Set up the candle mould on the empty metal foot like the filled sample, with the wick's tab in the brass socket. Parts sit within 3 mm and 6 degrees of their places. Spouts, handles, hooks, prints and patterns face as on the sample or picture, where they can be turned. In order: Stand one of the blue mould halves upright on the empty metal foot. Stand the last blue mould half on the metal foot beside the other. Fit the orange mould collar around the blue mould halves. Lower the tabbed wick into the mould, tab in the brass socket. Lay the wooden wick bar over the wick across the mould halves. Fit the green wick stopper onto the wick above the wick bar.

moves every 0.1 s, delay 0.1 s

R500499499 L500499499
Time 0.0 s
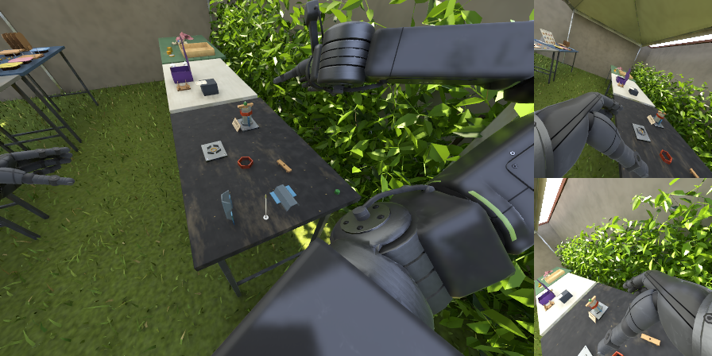C546 R511537369434546560571511570081t513490603i518589604m503590605r489590602l476588586e592516297 L396560315570540558561507421081t513510603i518411604m503411605r489410602l476412586e387588209

R500498499 L500498499
R500493498e500494501 L500493499e500494500
R501487498e500487501 L501487499e500487500
R501479498e500479501 L501479498e500480500
R501472498e499474501 L501473498e500474501
R501466499e499471500 L500466498e499470502
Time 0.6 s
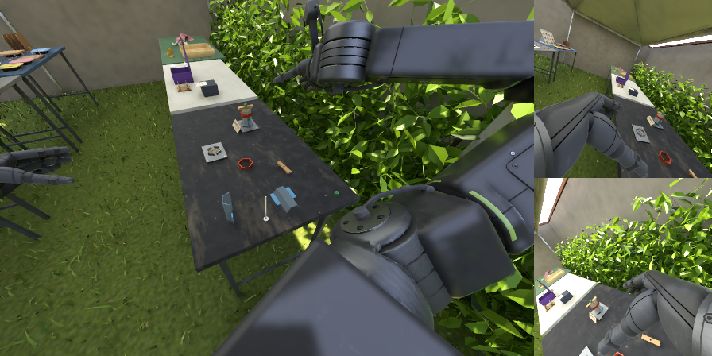C546 R511537369434546559571511570081t513490603i518589604m503590605r489590602l476588586e592516297 L396560315570540558561507421081t513510603i518411604m503411605r489410602l476412586e387588209

R500466499e499471500 L500467499e499470502
R500469499e499472501 L500469499e499471502
R500471499e499473501 L500471499e500472501
R500473498e500473501 L500472498e500473500
R501472498e500473501 L500472498e500473500
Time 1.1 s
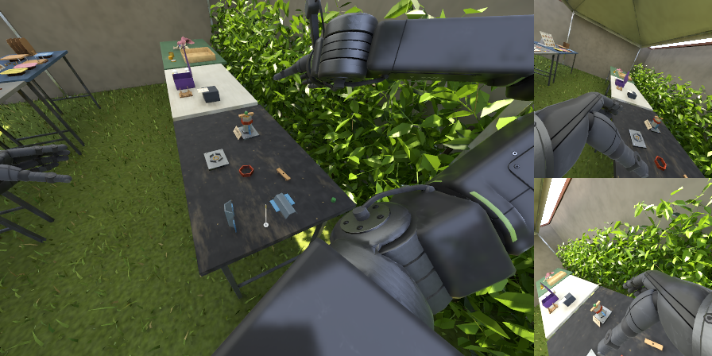C546 R511536370434546559571511570081t513490603i518589604m503590605r489590602l476588586e592516296 L396558315570540558561507421081t513510603i518411604m503411605r489410602l476412586e387587210

R501472498e500472501 L501472498e500473500
R501471499e499472501 L501472499e500472501
R500473499e499472502 L501473499e501473500
R500472499e499472502 L500472499e500472500
R500471498e499472501 L500471499e500472500
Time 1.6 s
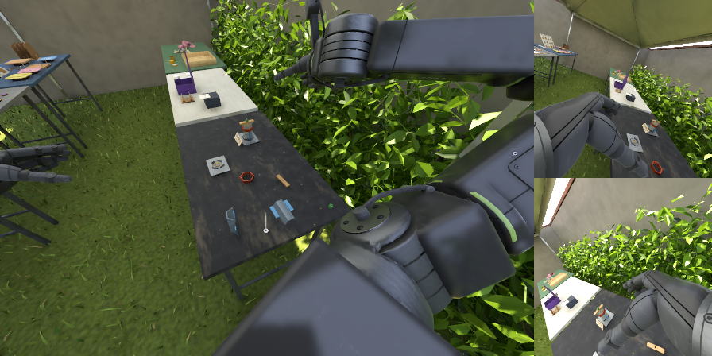C546 R511536370434546560571511570081t513490603i518589604m503590605r489590602l476588586e592516296 L396558315570540558561507421081t513510603i518411604m503411605r489410602l476412586e387587210

R500471498e499472501 L500471498e500473501
R501473498e500473501 L500473498e501474500
R501473498e500472502 L500473498e501473500
R500475498e500472502 L501475499e501473499
R500479499e500475502 L501479499e501476498
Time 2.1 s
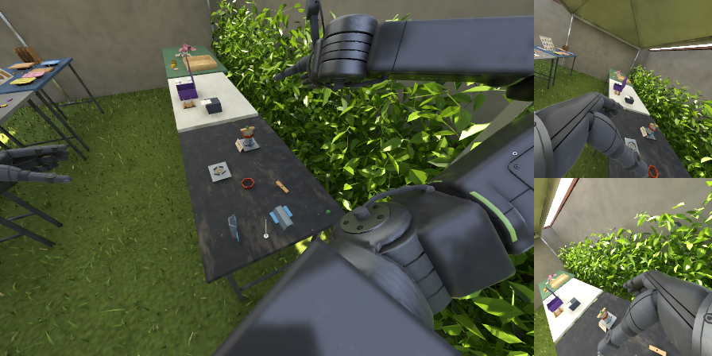C546 R511536369434546559571511570081t513490603i518589604m503590605r489590602l476588586e592516296 L396559315570540558561507421081t513510603i518411604m503411605r489410602l476412586e387587210

R500486499e500483502 L500486499e501484499
hold
hold
hold
hold
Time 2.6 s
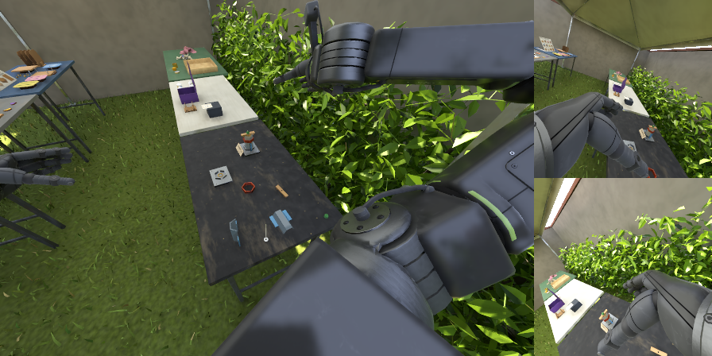C546 R511538370434546559571511570081t513490603i518589604m503590605r489590602l476588586e592516297 L396560315570540558561507421081t513510603i518411604m503411605r489410602l476412586e387588209

R501498498 L501499498 B501502499
B502507496
B504515492
B507524488
B510532484
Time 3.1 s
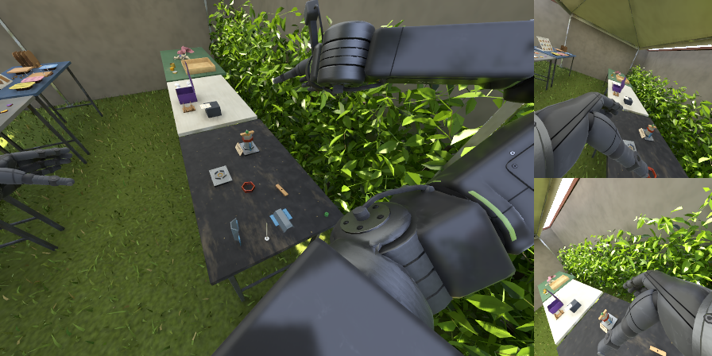C546 R511538369434545559571512570081t513490603i518589604m503590605r489590602l476588586e591516297 L396560315570541558561507421081t513510603i518411604m503411605r489410602l476412586e387588208

B512538480
B513544476
B515550473
B517555471
B519559469
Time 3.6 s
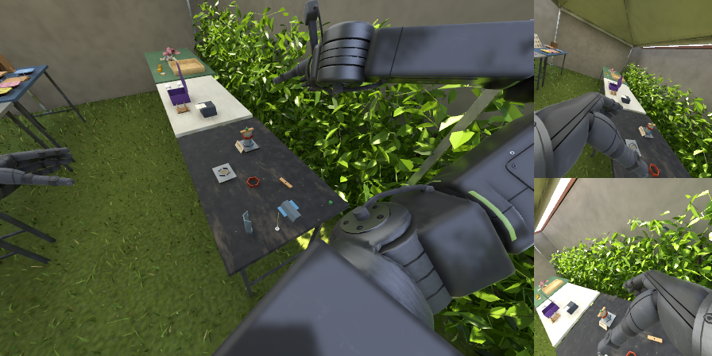C546 R511537369434546559571511570081t513490603i518589604m503590605r489590602l476588586e593516299 L396560315570540558561507421081t513510603i518411604m503411605r489410602l476412586e389588209

B520563467
B520565466
B521566465
B521566465
B521566465
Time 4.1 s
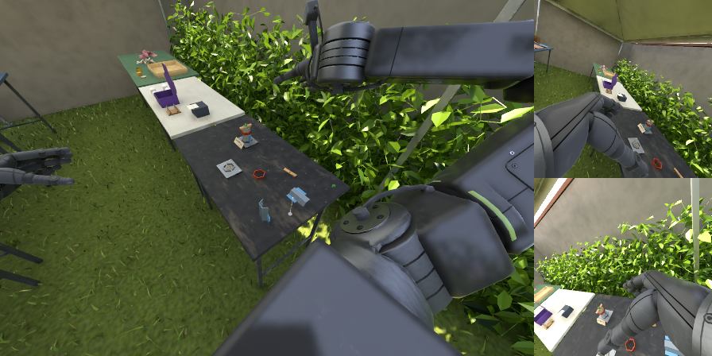C546 R511537370434546559571511570081t513490603i518589604m503590605r489590602l476588586e594516300 L396560315570540558561507421081t513510603i518411604m503411605r489410602l476412586e391588210

B520564466
B519562467
B518558469
B517553472
B515548475
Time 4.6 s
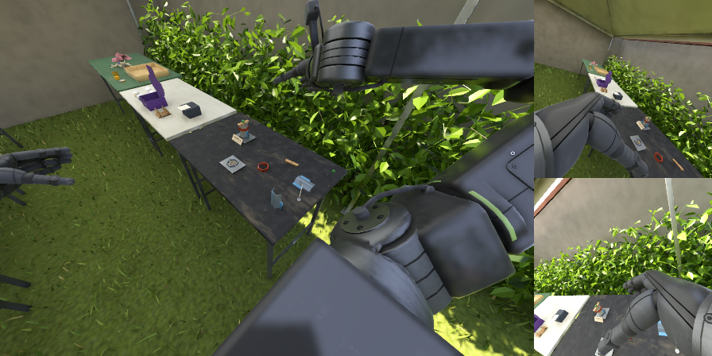C546 R511537370434546560571511570081t513490603i518589604m503590605r489590602l476588586e595516300 L396560315570540558561507421081t513510603i518411604m503411605r489410602l476412586e390588210

B513542478
B511536481
B508529485
B506521489
B504513493
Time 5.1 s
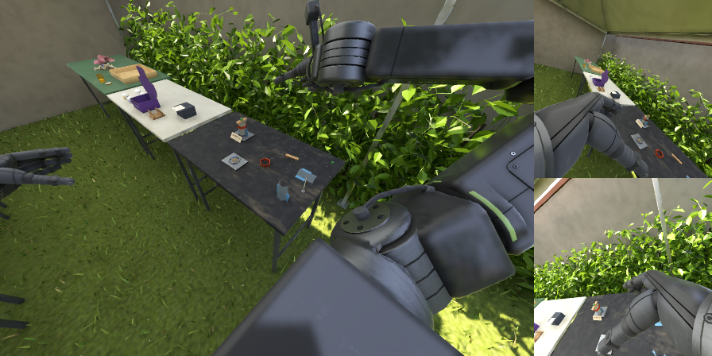C546 R512537369434546560571511570081t513490603i518589604m503590605r489590602l476588586e594516298 L397560315571540558561507421081t513510603i518411604m503411605r489410602l476412586e389588209

hold
B502501498
B506501496
L501499500 B510502493
B514503491
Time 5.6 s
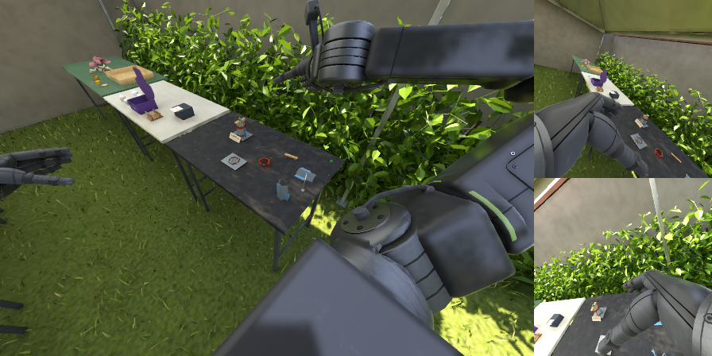C546 R511537370434545560571511570081t513490603i518589604m503590605r489590602l476588586e591516297 L396560315570541558561508421081t513510603i518411604m503411605r489410602l476412586e386588209

B519504488
B523506484
B526506482
B530507480
B534507477
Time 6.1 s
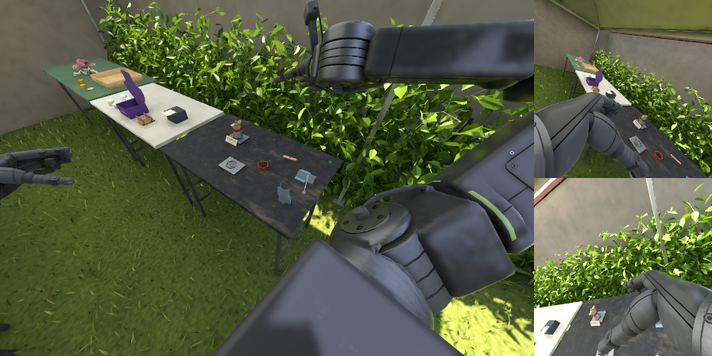C546 R511537370434546559571511570081t513490603i518589604m503590605r489590602l476588586e593516297 L396560315570540558561507421081t513510603i518411604m503411605r489410602l476412586e388588208

B537508474
B540508472
B544509470
B547510469
B549511467
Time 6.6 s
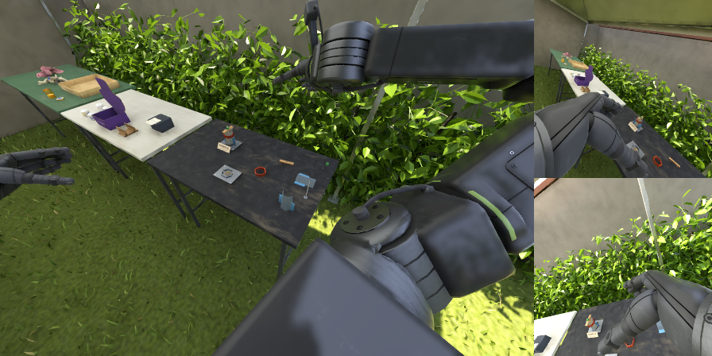C546 R511537370434546559571511570081t513490603i518589604m503590605r489590602l476588586e593516297 L396560315570540558561507421081t513510603i518411604m503411605r489410602l476412586e389588207

B552511465
B554511463
B556511462
B557511461
B559512460
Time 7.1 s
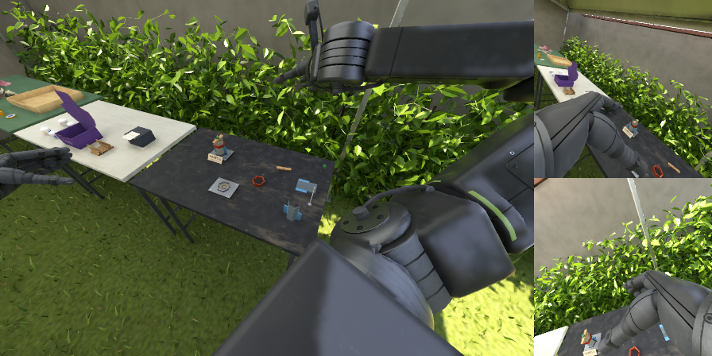C546 R511537370434546560571511570081t513490603i518589604m503590605r489590602l476588586e594516297 L396560315570540558561507421081t513510603i518411604m503411605r489410602l476412586e390588206

B560512459
B561512459
B561512459
B562512458
B562512458
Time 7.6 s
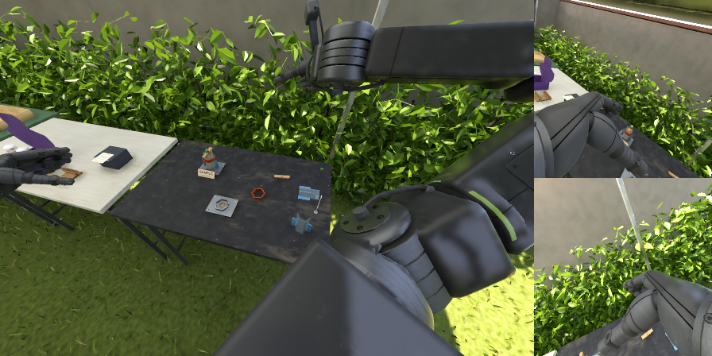C546 R511537370434546560571511570081t513490603i518589604m503590605r489590602l476588586e594516296 L396560315570540558561507421081t513510603i518411604m503411605r489410602l476412586e390588205

B561512459
B560512459
B560512459
B559512460
B557512462
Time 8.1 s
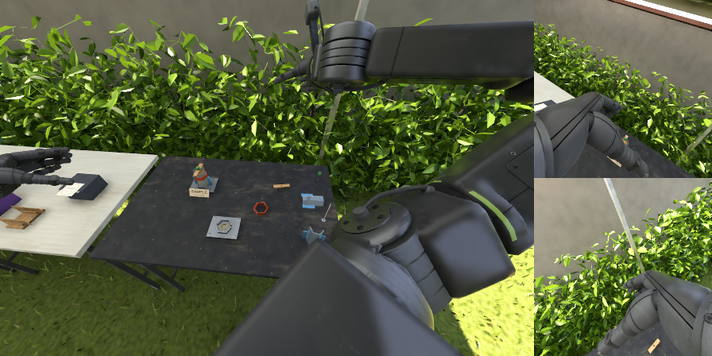C546 R511537369434546560571511570081t513490603i518589604m503590605r489590602l476588586e594516296 L396560315570540558561507421081t513510603i518411604m503411605r489410602l476412586e390588206

B554511463
B553511464
B551510465
B548510467
B545509469
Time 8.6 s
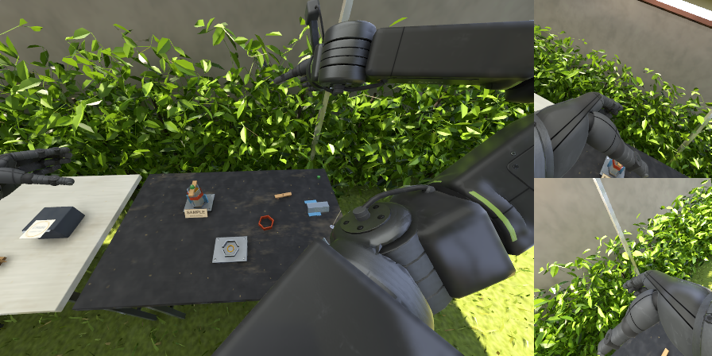C546 R512537369434546560571511570081t513490603i518589604m503590605r489590602l476588586e594516296 L396560315570540558561507421081t513510603i518411604m503411605r489410602l476412586e390588206

B542509472
B539509474
B536508476
B532507478
B528506480
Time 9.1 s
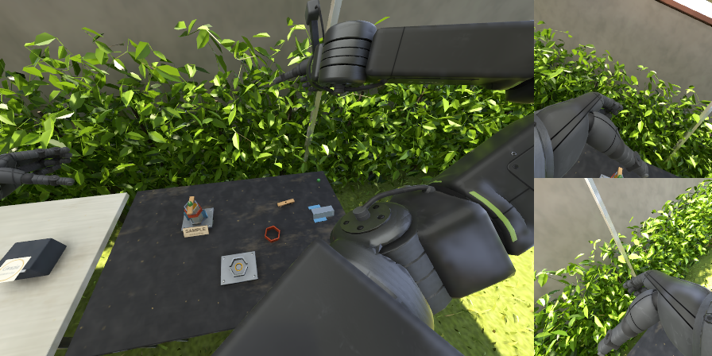C546 R512537369434546559571511570081t513490603i518589604m503590605r489590602l476588586e594516296 L397560315570540558561507421081t513510603i518411604m503411605r489410602l476412586e389588207

B525505483
B521505486
B517504489
B513503491
B508502494
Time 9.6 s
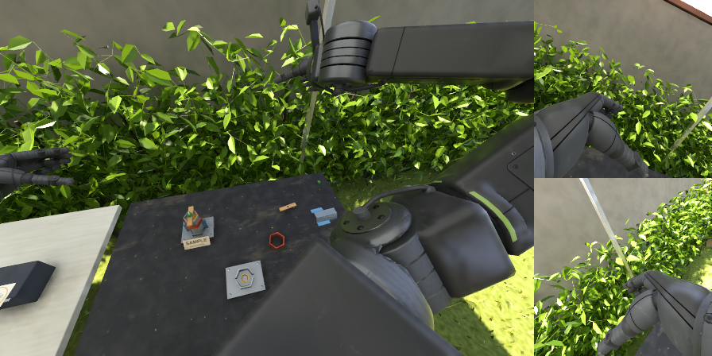C546 R512537369434546559571511570081t513490603i518589604m503590605r489590602l476588586e593516296 L397560315570540558561507421081t513510603i518411604m503411605r489410602l476412586e388588208

B504501497
hold
hold
hold
hold
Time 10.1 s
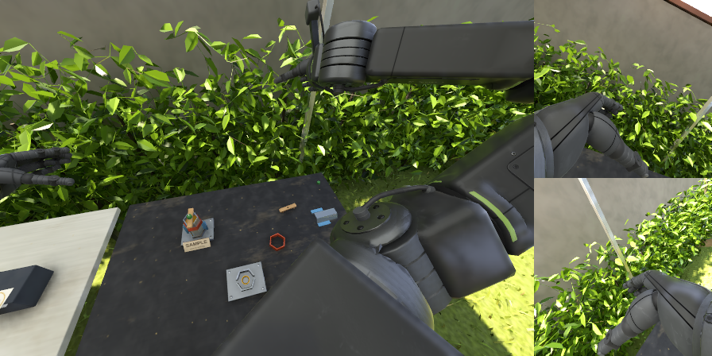C546 R511537369434545560571511570081t513490603i518589604m503590605r489590602l476588586e592516296 L396560315570540558561507421081t513510603i518411604m503411605r489410602l476412586e387588209

hold
hold
Ri501500500r500491501l500498501
Rm501500500r500464495l502480506
Ri502500500m502500500r502446473l505455497
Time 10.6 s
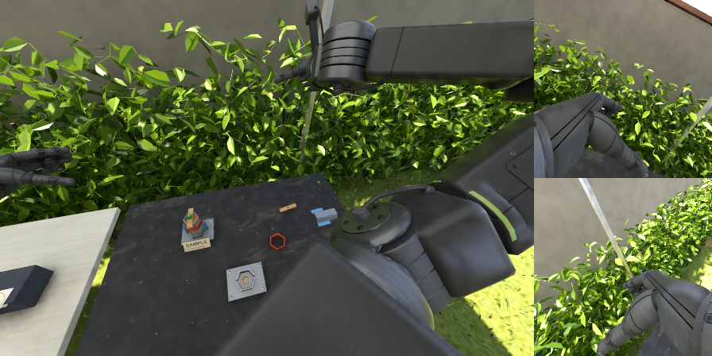C546 R511537369434546559571511570081t513490603i518589604m503590605r489578603l477583588e592516296 L396560315570540558561507421081t513510603i518411604m503411605r489410602l476412586e387588209

Rr502456456l506448474
Rr502478462l504466460
hold
Rr500500495l500499487
Ri500499500r500501495l500501495
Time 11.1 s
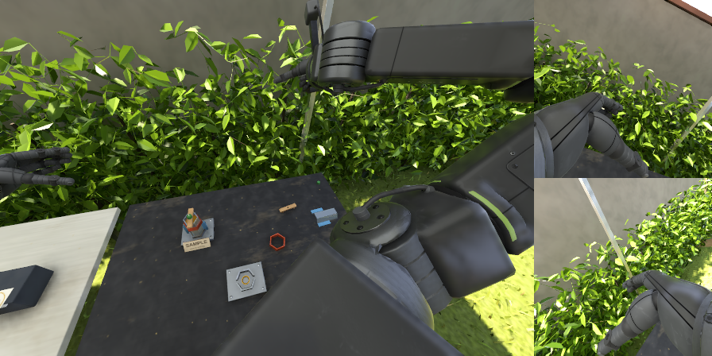C546 R511537370434546559571511570081t513489603i520589604m505590605r491533559l482533553e592516297 L396560315570540558561507421081t513510603i518411604m503411605r489410602l476412586e387588209

R496502499499498499500t500506501i500491501m500494500r500501496
R489507500498495498500t500511501i500486501m500488500
R477515503495491496500t500512501i500486501m500488500
R466522505493487495500t500513500i500488500m500488500
R459531507491483495500t500512500i500489500m500488500
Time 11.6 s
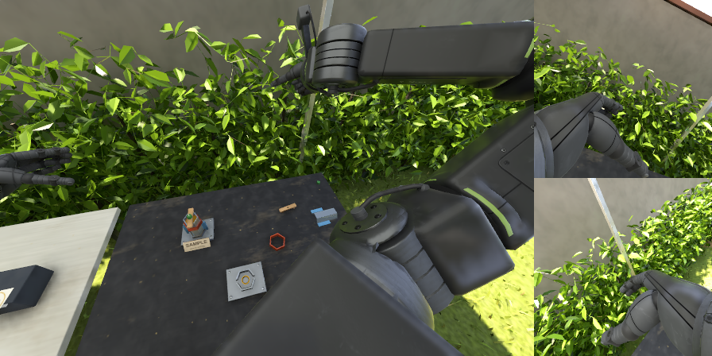C546 R507540370432549554567512574063t513501605i520574606m505578605r491534555l482533550e591516300 L396560315570540558561507421081t513510603i518411604m503411605r489410602l476412586e387588209

R456539507489481495500t500513500i500489500m500488500
R458547508487480496500t500513500i500488500m500488500
R463554509485481497500t500511500i500488500m500488500
R472560510484483499500t500510500i500494500m500488500e485526533
R483565511483486501500t500509500i500494500m500495500
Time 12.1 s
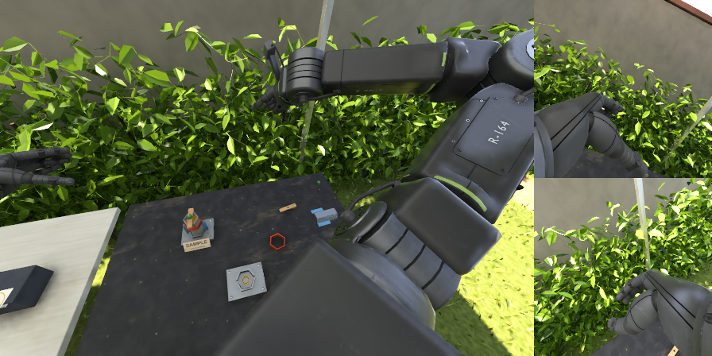C546 R490558373425561526547522585027t513518605i520557606m505560605r491534555l482533550e584522315 L396560315570540558561507421081t513510603i518411604m503411605r489410602l476412586e387588209

R496568511483490502500t500503500m500495500
R507568511483493502500t500502500i500499500m500499500
R518567510484497502500t501508497i499495498m500494498r500500499
R526565508485499501500t500502500i500500499m500499500r501500500
R533563505487501501500t500506498i500496499m500497499r500500499
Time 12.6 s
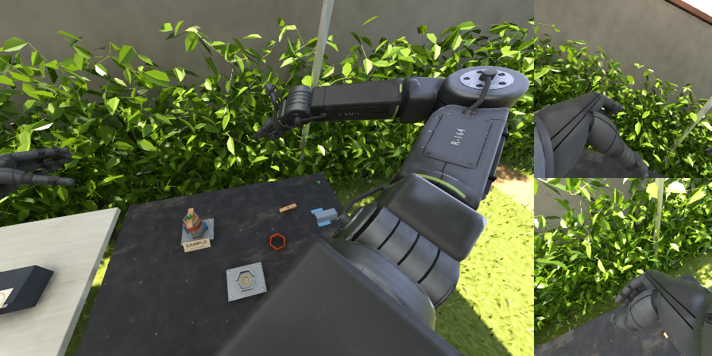C546 R490586377421562502536543583012t513527604i519551605m505552605r491534555l482533550e582534323 L396560315570540558561507421081t513510603i518411604m503411605r489410602l476412586e387588208

R539560502488503500500t501510497i500495499m500495498r500500498l500500498
R543557500489505499500t500498501i500501501m500501501r500500501l500499500
R547554497489506498500m500502501r500500501
R550552495490506498500l500500501
R552549492491506498500
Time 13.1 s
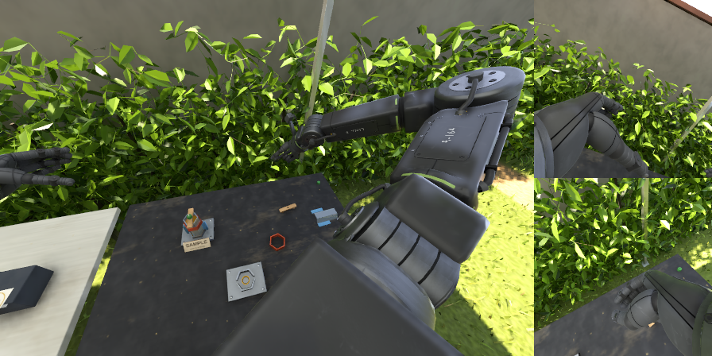C546 R506610378421561495540556572011t513528604i520551605m505552605r492534555l482532550e583534322 L396560315570540558561507421081t513510603i518411604m503411605r489410602l476412586e387588209

R553546490492507497500
R555544487492507496500l501500500
R556541484492507496500
R557539482493507496500
R558536480493508495500
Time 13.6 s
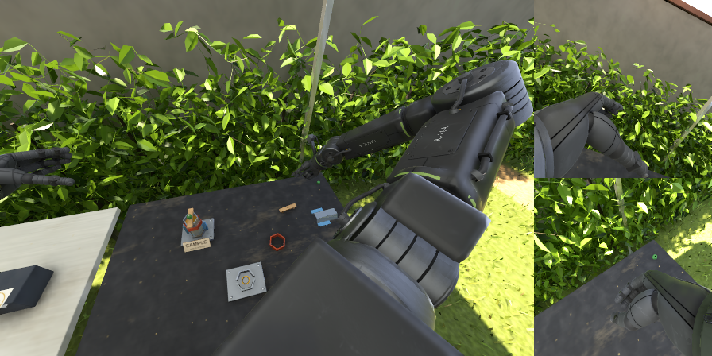C546 R527629374423563495548563561014t513526605i520552605m505552605r492534555l482533550e583532321 L396560315570540558561507421081t513510603i518411604m503411605r489410602l476412586e387588209

R559534478493508495500
R560531475493508495500
R560528472494507494500
R561525470494507494500
R561523469494507494500
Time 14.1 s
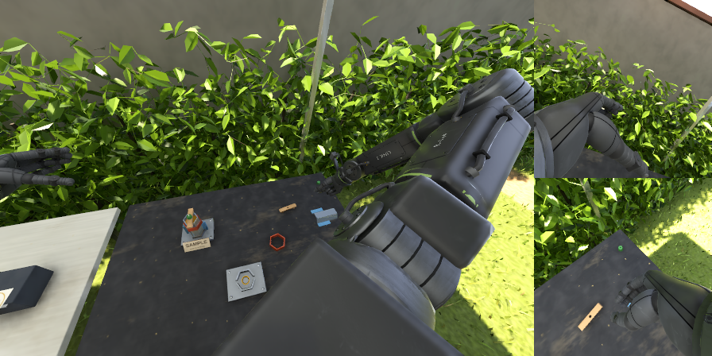C546 R551642365427568497558565550014t513526605i520552605m505552605r492534555l482533550e586534318 L396560315570540558561507421081t513510603i518411604m503411605r489410602l476412586e387588209

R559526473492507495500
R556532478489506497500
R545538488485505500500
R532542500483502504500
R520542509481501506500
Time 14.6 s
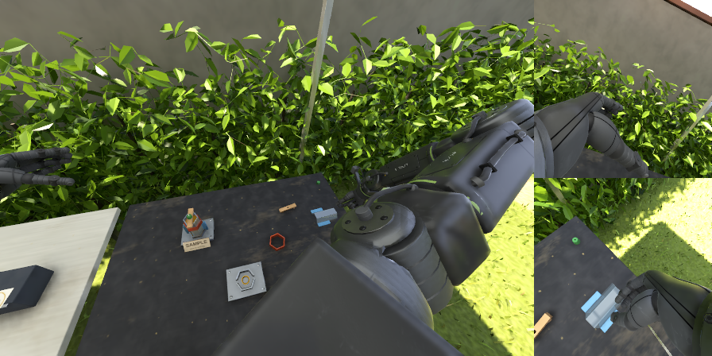C546 R573655356429570494564569535014t513526605i520552605m505552605r492534555l482533550e594543311 L396560315570540558561507421081t513510603i518411604m503411605r489410602l476412586e387588209

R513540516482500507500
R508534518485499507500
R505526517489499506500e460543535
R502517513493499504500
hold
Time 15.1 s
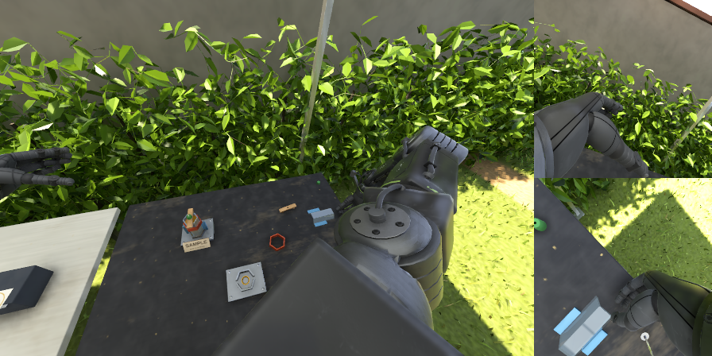C546 R578669361422559478557580518014t513526605i520552605m505552605r492534555l482533550e583561324 L396560315570540558561507421081t513510603i518411604m503411605r489410602l476412586e387588208

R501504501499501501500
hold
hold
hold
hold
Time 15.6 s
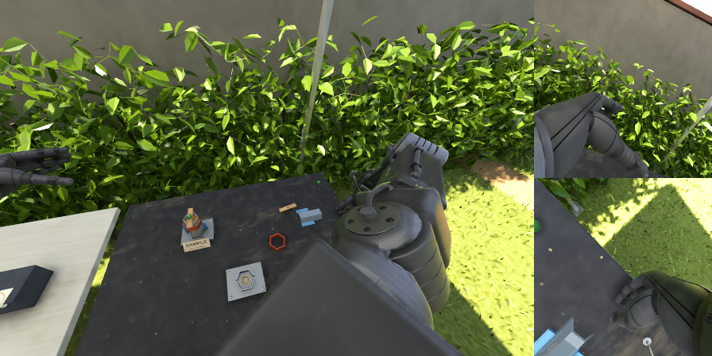C546 R578671362421558478556582516014t513526605i520552605m505552605r492534555l482533550e579567327 L396560315570540558561507421081t513510603i518411604m503411605r489410602l476412586e387588209

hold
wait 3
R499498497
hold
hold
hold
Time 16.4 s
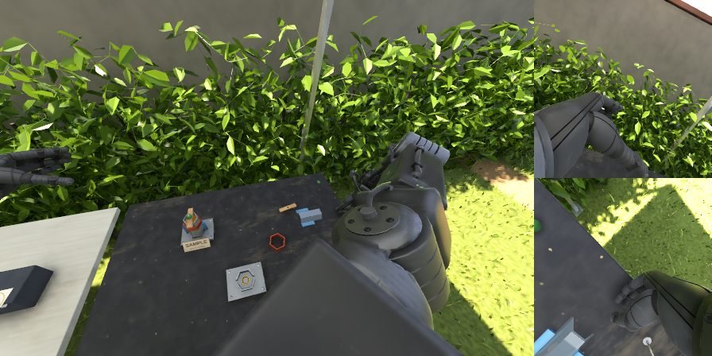C546 R578671362422558478556582516014t513526605i520552605m505552605r492534555l482533550e579566326 L396560315570540558561507421081t513510603i518411604m503411605r489410602l476412586e387588209

R499498498
R491495498
R481492497500501500500
R466494497500502501500
R456500496500503501500
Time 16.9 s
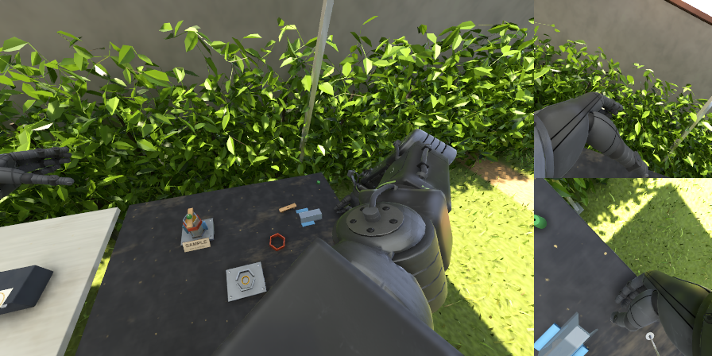C546 R575669361421558478556582515014t513526605i520552605m505552605r492534555l482533550e581564326 L396560315570540558561507421081t513510603i518411604m503411605r489410602l476412586e387588209

R456505496
R464507495500502500500
R477505497
hold
hold
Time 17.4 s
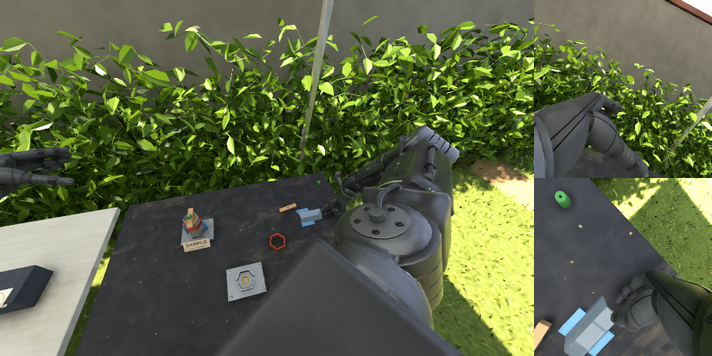C546 R561671361421558480556582513014t513526605i520552605m505552605r492534555l482533550e581562326 L396560315570540558561507421081t513510603i518411604m503411605r489410602l476412586e387588209

hold
R500499498
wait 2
R493500497501501500500
R487501496
R482500495
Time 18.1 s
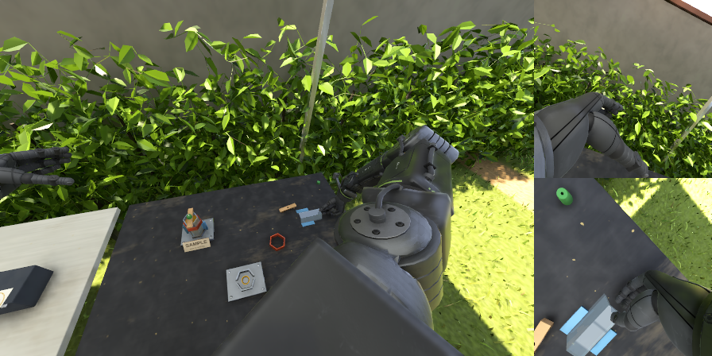C546 R559672360420558481556582513014t513526605i520552605m505552605r492534555l482533550e581562326 L396560315570540558561507421081t513510603i518411604m503411605r489410602l476412586e387588209

R482499495t500504500i500497500m500497500
R486499496t500506500i500495500m500496500
R492499497i500494500m500495500
Rt500506500i500494500m500495500
R499499498t500501499i500499499m500495500
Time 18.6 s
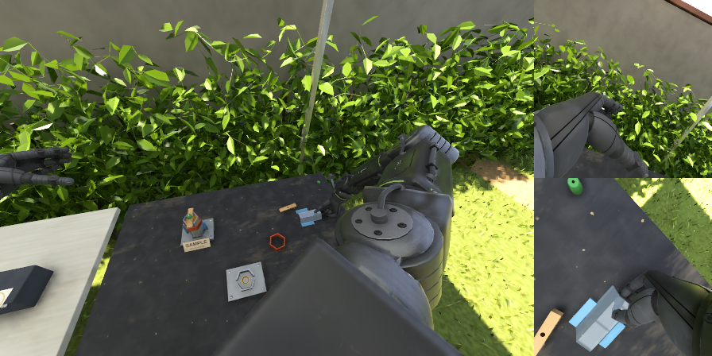C546 R554672359420558481556582513006t513530605i520548606m505548605r492534555l482533550e581562326 L396560315570540558561507421081t513510603i518411604m503411605r489410602l476412586e387588209

Rt500501499i500500499m500495500
Rt500506498i500496499m500499499
Rt500511497i499494499m500498498r500500499l500500499
Rt501515496i499492498m500496497r500500497l500500498
hold
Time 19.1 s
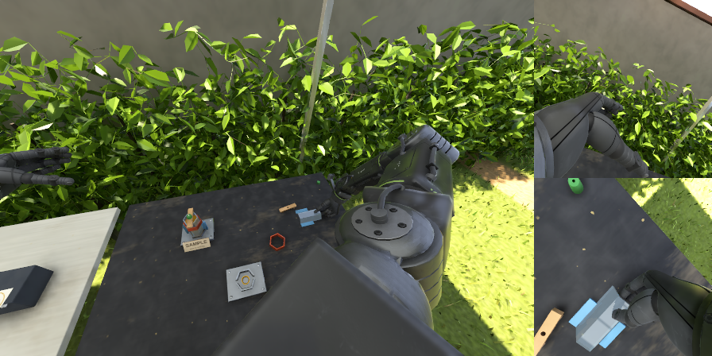C546 R553672359420558481556582513003t513531605i520547606m505546605r492534555l482533549e581562326 L396560315570540558561507421081t513510603i518411604m503411605r489410602l476412586e387588209

Rt501513496l501500498
R499498499m499496498r500500498l501500498
R496491498r500500498
R491482497
R487473495r500500498l500500498
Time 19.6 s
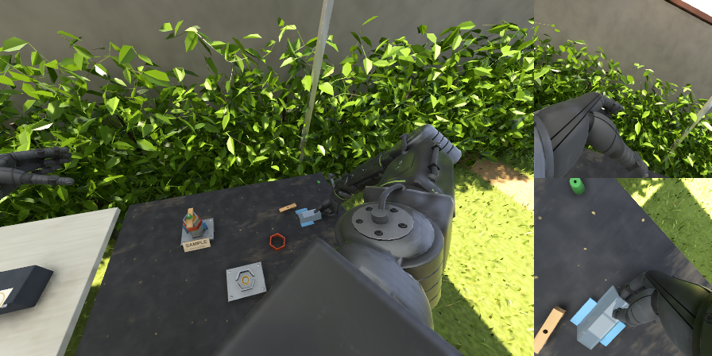C546 R553670359420557481556582513002t513531605i521546606m505545605r492534551l483533546e581562326 L396560315570540558561507421081t513510603i518411604m503411605r489410602l476412586e387588209

R483468493
R480465489501504498500
R476466485501508495500t502511496m500496498r500501498l500501498
R474469480501513491500
R472472476501517488500
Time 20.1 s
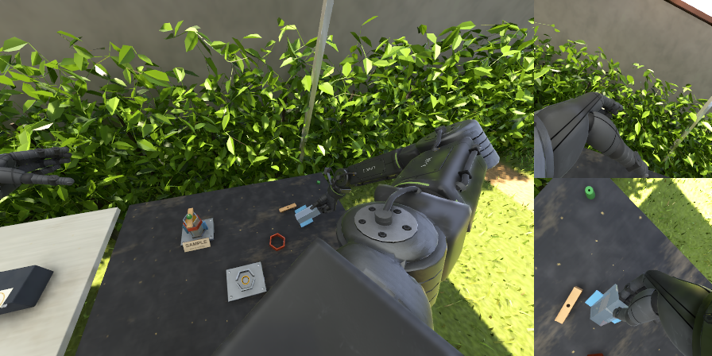C546 R545658355422560486559580510000t513532605i520544605m505545604r492534549l482533544e589555319 L396560315570540558561507421081t513510603i518411604m503411605r489410602l476412586e387588209

R470475473501519487500
R469478473502520486500r499501499l500501500
R468480473501521486500
R468482472500521486500
R467483472499521486500
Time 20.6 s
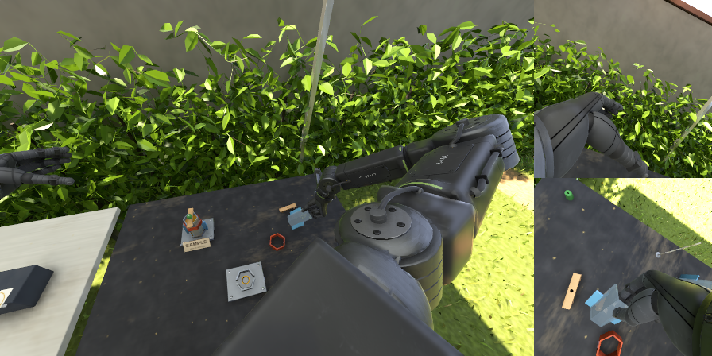C546 R533650345433574505574567493000t513532605i520544605m505545604r491535548l482535543e591550316 L396560315570540558561507421081t513510603i518411604m503411605r489410602l476412586e387588209

R467484471498521486500
R467485471497521486500
R467486471497521487500
R467487471496521487500
R466488470494520487500
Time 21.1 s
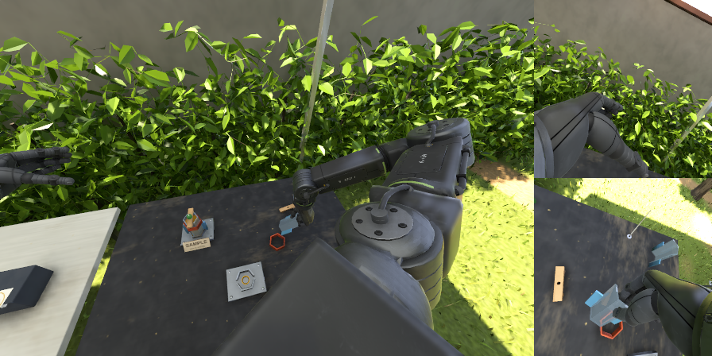C546 R521644335452586518580551468000t513532605i520544605m505545604r491535548l482535543e585556323 L396560315570540558561507421081t513510603i518411604m503411605r489410602l476412586e387588209

R466490470493520487500
R465491470492520488500e451514531
R465492470492521488500e446506531
R466492471492521488500e444501528
R467494471491520489500e445498524
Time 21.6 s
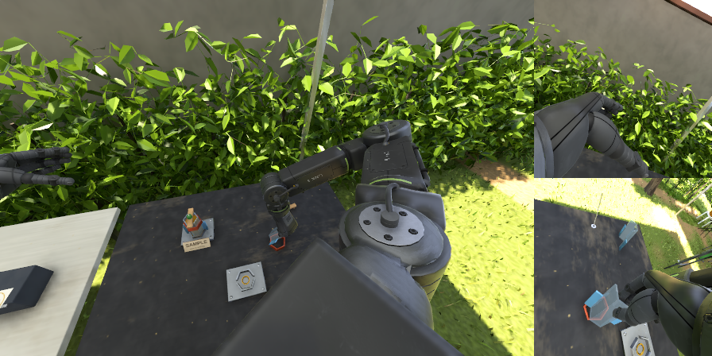C546 R507641323474594520574533442000t513532605i520544605m505545604r491535548l482535543e568563335 L396560315570540558561507421081t513510603i518411604m503411605r489410602l476412586e387588209

R467495472490520489500e444496520
R466497471489520490500i498494498m500497499r500501499e446493517
R466499472488521491500e449493513
R466502472488521492500e453500508
R466504472488521493500e459507504
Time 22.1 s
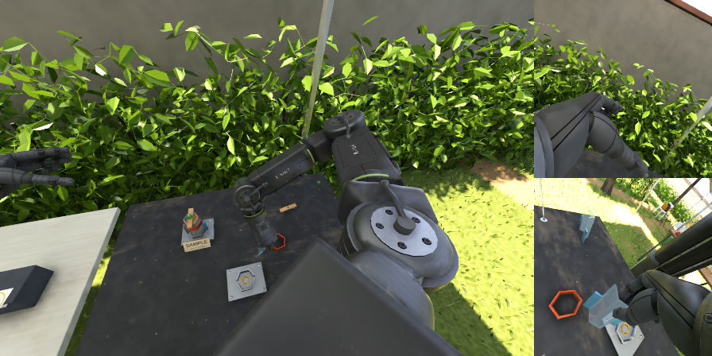C546 R494640312492599511558513420000t513532605i520544605m506545605r491536547l482535543e546562344 L397560315570540558561507421081t513510603i518411604m503411605r489410602l476412586e387588209

R467507473487520494500
R468510473487520494500
R471513475487520495500
R473515477488519497500
R479514482490515498500
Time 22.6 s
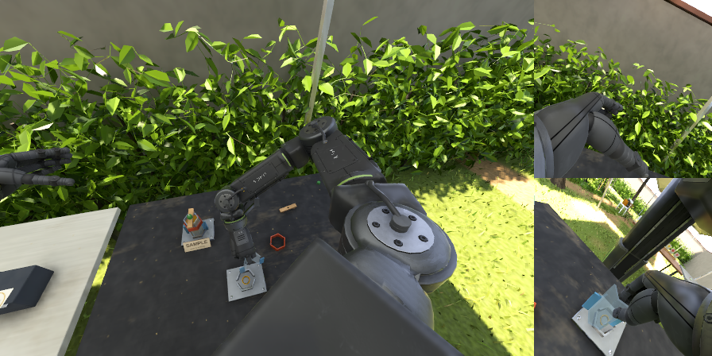C546 R482644301503600494534493406000t513532605i520544605m506545605r491536547l482535543e532566344 L397560315570540558561507421081t513510603i518411604m503411605r489410602l476412586e387588209

R485511487492511499500
R492507492495507500500
hold
R499501498
Rt503511496
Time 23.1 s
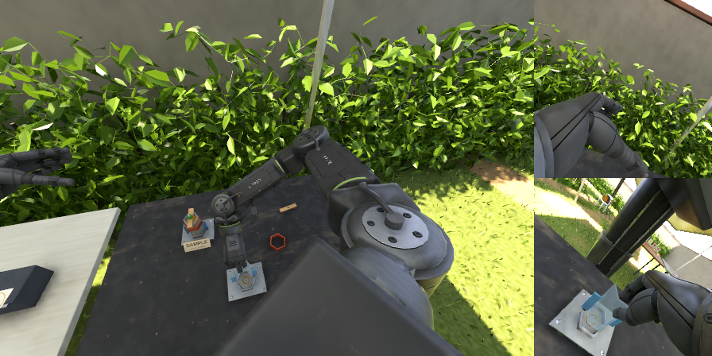C546 R477648297504599485521485404000t513532605i520544605m506545605r491536547l482535543e529572343 L397560315570540558561507421081t513510603i518411604m503411605r489410602l476412586e387588209

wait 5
R501500500
hold
hold
hold
R502500499500502499500
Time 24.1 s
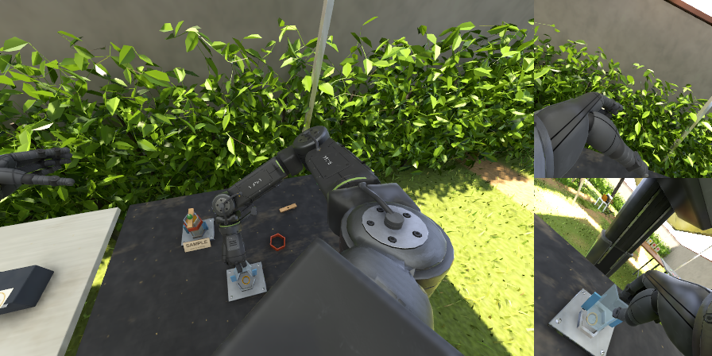C546 R476648297503599485521485404000t513532605i520544605m506545605r491536547l482535543e529572343 L397560315570540558561507421081t513510603i518411604m503411605r489410602l476412586e387588209

R502501499500503498500
R502501499500504497500
R502502499500505497500
R502503499
R501505499
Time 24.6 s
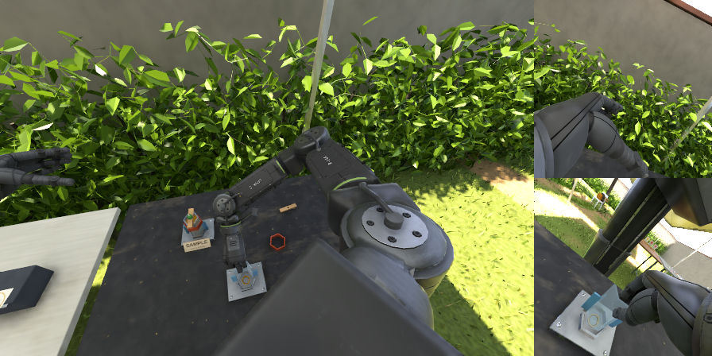C546 R477648297506599485516484403000t513532605i520544605m506545605r491536547l482535543e529572343 L397560315570540558561507421081t513510603i518411604m503411605r489410602l476412586e387588209

R501507499
R500509500
R501509500
R500508500
R500506501
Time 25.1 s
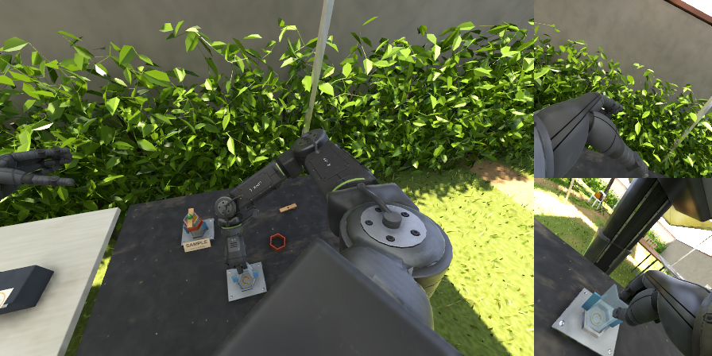C546 R477652297506599484515484403000t513532605i520544605m506545605r491536547l482535543e529574343 L397560315570540558561507421081t513510603i518411604m503411605r489410602l476412586e387588209

R500504502
R500503501
R501503500
hold
hold
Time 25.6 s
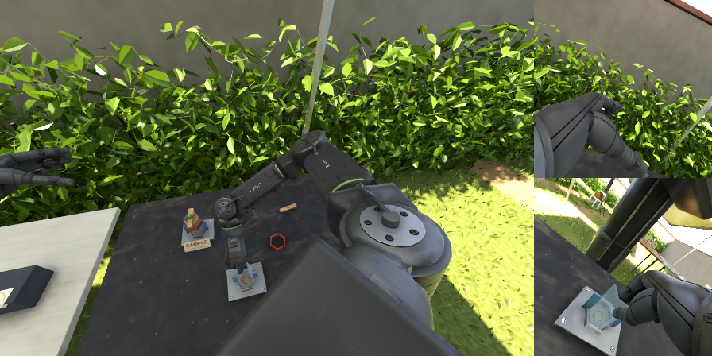C546 R477654298506599484515484403000t513532605i520544605m506545605r491536547l482535543e528575342 L397560315570540558561507421081t513510603i518411604m503411605r489410602l476412586e387588209

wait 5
Rt501505499i499497499m499498500
Rt501500500i500499500m500499500
Rt500499500i500501500m500501500
Rt500499500i500502500m501502500
Rt500498500i500503500m500503500
R500500499t500498500i500503500m500503500
Rt500495500i500507500m500506500r500499503l500500501
Rm500505500l501498503
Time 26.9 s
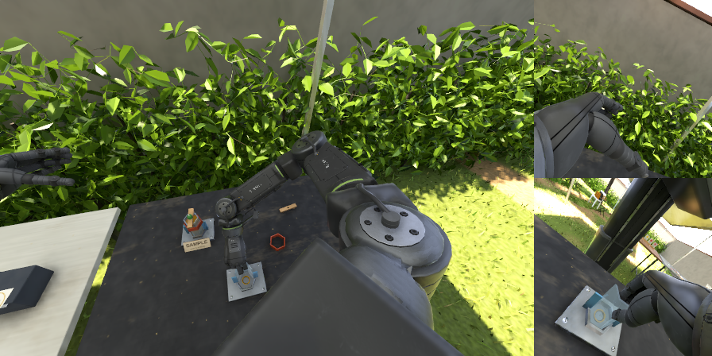C546 R477654298506599484515484402005t513529605i520547605m506548605r491536547l482535543e528575342 L397560315570540558561507421081t513510603i518411604m503411605r489410602l476412586e387588209

Rt500497499r500498506l500498504
Rl500499502
Rr500500503l500500501
Rr500500502l500500501
R501496499r500500502
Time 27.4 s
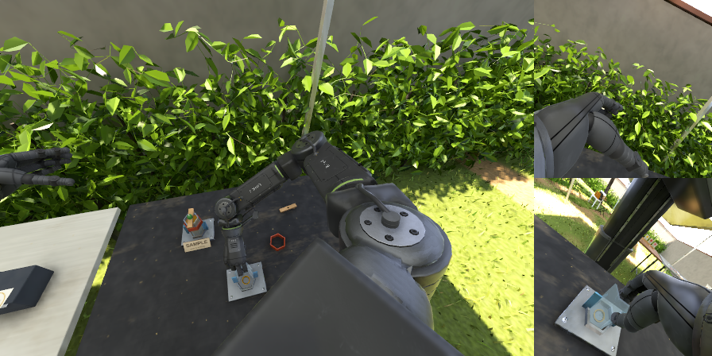C546 R477654298506599484515484402015t513525604i520553605m506553605r492534553l482533547e528575342 L397560315570540558561507421081t513510603i518411604m503411605r489410602l476412586e387588209

R501490499l500500501
R501482499l501500501
R501475499r500500501l501500501
R500474499l500500501
R501477499l500500502
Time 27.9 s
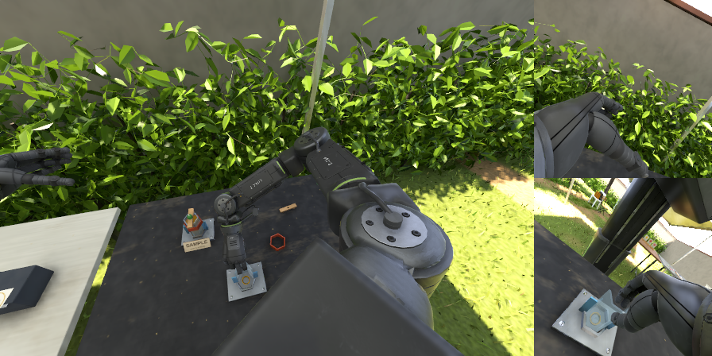C546 R477648297506599485515484402015t513525604i520553605m506553605r492534555l482533548e529573343 L397560315570540558561507421081t513510603i518411604m503411605r489410602l476412586e387588209

R501483500
R501490499
hold
hold
hold
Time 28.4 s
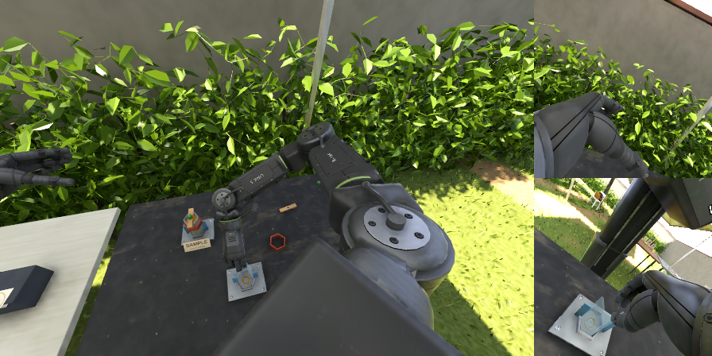C546 R477643297506599485515484402015t513525604i520553605m506553605r492534556l482533550e531570344 L397560315570540558561507421081t513510603i518411604m503411605r489410602l476412586e387588209

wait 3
R501497499e497497500 L501497499
R501491499e497489501 L501491499e500492501
R500482499e498481501 L501481499e500483502
R500473499e499475500 L501473498e500475502
R500468499e500471500 L501468498e500470502
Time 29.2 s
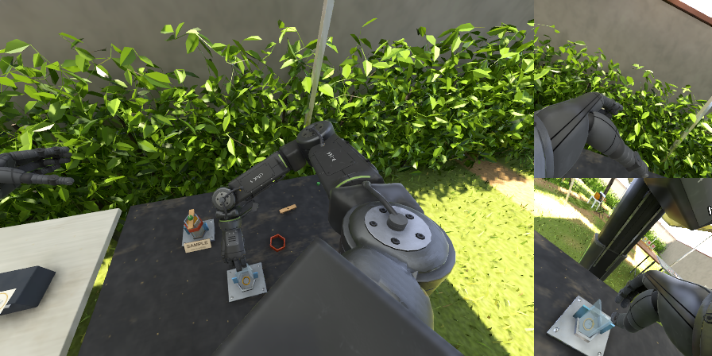C546 R477642297506599484515484402015t513525604i520553605m506553605r492534556l482533550e531570344 L397560315570540558561507421081t513510603i518411604m503411605r489410602l476412586e387589209

R501468500e499470500 L501468498e500469502
R501473500e498472500 L501472499e501472501
R501481500e498480500 L501481499e501479500
Re499488500
hold
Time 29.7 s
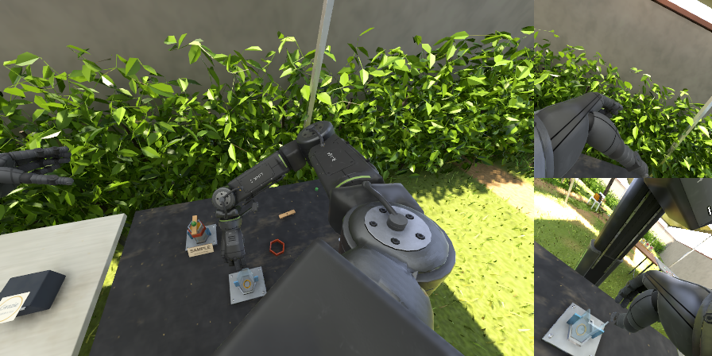C546 R477643298506599484515484402015t513525604i520553605m506553605r492534556l482533550e531570344 L397560315570540558561507421081t513510603i518411604m503411605r489410602l476412586e387588209

hold
hold
hold
B499496494
B498488480
B496477463
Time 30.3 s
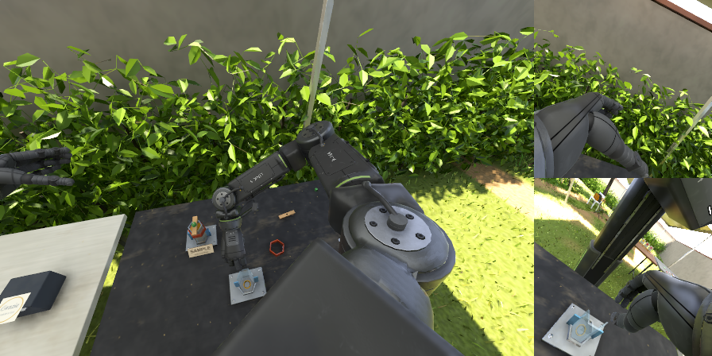C546 R477643298506599485515484402015t513525604i520553605m506553605r492534556l482533550e531569344 L397560315571540558561507421081t513510603i518411604m503411605r489410602l476412586e388588209

B493467449
R506501504499500501500 B491462440
B492462439
B493465445
B494473457
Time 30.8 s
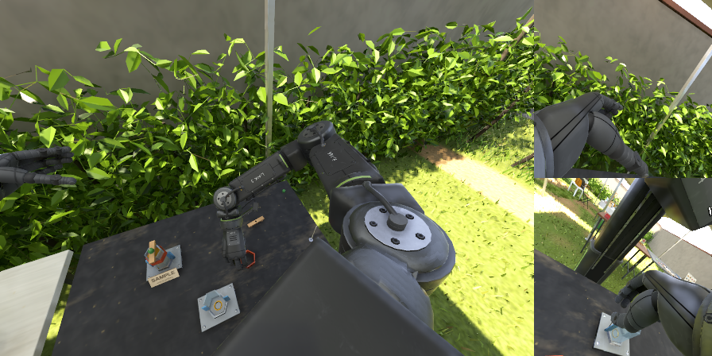C546 R477643297505599484515483403015t513525604i520553605m506553605r492534556l482533550e530569343 L397560315570541558561507421081t513510603i518411604m503411605r489410602l476412586e387588207

R496498494 B496484474
hold
hold
hold
hold
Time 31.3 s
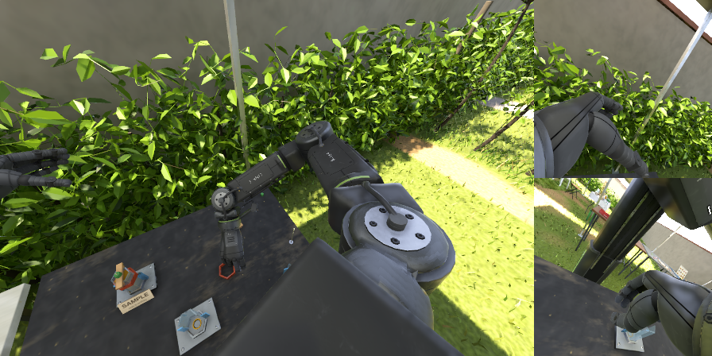C546 R476643297506599484515483403015t513525604i520553605m506553605r492534556l482533550e529569344 L396560314570540559561507421081t513510603i518411604m503411605r489410602l476412586e386588208

hold
hold
hold
hold
hold
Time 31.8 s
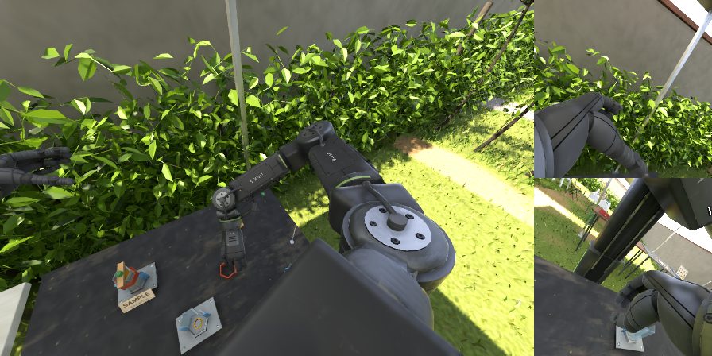C546 R477643297505599484515483403015t513525604i520553605m506553605r492534556l482533550e530569343 L397560314570540558561507421081t513510603i518411604m503411605r489410602l476412586e387588208

R510498499501499502500t500499501i500502500m499502500
R524496500501499505500
R542498502502498510500t500499500
R557502503502497513500
R566508503502496515500
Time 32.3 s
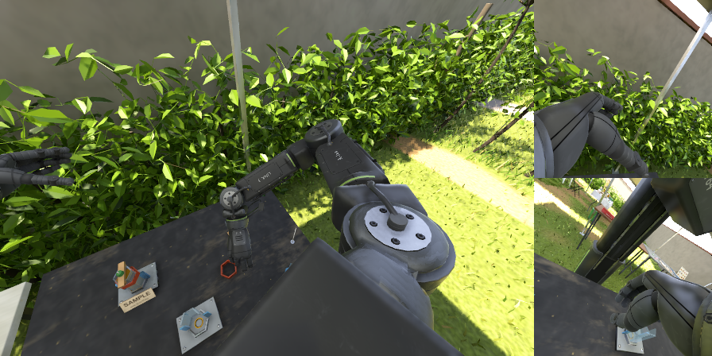C546 R483642298501599485517485403017t512524605i520554605m505555605r492534556l482533550e539568344 L397560314571540558561507421081t513510603i518411604m503411605r489410602l476412586e388588208

R570514502502495516500
R570522502502495517500
R568528502502495517500
R563533502502495516500
R556536501502495515500
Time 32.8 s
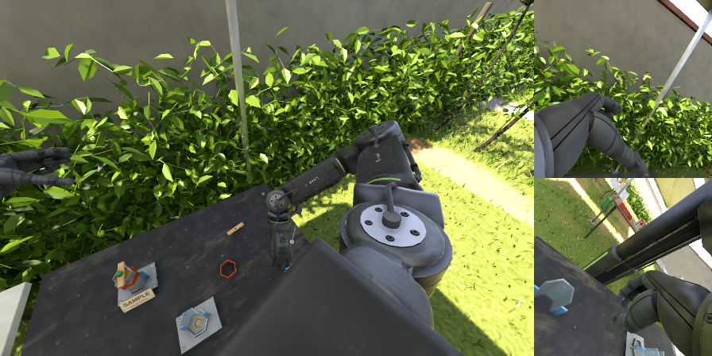C546 R508649300479597487525493403018t513524604i520555605m505555605r492534556l482533550e568564335 L396560315570540558561507421081t513510603i518411604m503411605r489410602l476412586e387588209

R544533501502496512500
R531527501502497509500
R518517500
hold
hold
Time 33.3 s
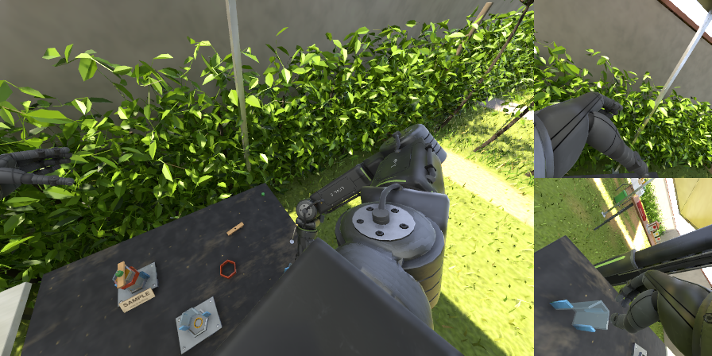C546 R525661300464592488530499405018t513524604i520555605m505555605r492534556l482533550e578563329 L396560315570540558561507421081t513510603i518411604m503411605r489410602l476412586e387588209

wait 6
R499499499
hold
hold
hold
R499505498500500501500
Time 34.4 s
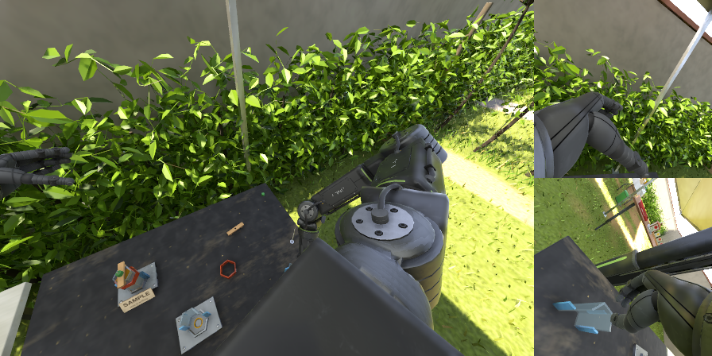C546 R525661300464592488531500405018t513524604i520555605m505555605r492534556l482533550e578563328 L396560315570540558561507421081t513510603i518411604m503411605r489410602l476412586e387588209

R499511497
R499516498
R499518498
R500517498
R500515499t500502500i500497500m500497500
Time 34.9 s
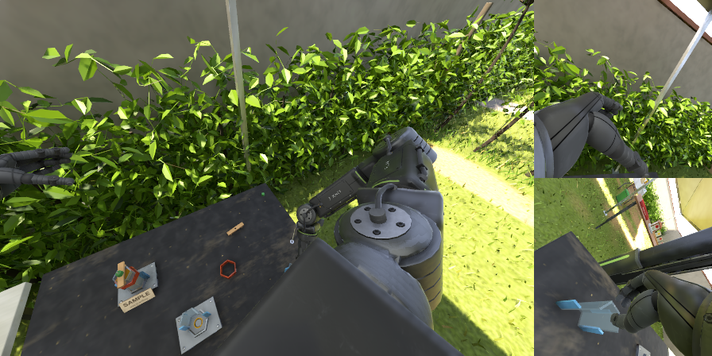C546 R525667300463592488531500405018t513524604i520555605m505555605r492534556l482533550e575566330 L396560315570540558561507421081t513510603i518411604m503411605r489410602l476412586e387588209

R501511499t500504500i500495500m500495500
Ri500494500
Rt500504500i500494500m500495500
Rt500504500i500494500m500495500
R500500499i500494500m500495500
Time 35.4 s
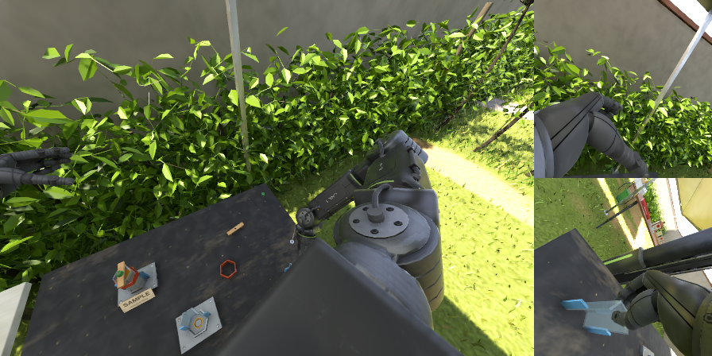C546 R525670300463592488531500405007t513528604i520548606m505549605r492534556l482533550e573568331 L396560315570540558561507421081t513510603i518411604m503411605r489410602l476412586e387588209

Rt500504500i500494499m500495500
Rt500504500i500496499m500495500
Rt500502499m500499499
Rt501507498i499497499m500498498r500500499l500500499
Rt501509496i498496498m500498497r500500497l501500498
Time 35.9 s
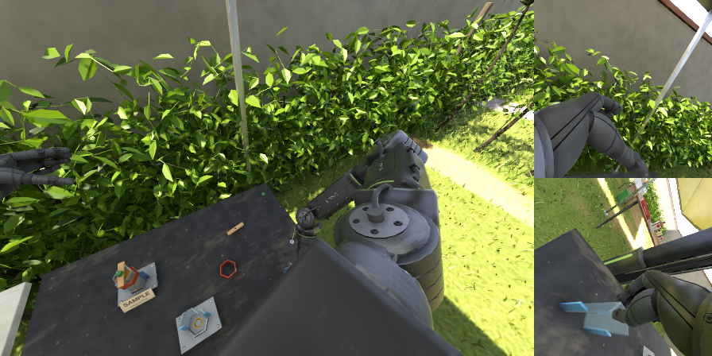C546 R525670300463592488531500405001t513530605i520543606m505544605r492534556l482533550e573568331 L396560315570540558561507421081t513510603i518411604m503411605r489410602l476412586e387588209

R500498498t501509497m500497498
R497491496i499495498m500496498l501500498
R492482494r500500498l501500498
R479477486500499500500r500500498e495495504
R465475478500497500500r500500498l500500498
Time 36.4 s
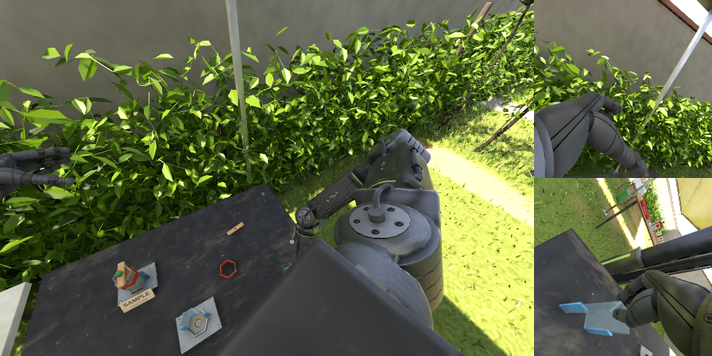C546 R523667299463592488531500405000t513532604i520543605m505544605r492534552l483533547e574567331 L396560315570540558561507421081t513510603i518411604m503411605r489410602l476412586e387588209

R454477470500496500500
R447479465500496500500r500500498l500500498
R444483462500496500500
R443485460500496501500
R442488460499496501500r500501498l500501499e435519517
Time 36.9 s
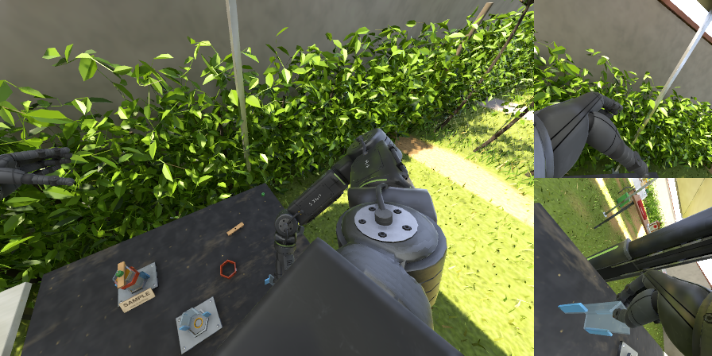C546 R504659287464592486536500407000t513532604i520543605m505544605r492534550l482533545e563570336 L396560315570540558561507421081t513510603i518411604m503411605r489410602l476412586e387588209

R442490460499496501500
R441493460499496500500
R440495461500496501500
R440497462500496501500
R440499463500496501500r500501499l500501499
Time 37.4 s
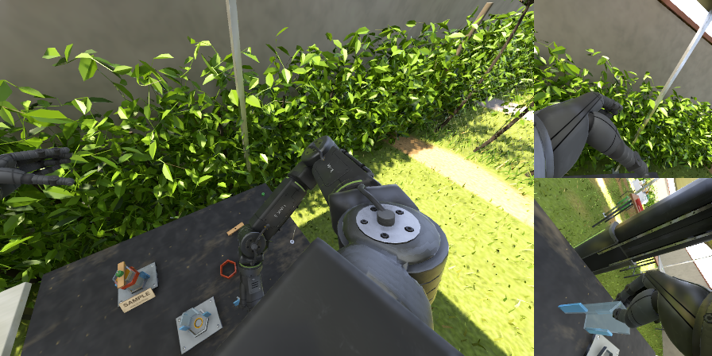C546 R480656272465592484541500409000t513532604i520543605m505544605r492534548l482534544e535578341 L397560315570540558561507421081t513510603i518411604m503411605r489410602l476412586e387588209

R439501464500496501500
R438504466500497501500e432516477
R440507471500497501500
R444509476500497500500
R454509483t502509498r499501499
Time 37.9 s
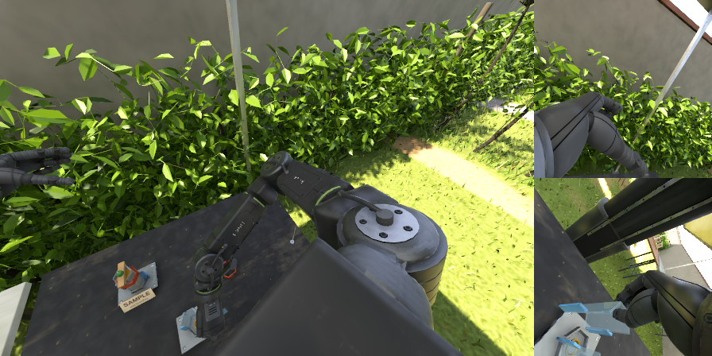C546 R456658259466592482546500411000t513532604i520543605m505544605r492535547l482535543e508586334 L397560315570540558561507421081t513510603i518411604m503411605r489410602l476412586e387588209

R466507488500498501500
R480505494
hold
hold
hold
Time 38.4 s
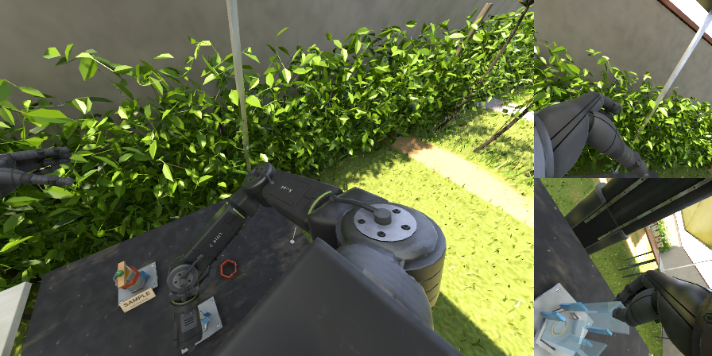C546 R445660255466592481548500412000t513532605i521543605m505544605r491536547l482535543e497589327 L397560315570540558561507421081t513510603i518411604m503411605r489410602l476412586e388588209

hold
hold
hold
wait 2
R503499500
R503499501
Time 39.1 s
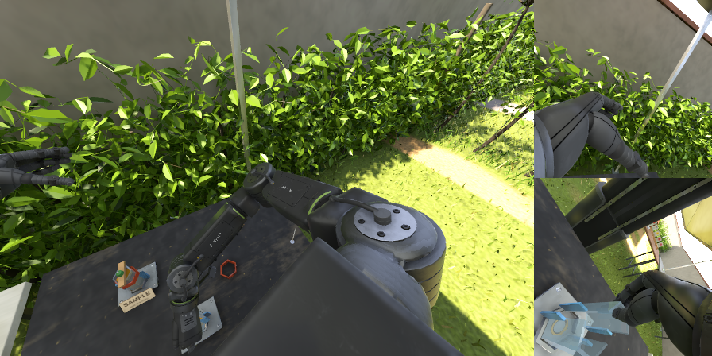C546 R444660255465592481548500412000t513532605i521543605m505544605r491536547l482535543e497589327 L397560315570540558561507421081t513510603i518411604m503411605r489410602l476412586e388588209

hold
R502500500
hold
hold
R499501503500502499500
R497503507500503499500
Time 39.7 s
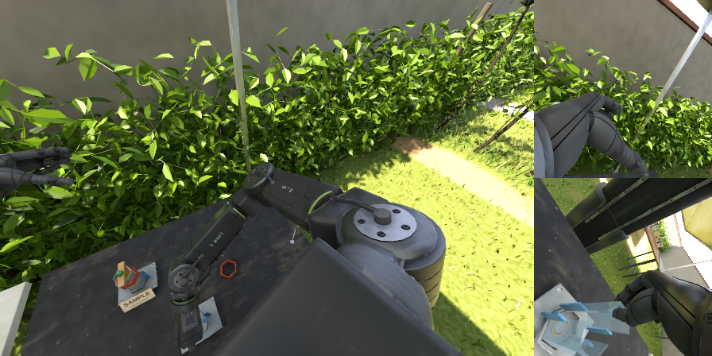C546 R445660255465592481548500412000t513532605i521543605m505544605r491536547l482535543e497589327 L397560315570540558561507421081t513510603i518411604m503411605r489410602l476412586e388588209

R496504510501505499500
R496504510501505499500t502509496m500497499
R497505507
R499506504
R500507501
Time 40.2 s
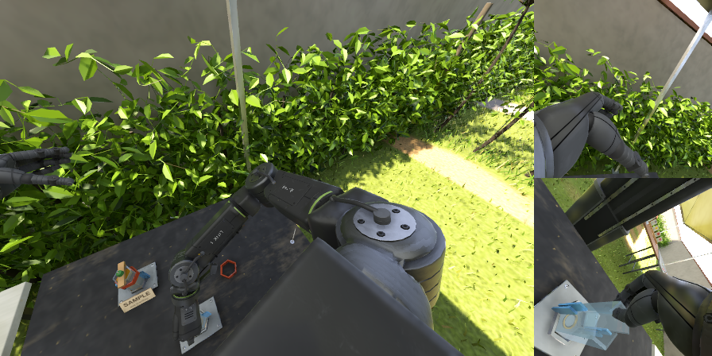C546 R443662259466593484543500410000t513532604i521543605m506545605r491536547l482535543e498590328 L397560315570540558561507421081t513510603i518411604m503411605r489410602l476412586e388588209

R500508500
R501508499
R502508499
R502506499
R502505499
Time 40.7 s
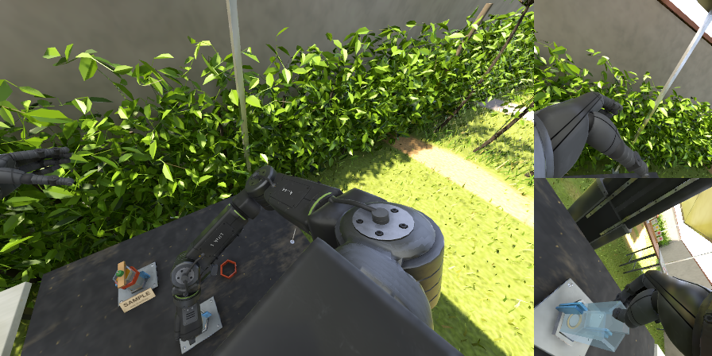C546 R443666259466593484543500410000t513532604i521543605m506545605r491536547l482535543e498592326 L397560315570540558561507421081t513510603i518411604m503411605r489410602l476412586e388588209

R501503499
R501503499
hold
hold
hold
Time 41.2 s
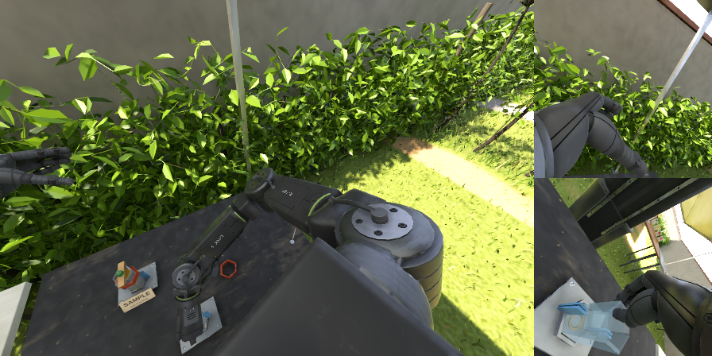C546 R443667259466593484543500410000t513531604i520544605m505545605r491536547l482535543e498593326 L397560315570540558561507421081t513510603i518411604m503411605r489410602l476412586e387588209

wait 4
Rt501505498i499498499m499498499
Rt499500500i500499500m500499500
Rt500499500i500501500m500501500
Rt500499500i500502500m501502500
Rt501498500i500503500m500503500
Rt501497500i500503500m500504500
Rt500495500i500508500m500507500r500499503l500499502
Rl501498503
Rm500504500r500498506l500498504
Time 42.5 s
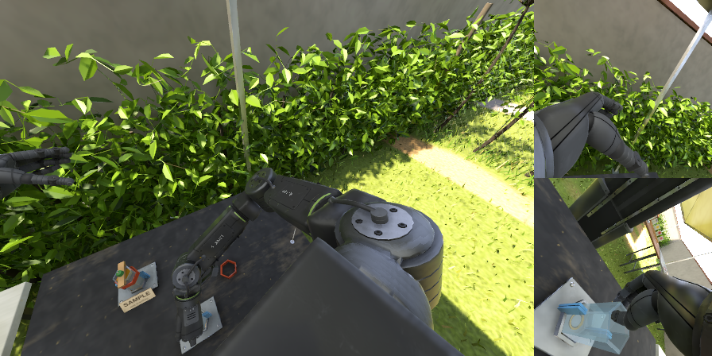C546 R443667259466593484543500410009t514527604i521548606m506549605r491536547l482535543e498593326 L397560315570540558561507421081t513510603i518411604m503411605r489410602l476412586e388588209

Rt499500500r500499503l500499502
Rm499500500l500500501
Ri499500500r500500502l501500501
hold
Rl500500501
Rr500500502l500500501
Rl500500501
Rl501500501
R502495500t500494500i500506500m500506500r500500501l501500501
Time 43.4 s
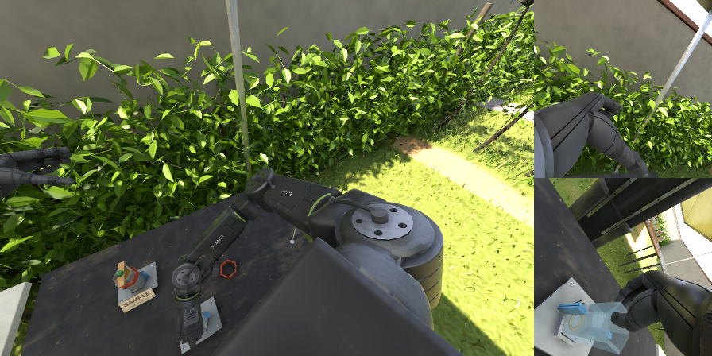C546 R443667259466593484543500410015t512526604i520553605m505553605r491534555l482533548e498593326 L397560315570540558561507421081t513510603i518411604m503411605r489410602l476412586e388588209

R502488500t500488500i500512500m500512500l500500501
R501480500t500483500i500516500m500517500l500500501
R501475500t500482500i500518500m500518500
R503473504500502500500t500481500i500518500m500518500
R505474511500505501500t500484500i500513500m500515500
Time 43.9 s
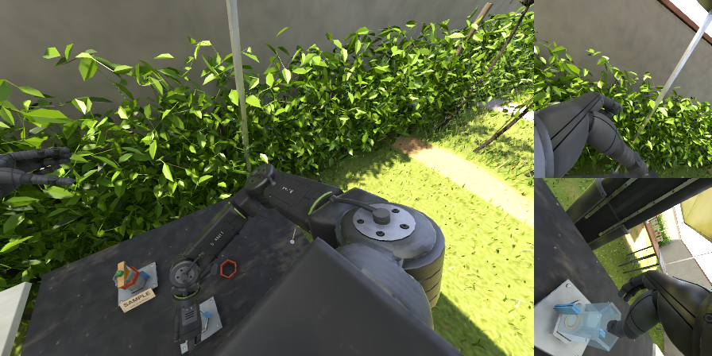C546 R443662259466593484543500410046t512510604i520569606m505569605r491534555l482533550e498590328 L397560315570540558561507421081t513510603i518411604m503411605r489410602l476412586e388588209

R509479521500509501500i500510500m500510500
R512485531499513501500
R515492538499515500500
R516498541499516500500
R516503542500517500500
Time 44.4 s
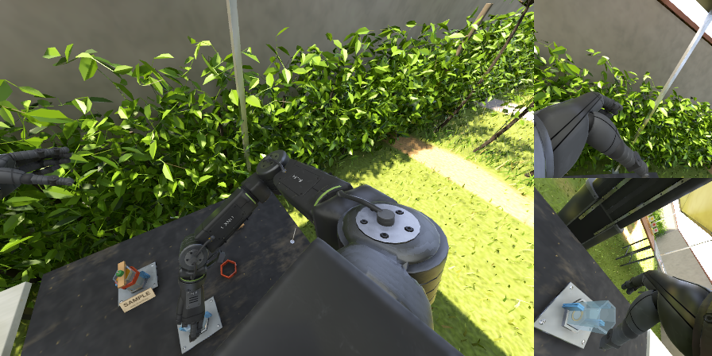C546 R446655268463592488531500405078t512494604i520585606m505585605r491534555l482533550e507584335 L397560315570540558561507421081t513510603i518411604m503411605r489410602l476412586e388588209

R516507541500517501500
R515511540500517501500
R515515539500517501500
R514519537500517500500
R513523536500517500500
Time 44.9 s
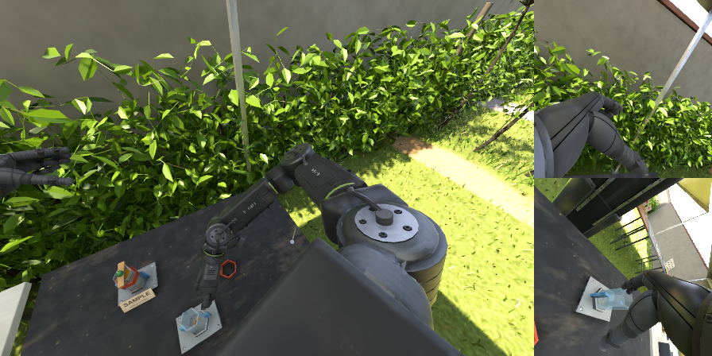C546 R452658285461592497508500400078t512494604i520585606m505585605r491534555l482533550e523583339 L397560315570540558561507421081t513510603i518411604m503411605r489410602l476412586e387588209

R512527534500518500500
R512530531501517501500
R511533527501517501500
R510535524501517501500
R508534520500516501500
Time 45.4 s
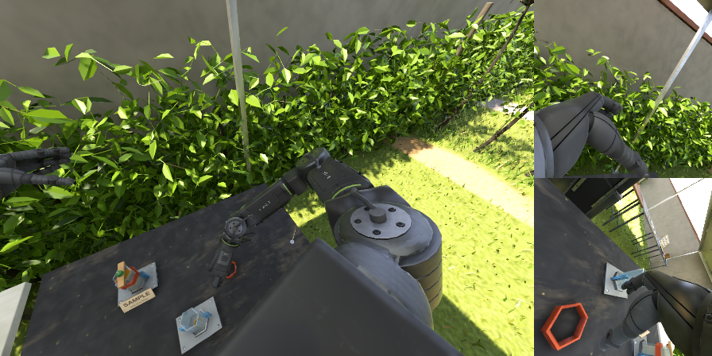C546 R456669298461592506484500401078t512494604i520585606m505585605r491534555l482533550e533586338 L397560315570540558561507421081t513510603i518411604m503411605r489410602l476412586e387588208

R507530516500514500500
R505522510501510500500
R503512505
hold
R501501500
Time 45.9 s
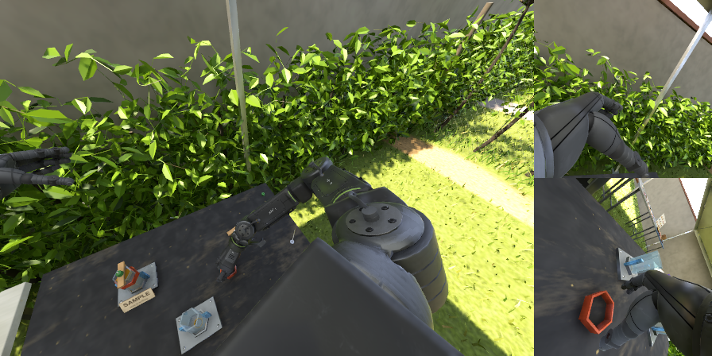C546 R459680305462592513467500406078t512494604i520585606m505585605r491534555l482533550e536592335 L397560315570540558561507421081t513510603i518411604m503411605r489410602l476412586e387588208

hold
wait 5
R499499498
hold
hold
hold
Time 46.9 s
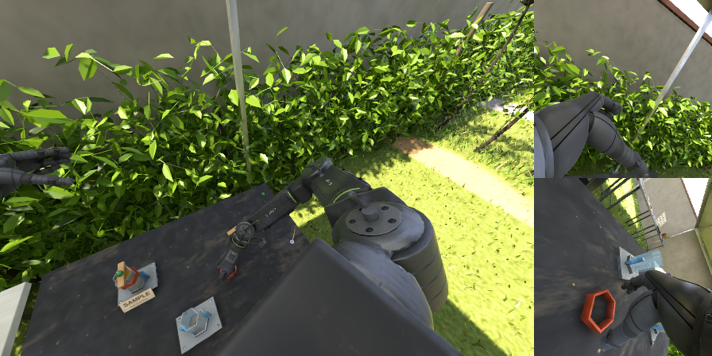C546 R458680305462591514467500406078t512494604i520585606m505585605r491534555l482533550e536592335 L397560315570540558561507421081t513510603i518411604m503411605r489410602l476412586e387588209

hold
R500505499
R500511499
R500516498
R500518499
R501517499
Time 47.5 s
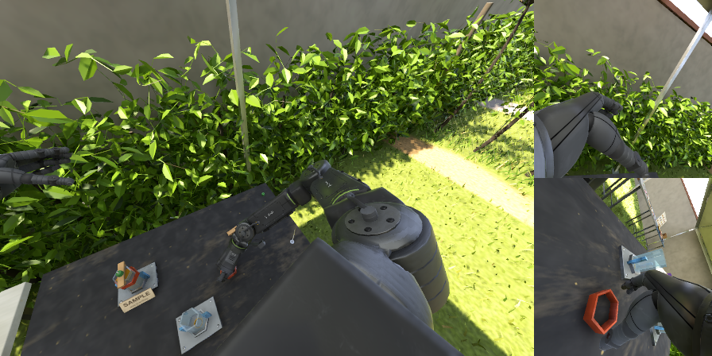C546 R458683305462592514467500406078t512494604i520585606m505585605r491534555l482533550e535594334 L397560315570540558561507421081t513510603i518411604m503411605r489410602l476412586e387588209

R501515499500501501500t500503500m500497500
R501511499t500506500i500497500m500495500
hold
R501503499500500500500t500505500m500495500
Rt500505500i500497499m500495500
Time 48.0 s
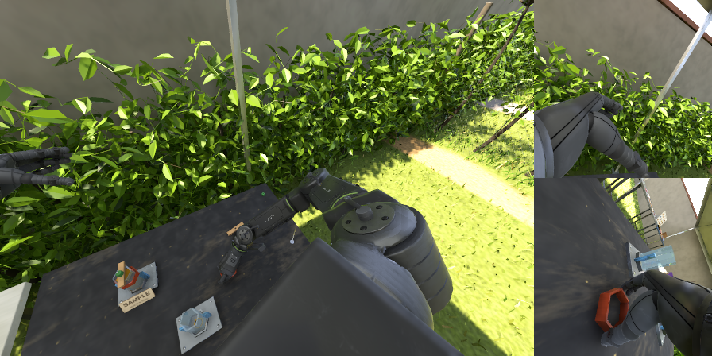C546 R458689305462591514466500406070t512499604i520582606m505581605r491534555l482533550e535598331 L397560315570540558561507421081t513510603i518411604m503411605r489410602l476412586e387588209

R500500499t500506500m500495500
Rt500506500i500496500m500495500
Rt500505500i500495500m500495500
Rt501500500i500494500m501500500
hold
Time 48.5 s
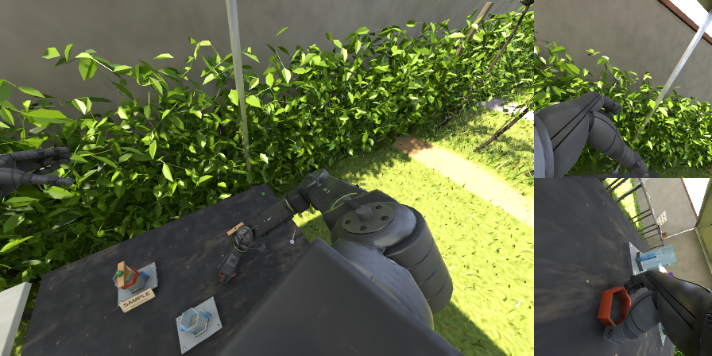C546 R458689305462591513466500406058t513505604i520577605m505575605r491534555l482533550e535599331 L397560315570540558561507421081t513510603i518411604m503411605r489410602l476412586e387588209

Ri501500500
Rt500516499i500494500m499493499r500500499
Rt501530496i499487500m499486498r500500497l501500498
Rt502540491i498480499m499480496
Rt503537491
Rt503538490i499479498m500479496r500500498l501500498
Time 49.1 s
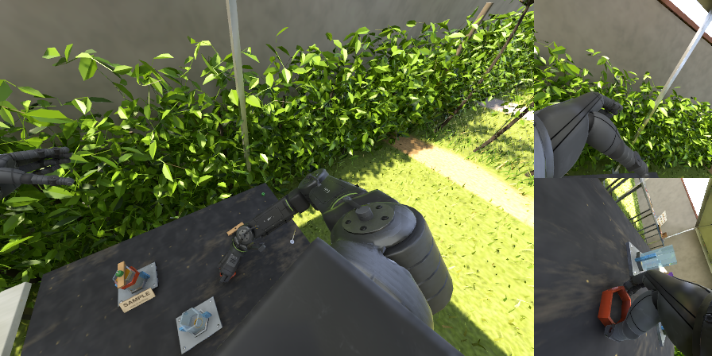C546 R458689305462591513466500406054t513508605i520574606m505574605r491534553l482533548e535599331 L397560315570540558561507421081t513510603i518411604m503411605r489410602l476412586e387588209

Rr500500498
Rt503538489r500500498l500500498
hold
Rr500500498l500500498
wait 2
R501490498500499500500r500501498l500501499
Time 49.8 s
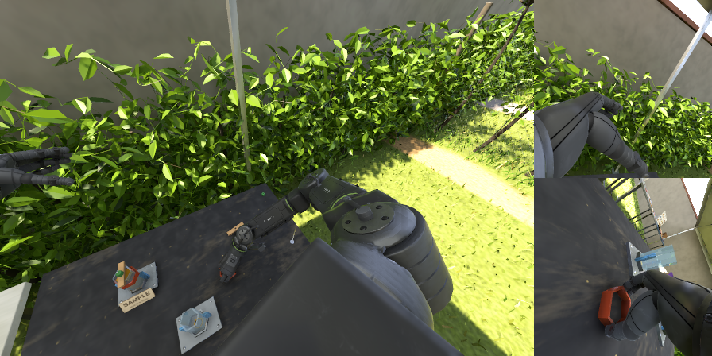C546 R458689305462591513466500406053t513508605i520574606m506574605r492534550l482533545e535599331 L397560315570540558561507421081t513510603i518411604m503411605r489410602l476412586e387588209

R500479496500496500500
R497467492500491500500
R495458486500485500500e491475516
R492453479500480500500
R489451473500478500500
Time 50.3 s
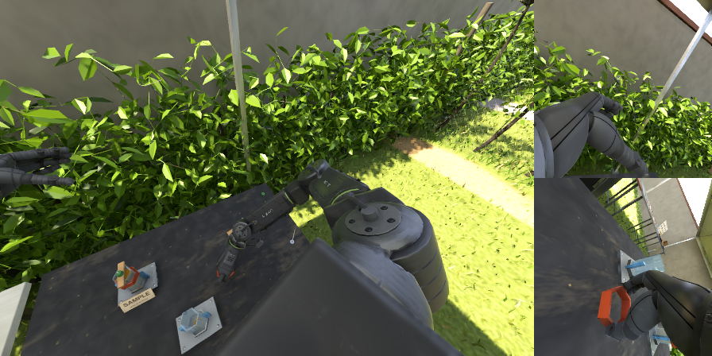C546 R457679302460591509476500403053t513508605i520574606m506574605r492534548l482534544e534593334 L397560315570540558561507421081t513510603i518411604m503411605r489410602l476412586e387588208

R487452468500476500500
R485455463500476500500
R483459459500475500500
R482465456500476500500
R480472452500476500500
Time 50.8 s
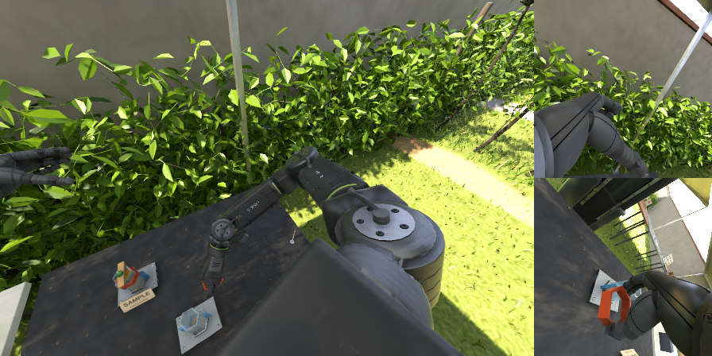C546 R451661288459591496509500400053t513508605i520574606m506574605r492534548l482534544e525585339 L397560315570540558561507421081t513510603i518411604m503411605r489410602l476412586e387588209

R479480450500476500500
R479490450500477500500
R481500454500479500500
R485506463500483500500
R490509474500487500500
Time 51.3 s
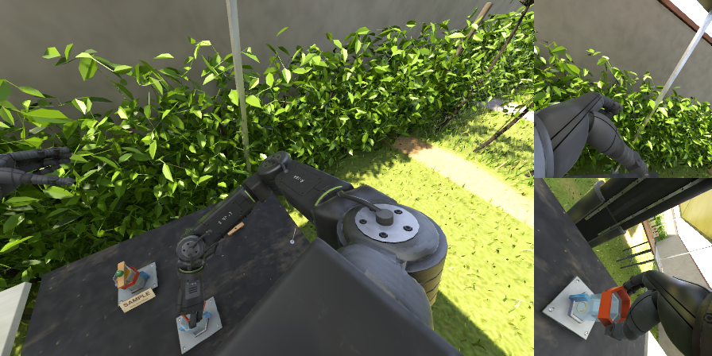C546 R442655269463591484540500408053t513508605i520574606m506574605r492534548l482534544e506585334 L397560315570540558561507421081t513510603i518411604m503411605r489410602l476412586e388588209

R495507485
hold
R500501497
hold
hold
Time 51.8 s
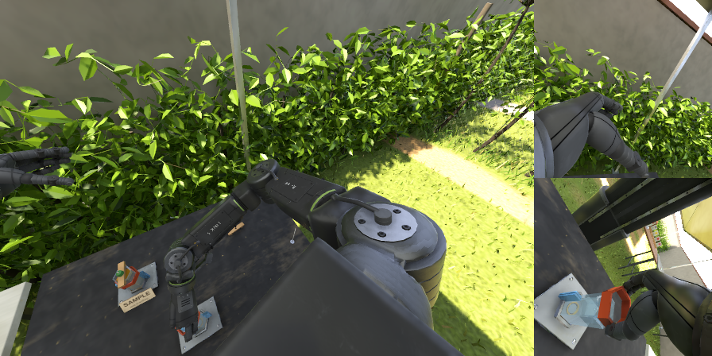C546 R440658264464591480548500412053t513508605i520574606m506574605r492534548l482534544e499588329 L397560315570540558561507421081t513510603i518411604m503411605r489410602l476412586e387588209

hold
hold
hold
hold
R502500501t504538489i498479497r500501499l500501499
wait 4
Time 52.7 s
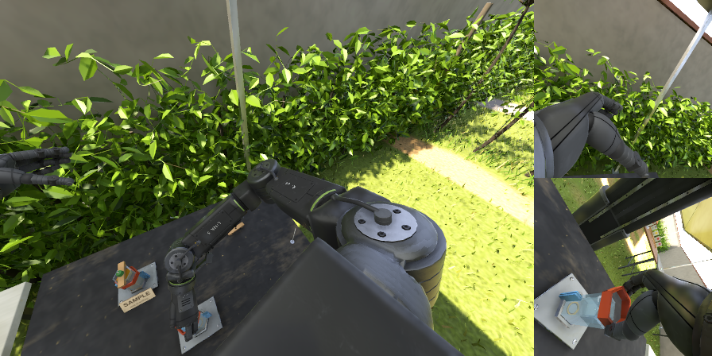C546 R440658264464591481548500412053t513507605i520573605m506573605r492535547l482535543e499588329 L397560315570540558561507421081t513510603i518411604m503411605r489410602l476412586e388588209

R501505501500499500500
R500510501
R500513501500499499500
R500513501
R501513500
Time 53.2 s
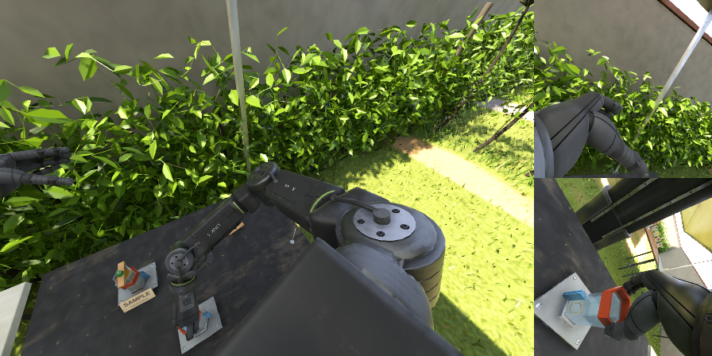C546 R440661264465592480549500413053t513507605i520573605m506573605r492535547l482535543e499590328 L397560315570540558561507421081t513510603i518411604m503411605r489410602l476412586e387588209

R501514500
R501516500
R501518500
R501519500
R501519500
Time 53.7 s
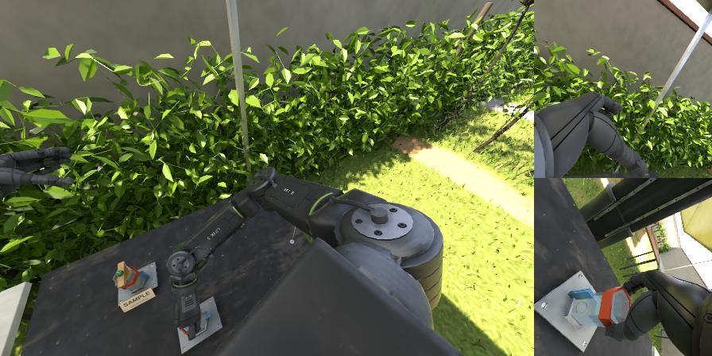C546 R440666265465592480549499413053t512507604i520573605m506573605r492535547l482535543e498592326 L397560315570540558561507421081t513510603i518411604m503411605r489410602l476412586e387588209

R501519499
R501518499
hold
hold
R501505500
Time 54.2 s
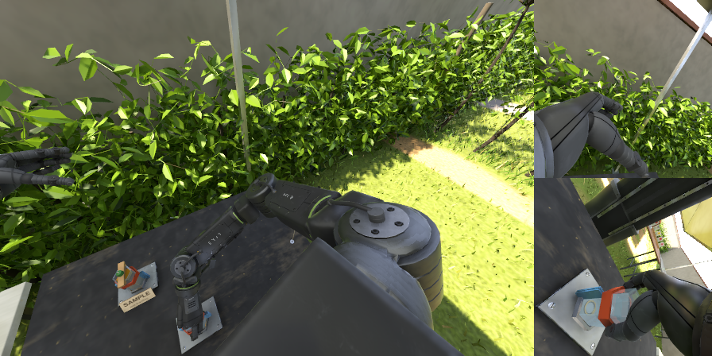C546 R440672265465592480549499413053t512507604i520573605m506573605r492535547l482535543e498596324 L397560315570540558561507421081t513510603i518411604m503411605r489410602l476412586e387588209

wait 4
R501502500t503521498i499490500m500490499
R501500500t501500500i500499500m500499500
Rt500499500i500501500m500501500
R501498500t500499500i500502500m500502500
R501492500t500499500i500502500m500502500
R501483500t500498500i500502500m500502500
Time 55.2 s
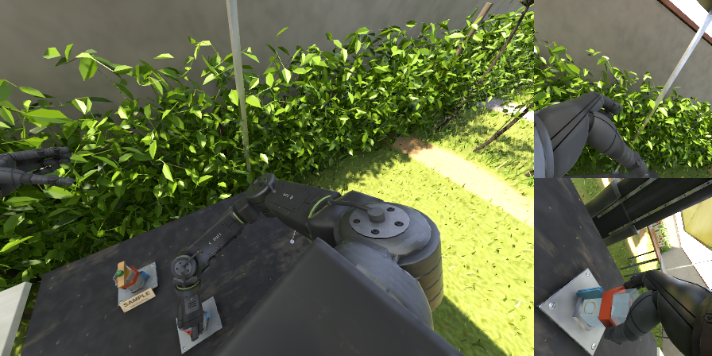C546 R440672265465592480549499413058t512504604i519575605m505575605r492535547l482535543e498596324 L397560315570540558561507421081t513510603i518411604m503411605r489410602l476412586e387588209

R501473499t501491499i500507500m500507500r500499503l500499503
R501467499t501491500i500507501m500509500
R501468500t501494500i500506500m500506500r500498504l500499505
R502474500i500501500m500501500r500499505
R502483500i500498500m500498500
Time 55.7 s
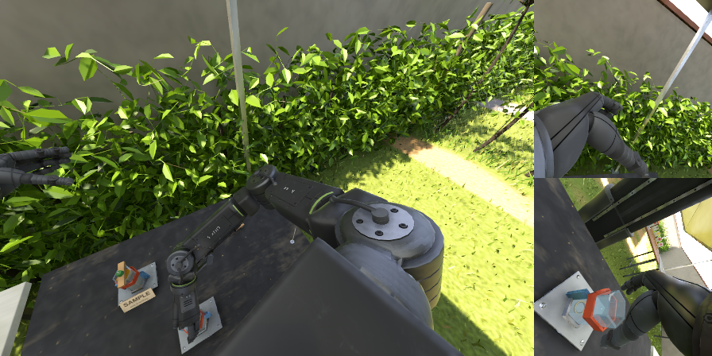C546 R440662265465592480549500413075t512496604i519583606m506584605r492534550l482534546e498590328 L397560315570540558561507421081t513510603i518411604m503411605r489410602l476412586e387588209

Rt500501501l500500501
Rr500501502l501499502
Rt500501500
Rr500500501
hold
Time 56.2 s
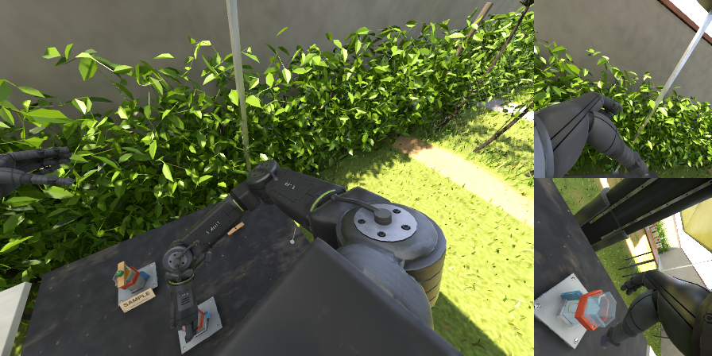C546 R440658265465592480549500413072t513497605i519582606m506582605r492534555l482533550e499588329 L397560315570540558561507421081t513510603i518411604m503411605r489410602l476412586e388588209

hold
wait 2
Rt500499500i500501499m499495499
Rt500497500i497504499m499477493
Rt500494500i495506499m499460476
Rt500494499i494506499m500462462
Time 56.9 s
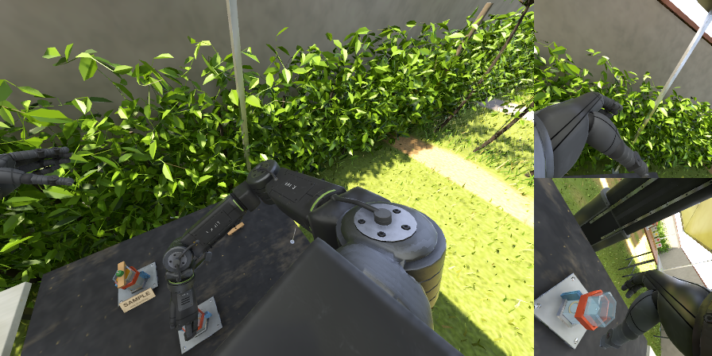C546 R440658265465592480549499413068t512495604i518584605m505567602r492534555l482533550e499588329 L397560315570540558561507421081t513510603i518411604m503411605r489410602l476412586e388588209

hold
hold
Rm500498494
Rm500500495
R501499499t500502501i500497501
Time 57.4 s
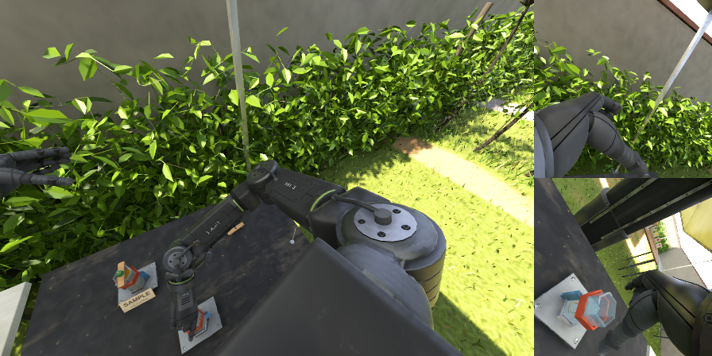C546 R440658265465592480549499413060t512490603i513589604m505536565r492534555l482533550e499588329 L397560315570540558561507421081t513510603i518411604m503411605r489410602l476412586e388588209

R499499496498502502500t500507501i499492501
R497499492495505504500t500510498i499488496
R495498487491509506500t500512494i500488491
R493497483488512508500i501489487
R491497481486514510500t501504495i501491490
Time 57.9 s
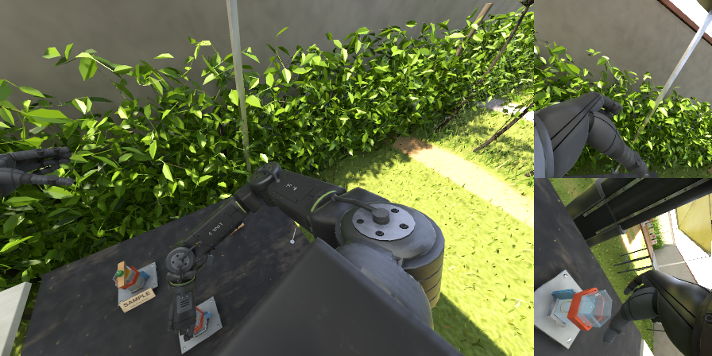C546 R439658262460589477543496410039t513503602i513573599m505537562r492534555l482533550e500590329 L397560315570540558561507421081t513510603i518411604m503411605r489410602l476412586e388588209

R490496481486516511500i501490494
R490496485486518511500t499495490i501490498
R491496489487519511500t499500488i501489500
R491497493487520510500t500507491i501495500
R492497496488520510500t500511494i500495500
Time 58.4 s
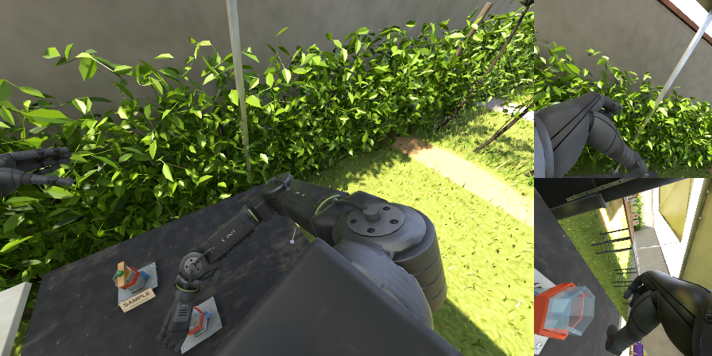C546 R433656256442577473523483404028t513506595i514558591m505537562r492534555l482533550e509598327 L397560315570540558561507421081t513510603i518411604m503411605r489410602l476412586e387588209

R493498501489521509500t500510497i500497500
R494498505490522509500t501510499
R497499510491523508500t501510500
R498500514492524507500t500501500i500497499
R501502518493524506500t501505498i502490496m500500498r500500498l500500498
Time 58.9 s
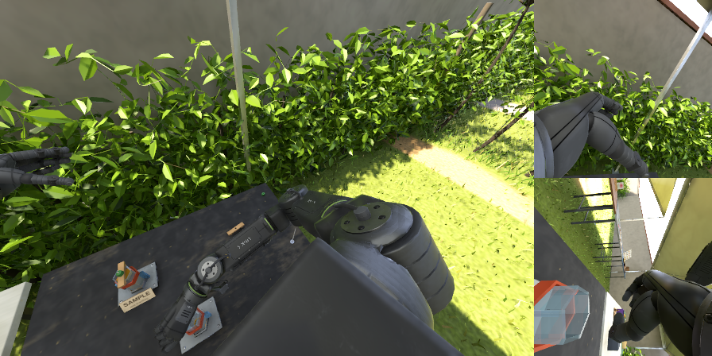C546 R430655257427566482497470405011t514522591i514555592m505537562r492534555l482533550e520607323 L397560315570540558561507421081t513510603i518411604m503411605r489410602l476412586e387588209

R503503520494524506500t501500500i500499500m500500501r499500500l500500501
R507505524495525505500t501503500i500502501m500500501l500500501
R510507527497525504500i499505502r500500501l500500501
R514508530498526504500
R517509532499526503500t500501500
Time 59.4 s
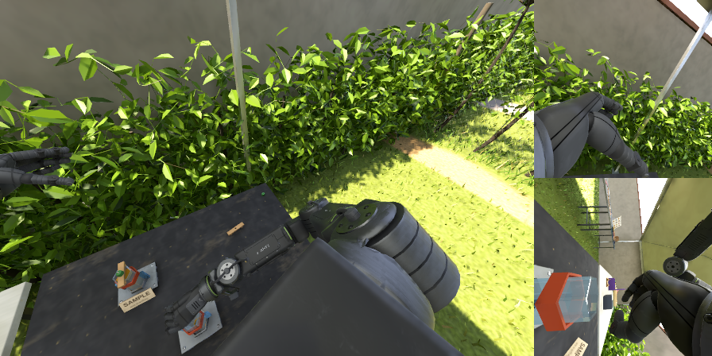C546 R431657267420560503468462413008t515524590i515554591m505537562r491533555l482533550e535613317 L397560315570540558561507421081t513510603i518411604m503411605r489410602l476412586e387588209

R521511534500526502500
R525512536501526501500
R530512537502526500500
R534513538504526499500
R538513539505526498500
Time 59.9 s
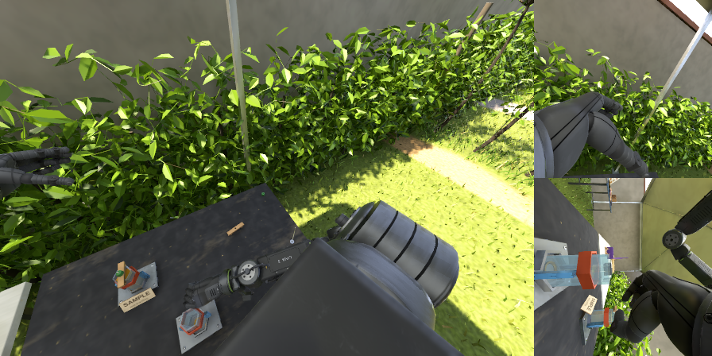C546 R440661282425558531440461430008t515525590i515554592m505537562r492534555l482533550e553619302 L396560315570540558561507421081t513510603i518411604m503411605r489410602l476412586e387588209

R542512539506526498500
R546511539507525497500
R550510538508525496500
R553508538509524496500e532487475
R556507537509524495500e531484480
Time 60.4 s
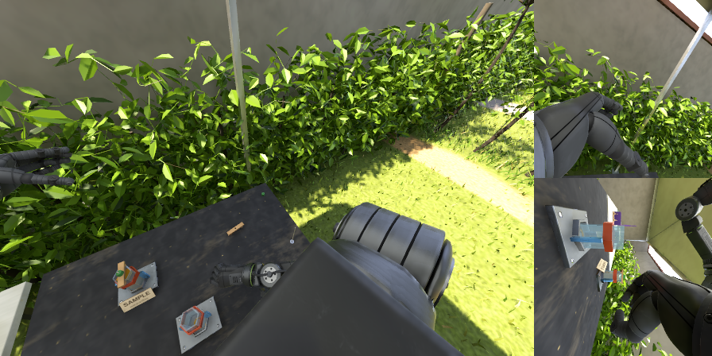C546 R458666299443557559418469451008t515525590i515554592m505537562r492534555l482533550e569618287 L396560315570540558561507421081t513510603i518411604m503411605r489410602l476412586e387588209

R559504535510523495500
R561502534511523494500
R562499532512522493500
R563496530513521493500
R563492528514520493500
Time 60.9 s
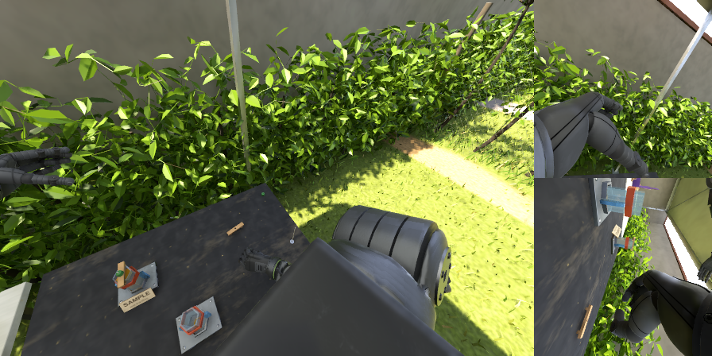C546 R483667314470551580405482476008t515525590i515554592m505537562r492534555l482533550e581610280 L396560315570540558561507421081t513510603i518411604m503411605r489410602l476412586e387588209

R564490526514519492500
R564486524515518492500
R563483523515517492500
R560482521515516492500
R555484518514515493500
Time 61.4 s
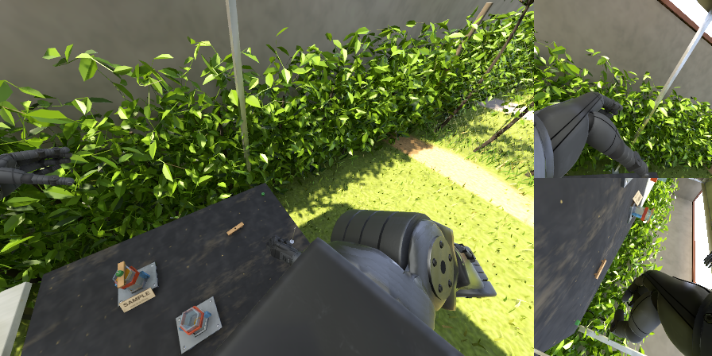C546 R509662325496536593400495498008t515525590i515554592m505537562r492534555l482533550e591600277 L396560315570540558561507421081t513510603i518411604m503411605r489410602l476412586e387588209

R542495513511511494500
R527506507507507496500
R513510503504504498500
hold
hold
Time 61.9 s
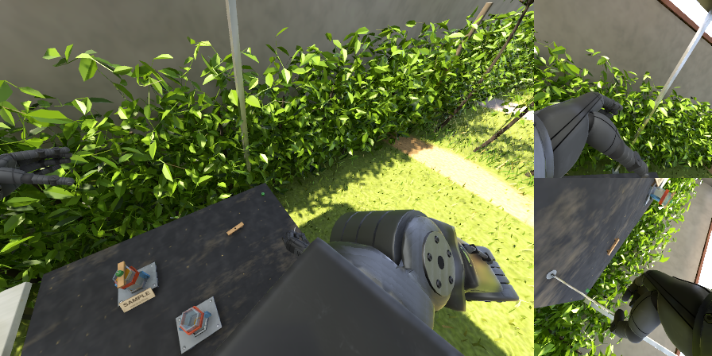C546 R523661330509525596400501509008t515525590i515554592m505537562r492534555l482533550e594596275 L396560315570540558561507421081t513510603i518411604m503411605r489410602l476412586e387588209

hold
hold
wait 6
R500500505500499500500
R501501512501498500500
R501502516
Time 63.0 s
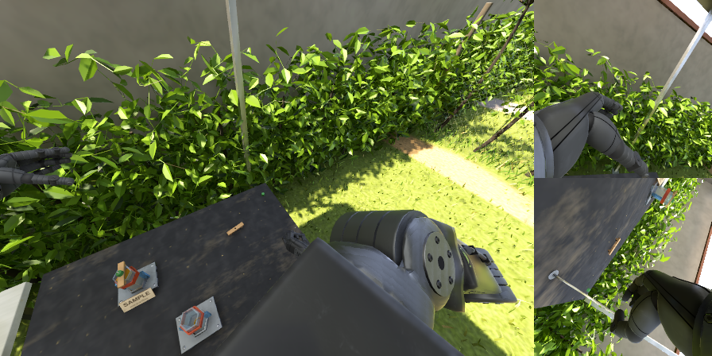C546 R523662330510525596400501510008t515525590i515554592m505537562r492534555l482533550e594596274 L396560315570540558561507421081t513510603i518411604m503411605r489410602l476412586e387588209

R502503517
R501502512
R501501506
hold
Rt500502500i500497500
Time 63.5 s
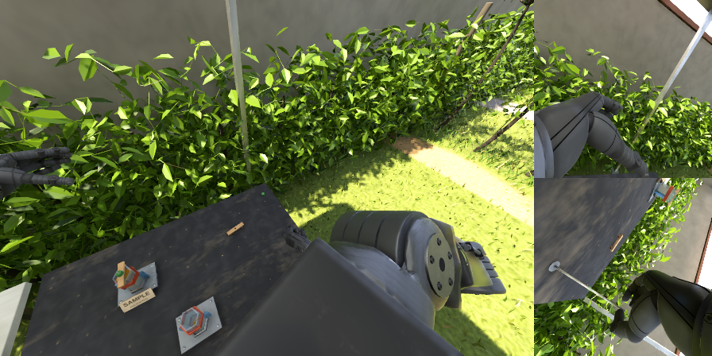C546 R523663336508524597400501508008t515525590i515554592m505537562r492534555l482533550e593597278 L396560315570540558561507421081t513510603i518411604m503411605r489410602l476412586e387588209

Rt500504500i501495500
Rt500504500
Ri501495500
Rt500502500i500495500
Rt500502500i500495500
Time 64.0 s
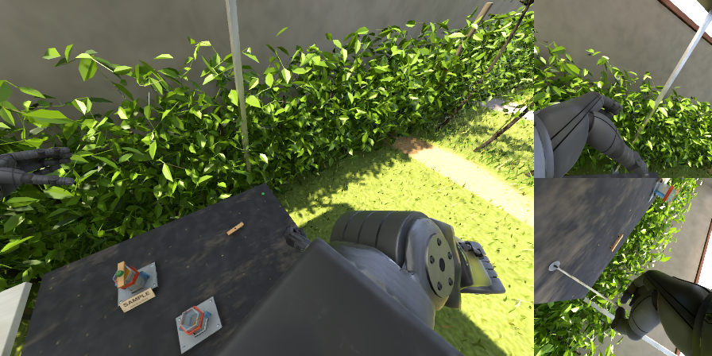C546 R523663336508524597400501508001t515529590i516548592m505537562r492534555l482533550e593597278 L396560315570540558561507421081t513510603i518411604m503411605r489410602l476412586e387588209

Rt499503500i500495500
Rt500504500
Rt500504500
Rt500504500
Rt500500499i500498499
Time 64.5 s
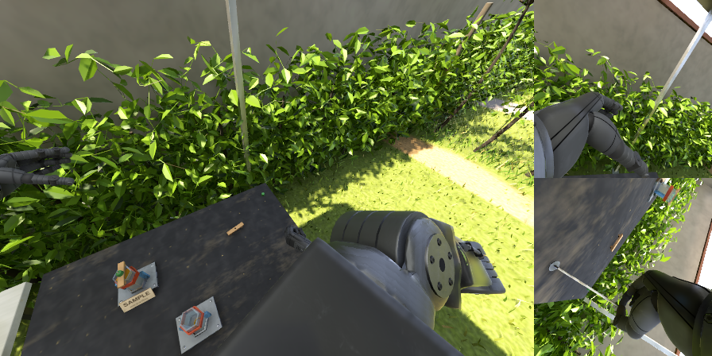C546 R523663336508524597400501508000t514533591i516544592m505537562r492534555l482533550e593597278 L396560315570540558561507421081t513510603i518411604m503411605r489410602l476412586e387588209

Rt501501499i501497498m500500498r500500498l500500499
Rt501502498i501496497l500500498
Rm500500497r500500498
Rr500501498l501501498
R500498499m500500498
R498491497500499500500t500503499i500497499l500501499
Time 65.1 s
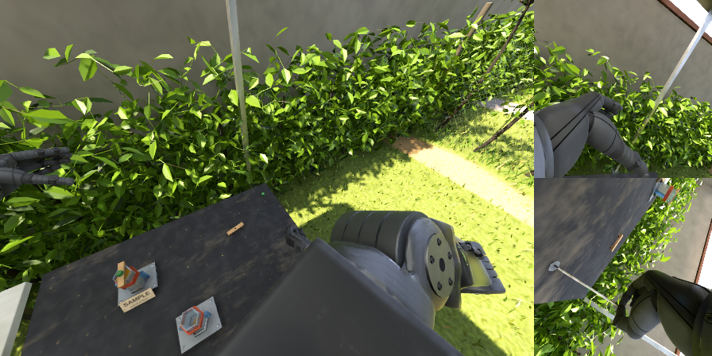C546 R523663336508524597400501508000t515532591i516543592m505537559r492534553l482533548e593597278 L396560315570540558561507421081t513510603i518411604m503411605r489410602l476412586e387588209

R494481493500498500500
R484473484500494500500
R474468475500490500500
R464466467500487500500
R459466462500485500500
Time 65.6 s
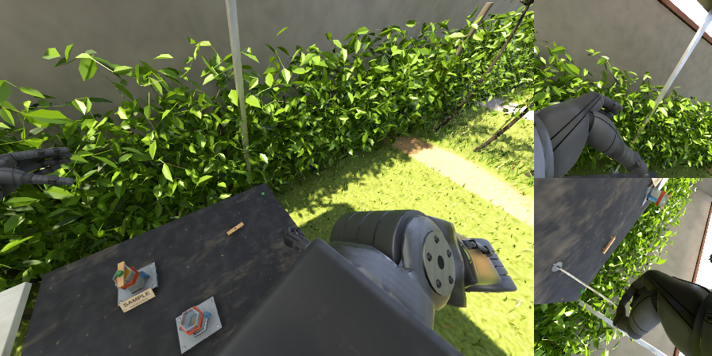C546 R519656332503524597400501503000t515532591i516543592m505537558r492534552l482534547e595593278 L396560315570540558561507421081t513510603i518411604m503411605r489410602l476412586e387588209

R455467459501484500500
R454468458501483500500
R452470457501483501500
R452472457500483501500
R451474456500483501500
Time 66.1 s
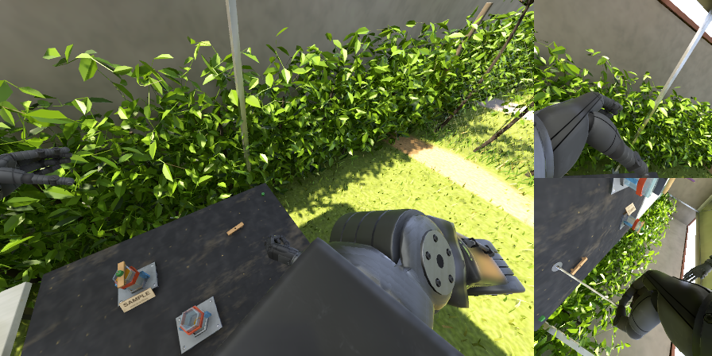C546 R500643316483524596402502482000t515532591i516543592m505537558r492534552l482534547e596594276 L396560315570540558561507421081t513510603i518411604m503411605r489410602l476412586e387588209

R450476456500483500500
R450478456500482500500e481525495
R449479456500482501500e477528499
R449481455500482501500e472531504
R448483455500482501500e466534508
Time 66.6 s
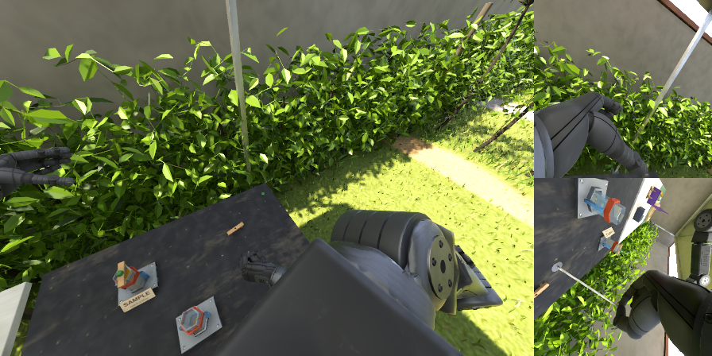C546 R480634299462524589408502460000t515532591i516543592m505537558r492534552l482534547e590602273 L396560315570540558561507421081t513510603i518411604m503411605r489410602l476412586e387588209

R448486454500482501500e461535511
R447488454500482500500e455535514
R447492453500482500500e450534514
R447496454500482500500e447532514
R450501456500483500500e447528512
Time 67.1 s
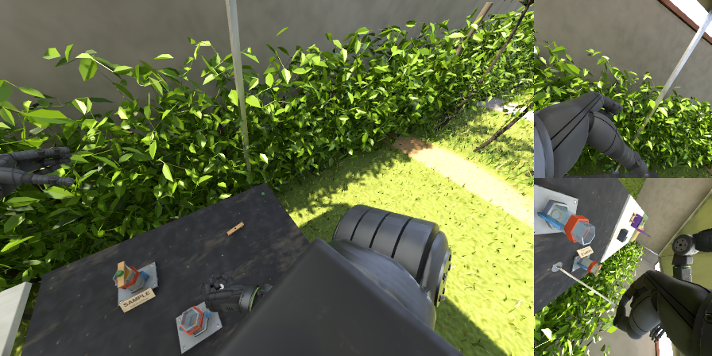C546 R458628281443524579419502441000t515532591i516543592m505537558r492534552l482534547e574616275 L396560315570540558561507421081t513510603i518411604m503411605r489410602l476412586e387588209

R454505459500484500500e450523511
R463507466500487500500
R472508475500490500500
R484506484
R492504492499496500500
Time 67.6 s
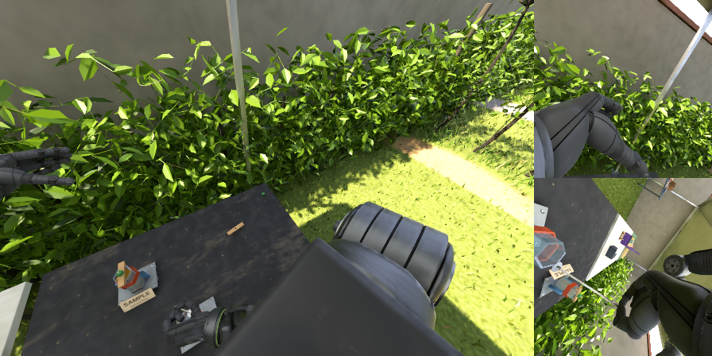C546 R440630266429523567432502427000t515532591i516543592m505537558r492534552l482534547e557625278 L396560315570540558561507421081t513510603i518411604m503411605r489410602l476412586e387588209

hold
hold
hold
hold
hold
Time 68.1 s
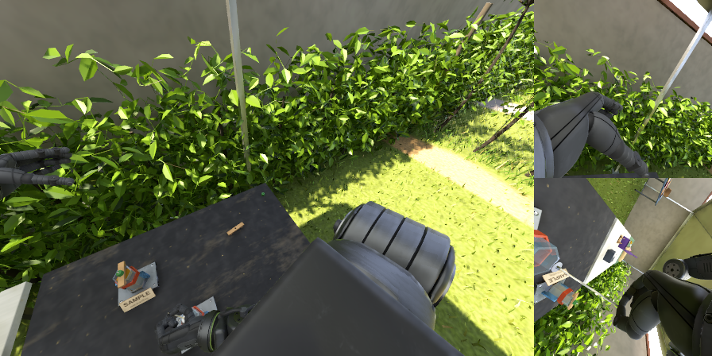C546 R438631264427524564434501425000t515532591i516543592m505537558r492534552l482534547e554626279 L396560315570540558561507421081t513510603i518411604m503411605r489410602l476412586e387588209

R502506500500500498500
R502515500500500497500
R502527500500500497500
R501537500
R501544500
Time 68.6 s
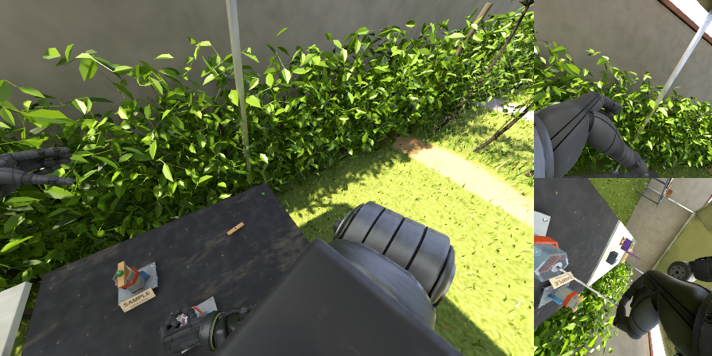C546 R438636264428526564434503424000t515532591i516543592m505537558r492534552l482534547e555626278 L396560315570540558561507421081t513510603i518411604m503411605r489410602l476412586e387588209

R501547500
R501544499
R502540499
R502532499
R502524499
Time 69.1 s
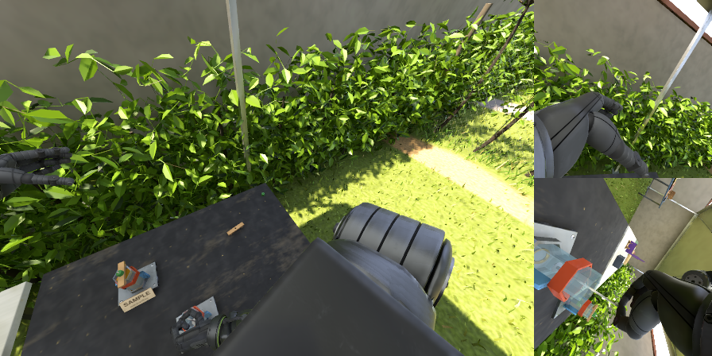C546 R438654265428526564434503425000t515532591i516543592m505537558r492534552l482534547e556626268 L396560315570540558561507421081t513510603i518411604m503411605r489410602l476412586e387588209

R502515499
hold
R501503500
hold
hold
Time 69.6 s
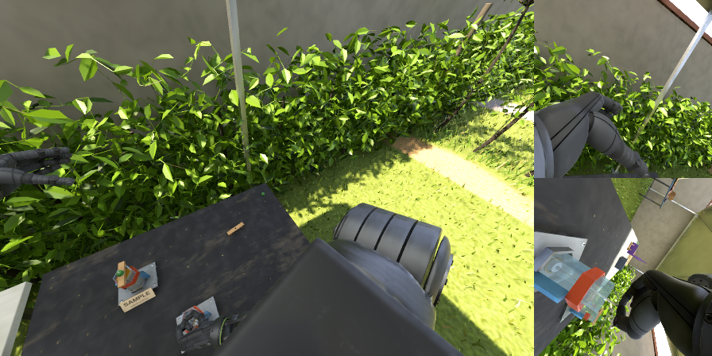C546 R438659265428526564435503424000t515532591i516543592m505537558r492534552l482534547e556625261 L396560315570540558561507421081t513510603i518411604m503411605r489410602l476412586e387588209

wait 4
R502499500
hold
hold
hold
R502501500
R502503500
R502504500499500500500
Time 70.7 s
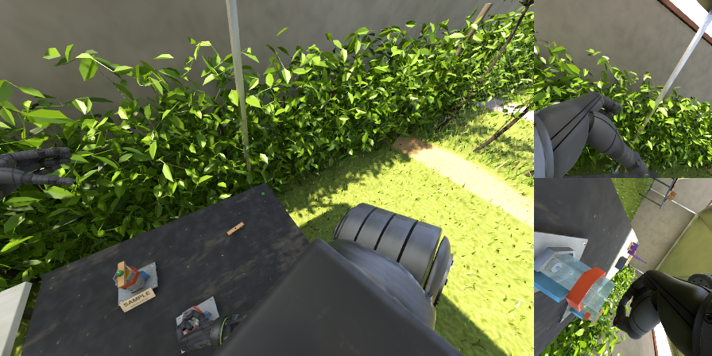C546 R438659265428526564435503424000t515532591i516543592m505537558r492534552l482534547e556625261 L396560315570540558561507421081t513510603i518411604m503411605r489410602l476412586e387588209

R502504500
hold
R501501500500500500500
hold
hold
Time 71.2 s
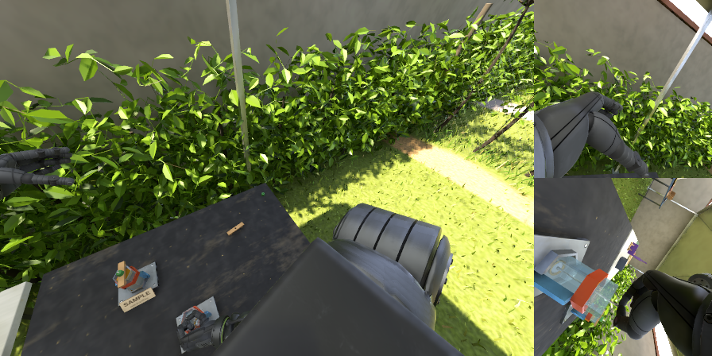C546 R439660265428527564435503424000t514532591i516543592m505537558r492534552l482534547e556625260 L396560315570540558561507421081t513510603i518411604m503411605r489410602l476412586e387588209

hold
hold
hold
Rt500501499i500498499
Rt500500499i500499500
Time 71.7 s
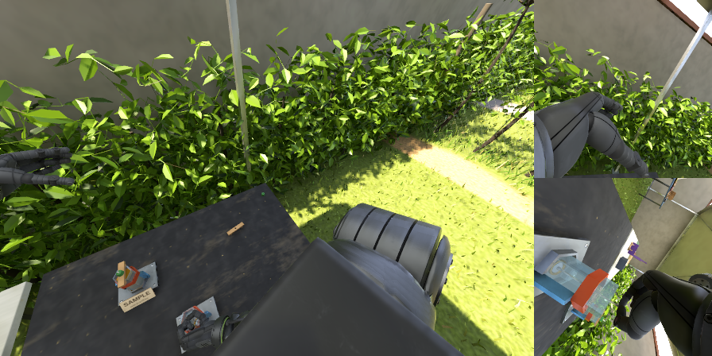C546 R439660265428527564435503424000t514532591i516543592m505537558r492534552l482534547e556625260 L396560315570540558561507421081t513510603i518411604m503411605r489410602l476412586e387588209

Rt500499500i500501500
Rt500498500i500502500
Rt500497500i499503500
Rt500493500i499509500m500500502r500500501l500500501
Ri499509500r500500502
Rt500497500
Rt501500500m500500502r500500502l500500501
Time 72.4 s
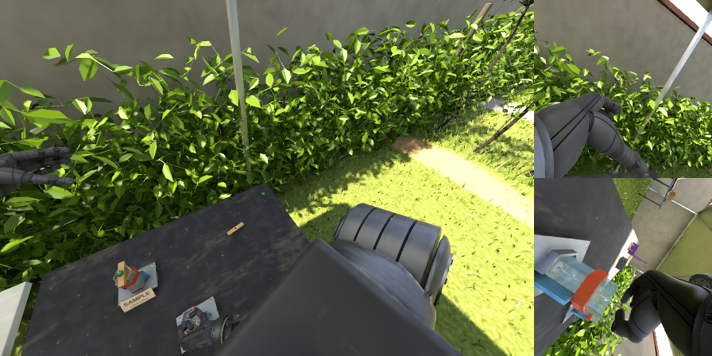C546 R439660265428527564435503424006t514525591i515552592m505536560r492534553l482534548e556625260 L396560315570540558561507421081t513510603i518411604m503411605r489410602l476412586e387588209

hold
R505498497m500500502
R511496491i500500499r500499501l501499501
R517494486
R519493484
R516494487l500500501
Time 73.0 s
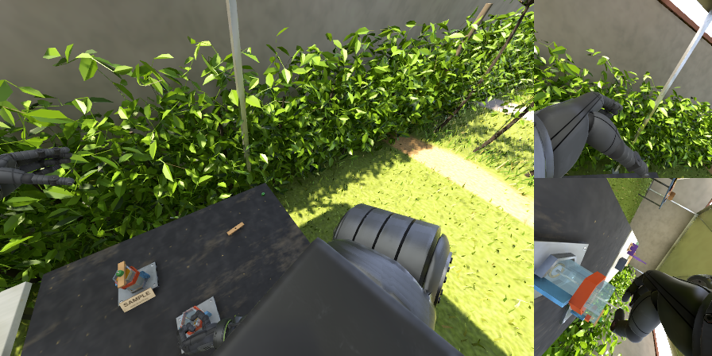C546 R441659263428527564435503424006t515526591i515553592m505536562r492534556l482533549e559624257 L396560315570540558561507421081t513510603i518411604m503411605r489410602l476412586e387588209

R511496491
hold
hold
hold
hold
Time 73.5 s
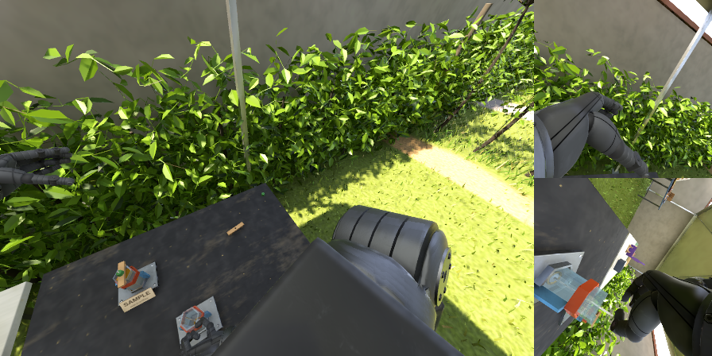C546 R445658259428527564435503424006t515526591i515554591m505536562r492533556l482533550e562621252 L396560315570540558561507421081t513510603i518411604m503411605r489410602l476412586e387588209

hold
hold
Rt500499501i500501502
Rt500494506i498508509
Rt500482513i498521513
Rt499472512i498530510
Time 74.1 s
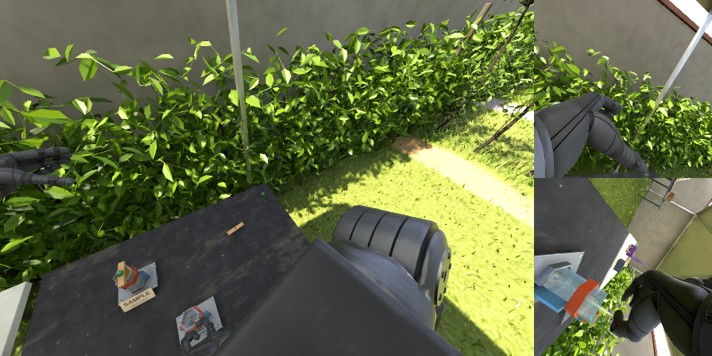C546 R445658259428527564435503424012t515523594i514558598m505536562r492533556l482533550e562621252 L396560315570540558561507421081t513510603i518411604m503411605r489410602l476412586e387588209

Rt500470507i500526504
Rt498480501i500513500
Ri500505499
Rt498496499
hold
R501498500499500500500t500507501i500496501
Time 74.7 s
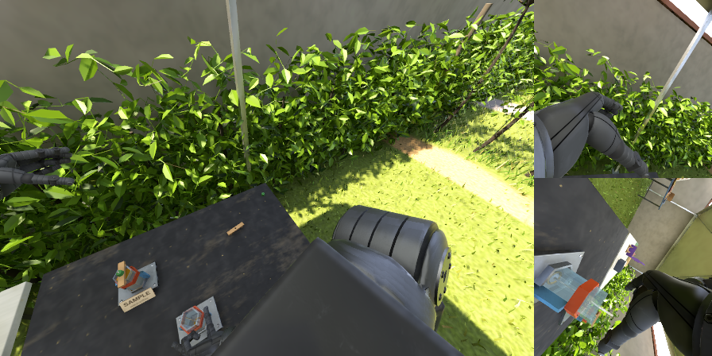C546 R445658259428527564435503424060t513490603i512588604m505536562r492533556l482533550e562621252 L396560315570540558561507421081t513510603i518411604m503411605r489410602l476412586e387588209

R501495501496500500500t500511501i500490501
R503492502492499501500t500511501i500488501
R504487504486498501500t500512500i500491500
R505484505481498501500t500511500i500491499
R506483507478498501500t500512500i500490500
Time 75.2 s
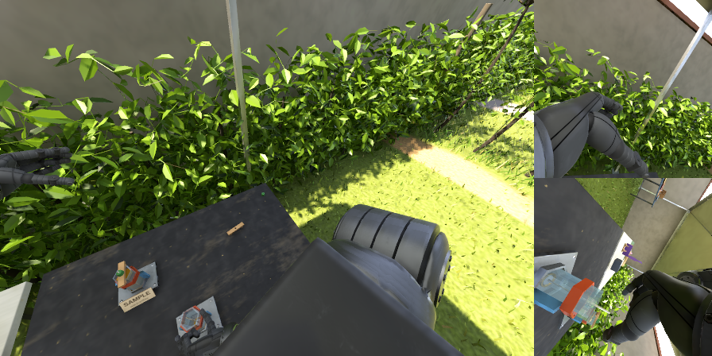C546 R445655260427533560435495424039t513504605i513575606m505536562r492533556l482533550e563622260 L396560315570540559561507421081t513510603i518411604m503411605r489410602l476412586e387588209

R506484509476498502500t500512500i500490500
R506486512476499502500t500501500i500499500
R506489514476500502500t500502500i500497500m500500499r500501498l500500498
R505491517476501502500t500499500i500496500m500500501r500501500l500499500
R505494520475502502500t500504500m500500501l500499500
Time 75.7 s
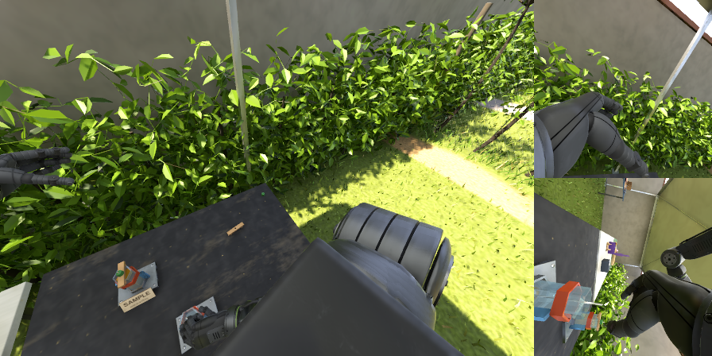C546 R447650264425549545437469429025t513513605i513566606m505536562r492534555l482533549e566622275 L396560315570540558561507421081t513510603i518411604m503411605r489410602l476412586e387588209

R505495524475503502500t500504500i500496500r500500501l500500501
R505496526476504502500t500504499i500495499m500500499l500501500
R505497529476506502500t500501500i500499500m500500499
R504497531476507502500t500501500
R505498534477509501500i500501500
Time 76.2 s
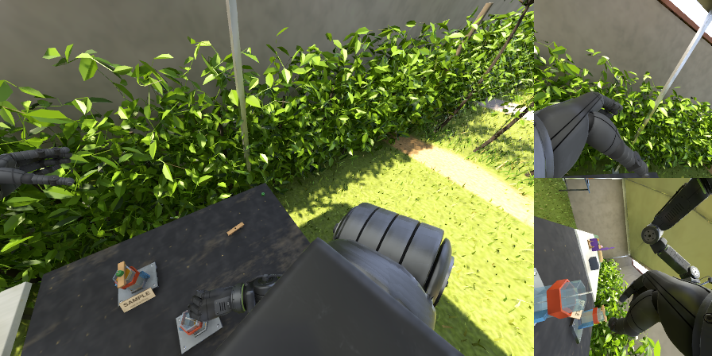C546 R449649273426560530434446448018t513517604i513560605m505536562r492534556l482533550e568619281 L396560315570540558561507421081t513510603i518411604m503411605r489410602l476412586e387588209

R505498537477510501500
R505499539478511500500
R506500541478512500500
R506501542479513499500
R507503543479513499500
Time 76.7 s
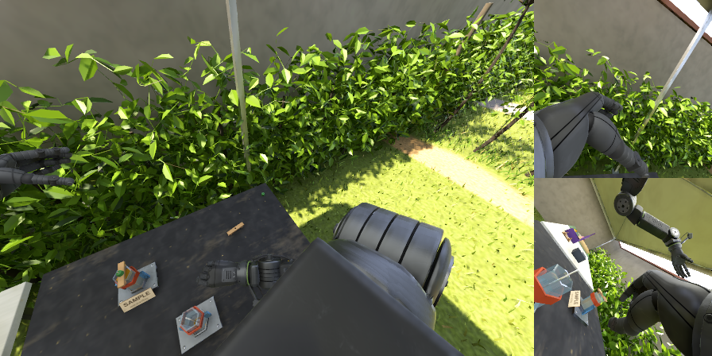C546 R451649289429568520429433477018t513518605i513560605m505536562r492534556l482533550e570617284 L396560315570540558561507421081t513510603i518411604m503411605r489410602l476412586e387588209

R507504544480514498500
R508505545481515498500
R509506545481516497500
R510507545481516497500
R512508545482516496500
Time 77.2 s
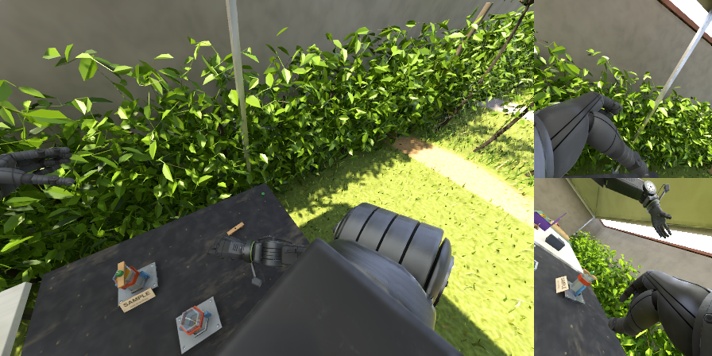C546 R454652308435575513426434514018t513518605i513560605m505536562r492534556l482533550e571616287 L396560315570540558561507421081t513510603i518411604m503411605r489410602l476412586e387588209

R513509545482517496500
R514510544483517495500
R515510543483518495500
R516511541483518495500
R517512540483518495500
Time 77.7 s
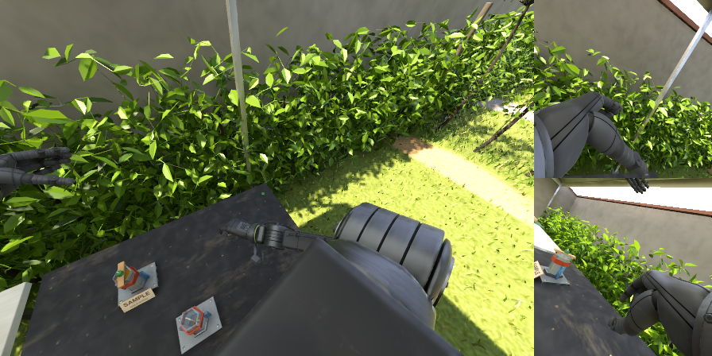C546 R460656326443582507430446547018t513518605i513560605m505536562r492534556l482533550e571616290 L396560315570540558561507421081t513510603i518411604m503411605r489410602l476412586e387588209

R518513538483517494500e497498511
R517515537483516493500e496497515
R512520534483514491500e491497522
R505526530483511490500
R497531525484507488500
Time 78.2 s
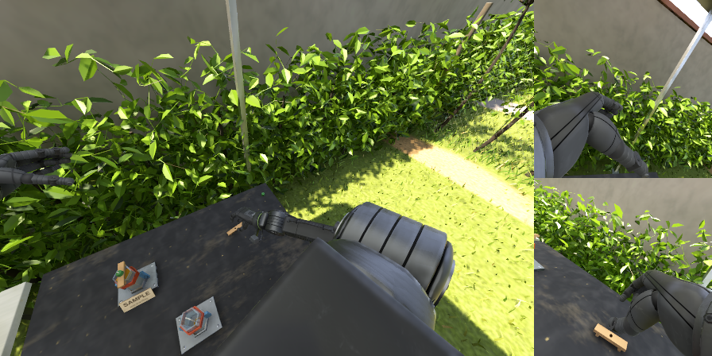C546 R466662339451587499437465570018t513518605i513560605m505536562r492534556l482533550e569615294 L396560315570540558561507421081t513510603i518411604m503411605r489410602l476412586e387588209

R492535521484504487500
R488537518485502486500
R488535516486501487500
R490528513489500489500
R493520510492500492500
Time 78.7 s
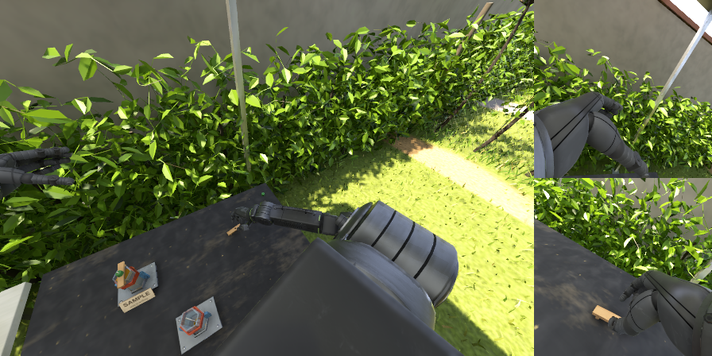C546 R463677347466592482437492578018t513518605i513560605m505536562r492534556l482533550e559614307 L396560315570540558561507421081t513510603i518411604m503411605r489410602l476412586e387588209

R496511505
R499505502
R500501500499500499500
hold
hold
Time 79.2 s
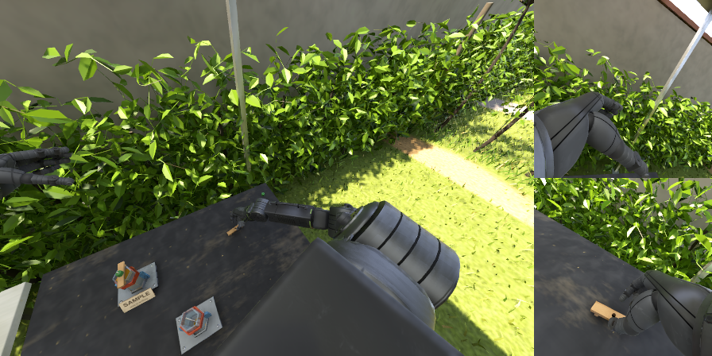C546 R461681349471593476437500578018t513518605i513560605m505536562r492534556l482533550e553613312 L397560315570540558561507421081t513510603i518411604m503411605r489410602l476412586e387588209

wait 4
R500499498
hold
hold
hold
R500507499
R499515499
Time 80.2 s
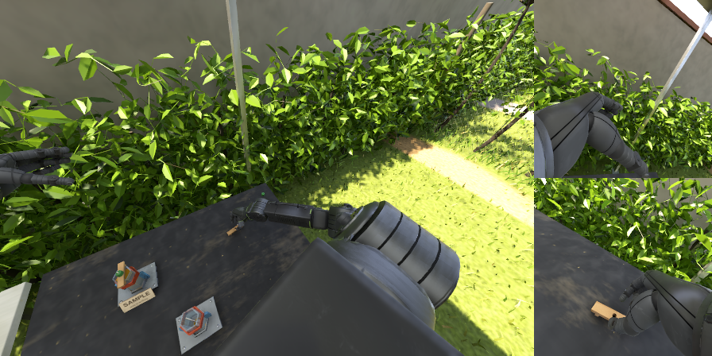C546 R461681349471593476437500578018t513518605i513560605m505536562r492534556l482533550e552613312 L397560315570540558561507421081t513510603i518411604m503411605r489410602l476412586e387588209

R499519499
R500519499t500503500i500498500
R500514499t500505500i500496500
R501509499t500505500i500496500
Rt500505500i500496500
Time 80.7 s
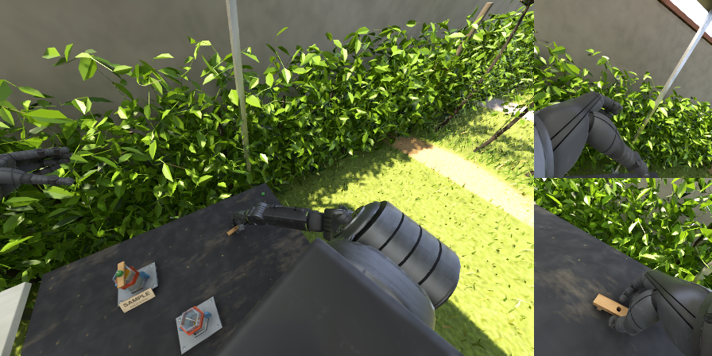C546 R461688349471593476437500578014t513521605i513558605m505536562r492534556l482533550e549615311 L397560315570540558561507421081t513510603i518411604m503411605r489410602l476412586e387588209

Rt500504500i500495500
Rt500504500
R500499499t500504500i500495500
Rt500501500i500498500
Rt500504499i500495499r500500499
Rt500509497i501491497m500500498r500500497l500500498
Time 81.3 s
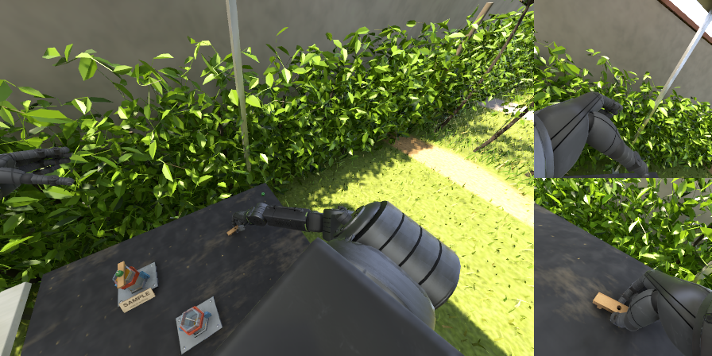C546 R461689349471593476437500578007t513525605i513553606m505536562r492534556l482533550e548615311 L397560315570540558561507421081t513510603i518411604m503411605r489410602l476412586e387588209

Rt501512496i502488496m500500497l501500498
R500498499501499500500
R500490497501498500500t501513496i502488496m500500497r500500498l501501498
R499480494500496500500r500500498l500500498
R497470487500491500500m500500497r500500498
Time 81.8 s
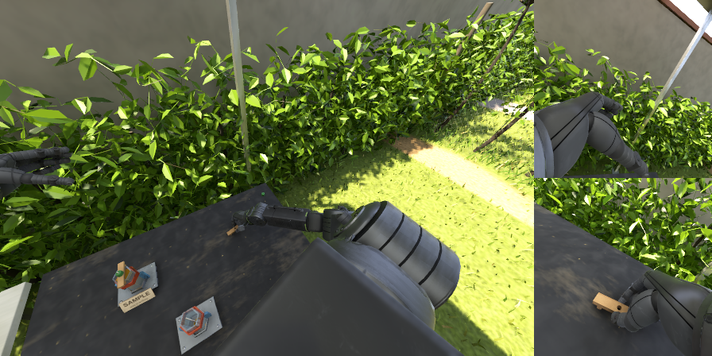C546 R461688348471593476436500577005t513526604i513552605m505536559r492534553l483533548e549615311 L397560315570540558561507421081t513510603i518411604m503411605r489410602l476412586e387588209

R495463478500486500500r500500498l500500498
R493459469500481500500
R491458462500477500500m500500498r500500498l500501498
R490459457499476500500
R489461454499475500500m500500498r499501498l500501498
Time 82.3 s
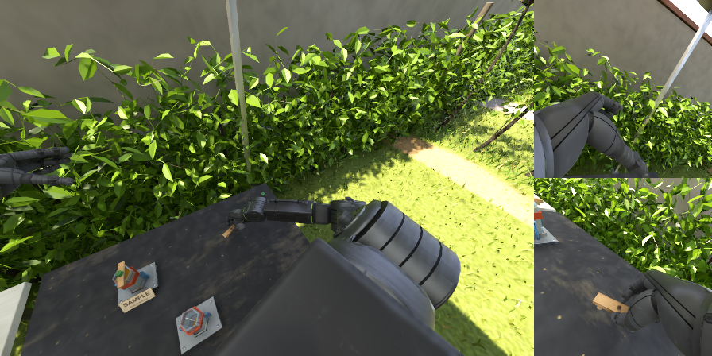C546 R458674340476593472423500564005t512527604i513552605m505536556r492534550l482534545e554609316 L397560315570540558561507421081t513510603i518411604m503411605r489410602l476412586e387588209

R488464451499475500500
R488467449499475500500
R487469448500475500500m500501499r500501499
R487472446500475500500
R486475445499475500500
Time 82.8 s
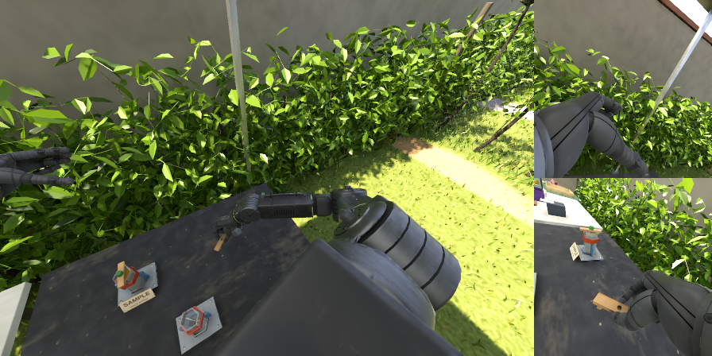C546 R454660321487593466406500535005t512527604i513552605m505537554r491535548l482535543e554604321 L397560315570540558561507421081t513510603i518411604m503411605r489410602l476412586e387588209

R486477444499475500500
R486479443499475500500
R486482442500475500500
R485486441500475500500
R485489441500475500500
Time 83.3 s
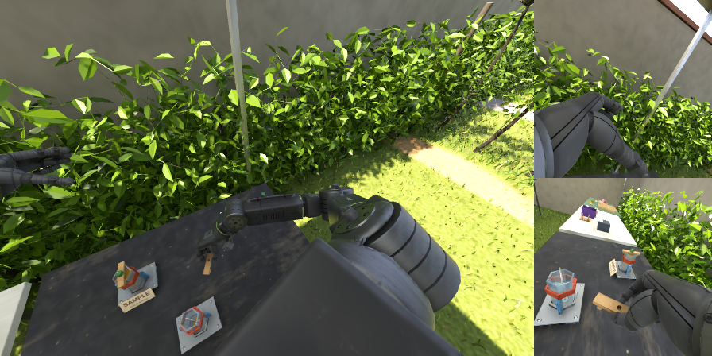C546 R448652299500593463400500501006t512527604i513552605m505537553r492536547l482535543e546606323 L397560315570540558561507421081t513510603i518411604m503411605r489410602l476412586e387588209

R485492441499476500500
R486496441500476500500
R487501444500477500500e458508491
R488505449500479500500
R490507459499483500500
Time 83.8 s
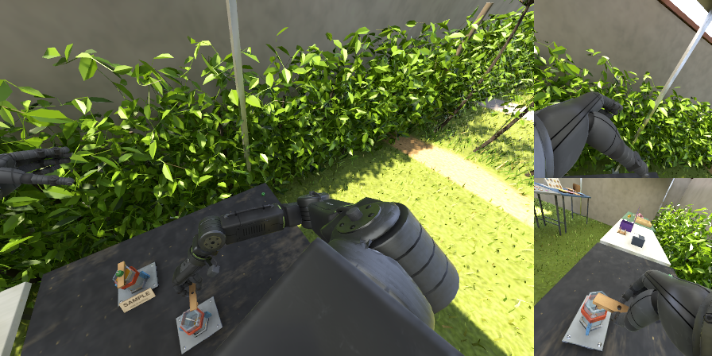C546 R443649276512593465405501468006t512527604i513552605m505537553r492536547l482535543e530610321 L397560315570540558561507421081t513510603i518411604m503411605r489410602l476412586e387588209

R493506470500487500500
R497504482
R499502491500496501500
hold
Rt502512496
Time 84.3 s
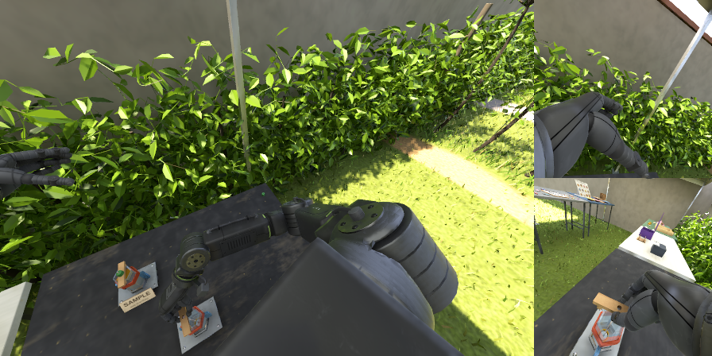C546 R440652265518593468412501452006t512527604i513552605m505537553r492536547l482535543e521612317 L397560315570540558561507421081t513510603i518411604m503411605r489410602l476412586e388588209

hold
hold
hold
hold
hold
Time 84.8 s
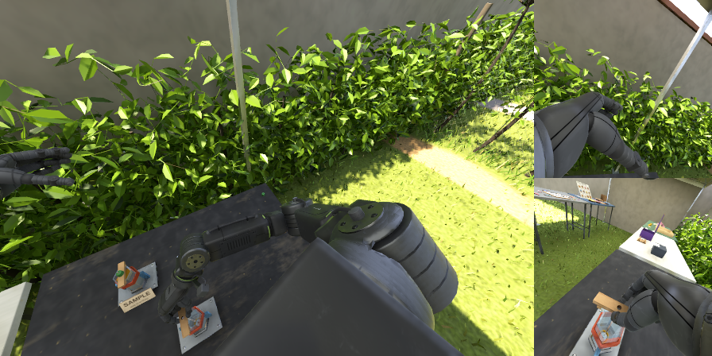C546 R440652264518593468412500452006t513527604i513552605m505537553r492536547l482535543e521612317 L397560315570540558561507421081t513510603i518411604m503411605r489410602l476412586e387588209

R502499500
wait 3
R501504501498499500500
R501509501496499501500
R502512501496499501500
R502513501
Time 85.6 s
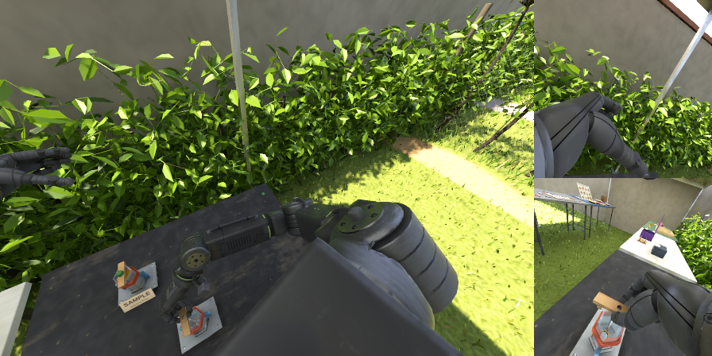C546 R440653265518592466413499451006t513527604i513552605m505537553r492536547l482535543e521612317 L397560315570540558561507421081t513510603i518411604m503411605r489410602l476412586e387588209

R502513500
R501514500
R501515500500500501500
R501516500
R501515500
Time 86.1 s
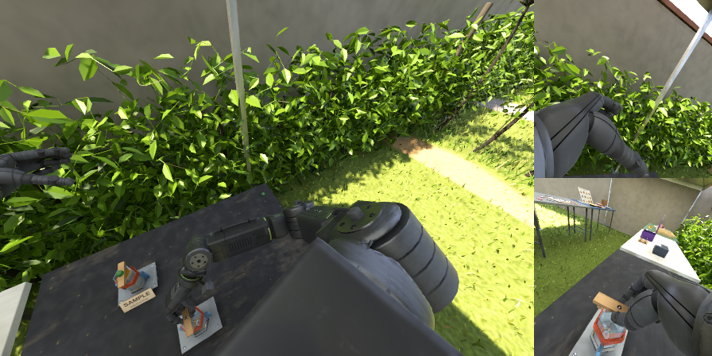C546 R440658265517592464413497451006t513527604i513552605m505537553r492536547l482535543e522614316 L397560315570540558561507421081t513510603i518411604m503411605r489410602l476412586e387588209

R501512500
R501508499
hold
hold
hold
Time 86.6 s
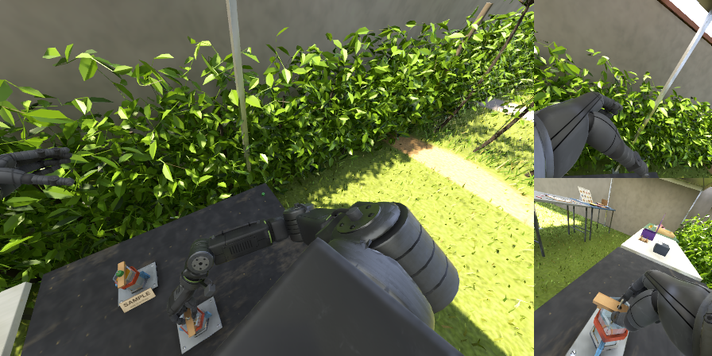C546 R440663265517592464413497451006t513527604i513552605m505537553r492536547l482535543e522615314 L397560315570540558561507421081t513510603i518411604m503411605r489410602l476412586e387588209

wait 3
Rt500506498i501494498
R502500500t499500500i500500501
Rt500499500i500501500
Rt500499500i500501500
R501499500i500499499
R501497500t500499500i500500499
Rt500498500i500502500
R501497499
Ri500502500
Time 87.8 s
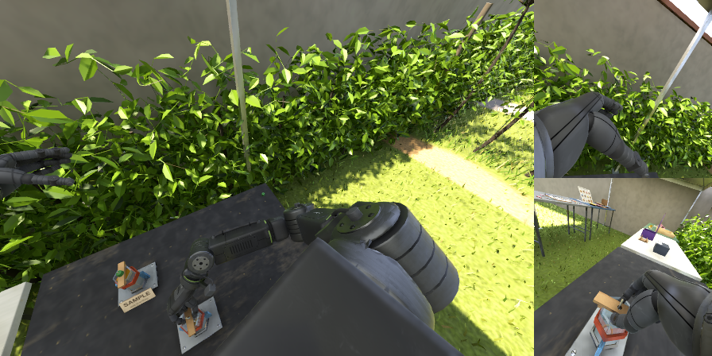C546 R440663265517592464413497451009t513524604i513554605m505537553r492536547l482535543e523615314 L397560315570540558561507421081t513510603i518411604m503411605r489410602l476412586e387588209

Rm500499504r500498502l500498502
Rt500499500m500499506r500499505l500498504
Rm500499506r500499504l500499503
Rm500500504l500500502
R501494500t500496500i500503500m500500504r500500502l500500501
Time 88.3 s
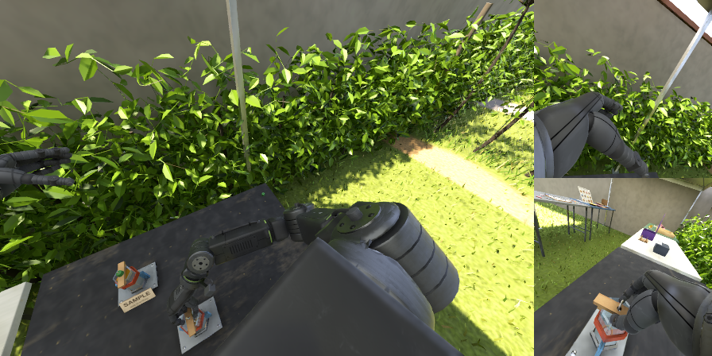C546 R440662265517592464413497451011t513523604i513557605m505536558r492534551l482533546e522615314 L397560315570540558561507421081t513510603i518411604m503411605r489410602l476412586e387588209

R501484500m500500502l500500501
R502474502m500500502l500500501
R503466506501501500500r500500502l501500501
R509467519503504501500l501500501
R516476537505509503500r500500502l501500501
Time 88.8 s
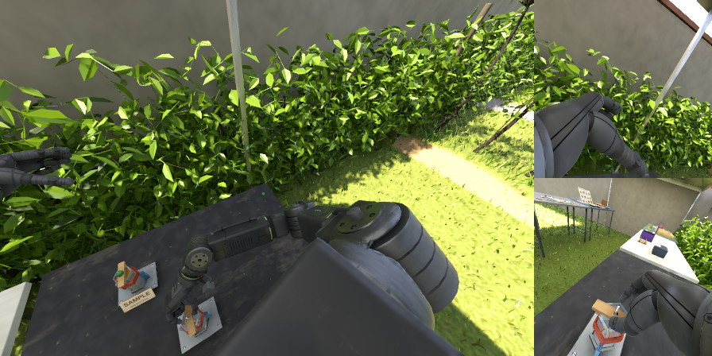C546 R440656266517592465413497451016t513519604i513559605m506536562r492534553l482533548e523613317 L397560315570540558561507421081t513510603i518411604m503411605r489410602l476412586e387588209

R523487552508513504500l500500501
R527495562510515504500l500500502
R529500566511515504500
R529503567511516503500
R529505567511516503500
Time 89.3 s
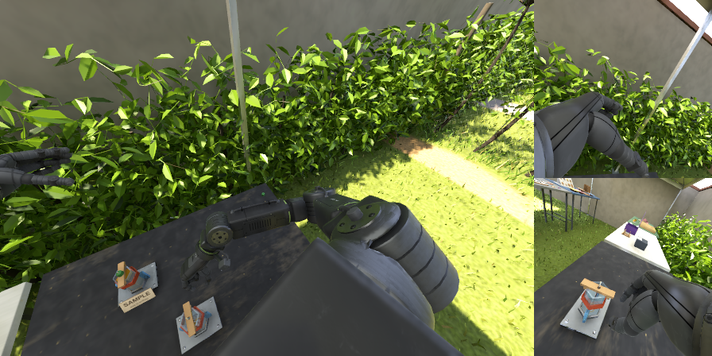C546 R448650286507596473406497466017t513519604i513560605m506536562r492534555l482533550e538606324 L397560315570540558561507421081t513510603i518411604m503411605r489410602l476412586e387588209

R528506567512516502500
R528508566512516502500
R528509566513516501500
R528510566513516501500
R527511567513516500500
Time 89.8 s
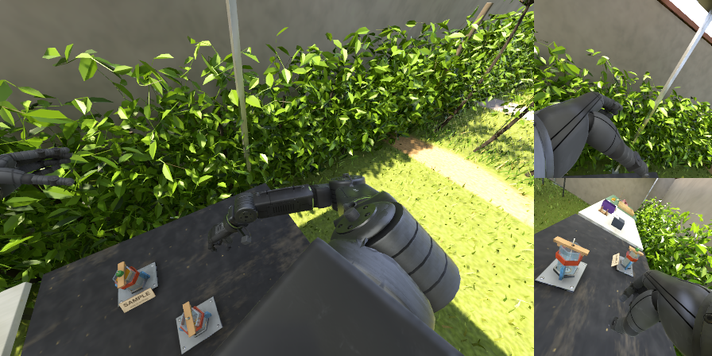C546 R459653313499599487401498487017t513519604i513560605m506536562r492534555l482533550e555597327 L397560315570540558561507421081t513510603i518411604m503411605r489410602l476412586e387588209

R527513566512516500500
R527514566512516499500
R527515565512516499500
R526515566513516498500
R526517565513516497500
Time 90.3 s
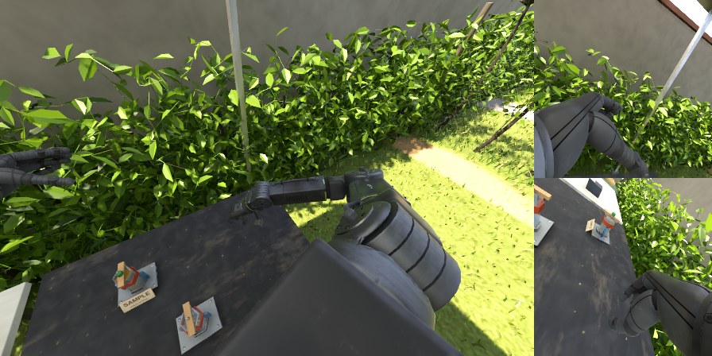C546 R469658341499600504400498509017t513519604i513560605m506536562r492534555l482533550e563592327 L396560315570540558561507421081t513510603i518411604m503411605r489410602l476412586e387588209

R526518565512517497500
R525519564512517496500
R525521564512517496500
R524523563512516495500
R524525563512516495500
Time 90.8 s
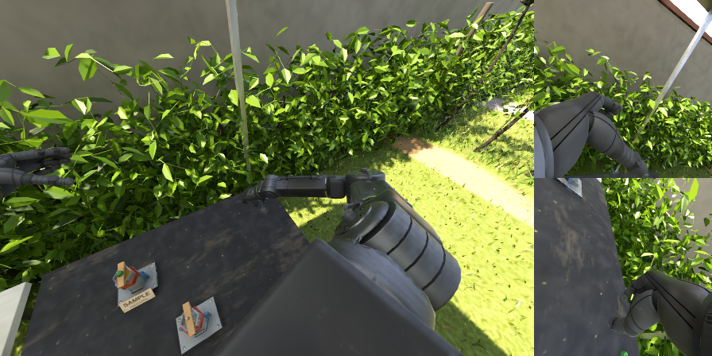C546 R480666368506598520405500531017t513519604i513560605m506536562r492534555l482533550e563593326 L397560315570540558561507421081t513510603i518411604m503411605r489410602l476412586e387588208

R523526561511516494500
R522527557511516494500
R518525548509514495500
R514521537507511496500
R509515524505507497500
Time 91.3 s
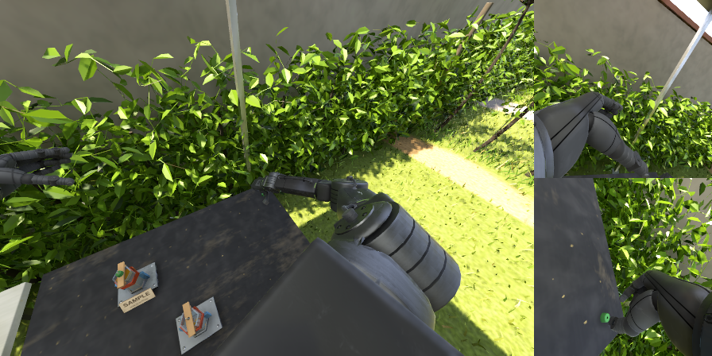C546 R490676393518593531414500551017t513519604i513560605m506536562r492534555l482533550e553600325 L397560315570540558561507421081t513510603i518411604m503411605r489410602l476412586e387588208

hold
hold
hold
hold
hold
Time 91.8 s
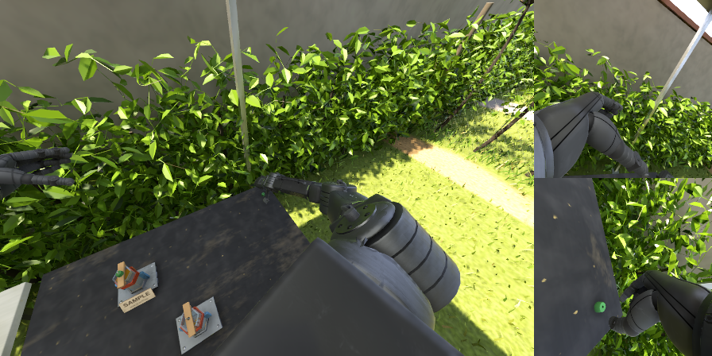C546 R492680399523592533417500556017t513519604i513560605m506536562r492534555l482533550e547603325 L397560315570540558561507421081t513510603i518411604m503411605r489410602l476412586e387588208

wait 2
R500499499
R500500499
R499505499
R499512499
R499517499
R500519499501500499500
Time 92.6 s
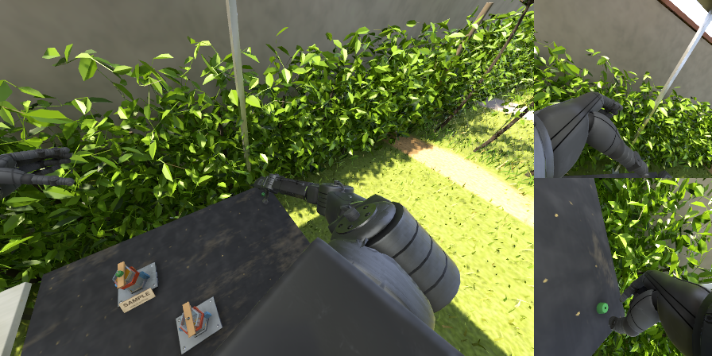C546 R492683400523592533417500556017t513519604i513560605m506536562r492534555l482533550e545603325 L397560315570540558561507421081t513510603i518411604m503411605r489410602l476412586e387588208

R500518499
R500516498t500502500i500498500
R500511498500500500500t500504500i500496500
R500506499
Rt500504500i500496500
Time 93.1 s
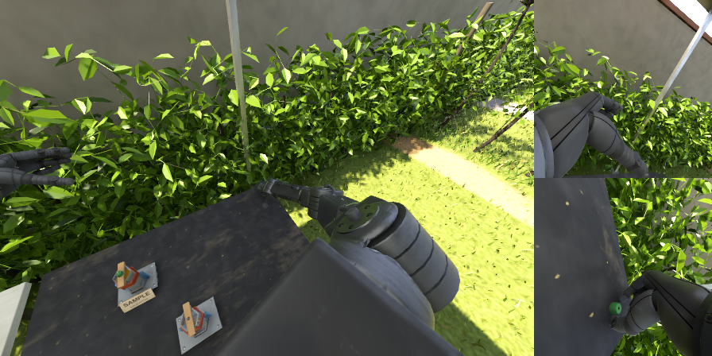C546 R492689400523591534417500556013t513521604i513557605m506536562r492534555l482533550e539606324 L397560315570540558561507421081t513510603i518411604m503411605r489410602l476412586e387588208

Rt500503500i500496500
Rt500503500i500496500
Rt500503500i500496500
Rt499503500i500495500
Rt499503500i500495500
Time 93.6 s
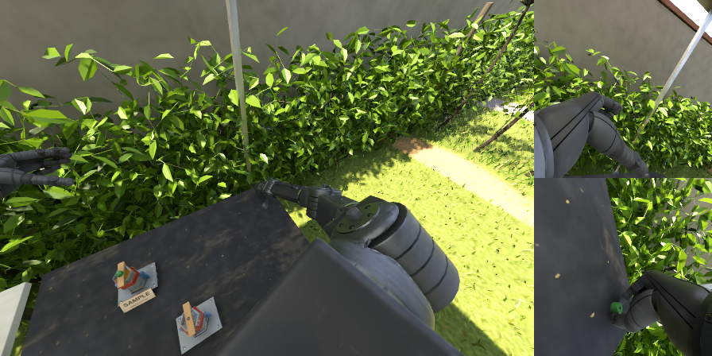C546 R492690400523591534417500556007t513525604i513553605m506536562r492534555l482533550e538606324 L397560315570540558561507421081t513510603i518411604m503411605r489410602l476412586e387588208

Rt500502500i500497499
R501500498t501507498i501493497m500500499r500500499l500500499
Rt502511496i502489495m500500497r500500497l500500498
Rt502512496l501500498
R500499497i502489497m500500497l501500498
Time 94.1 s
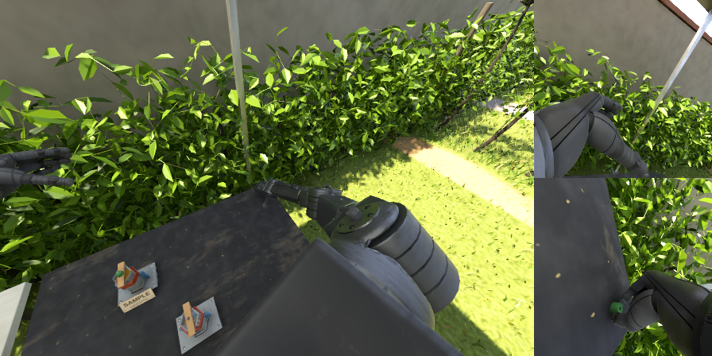C546 R492690400523591534417500556005t513526604i513550605m506536560r492534553l482533549e538606324 L397560315570540558561507421081t513510603i518411604m503411605r489410602l476412586e387588208

Rt501508498i501493498m500500497r500500498l501500498
R500499497t501505499i501496499r500500498l500500498
Rt501506499i501494499m500500497r500500498l500500498
Rt501505499i501495499r500501498
Rt501506498i501494498m500501498l500501499
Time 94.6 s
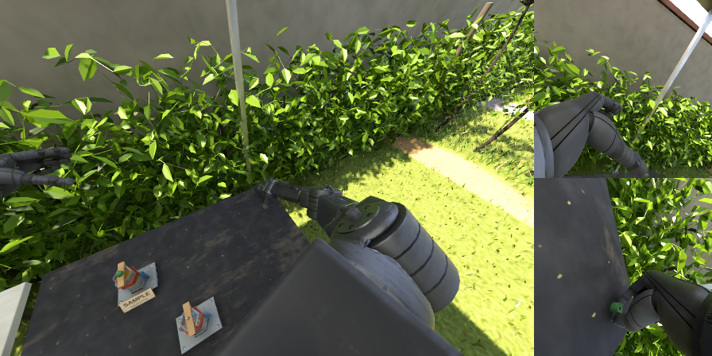C546 R492690399523591534417500556005t513526604i513551605m506536556r492534551l482533546e538606324 L397560315570540558561507421081t513510603i518411604m503411605r489410602l476412586e387588208

Rt501508498i501493498l500501499
Rt501509497i501492497m500501499r500501498l500501499
Rt501511497i501490497m500500498l500501498
Rt502512496i502489496m500500498
Rr499501499
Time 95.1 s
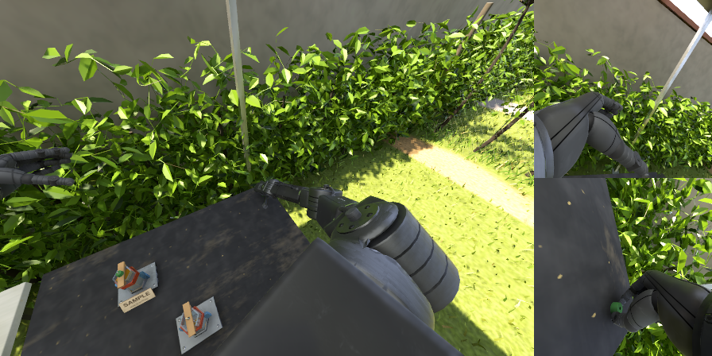C546 R492690399523591534417500556005t513526604i513551605m506537554r492535548l482535544e538606324 L397560315570540558561507421081t513510603i518411604m503411605r489410602l476412586e387588208

Rt501511497
hold
hold
R499491495500499500500
R497482489500498500500t501510497i501491497r500500499
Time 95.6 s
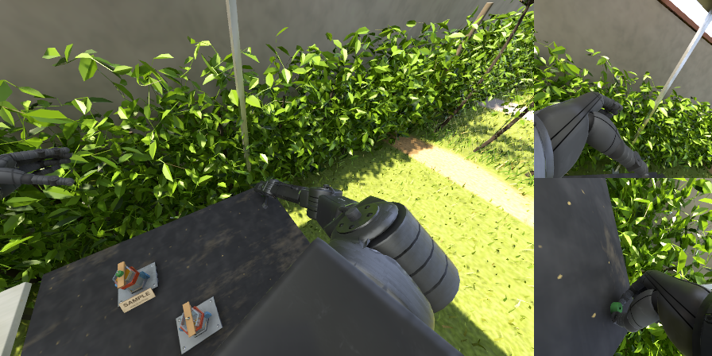C546 R492690399523591534417500556005t513526604i513550605m506537553r491536547l482535543e538606324 L397560315570540558561507421081t513510603i518411604m503411605r489410602l476412586e387588208

R493473477500494500500t501506499i501495499
R488469462500491500500t501505499i501496499m500500501r500500501l500500501e540492497
R483467450500488500500t501506499i501494499m500500502e540490496
R480468442500486500500t501507498i501492498e536490496
R479469439500486500500t501508497i501491497m499500500e530490496
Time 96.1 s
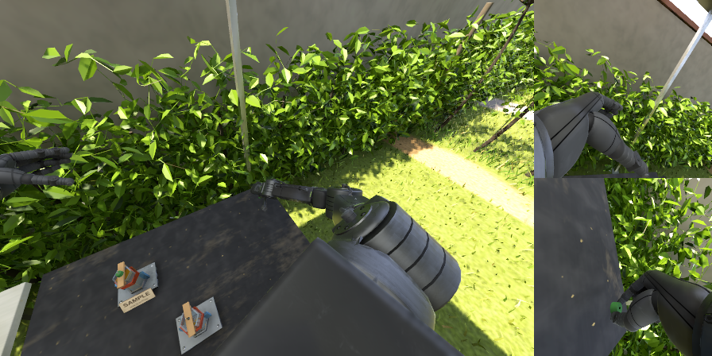C546 R487679388520591536412500547005t513526604i513551606m506537554r491536548l481535544e551604322 L397560315570540558561507421081t513510603i518411604m503411605r489410602l476412586e387588208

R478471437500485500500t500510497i501490496m500500499r500500499l501500499
R477472437500485501500t501511497i502489496
R477474436499485501500l500500499
R478475435499485500500m500501499
R478477435499485500500
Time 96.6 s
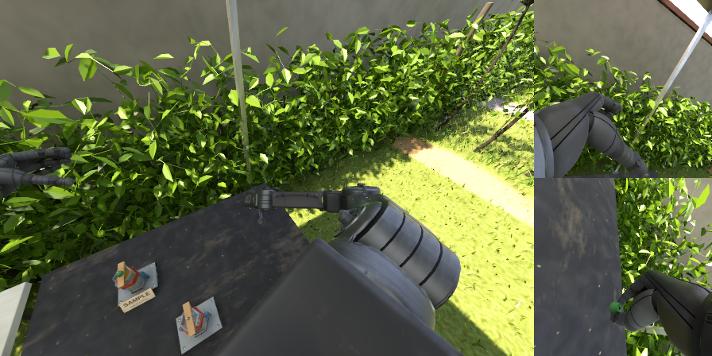C546 R478668363512591540404500528005t513526604i514550605m506537554r491536547l482535543e561601320 L397560315570540558561507421081t513510603i518411604m503411605r489410602l476412586e387588208

R477478435500485500500
R477479434500485500500
R477480434500485500500
R477481434499485500500
R476482435499485500500
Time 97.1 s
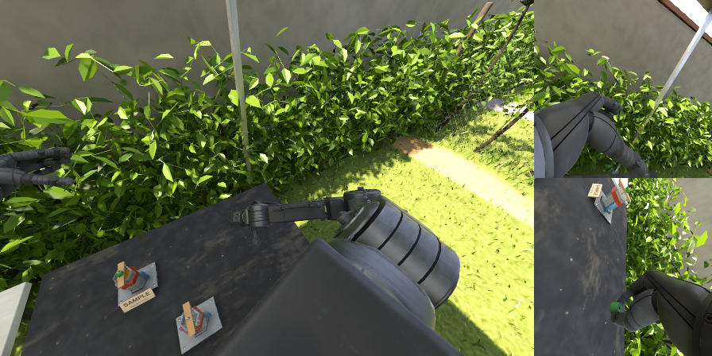C546 R468660338504591541400500508005t513526604i514550605m506538553r491536547l481535543e563602318 L397560315570540558561507421081t513510603i518411604m503411605r489410602l476412586e387588209

R476483434499485500500
R476484434500485500500
R477485434500486500500t501508498i500493498
R477487434500486500500t501507498i500494498
R477488434500485500500t501505499i500495499m500499501e470521487
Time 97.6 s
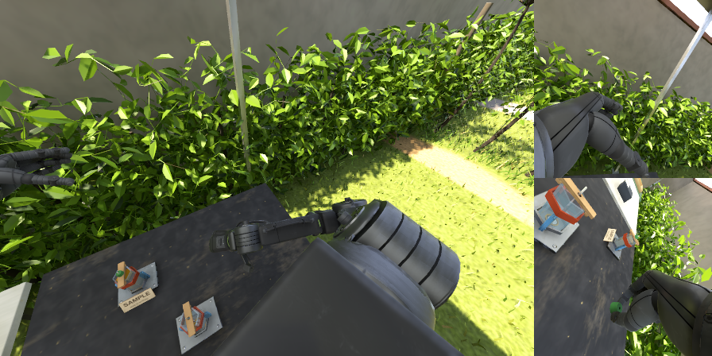C546 R458654311496591541401501488006t513526604i513551605m506538553r491536547l481535543e556609315 L396560315570540558561507421081t513510603i518411604m503411605r489410602l476412586e387588209

R476490434499485501500i500496499m500499502r500500501l501500501e467521486
R476492434499485501500r500499502e465521483
R477494433499485500500m500500502l501499502e464521479
R477497434500485500500t500506498i501493498e463519476
R478500437500486500500t500505498i501495498e464517476
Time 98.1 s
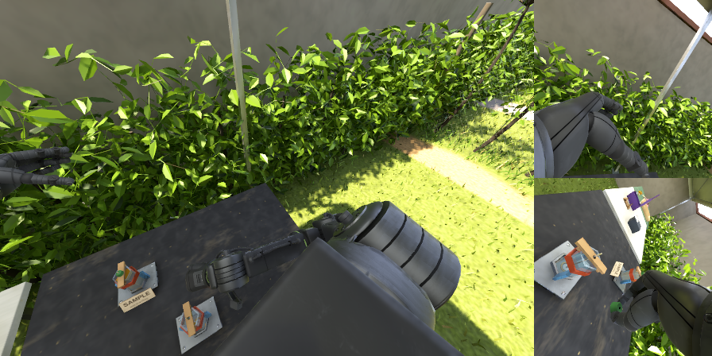C546 R448650285487591539405500468006t514526604i513552606m506537555r491535549l482534545e543618308 L396560315570540558561507421081t513510603i518411604m503411605r489410602l476412586e387588209

R480503442500487500500t500506498i501493498
R484505452499489500500t500507498i501493498l500500499
R488505464499492500500t501508498i501491498m500500499r500501499l500501499
R493503478499495501500t501510497i502490497m500500498r500501498
Rt501508498i501492497l500501499
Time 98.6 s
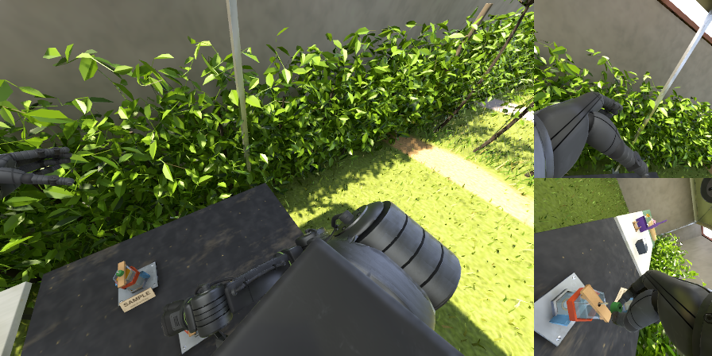C546 R440652265481591536412501453005t514526604i513551606m506537555r491536549l482535544e530624298 L397560315570540558561507421081t513510603i518411604m503411605r489410602l476412586e387588209

Rt500505499i500495498
Ri500496499m500500501r500500501
R502500500500500500500l501499501
Rm500500502
hold
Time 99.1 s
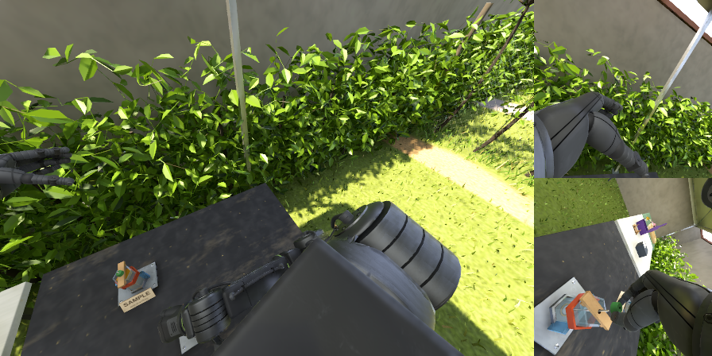C546 R439652264481591536412500452006t513526604i513552606m506537555r491536549l482535544e530624298 L396560315570540558561507421081t513510603i518411604m503411605r489410602l476412586e387588209

hold
hold
R501499500
R501499501
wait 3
R502502502500500502500
R503505503499500504500
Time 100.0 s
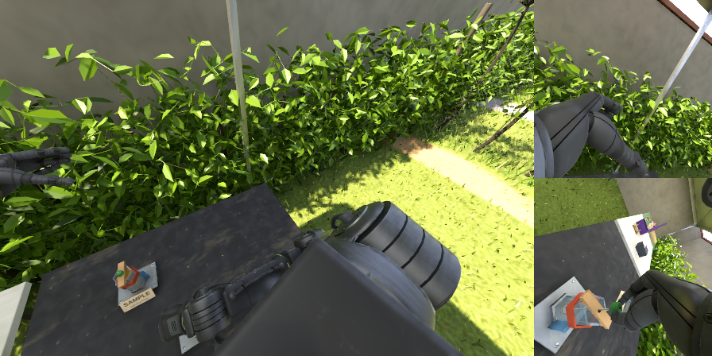C546 R439652264481591536412500452006t513526604i513552606m506537556r491536549l482534544e530624298 L396560315570540558561507421081t513510603i518411604m503411605r489410602l476412586e387588209

R503508502499500504500
R503510502500500503500
R502511500500500502500
R501511500
R501511500
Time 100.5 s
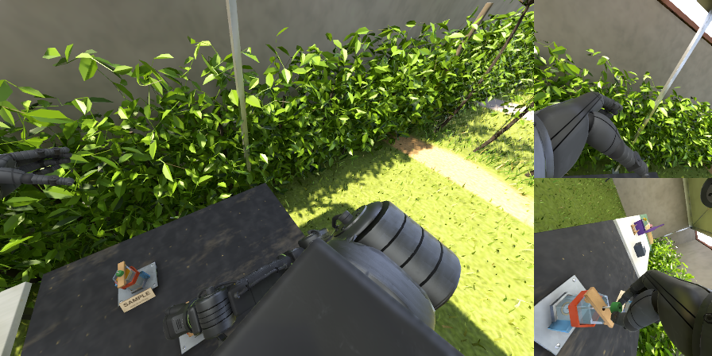C546 R440655265477591535412496452006t513526604i513552606m506537556r491536549l482534544e533624298 L396560315570540558561507421081t513510603i518411604m503411605r489410602l476412586e387588209

R501512500
R502513500i501493498r500499501l500500501
R501511500t501504499i501494498
R501508500
Rt499502500i500498500
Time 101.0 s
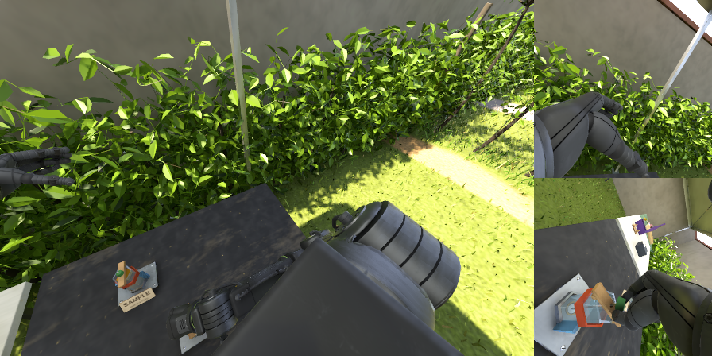C546 R440660265477591535412496452000t513530603i514547604m506537556r492535550l482534545e535624298 L396560315570540558561507421081t513510603i518411604m503411605r489410602l476412586e387588209

Rt500502500
Rt501503499i501496499r500500499
Rt501504499i501495498m500500499r500501499l500500499
Rt501506498i501494497m500500498r500501498l500501498
Rt501507498i501493497
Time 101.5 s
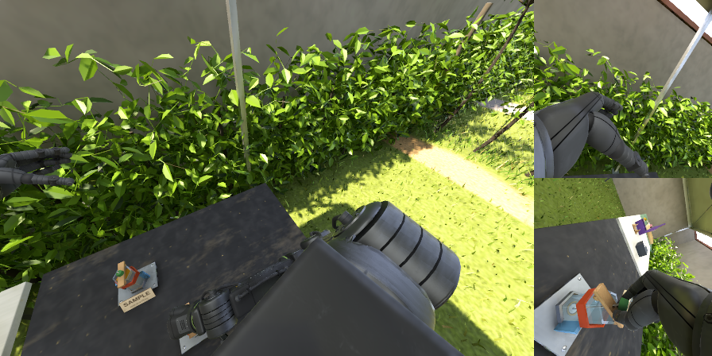C546 R440661265476591535412496452000t512530603i514546604m506537556r492535550l482534545e535625298 L396560315570540558561507421081t513510603i518411604m503411605r489410602l476412586e387588209

Rt502508497i502492497r500501498
Rm500500499
Rl500500499
Ri501492497
hold
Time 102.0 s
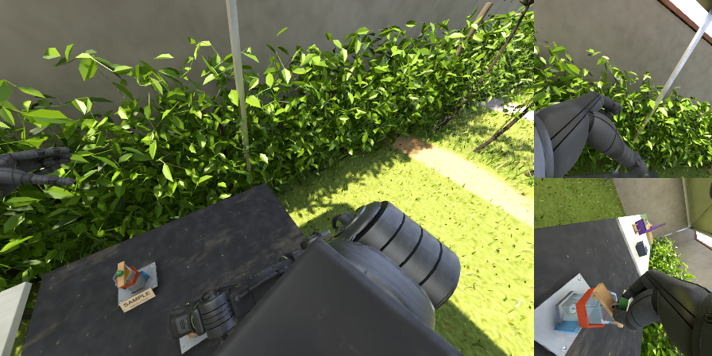C546 R440661265476591535412496452000t513530603i515546604m506538553r492536547l482535543e535625298 L396560315570540558561507421081t513510603i518411604m503411605r489410602l476412586e387588209

R502501500
R501496500
R501490500
R501485500
R501482499
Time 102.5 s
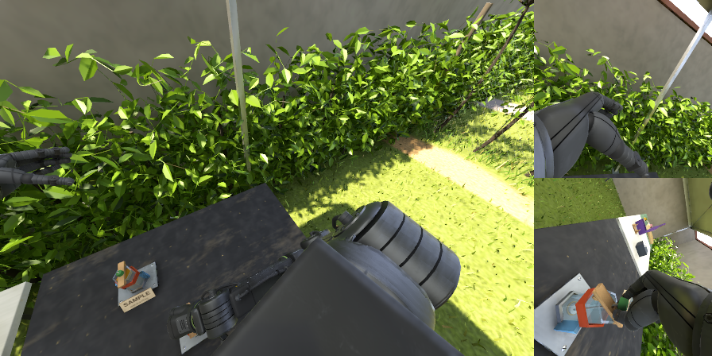C546 R440659265477591535412496452000t513530603i514546604m506538553r492536547l481535543e534624298 L396560315570540558561507421081t513510603i518411604m503411605r489410602l476412586e387588209

R501482500i501494498
R501484500t500504499i500496499
R501489500t500496502i499505502m499499509r500497508l501498507
Rt499499502i499502502
Ri500500502
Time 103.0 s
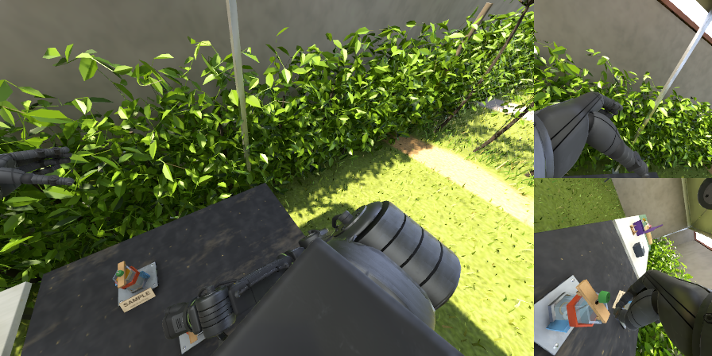C546 R440653265477591535412496452000t513533603i514543604m506537555r492536548l482534544e533624299 L396560315570540558561507421081t513510603i518411604m503411605r489410602l476412586e387588209

Rt500502501
Rt500504501i500497500l500500501
Rt500504500i500497499
Rt500502499i500496499
Rt501507497i502492497m500500499l500500499
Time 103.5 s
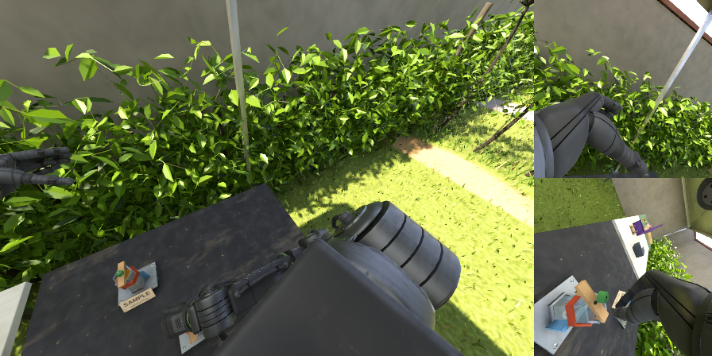C546 R440653265477591535412496452000t512534605i514544606m505536562r492533555l482533550e533624299 L396560315570540558561507421081t513510603i518411604m503411605r489410602l476412586e387588209

Rt501505498i501493498m500500498r500501498l500500498
Rm500500497r500500498
R501500500498500499500t501502499i500497499m500500498
R501499499496500497500t500494500i499506501m500500501r500500501l501500501
R501499499493500495500t500487500i498516501m500500503
R501498498489500492500t500486500i498518500r500500502
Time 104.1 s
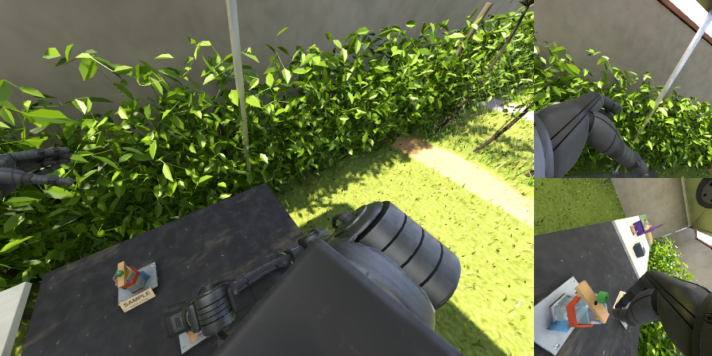C546 R440653265479592532412496453000t513529604i513546606m505536561r492534554l482533549e533624299 L396560315570540558561507421081t513510603i518411604m503411605r489410602l476412586e387588209

R501499498487500490500i499514499l500500501
R501499498485499489500
R501498498484499489500
R502498498484499489500
R501498498484500489500
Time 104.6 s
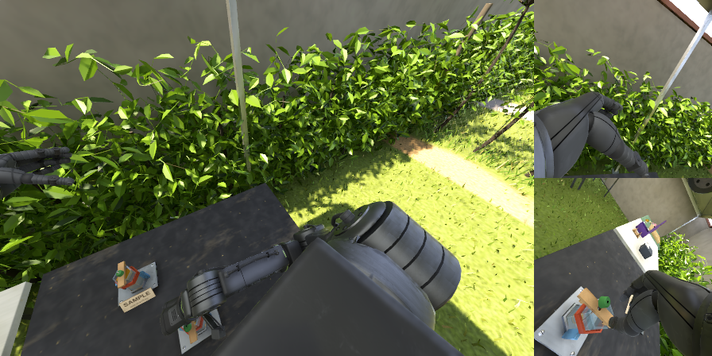C546 R440653264491599515412499452017t513518604i513560605m505537562r492534555l482533550e530623302 L397560315570540558561507421081t513510603i518411604m503411605r489410602l476412586e387588209

R501499498484500489500
R501499498484500489500
R501499498484499489500
R501499498484499489500e490494509
R501500498485500490500e489491514
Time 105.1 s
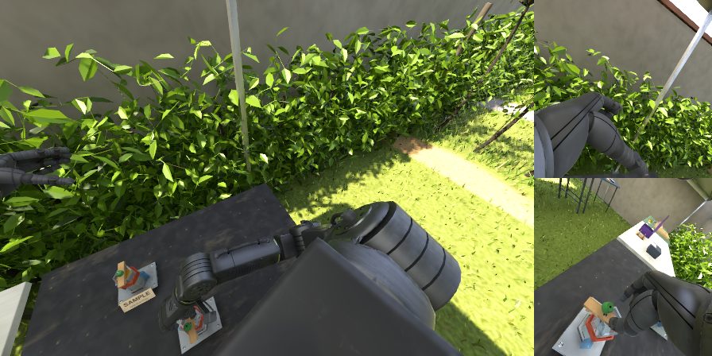C546 R441653262507599492412502452018t513518604i513560605m505537562r492534555l482533550e526621304 L397560315570540558561507421081t513510603i518411604m503411605r489410602l476412586e387588209

R501499498487500491500
R502500499490500493500
R502500499493500495500
R501499499496500497500
hold
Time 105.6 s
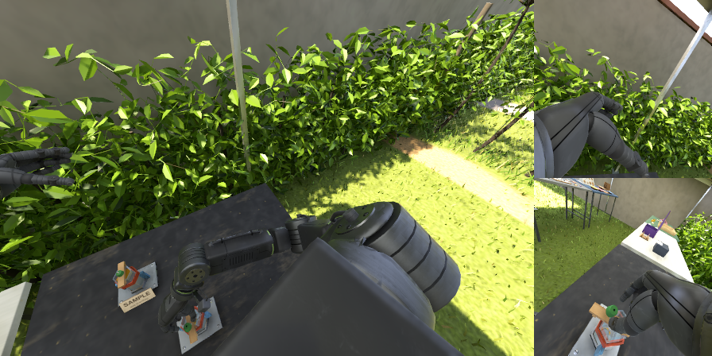C546 R441653261517596477413504451018t513518604i513560605m505537562r492534555l482533550e523619307 L397560315570540558561507421081t513510603i518411604m503411605r489410602l476412586e387588209

hold
R501500500
hold
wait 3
R502504499
R503509498
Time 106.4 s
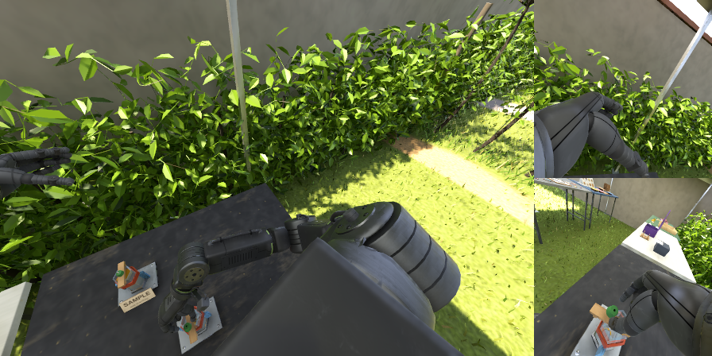C546 R441653261518595476413504451018t513518604i513560605m505537562r492534555l482533550e523619308 L397560315570540558561507421081t513510603i518411604m503411605r489410602l476412586e387588209

R503513497500500501500
R503513497
R503509498
hold
hold
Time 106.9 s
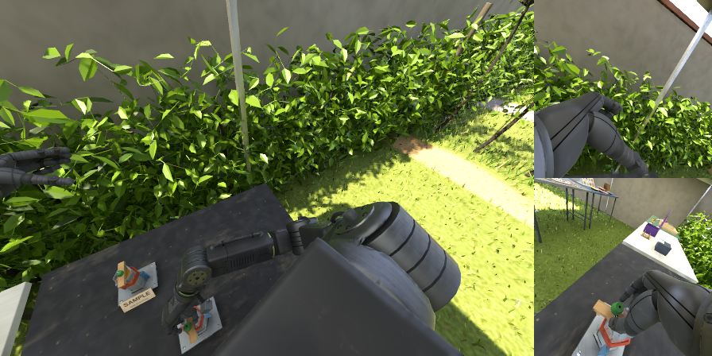C546 R442657260517596476413504451018t513518604i513560605m505537562r492534555l482533550e524620306 L397560315570540558561507421081t513510603i518411604m503411605r489410602l476412586e387588209

Rt500503500i500497500
R501501499t500506500i500495500
Ri500495500
Rt500505500i500495500
Rt500504500i500495500
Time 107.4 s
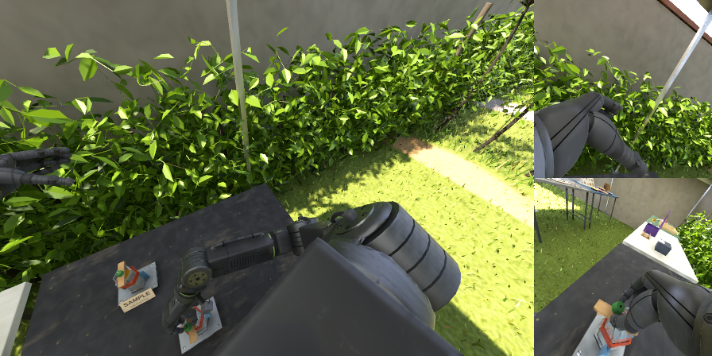C546 R442658260517596476413504451010t513523604i513556605m505537562r492534555l482533550e524620306 L397560315570540558561507421081t513510603i518411604m503411605r489410602l476412586e387588209

Rt500504500i500495500
Rt500504500i501494500
Rt500502499i500496499
Rt500506498i501493497m500500499r500500499l500500499
Rt501511496i502489495m500500497r500500497l500500498
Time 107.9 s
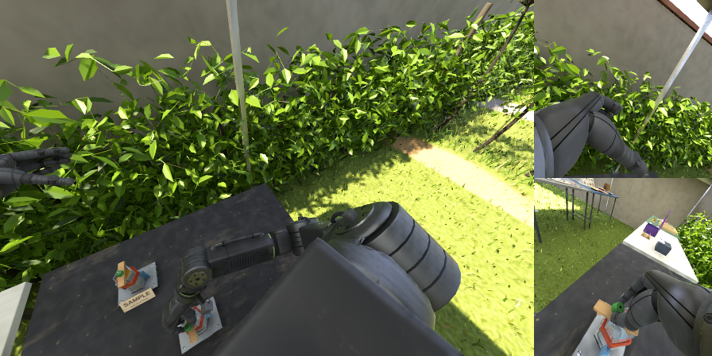C546 R442658260517596476413504451007t513525605i513552606m505537562r492534555l482533550e524620306 L397560315570540558561507421081t513510603i518411604m503411605r489410602l476412586e387588209

Rt501513496i502489496
Rm500500497l501500498
Rm500500497r500500498l501501498
Rr500500498
Rt501511497m500500497r500500498l500500498
hold
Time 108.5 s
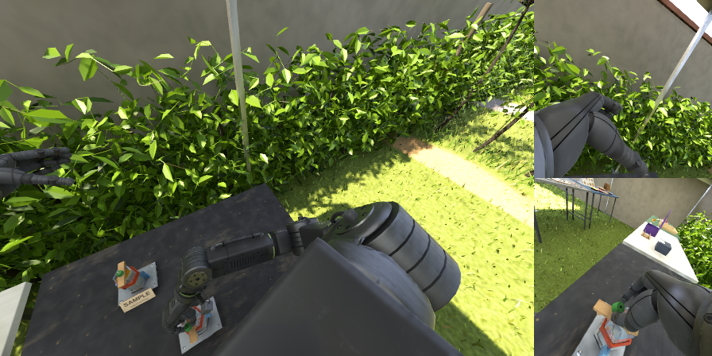C546 R442658260517596476413504451005t513526604i513551605m505537558r492534551l483534546e524620306 L397560315570540558561507421081t513510603i518411604m503411605r489410602l476412586e387588209

Rm500500498r500500498l500500498
Rm500500498r500500498
hold
Rm500500498r500501498l500501499
R501499499503500502500
R502499498507500503500
R503499498512499506500
R503498497515499507500
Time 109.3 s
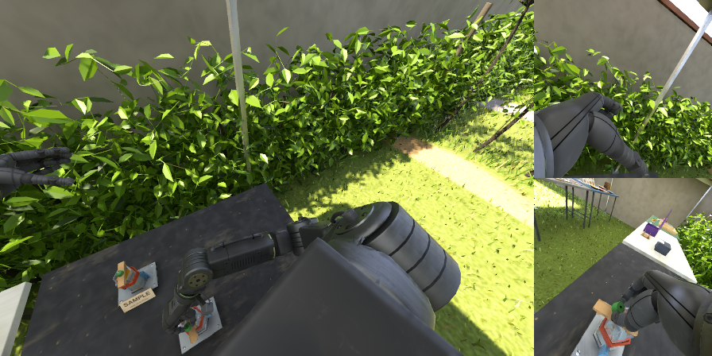C546 R442658260516596479413504451005t513526604i513551605m505537553r492534548l482534544e524620306 L397560315570540558561507421081t513510603i518411604m503411605r489410602l476412586e387588209

R503498497518499509500m500501499r499501499l500501499
R502498496519499509500
R502499496519499509500
R502499497519499509500
R502499497519499510500
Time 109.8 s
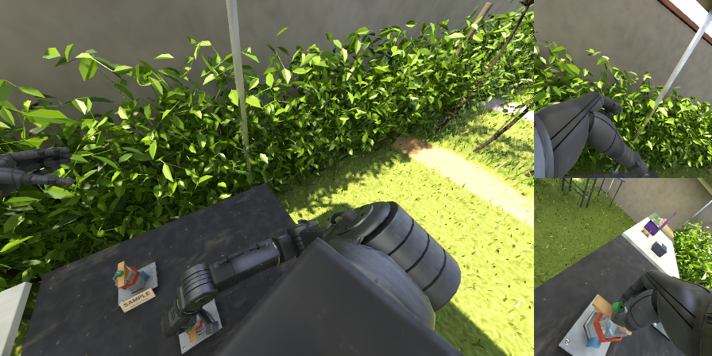C546 R442657260506600503413506451006t513526604i513551605m505538553r491535547l482535543e525621304 L397560315570540558561507421081t513510603i518411604m503411605r489410602l476412586e387588209

R503499497518499509500
R502499497516499508500
R502499497512499506500
R502499498508499504500
hold
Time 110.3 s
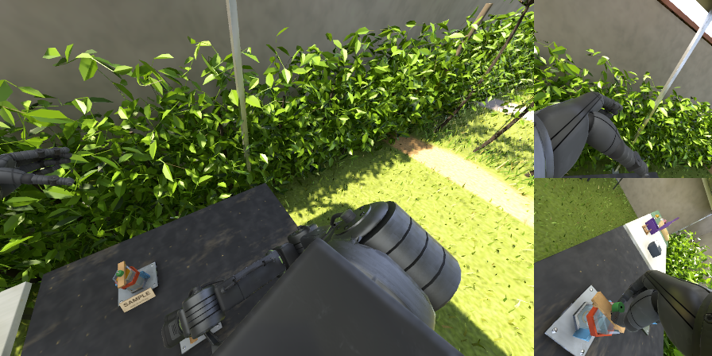C546 R442657260494596526413508451006t513526604i513551605m505538552r491535547l482535543e526623301 L397560315570540558561507421081t513510603i518411604m503411605r489410602l476412586e387588209

hold
hold
hold
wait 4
R501500500502500502500
R501500499504500503500
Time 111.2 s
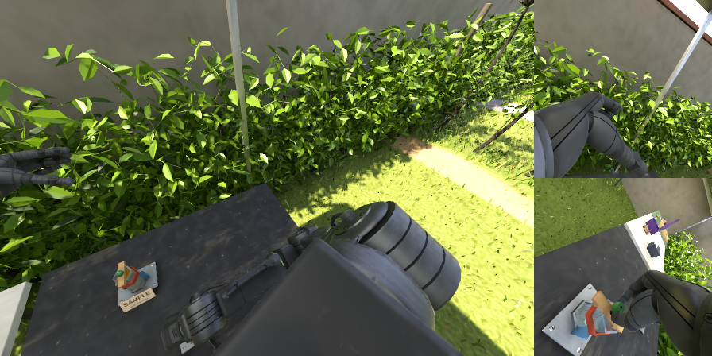C546 R442657259492595529413508451006t513526604i513551605m505538552r491535547l482535543e526623301 L397560315570540558561507421081t513510603i518411604m503411605r489410602l476412586e387588209

R502500499506499505500
R502500499506499505500
R502501499505499504500
R502502499
R501503500
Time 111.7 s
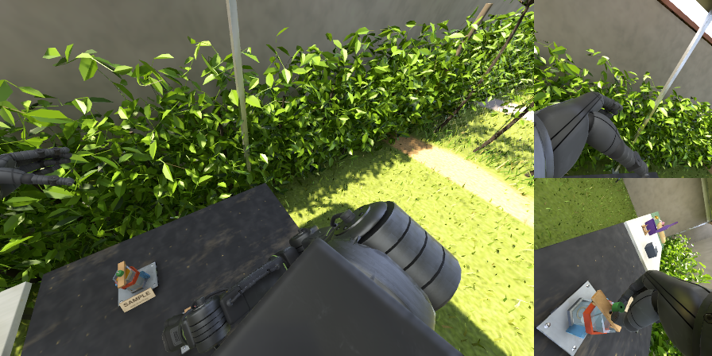C546 R442657260487593535413507451006t513526604i513551605m505538552r491535547l482535543e527624300 L397560315570540558561507421081t513510603i518411604m503411605r489410602l476412586e387588209

R501503501501500501500
hold
hold
hold
R501501500
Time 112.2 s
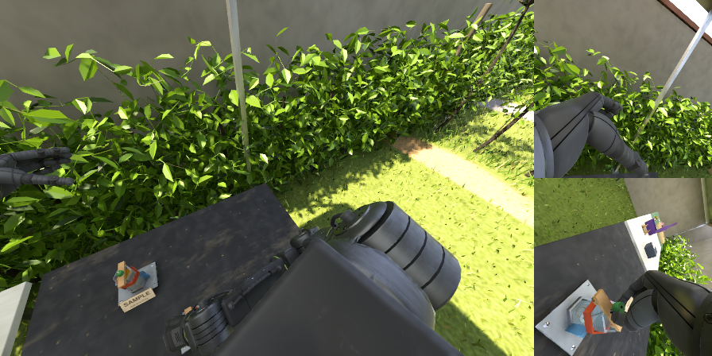C546 R442658260486592537413506451006t513526604i513551605m505538552r491535547l482535543e528624300 L396560315570540558561507421081t513510603i518411604m503411605r489410602l476412586e387588209

Rt502511497r500501500
hold
hold
R501502500
R501503501
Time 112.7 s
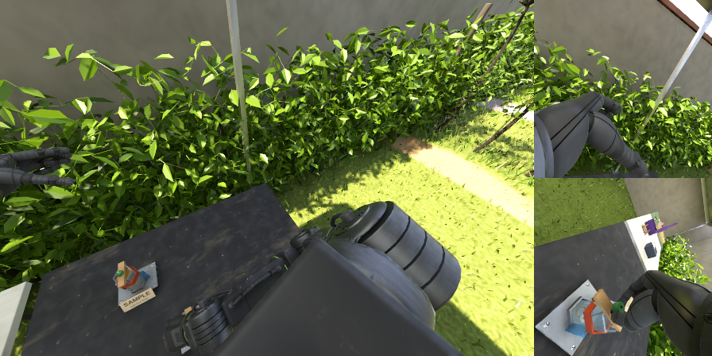C546 R442658260486592537413506451006t513526604i513551605m505538552r491536547l482535543e528624300 L396560315570540558561507421081t513510603i518411604m503411605r489410602l476412586e387588209

R501504501
R501505501
R501504501
hold
hold
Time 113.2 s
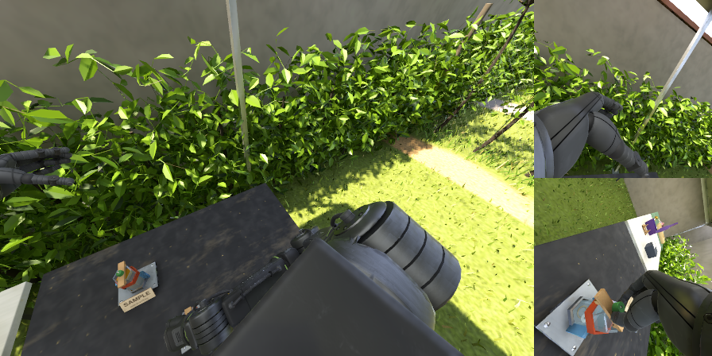C546 R442659260486592537413506451006t513526604i513551605m505538552r491536547l482535543e528624300 L396560315570540558561507421081t513510603i518411604m503411605r489410602l476412586e387588209

hold
hold
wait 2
R501499501498500500500
R501497501495500500500
R501497502493500500500
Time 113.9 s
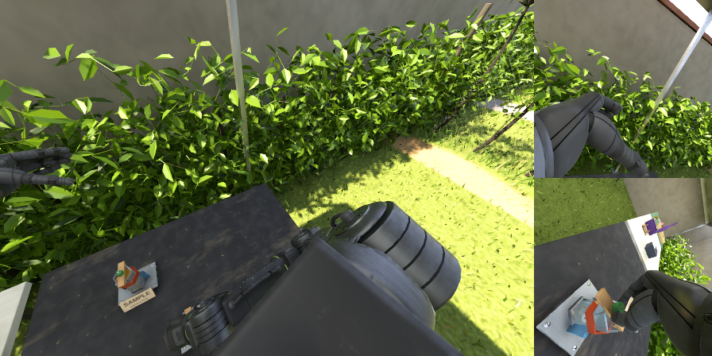C546 R442659260486592536413506451006t513526604i513551605m505538552r491536547l482535543e528624300 L396560315570540558561507421081t513510603i518411604m503411605r489410602l476412586e387588209

R501497503491499500500
R502497503491499500500
R502497502491499500500
R501497501
R501498501496500500500
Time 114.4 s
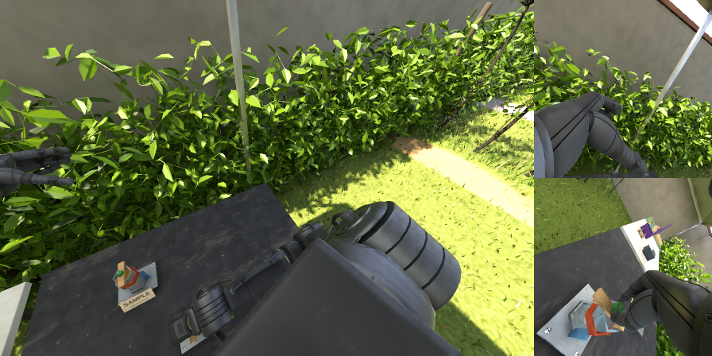C546 R442658261486596525414500450006t514527604i513551605m505538552r491536547l482535543e530622303 L397560315570540558561507421081t513510603i518411604m503411605r489410602l476412586e387588209

hold
hold
hold
hold
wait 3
R501500499498500499500
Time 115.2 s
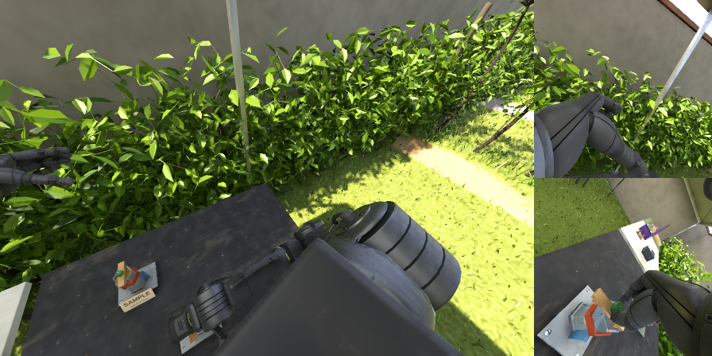C546 R442658261486596522414499450006t514527604i513551605m505538552r491536547l482535543e531622304 L397560315570540558561507421081t513510603i518411604m503411605r489410602l476412586e387588209

R501500499497500498500
R501500500496500497500
R501500500
R501502501497500498500t500511497
R501503500
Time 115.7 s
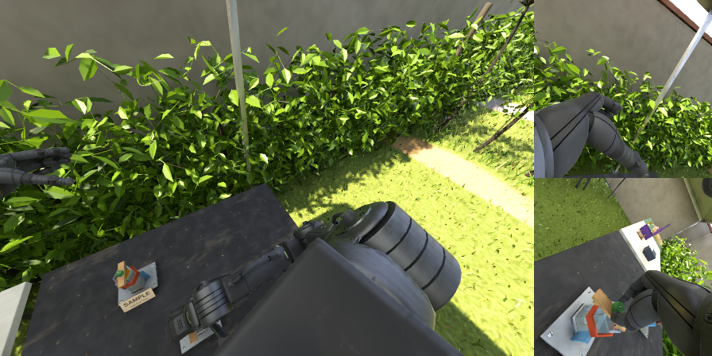C546 R442658261488598519414499450006t514527604i513551605m505538552r491536547l482535543e530621304 L397560315570540558561507421081t513510603i518411604m503411605r489410602l476412586e387588209

R501502500
hold
hold
hold
hold
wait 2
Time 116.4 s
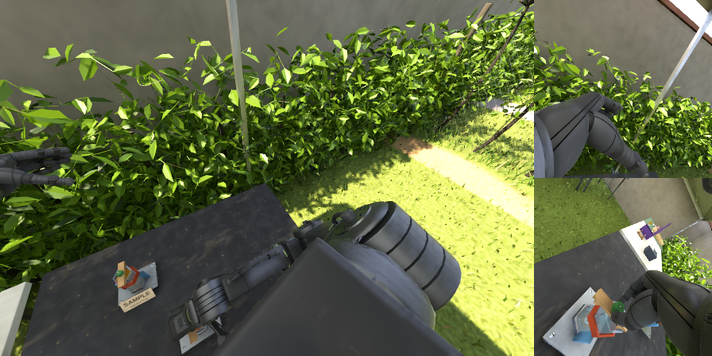C546 R442659261489598517414499450006t513527604i513551605m505538552r491536547l482535543e530621305 L396560315570540558561507421081t513510603i518411604m503411605r489410602l476412586e387588209

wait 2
Rt500506498i501495498
Rt501500500i500499500
Rt500499500i500501500
Rt500498500i500501500
Rt500498500i500502500
Rt500497500i500503500
Rt500494500i500506500m500499504r500500502l500499503
Ri500506500m500498506r500499503
Rm500499507r500498506l501498505
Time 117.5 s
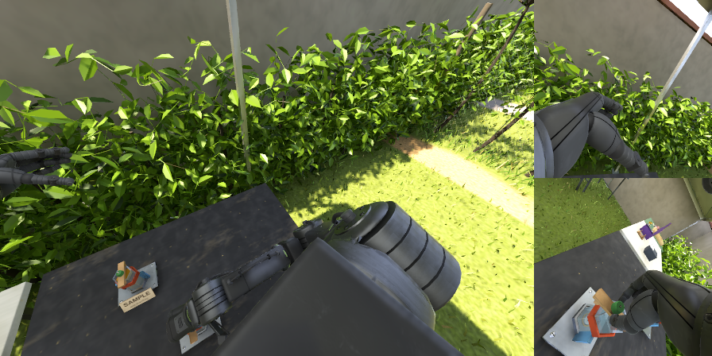C546 R442659261489598517414499450015t513520604i513558605m505537556r491536549l482535545e530621305 L397560315570540558561507421081t513510603i518411604m503411605r489410602l476412586e387588209

Rm500500505l500499502
Rm500500504r500500503l501498503
Rr500500502
R502500498501500501500m500500502r500500502l501499502
R504501494503501502500
R506502491505502503500i499500500r500500502e502504493
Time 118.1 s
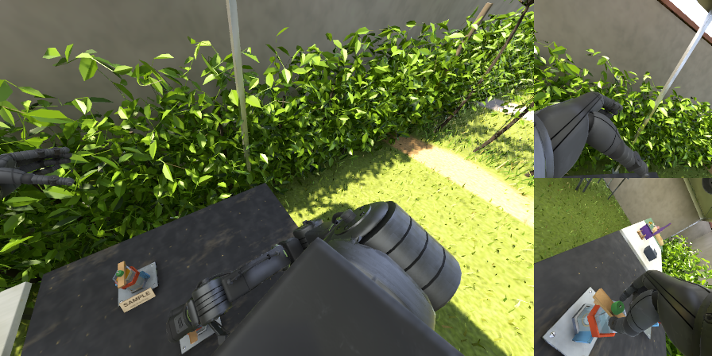C546 R443659261489598517414499450017t513518604i513561605m505536562r492534554l482532549e530621304 L397560315570540558561507421081t513510603i518411604m503411605r489410602l476412586e387588209

R507503488507502503500r500500501l500501501e502505489
R507504487507502503500
R507505488507502503500
R506506489506502503500
R506507490506502503500
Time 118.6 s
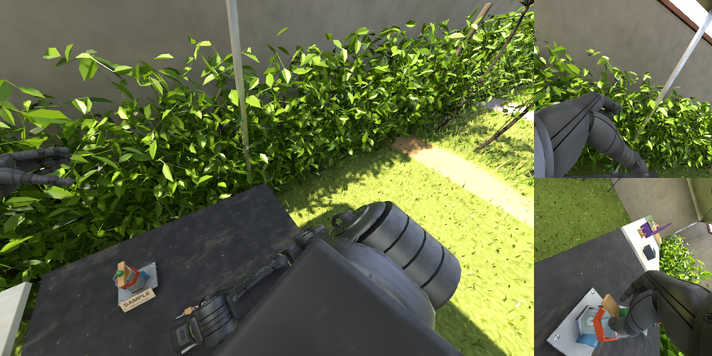C546 R444661257486596526412500452018t513518604i512561605m505536562r492534555l482533550e531624300 L397560315570540558561507421081t513510603i518411604m503411605r489410602l476412586e387588209

R505506492
hold
R502502498501500501500
hold
hold
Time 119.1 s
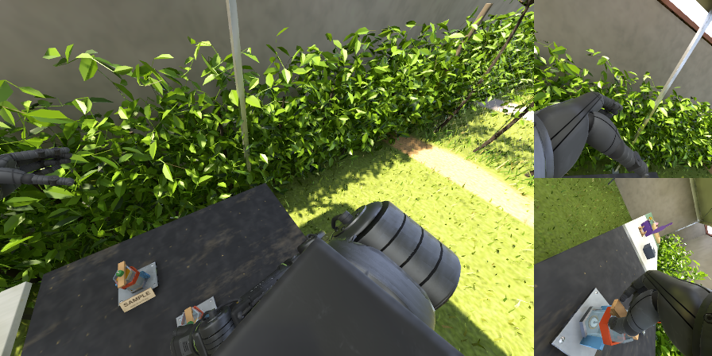C546 R446663254484594531412500453018t513518604i512561605m505536562r492534555l482533550e533625296 L396560315570540558561507421081t513510603i518411604m503411605r489410602l476412586e387588209

hold
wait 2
Rt499505500i500495500
hold
Ri500495500
Rt500504500i500495500
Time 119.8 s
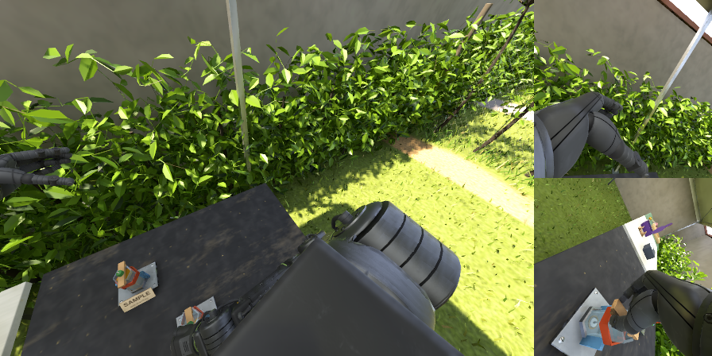C546 R446663254484594531412500453012t512522604i512557605m505536562r492534555l482533550e533625296 L396560315570540558561507421081t513510603i518411604m503411605r489410602l476412586e387588209

Rt500504500i500495500
Ri500494500
Rt500504500i501494500
Rt501503499i501495499
Rt501508498i501492497m500500498r500500498l500500498
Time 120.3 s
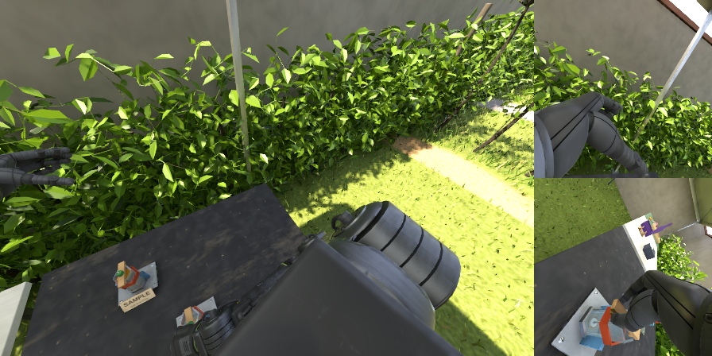C546 R446663254484594531412500453007t512525605i513552606m505536562r492534555l482533550e533625296 L396560315570540558561507421081t513510603i518411604m503411605r489410602l476412586e387588209

Rt502513496i502489495m500500497
Rr500500497l501500498
R502500500501500501500t501514496i502488496m500500497l501500498
R502499499504500502500m500500497r500500498
R502499499506500503500r500500498l500500498
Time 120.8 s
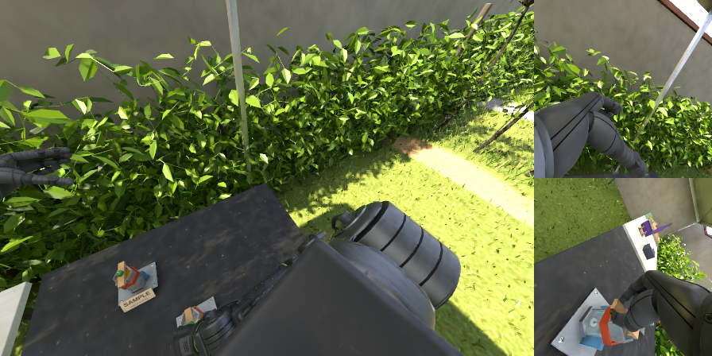C546 R446663254483593531412500453006t513526604i513551605m505537559r492534553l483533547e533625296 L396560315570540558561507421081t513510603i518411604m503411605r489410602l476412586e387588209

R502499498508500504500
R502500498508500504500m500500497r500500498l500500498
R502500498508500504500
R501499499506500504500r500500498l500501498
Rm500500498r500501498
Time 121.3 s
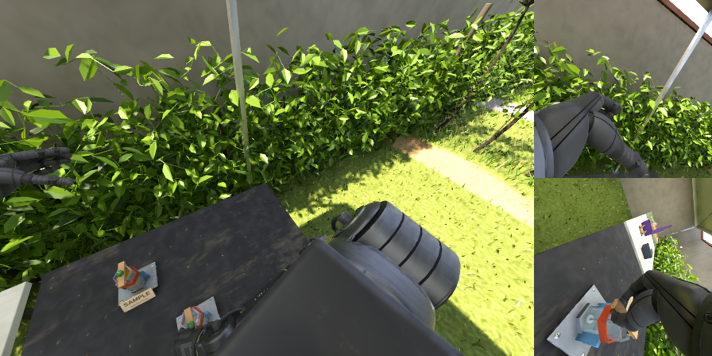C546 R446663254479589541412501453006t513526604i513551605m505537555r492534550l482533545e534626294 L396560315570540558561507421081t513510603i518411604m503411605r489410602l476412586e387588209

hold
hold
Rm500501499r500501499l500501499
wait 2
R500500502501500501500
R499500504
R498500506501499501500
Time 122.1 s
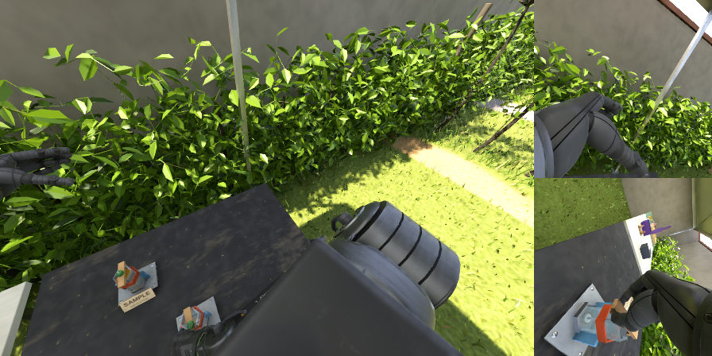C546 R446663255477587543412500453006t513526604i513551605m506538553r492535548l482535543e534626294 L396560315570540558561507421081t513510603i518411604m503411605r489410602l476412586e387588209

R497500506
R497500506
R497500506498500500500
R498500505497500499500
R499499503495500498500
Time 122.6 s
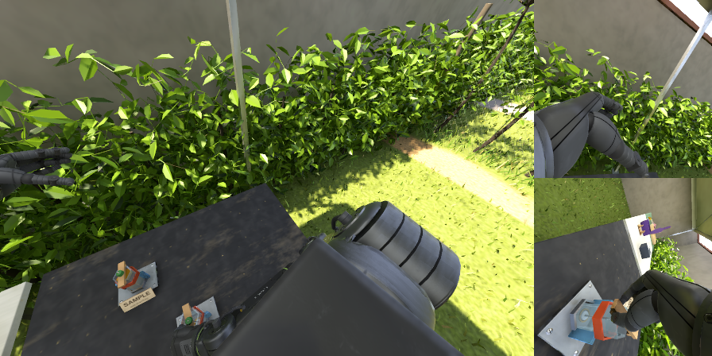C546 R444663257476587543412499452006t513526604i513551605m506538553r492535548l482535543e534626295 L396560315570540558561507421081t513510603i518411604m503411605r489410602l476412586e387588209

R500499502494500497500
R500500501494500496500
R500500500494500496500
R500500501494500497500
hold
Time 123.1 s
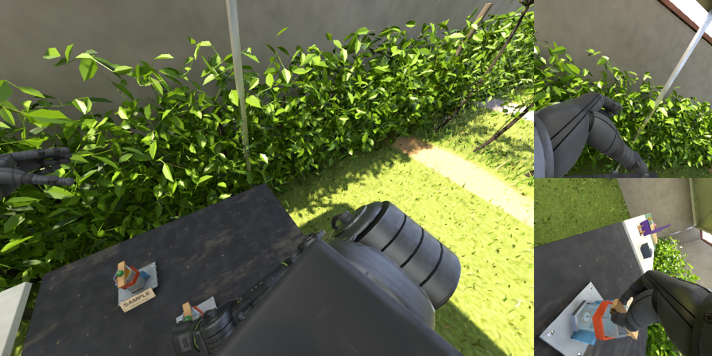C546 R444663258480591536412499453006t513526604i513551605m506538553r492535548l482535543e533625297 L396560315570540558561507421081t513510603i518411604m503411605r489410602l476412586e387588209

hold
hold
hold
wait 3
Rt501506498i501494498
R502500500t500499500i500499500
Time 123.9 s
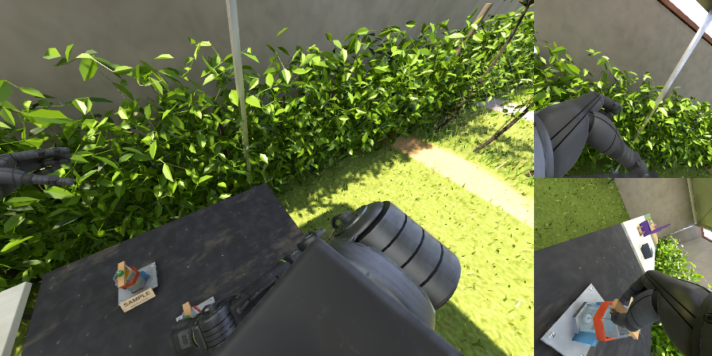C546 R444663258481593533412499453006t513526604i513551605m506538553r492535548l482535543e533624298 L396560315570540558561507421081t513510603i518411604m503411605r489410602l476412586e387588209

Ri500501500
R501499500t500499500i500502500
R499494503499500499500t500499500i500503500
R497489506497500498500t500498500i500503500
R495488510496500497500t500494500i499507500m500499504r500499502l500499502
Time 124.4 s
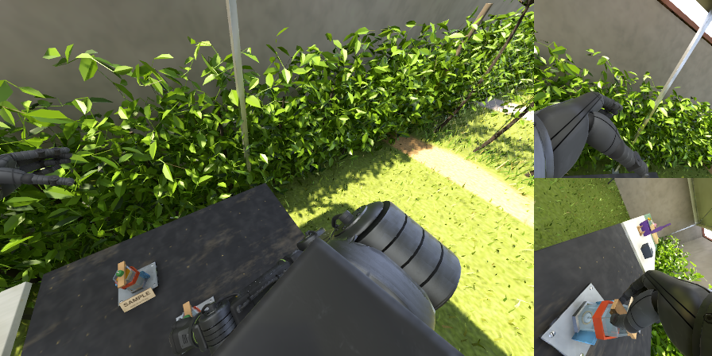C546 R443662258482593532412499453010t512523605i513554605m506538553r492535548l482535543e533624298 L396560315570540558561507421081t513510603i518411604m503411605r489410602l476412586e387588209

R493491513495500497500t500495500m500500505r500499505l501498503
R493495515495500496500i500505500m500500505l500498504
R493497514495499496500m500500505l500499502
R495498510496500497500m500500504r500500502l500500501
Rm500499504r500500502l500500501
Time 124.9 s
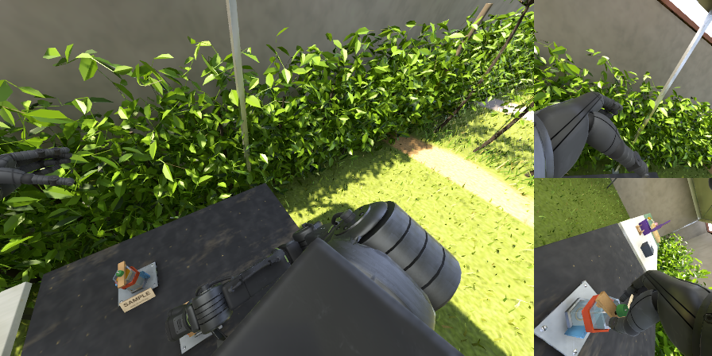C546 R441659263486596526412500452018t512518605i513561605m506537559r492534552l482533547e530622303 L396560315570540558561507421081t513510603i518411604m503411605r489410602l476412586e387588209

R500499502499500500500
Rr500500502l500500501
Rl500500501
Rl501500503
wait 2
R501498500
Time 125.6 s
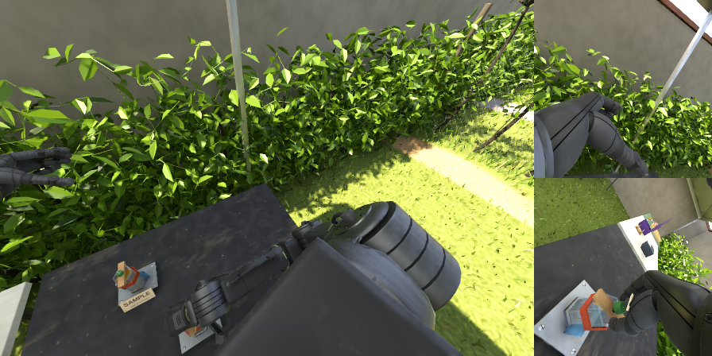C546 R440659264487596524412500452018t512518605i513561605m506536562r492534555l482533550e529621304 L397560315570540558561507421081t513510603i518411604m503411605r489410602l476412586e387588209

R500497500t501503500i500497500
Rt501505500i500495500
hold
Rt500505500i500495500
Rt500504500i500495500
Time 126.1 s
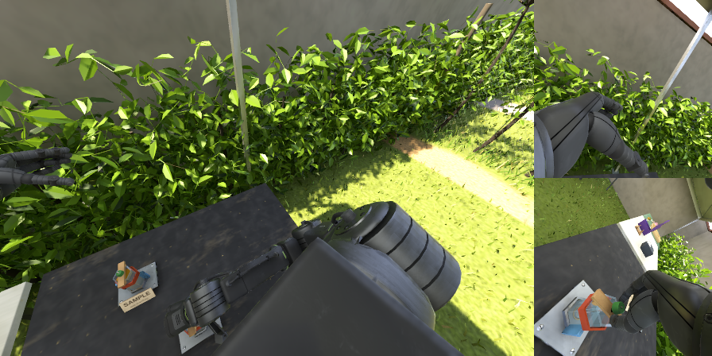C546 R440659264487596524412500452011t513522605i513557605m506536562r492534555l482533550e529621304 L397560315570540558561507421081t513510603i518411604m503411605r489410602l476412586e387588209

Rt500504500i500495500
Rt499504500i500495500
Rt500501499i500498499
Rt500506498i501494498m500500499l500500499
Rt501510497i501490497m500500497r500500497l500500498
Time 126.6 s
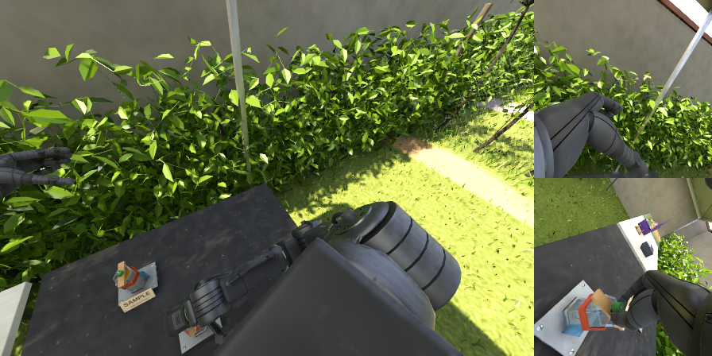C546 R440659264487596524412500452006t513525604i513552605m506536562r492534555l482533550e529621304 L397560315570540558561507421081t513510603i518411604m503411605r489410602l476412586e387588209

Rt501512496i502489496
Rm500500497l501500498
Rt501512496i502489496m500500497r500500498l501500498
Rt501512497r500500498
Rt501511497m500500497r500500498l500500498
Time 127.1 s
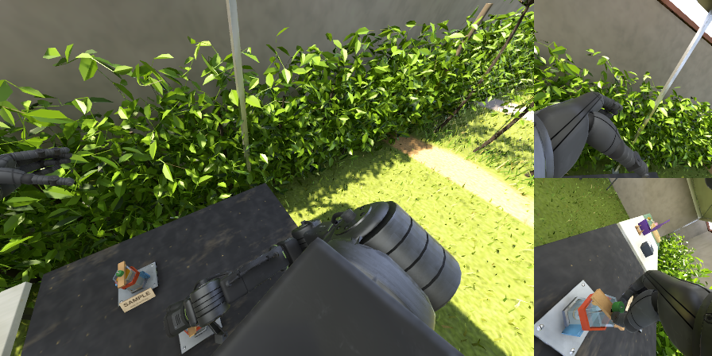C546 R440659264487596524412500452005t513527604i513551605m506536558r492534552l483533547e529621304 L397560315570540558561507421081t513510603i518411604m503411605r489410602l476412586e387588209

hold
Rm500500497r500500498l500500498
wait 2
R501499500499500500500m500501498r499501498l500501498
R502498500498500501500
R502498501497500501500
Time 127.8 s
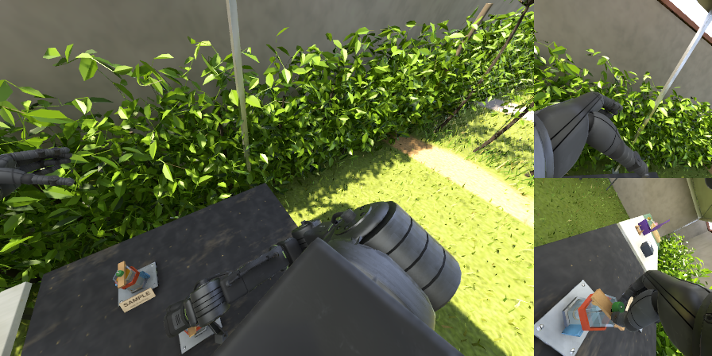C546 R440659264487596524412500452005t513526604i513551605m506537554r492534549l482533544e529621304 L397560315570540558561507421081t513510603i518411604m503411605r489410602l476412586e387588209

R502498501497500501500
hold
R501499500
hold
hold
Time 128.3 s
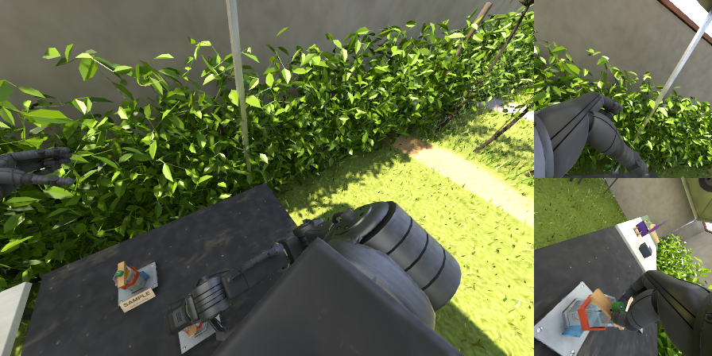C546 R440658264486597521412498452005t513526604i513551605m506537553r491535548l482534543e530621305 L397560315570540558561507421081t513510603i518411604m503411605r489410602l476412586e387588209

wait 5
R501501499
R501503499
R501504499
R501505499
R501505499
R501505499
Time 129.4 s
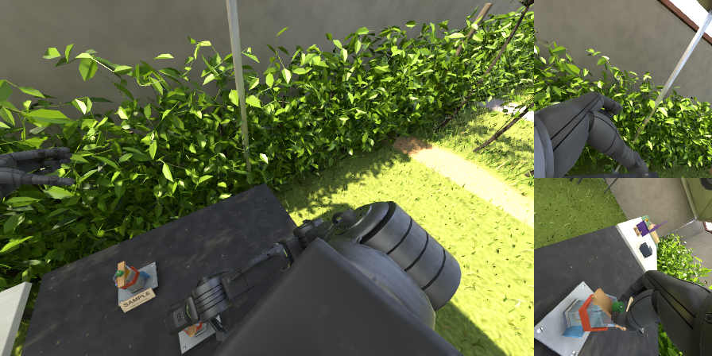C546 R440659264486597521412498452005t513527604i513551605m506537553r491535548l482534543e530621305 L397560315570540558561507421081t513510603i518411604m503411605r489410602l476412586e387588209

R502506499t502512497r500501499l500501499
R502506499
hold
R501503500
hold
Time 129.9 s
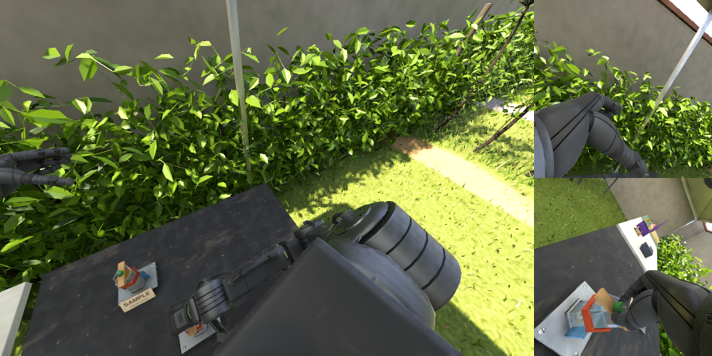C546 R440661264486597521412498452005t513527604i513551605m506537553r491535547l482535542e530621304 L396560315570540558561507421081t513510603i518411604m503411605r489410602l476412586e387588209

hold
hold
hold
hold
hold
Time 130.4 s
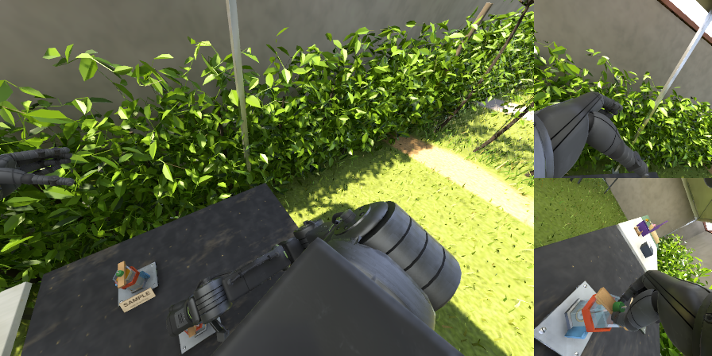C546 R440661264486597521412498452005t513527604i513551605m506537553r491535547l482535542e530621304 L396560315570540558561507421081t513510603i518411604m503411605r489410602l476412586e387588209

R500502501
hold
R500503501
hold
hold
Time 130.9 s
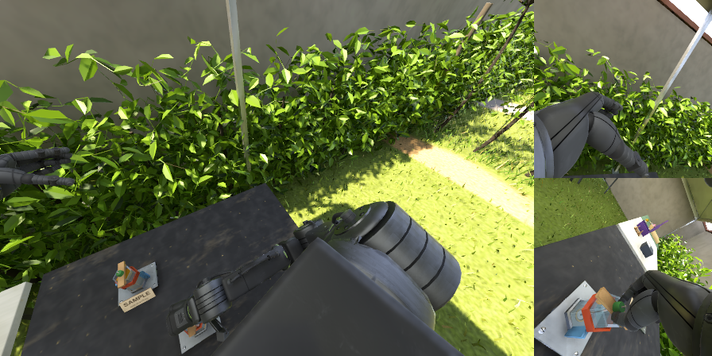C546 R440661264486597521412498452005t513527604i513551605m506537553r491535547l482535542e530621305 L396560315570540558561507421081t513510603i518411604m503411605r489410602l476412586e387588209

hold
Rt503512496r500501500
hold
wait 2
R501501500t501506499i500495499
R501499500t500500501i500499500
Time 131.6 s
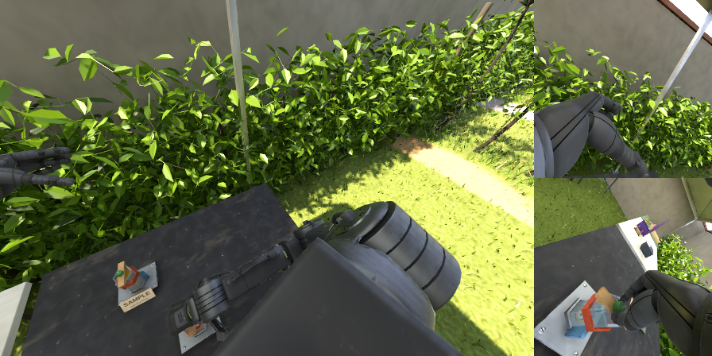C546 R440661264486597521412498452005t513527604i513551605m506537553r492536547l482535542e530621305 L396560315570540558561507421081t513510603i518411604m503411605r489410602l476412586e387588209

Rt500499500i500501500
R501498500t500498500i500501500
R501491500t500498499i500502499
R502481500t500501500i500499500
R507470500t500496500i500504500e497494511
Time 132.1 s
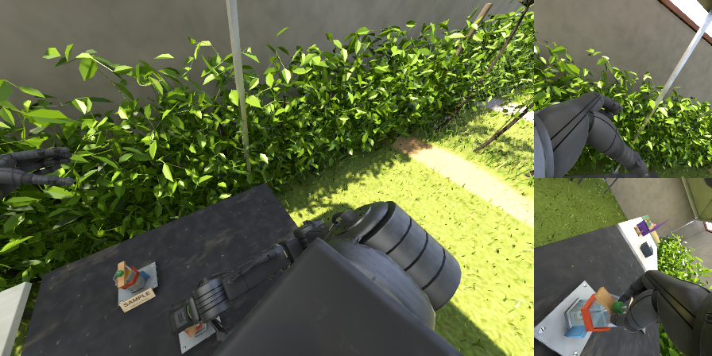C546 R440661264486597521412498452009t513524604i513553605m506537553r492536547l482535542e530621305 L397560315570540558561507421081t513510603i518411604m503411605r489410602l476412586e387588209

R514460500t500490500i500510500m500499504r500500503l500499502e500493513
R525455501t500486500i500514500m500498506r500498505l501498503
R533453502i500512500m500498506r500497505l501498505
R537455502m499500505r500498505l500499503
R536459502m499501504r500500503
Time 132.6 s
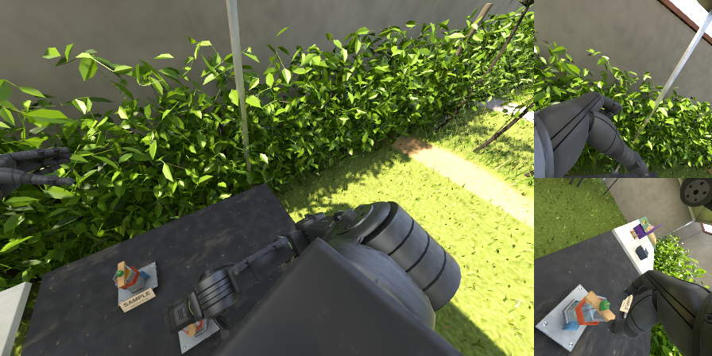C546 R446646265486597521412497452026t513512604i513566605m506535558r492534551l482533545e532619309 L397560315570540558561507421081t513510603i518411604m503411605r489410602l476412586e387588209

R530468501r500501503l500500501
R521478500500500499500r500500502l500500501
R512487500
Rl500500501
Rl500500501
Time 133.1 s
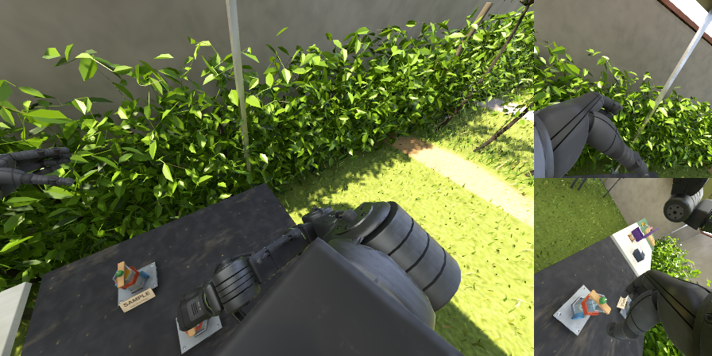C546 R456633265486597521412498452030t513510604i513569605m505536562r492534555l482533548e536616312 L396560315570540558561507421081t513510603i518411604m503411605r489410602l476412586e387588209

Rl501500501
Rl501500501
Rl500500501
Rl500500501
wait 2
R494508498501500501500t500505500i500495500
R487516497503500501500
R477528496505500502500t500505500i500495500
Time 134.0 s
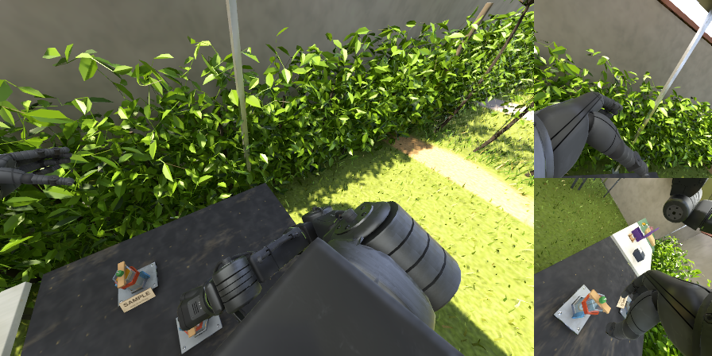C546 R456633265486597521412498452029t513511604i513568605m505536562r492534555l482533550e536616312 L396560315570540558561507421081t513510603i518411604m503411605r489410602l476412586e387588209

R469535494507500502500t500504500i500495500
R465541494508500503500t499500500i499500500
R465543494508499503500t500505499i500495499r500500499
R472541495t500501500i500499500r499500500
R482537496504500502500t500502500i500498500r499500500
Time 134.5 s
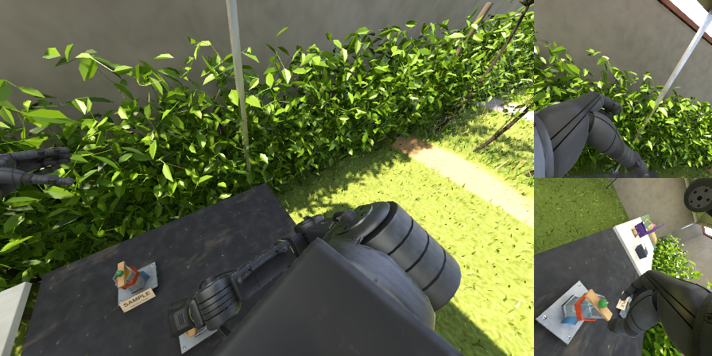C546 R445647264484594530412500452021t512516604i513562605m505536562r492534555l482533550e530620307 L397560315570540558561507421081t513510603i518411604m503411605r489410602l476412586e387588209

R491531498t500506499i500494499m500500499r500500499l500500499
R497525499501500501500t500501500i500499500m500500501r501500500l501500500
R500516499t500505499i500495499m501500500r501500499l500500499
Rt500497501i500502501m500500501r500500501l500500501
R501503500i500502501
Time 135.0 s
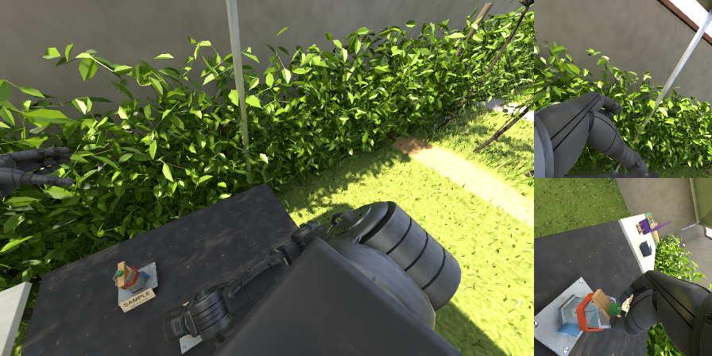C546 R440659263483593533412501452014t513520604i513559605m505536562r492534555l482533549e528622303 L397560315570540558561507421081t513510603i518411604m503411605r489410602l476412586e387588209

R501501500t500497501
hold
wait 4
Rt500506500i500494500
R502499500
Rt500506500i500494500
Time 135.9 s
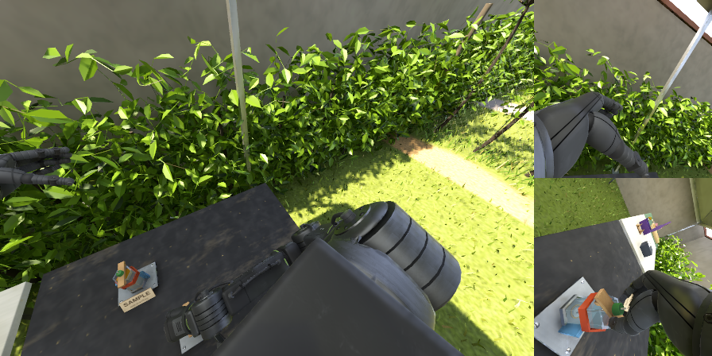C546 R440660263483593533412500452016t513519605i513560606m505536562r492534556l482533550e529622303 L397560315570540558561507421081t513510603i518411604m503411605r489410602l476412586e387588209

Rt500505500i500494500
Rt500505500i500494500
Rt500505500i500493500
Rt500503499i500496499
Rt501507497i501492497m500500499r500500499l500500499
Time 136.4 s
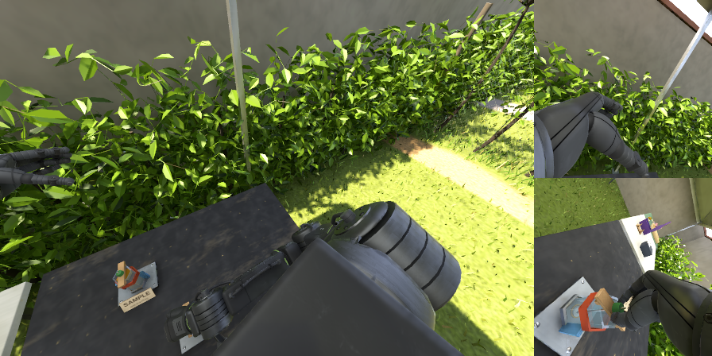C546 R440660263482593533412500452006t513526605i513552606m505536562r492534556l482533550e529622303 L397560315570540558561507421081t513510603i518411604m503411605r489410602l476412586e387588209

Rt501510496i502490496m500500497r500500497l501500498
hold
Rt501511497m500500497l501500498
Ri501490497m500500497r500500498l501500498
Rr500500498
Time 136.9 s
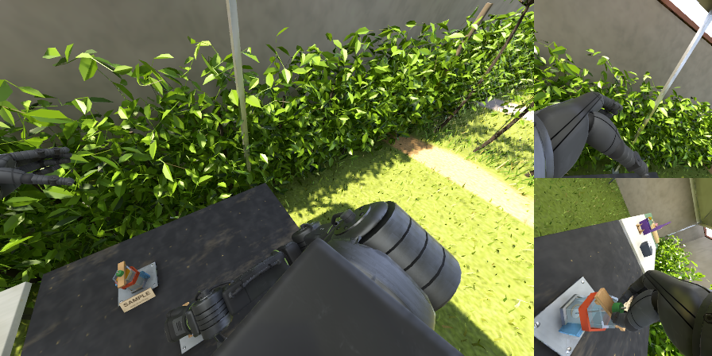C546 R440660263483593533412500452005t513526604i513551606m505536559r492534553l482533548e529622303 L397560315570540558561507421081t513510603i518411604m503411605r489410602l476412586e387588209

R501499500500500501500
R501498501499500501500m500500497r500500498l500500498
R501498502497500502500
R502498502495500502500
R502500502m500500498r500500498l500501498
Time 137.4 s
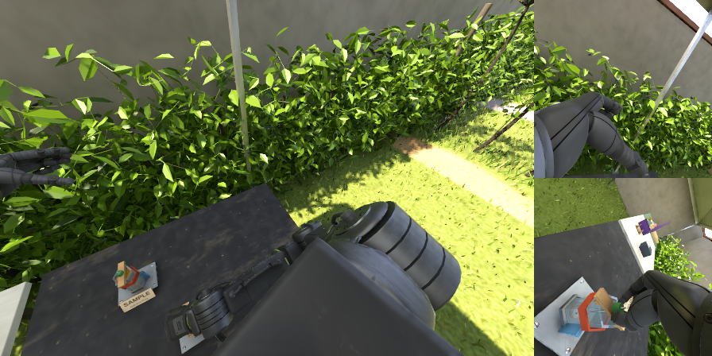C546 R440660264482593532412499452005t513526604i513551606m505537555r492533550l482533546e530622303 L397560315570540558561507421081t513510603i518411604m503411605r489410602l476412586e387588209

hold
R501501500
R501502500m500501499r500501499l500501499
hold
R501502500
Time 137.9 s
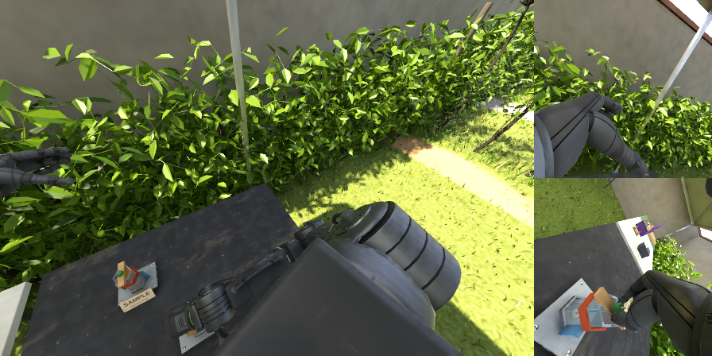C546 R440660264481594528412496452005t513526604i513551606m505537553r492534548l482534544e531622304 L397560315570540558561507421081t513510603i518411604m503411605r489410602l476412586e387588209

hold
Rt501510498r500501499
hold
hold
hold
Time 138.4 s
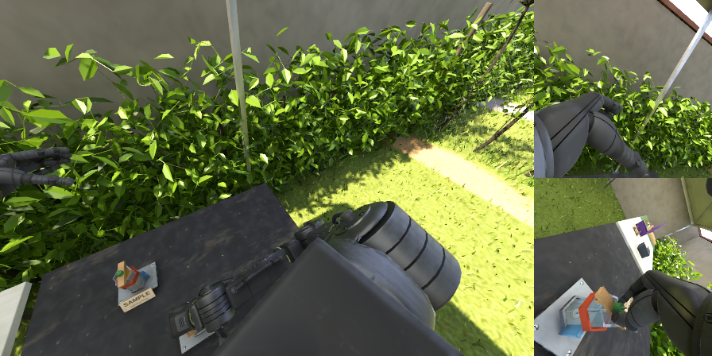C546 R440660264480594528412496452005t512526605i513551606m505538553r492535547l482535543e531622304 L396560315570540558561507421081t513510603i518411604m503411605r489410602l476412586e387588209

Rt502510497r499501500
hold
hold
R501499499
R501498499
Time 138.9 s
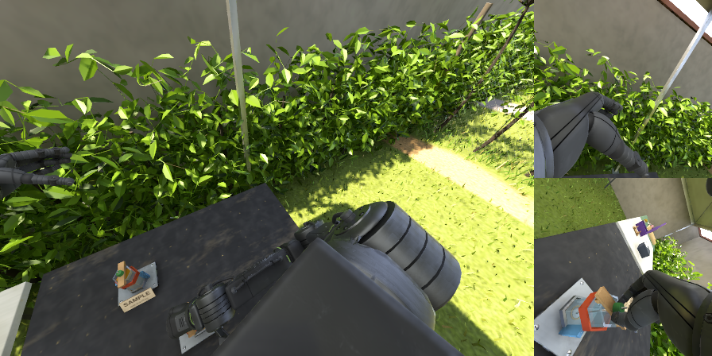C546 R440660264480594528412496452005t512526604i513551606m505538553r491536547l482535543e531622304 L396560315570540558561507421081t513510603i518411604m503411605r489410602l476412586e387588209

R501497500499500501500
R502498500499500502500
hold
hold
hold
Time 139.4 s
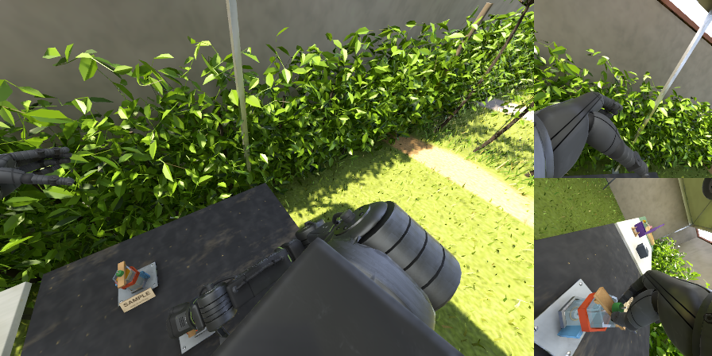C546 R440660264479594527412495452005t513526605i513551606m505538553r491536547l482535543e532622304 L397560315570540558561507421081t513510603i518411604m503411605r489410602l476412586e387588209

hold
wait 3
R500499500498500498500
R500499500497500497500
hold
R500500500
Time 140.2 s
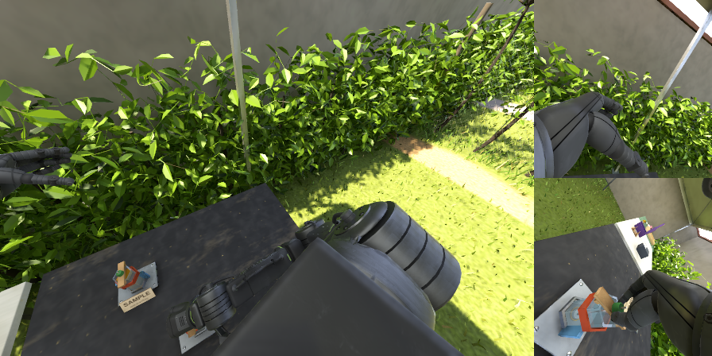C546 R440660264480595526412495452005t513526605i513551606m505538553r491536547l482535543e531621304 L397560315570540558561507421081t513510603i518411604m503411605r489410602l476412586e387588209

hold
R501501500
R501501500
R501502500
hold
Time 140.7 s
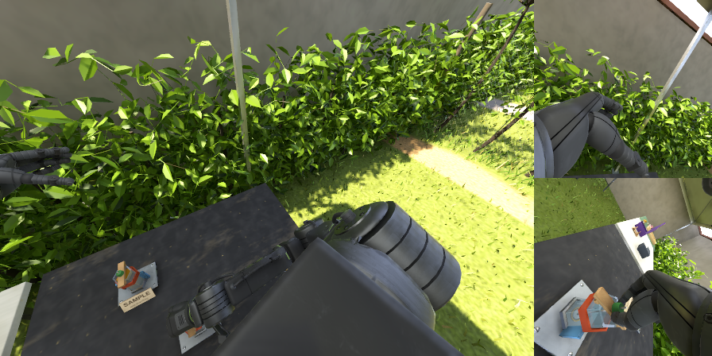C546 R440660264482595525412495452005t513526605i513551606m505538553r491536547l482535543e531621305 L397560315570540558561507421081t513510603i518411604m503411605r489410602l476412586e387588209

hold
hold
hold
hold
hold
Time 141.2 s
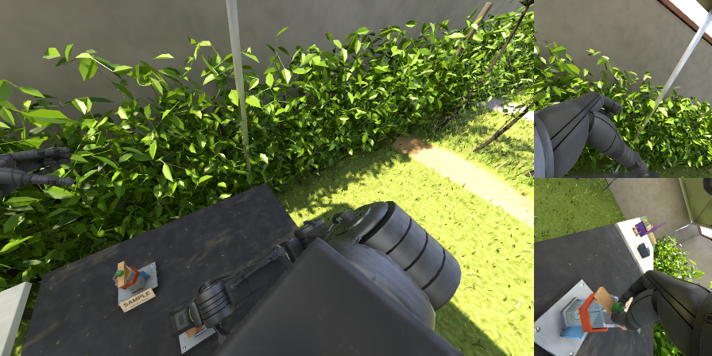C546 R440661264482595525412495452005t513526605i513551606m505538553r491536547l482535543e531621305 L396560315570540558561507421081t513510603i518411604m503411605r489410602l476412586e387588209

hold
Rt500505499i501495499
Rt500499500i500499500
Ri500501500
Rt500498500i500501500
Rt500498500i499502500
Rt500497500i499503500
Rt500492500i500509500m500499503r500500501l500500502
Rt500493500i500509499m500498504r500498505l500499503
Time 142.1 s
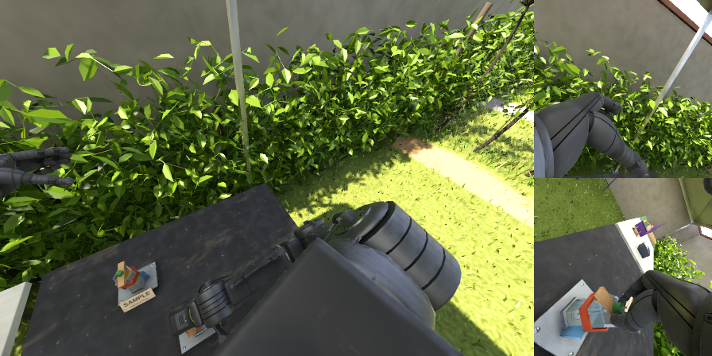C546 R440661264482595525412496452010t513523605i512554606m505538553r491536547l482535543e531621305 L397560315570540558561507421081t513510603i518411604m503411605r489410602l476412586e387588209

Ri500506499m500499506r500499504l501498503
Rm500500505l501499504
Rm500501505r500500502l500500503
hold
Rr500500502
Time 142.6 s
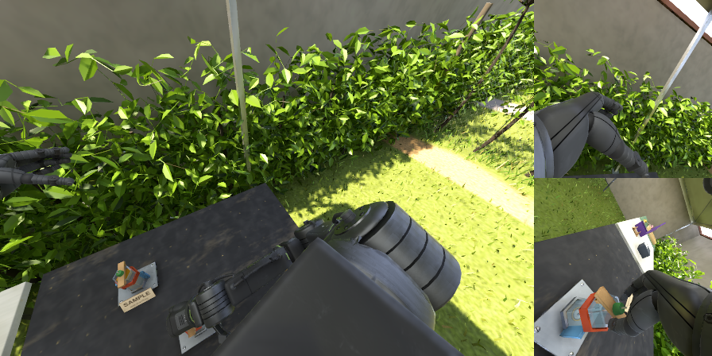C546 R440661264482595525412496452020t512516605i512562605m505536560r491535552l482533548e531621305 L397560315570540558561507421081t513510603i518411604m503411605r489410602l476412586e387588209

Rm500500501l500500501
Rr500500502
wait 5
R501489499
R502478500t500497500i500503500e494496508
R504465502t500494500i500506500
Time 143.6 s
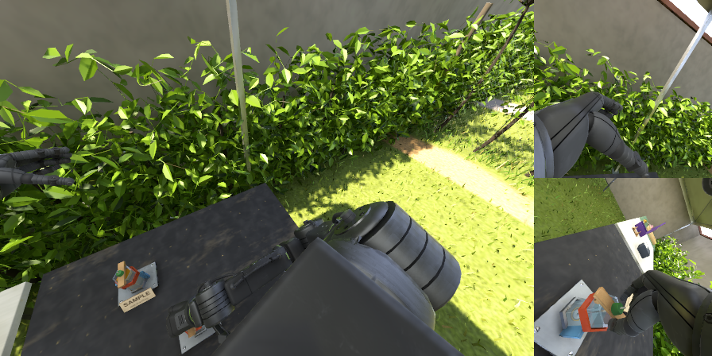C546 R440659264482595525412496452021t512516605i512562605m505537562r491534555l481533549e531621305 L397560315570540558561507421081t513510603i518411604m503411605r489410602l476412586e387588209

R507458506i500506500
R511453512
R515453515
R515459516
R514468513
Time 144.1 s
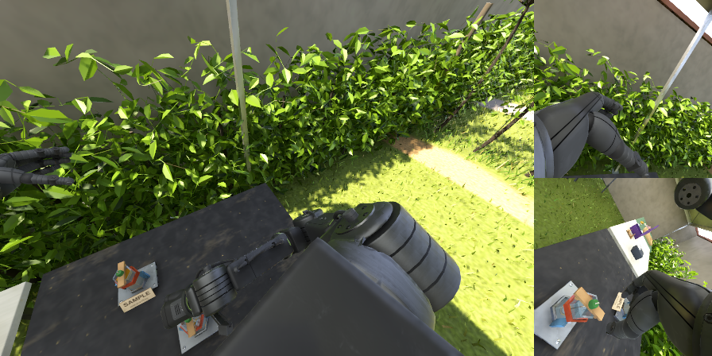C546 R444641269481595525412495452029t512510605i512569605m505537562r491534555l481533549e530617312 L397560315570540558561507421081t513510603i518411604m503411605r489410602l476412586e387588209

R509480508
hold
R502496501
hold
hold
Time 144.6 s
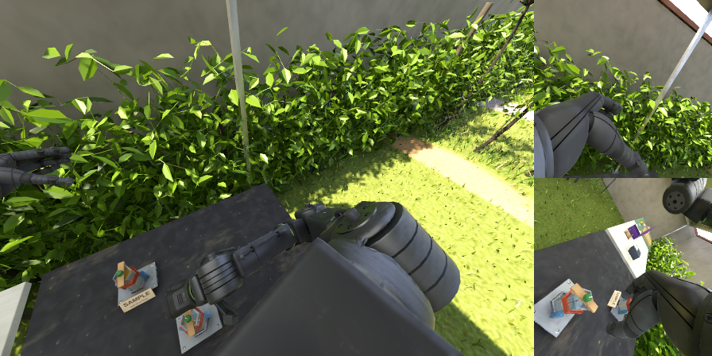C546 R446636271481595525412495452030t512510605i512569605m505537562r491534555l481533549e531615314 L397560315570540558561507421081t513510603i518411604m503411605r489410602l476412586e387588209

hold
hold
hold
hold
hold
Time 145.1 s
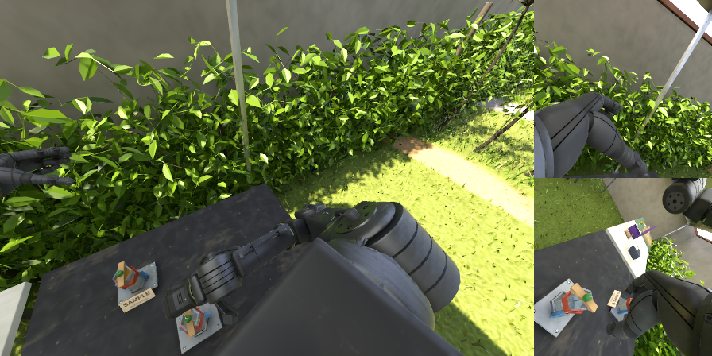C546 R446636271482595525412496452030t512510605i512569605m505537562r491534555l481533549e531615314 L397560315570540558561507421081t513510603i518411604m503411605r489410602l476412586e387588209

hold
hold
hold
hold
hold
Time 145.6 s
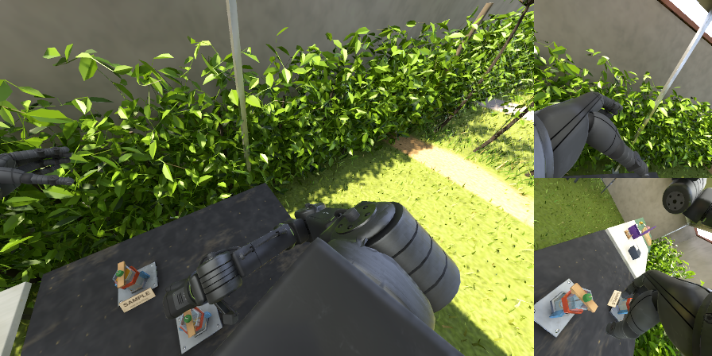C546 R446636271482595525412496452030t512510605i512569605m505537562r491534555l481533549e531615314 L397560315570540558561507421081t513510603i518411604m503411605r489410602l476412586e387588209

done
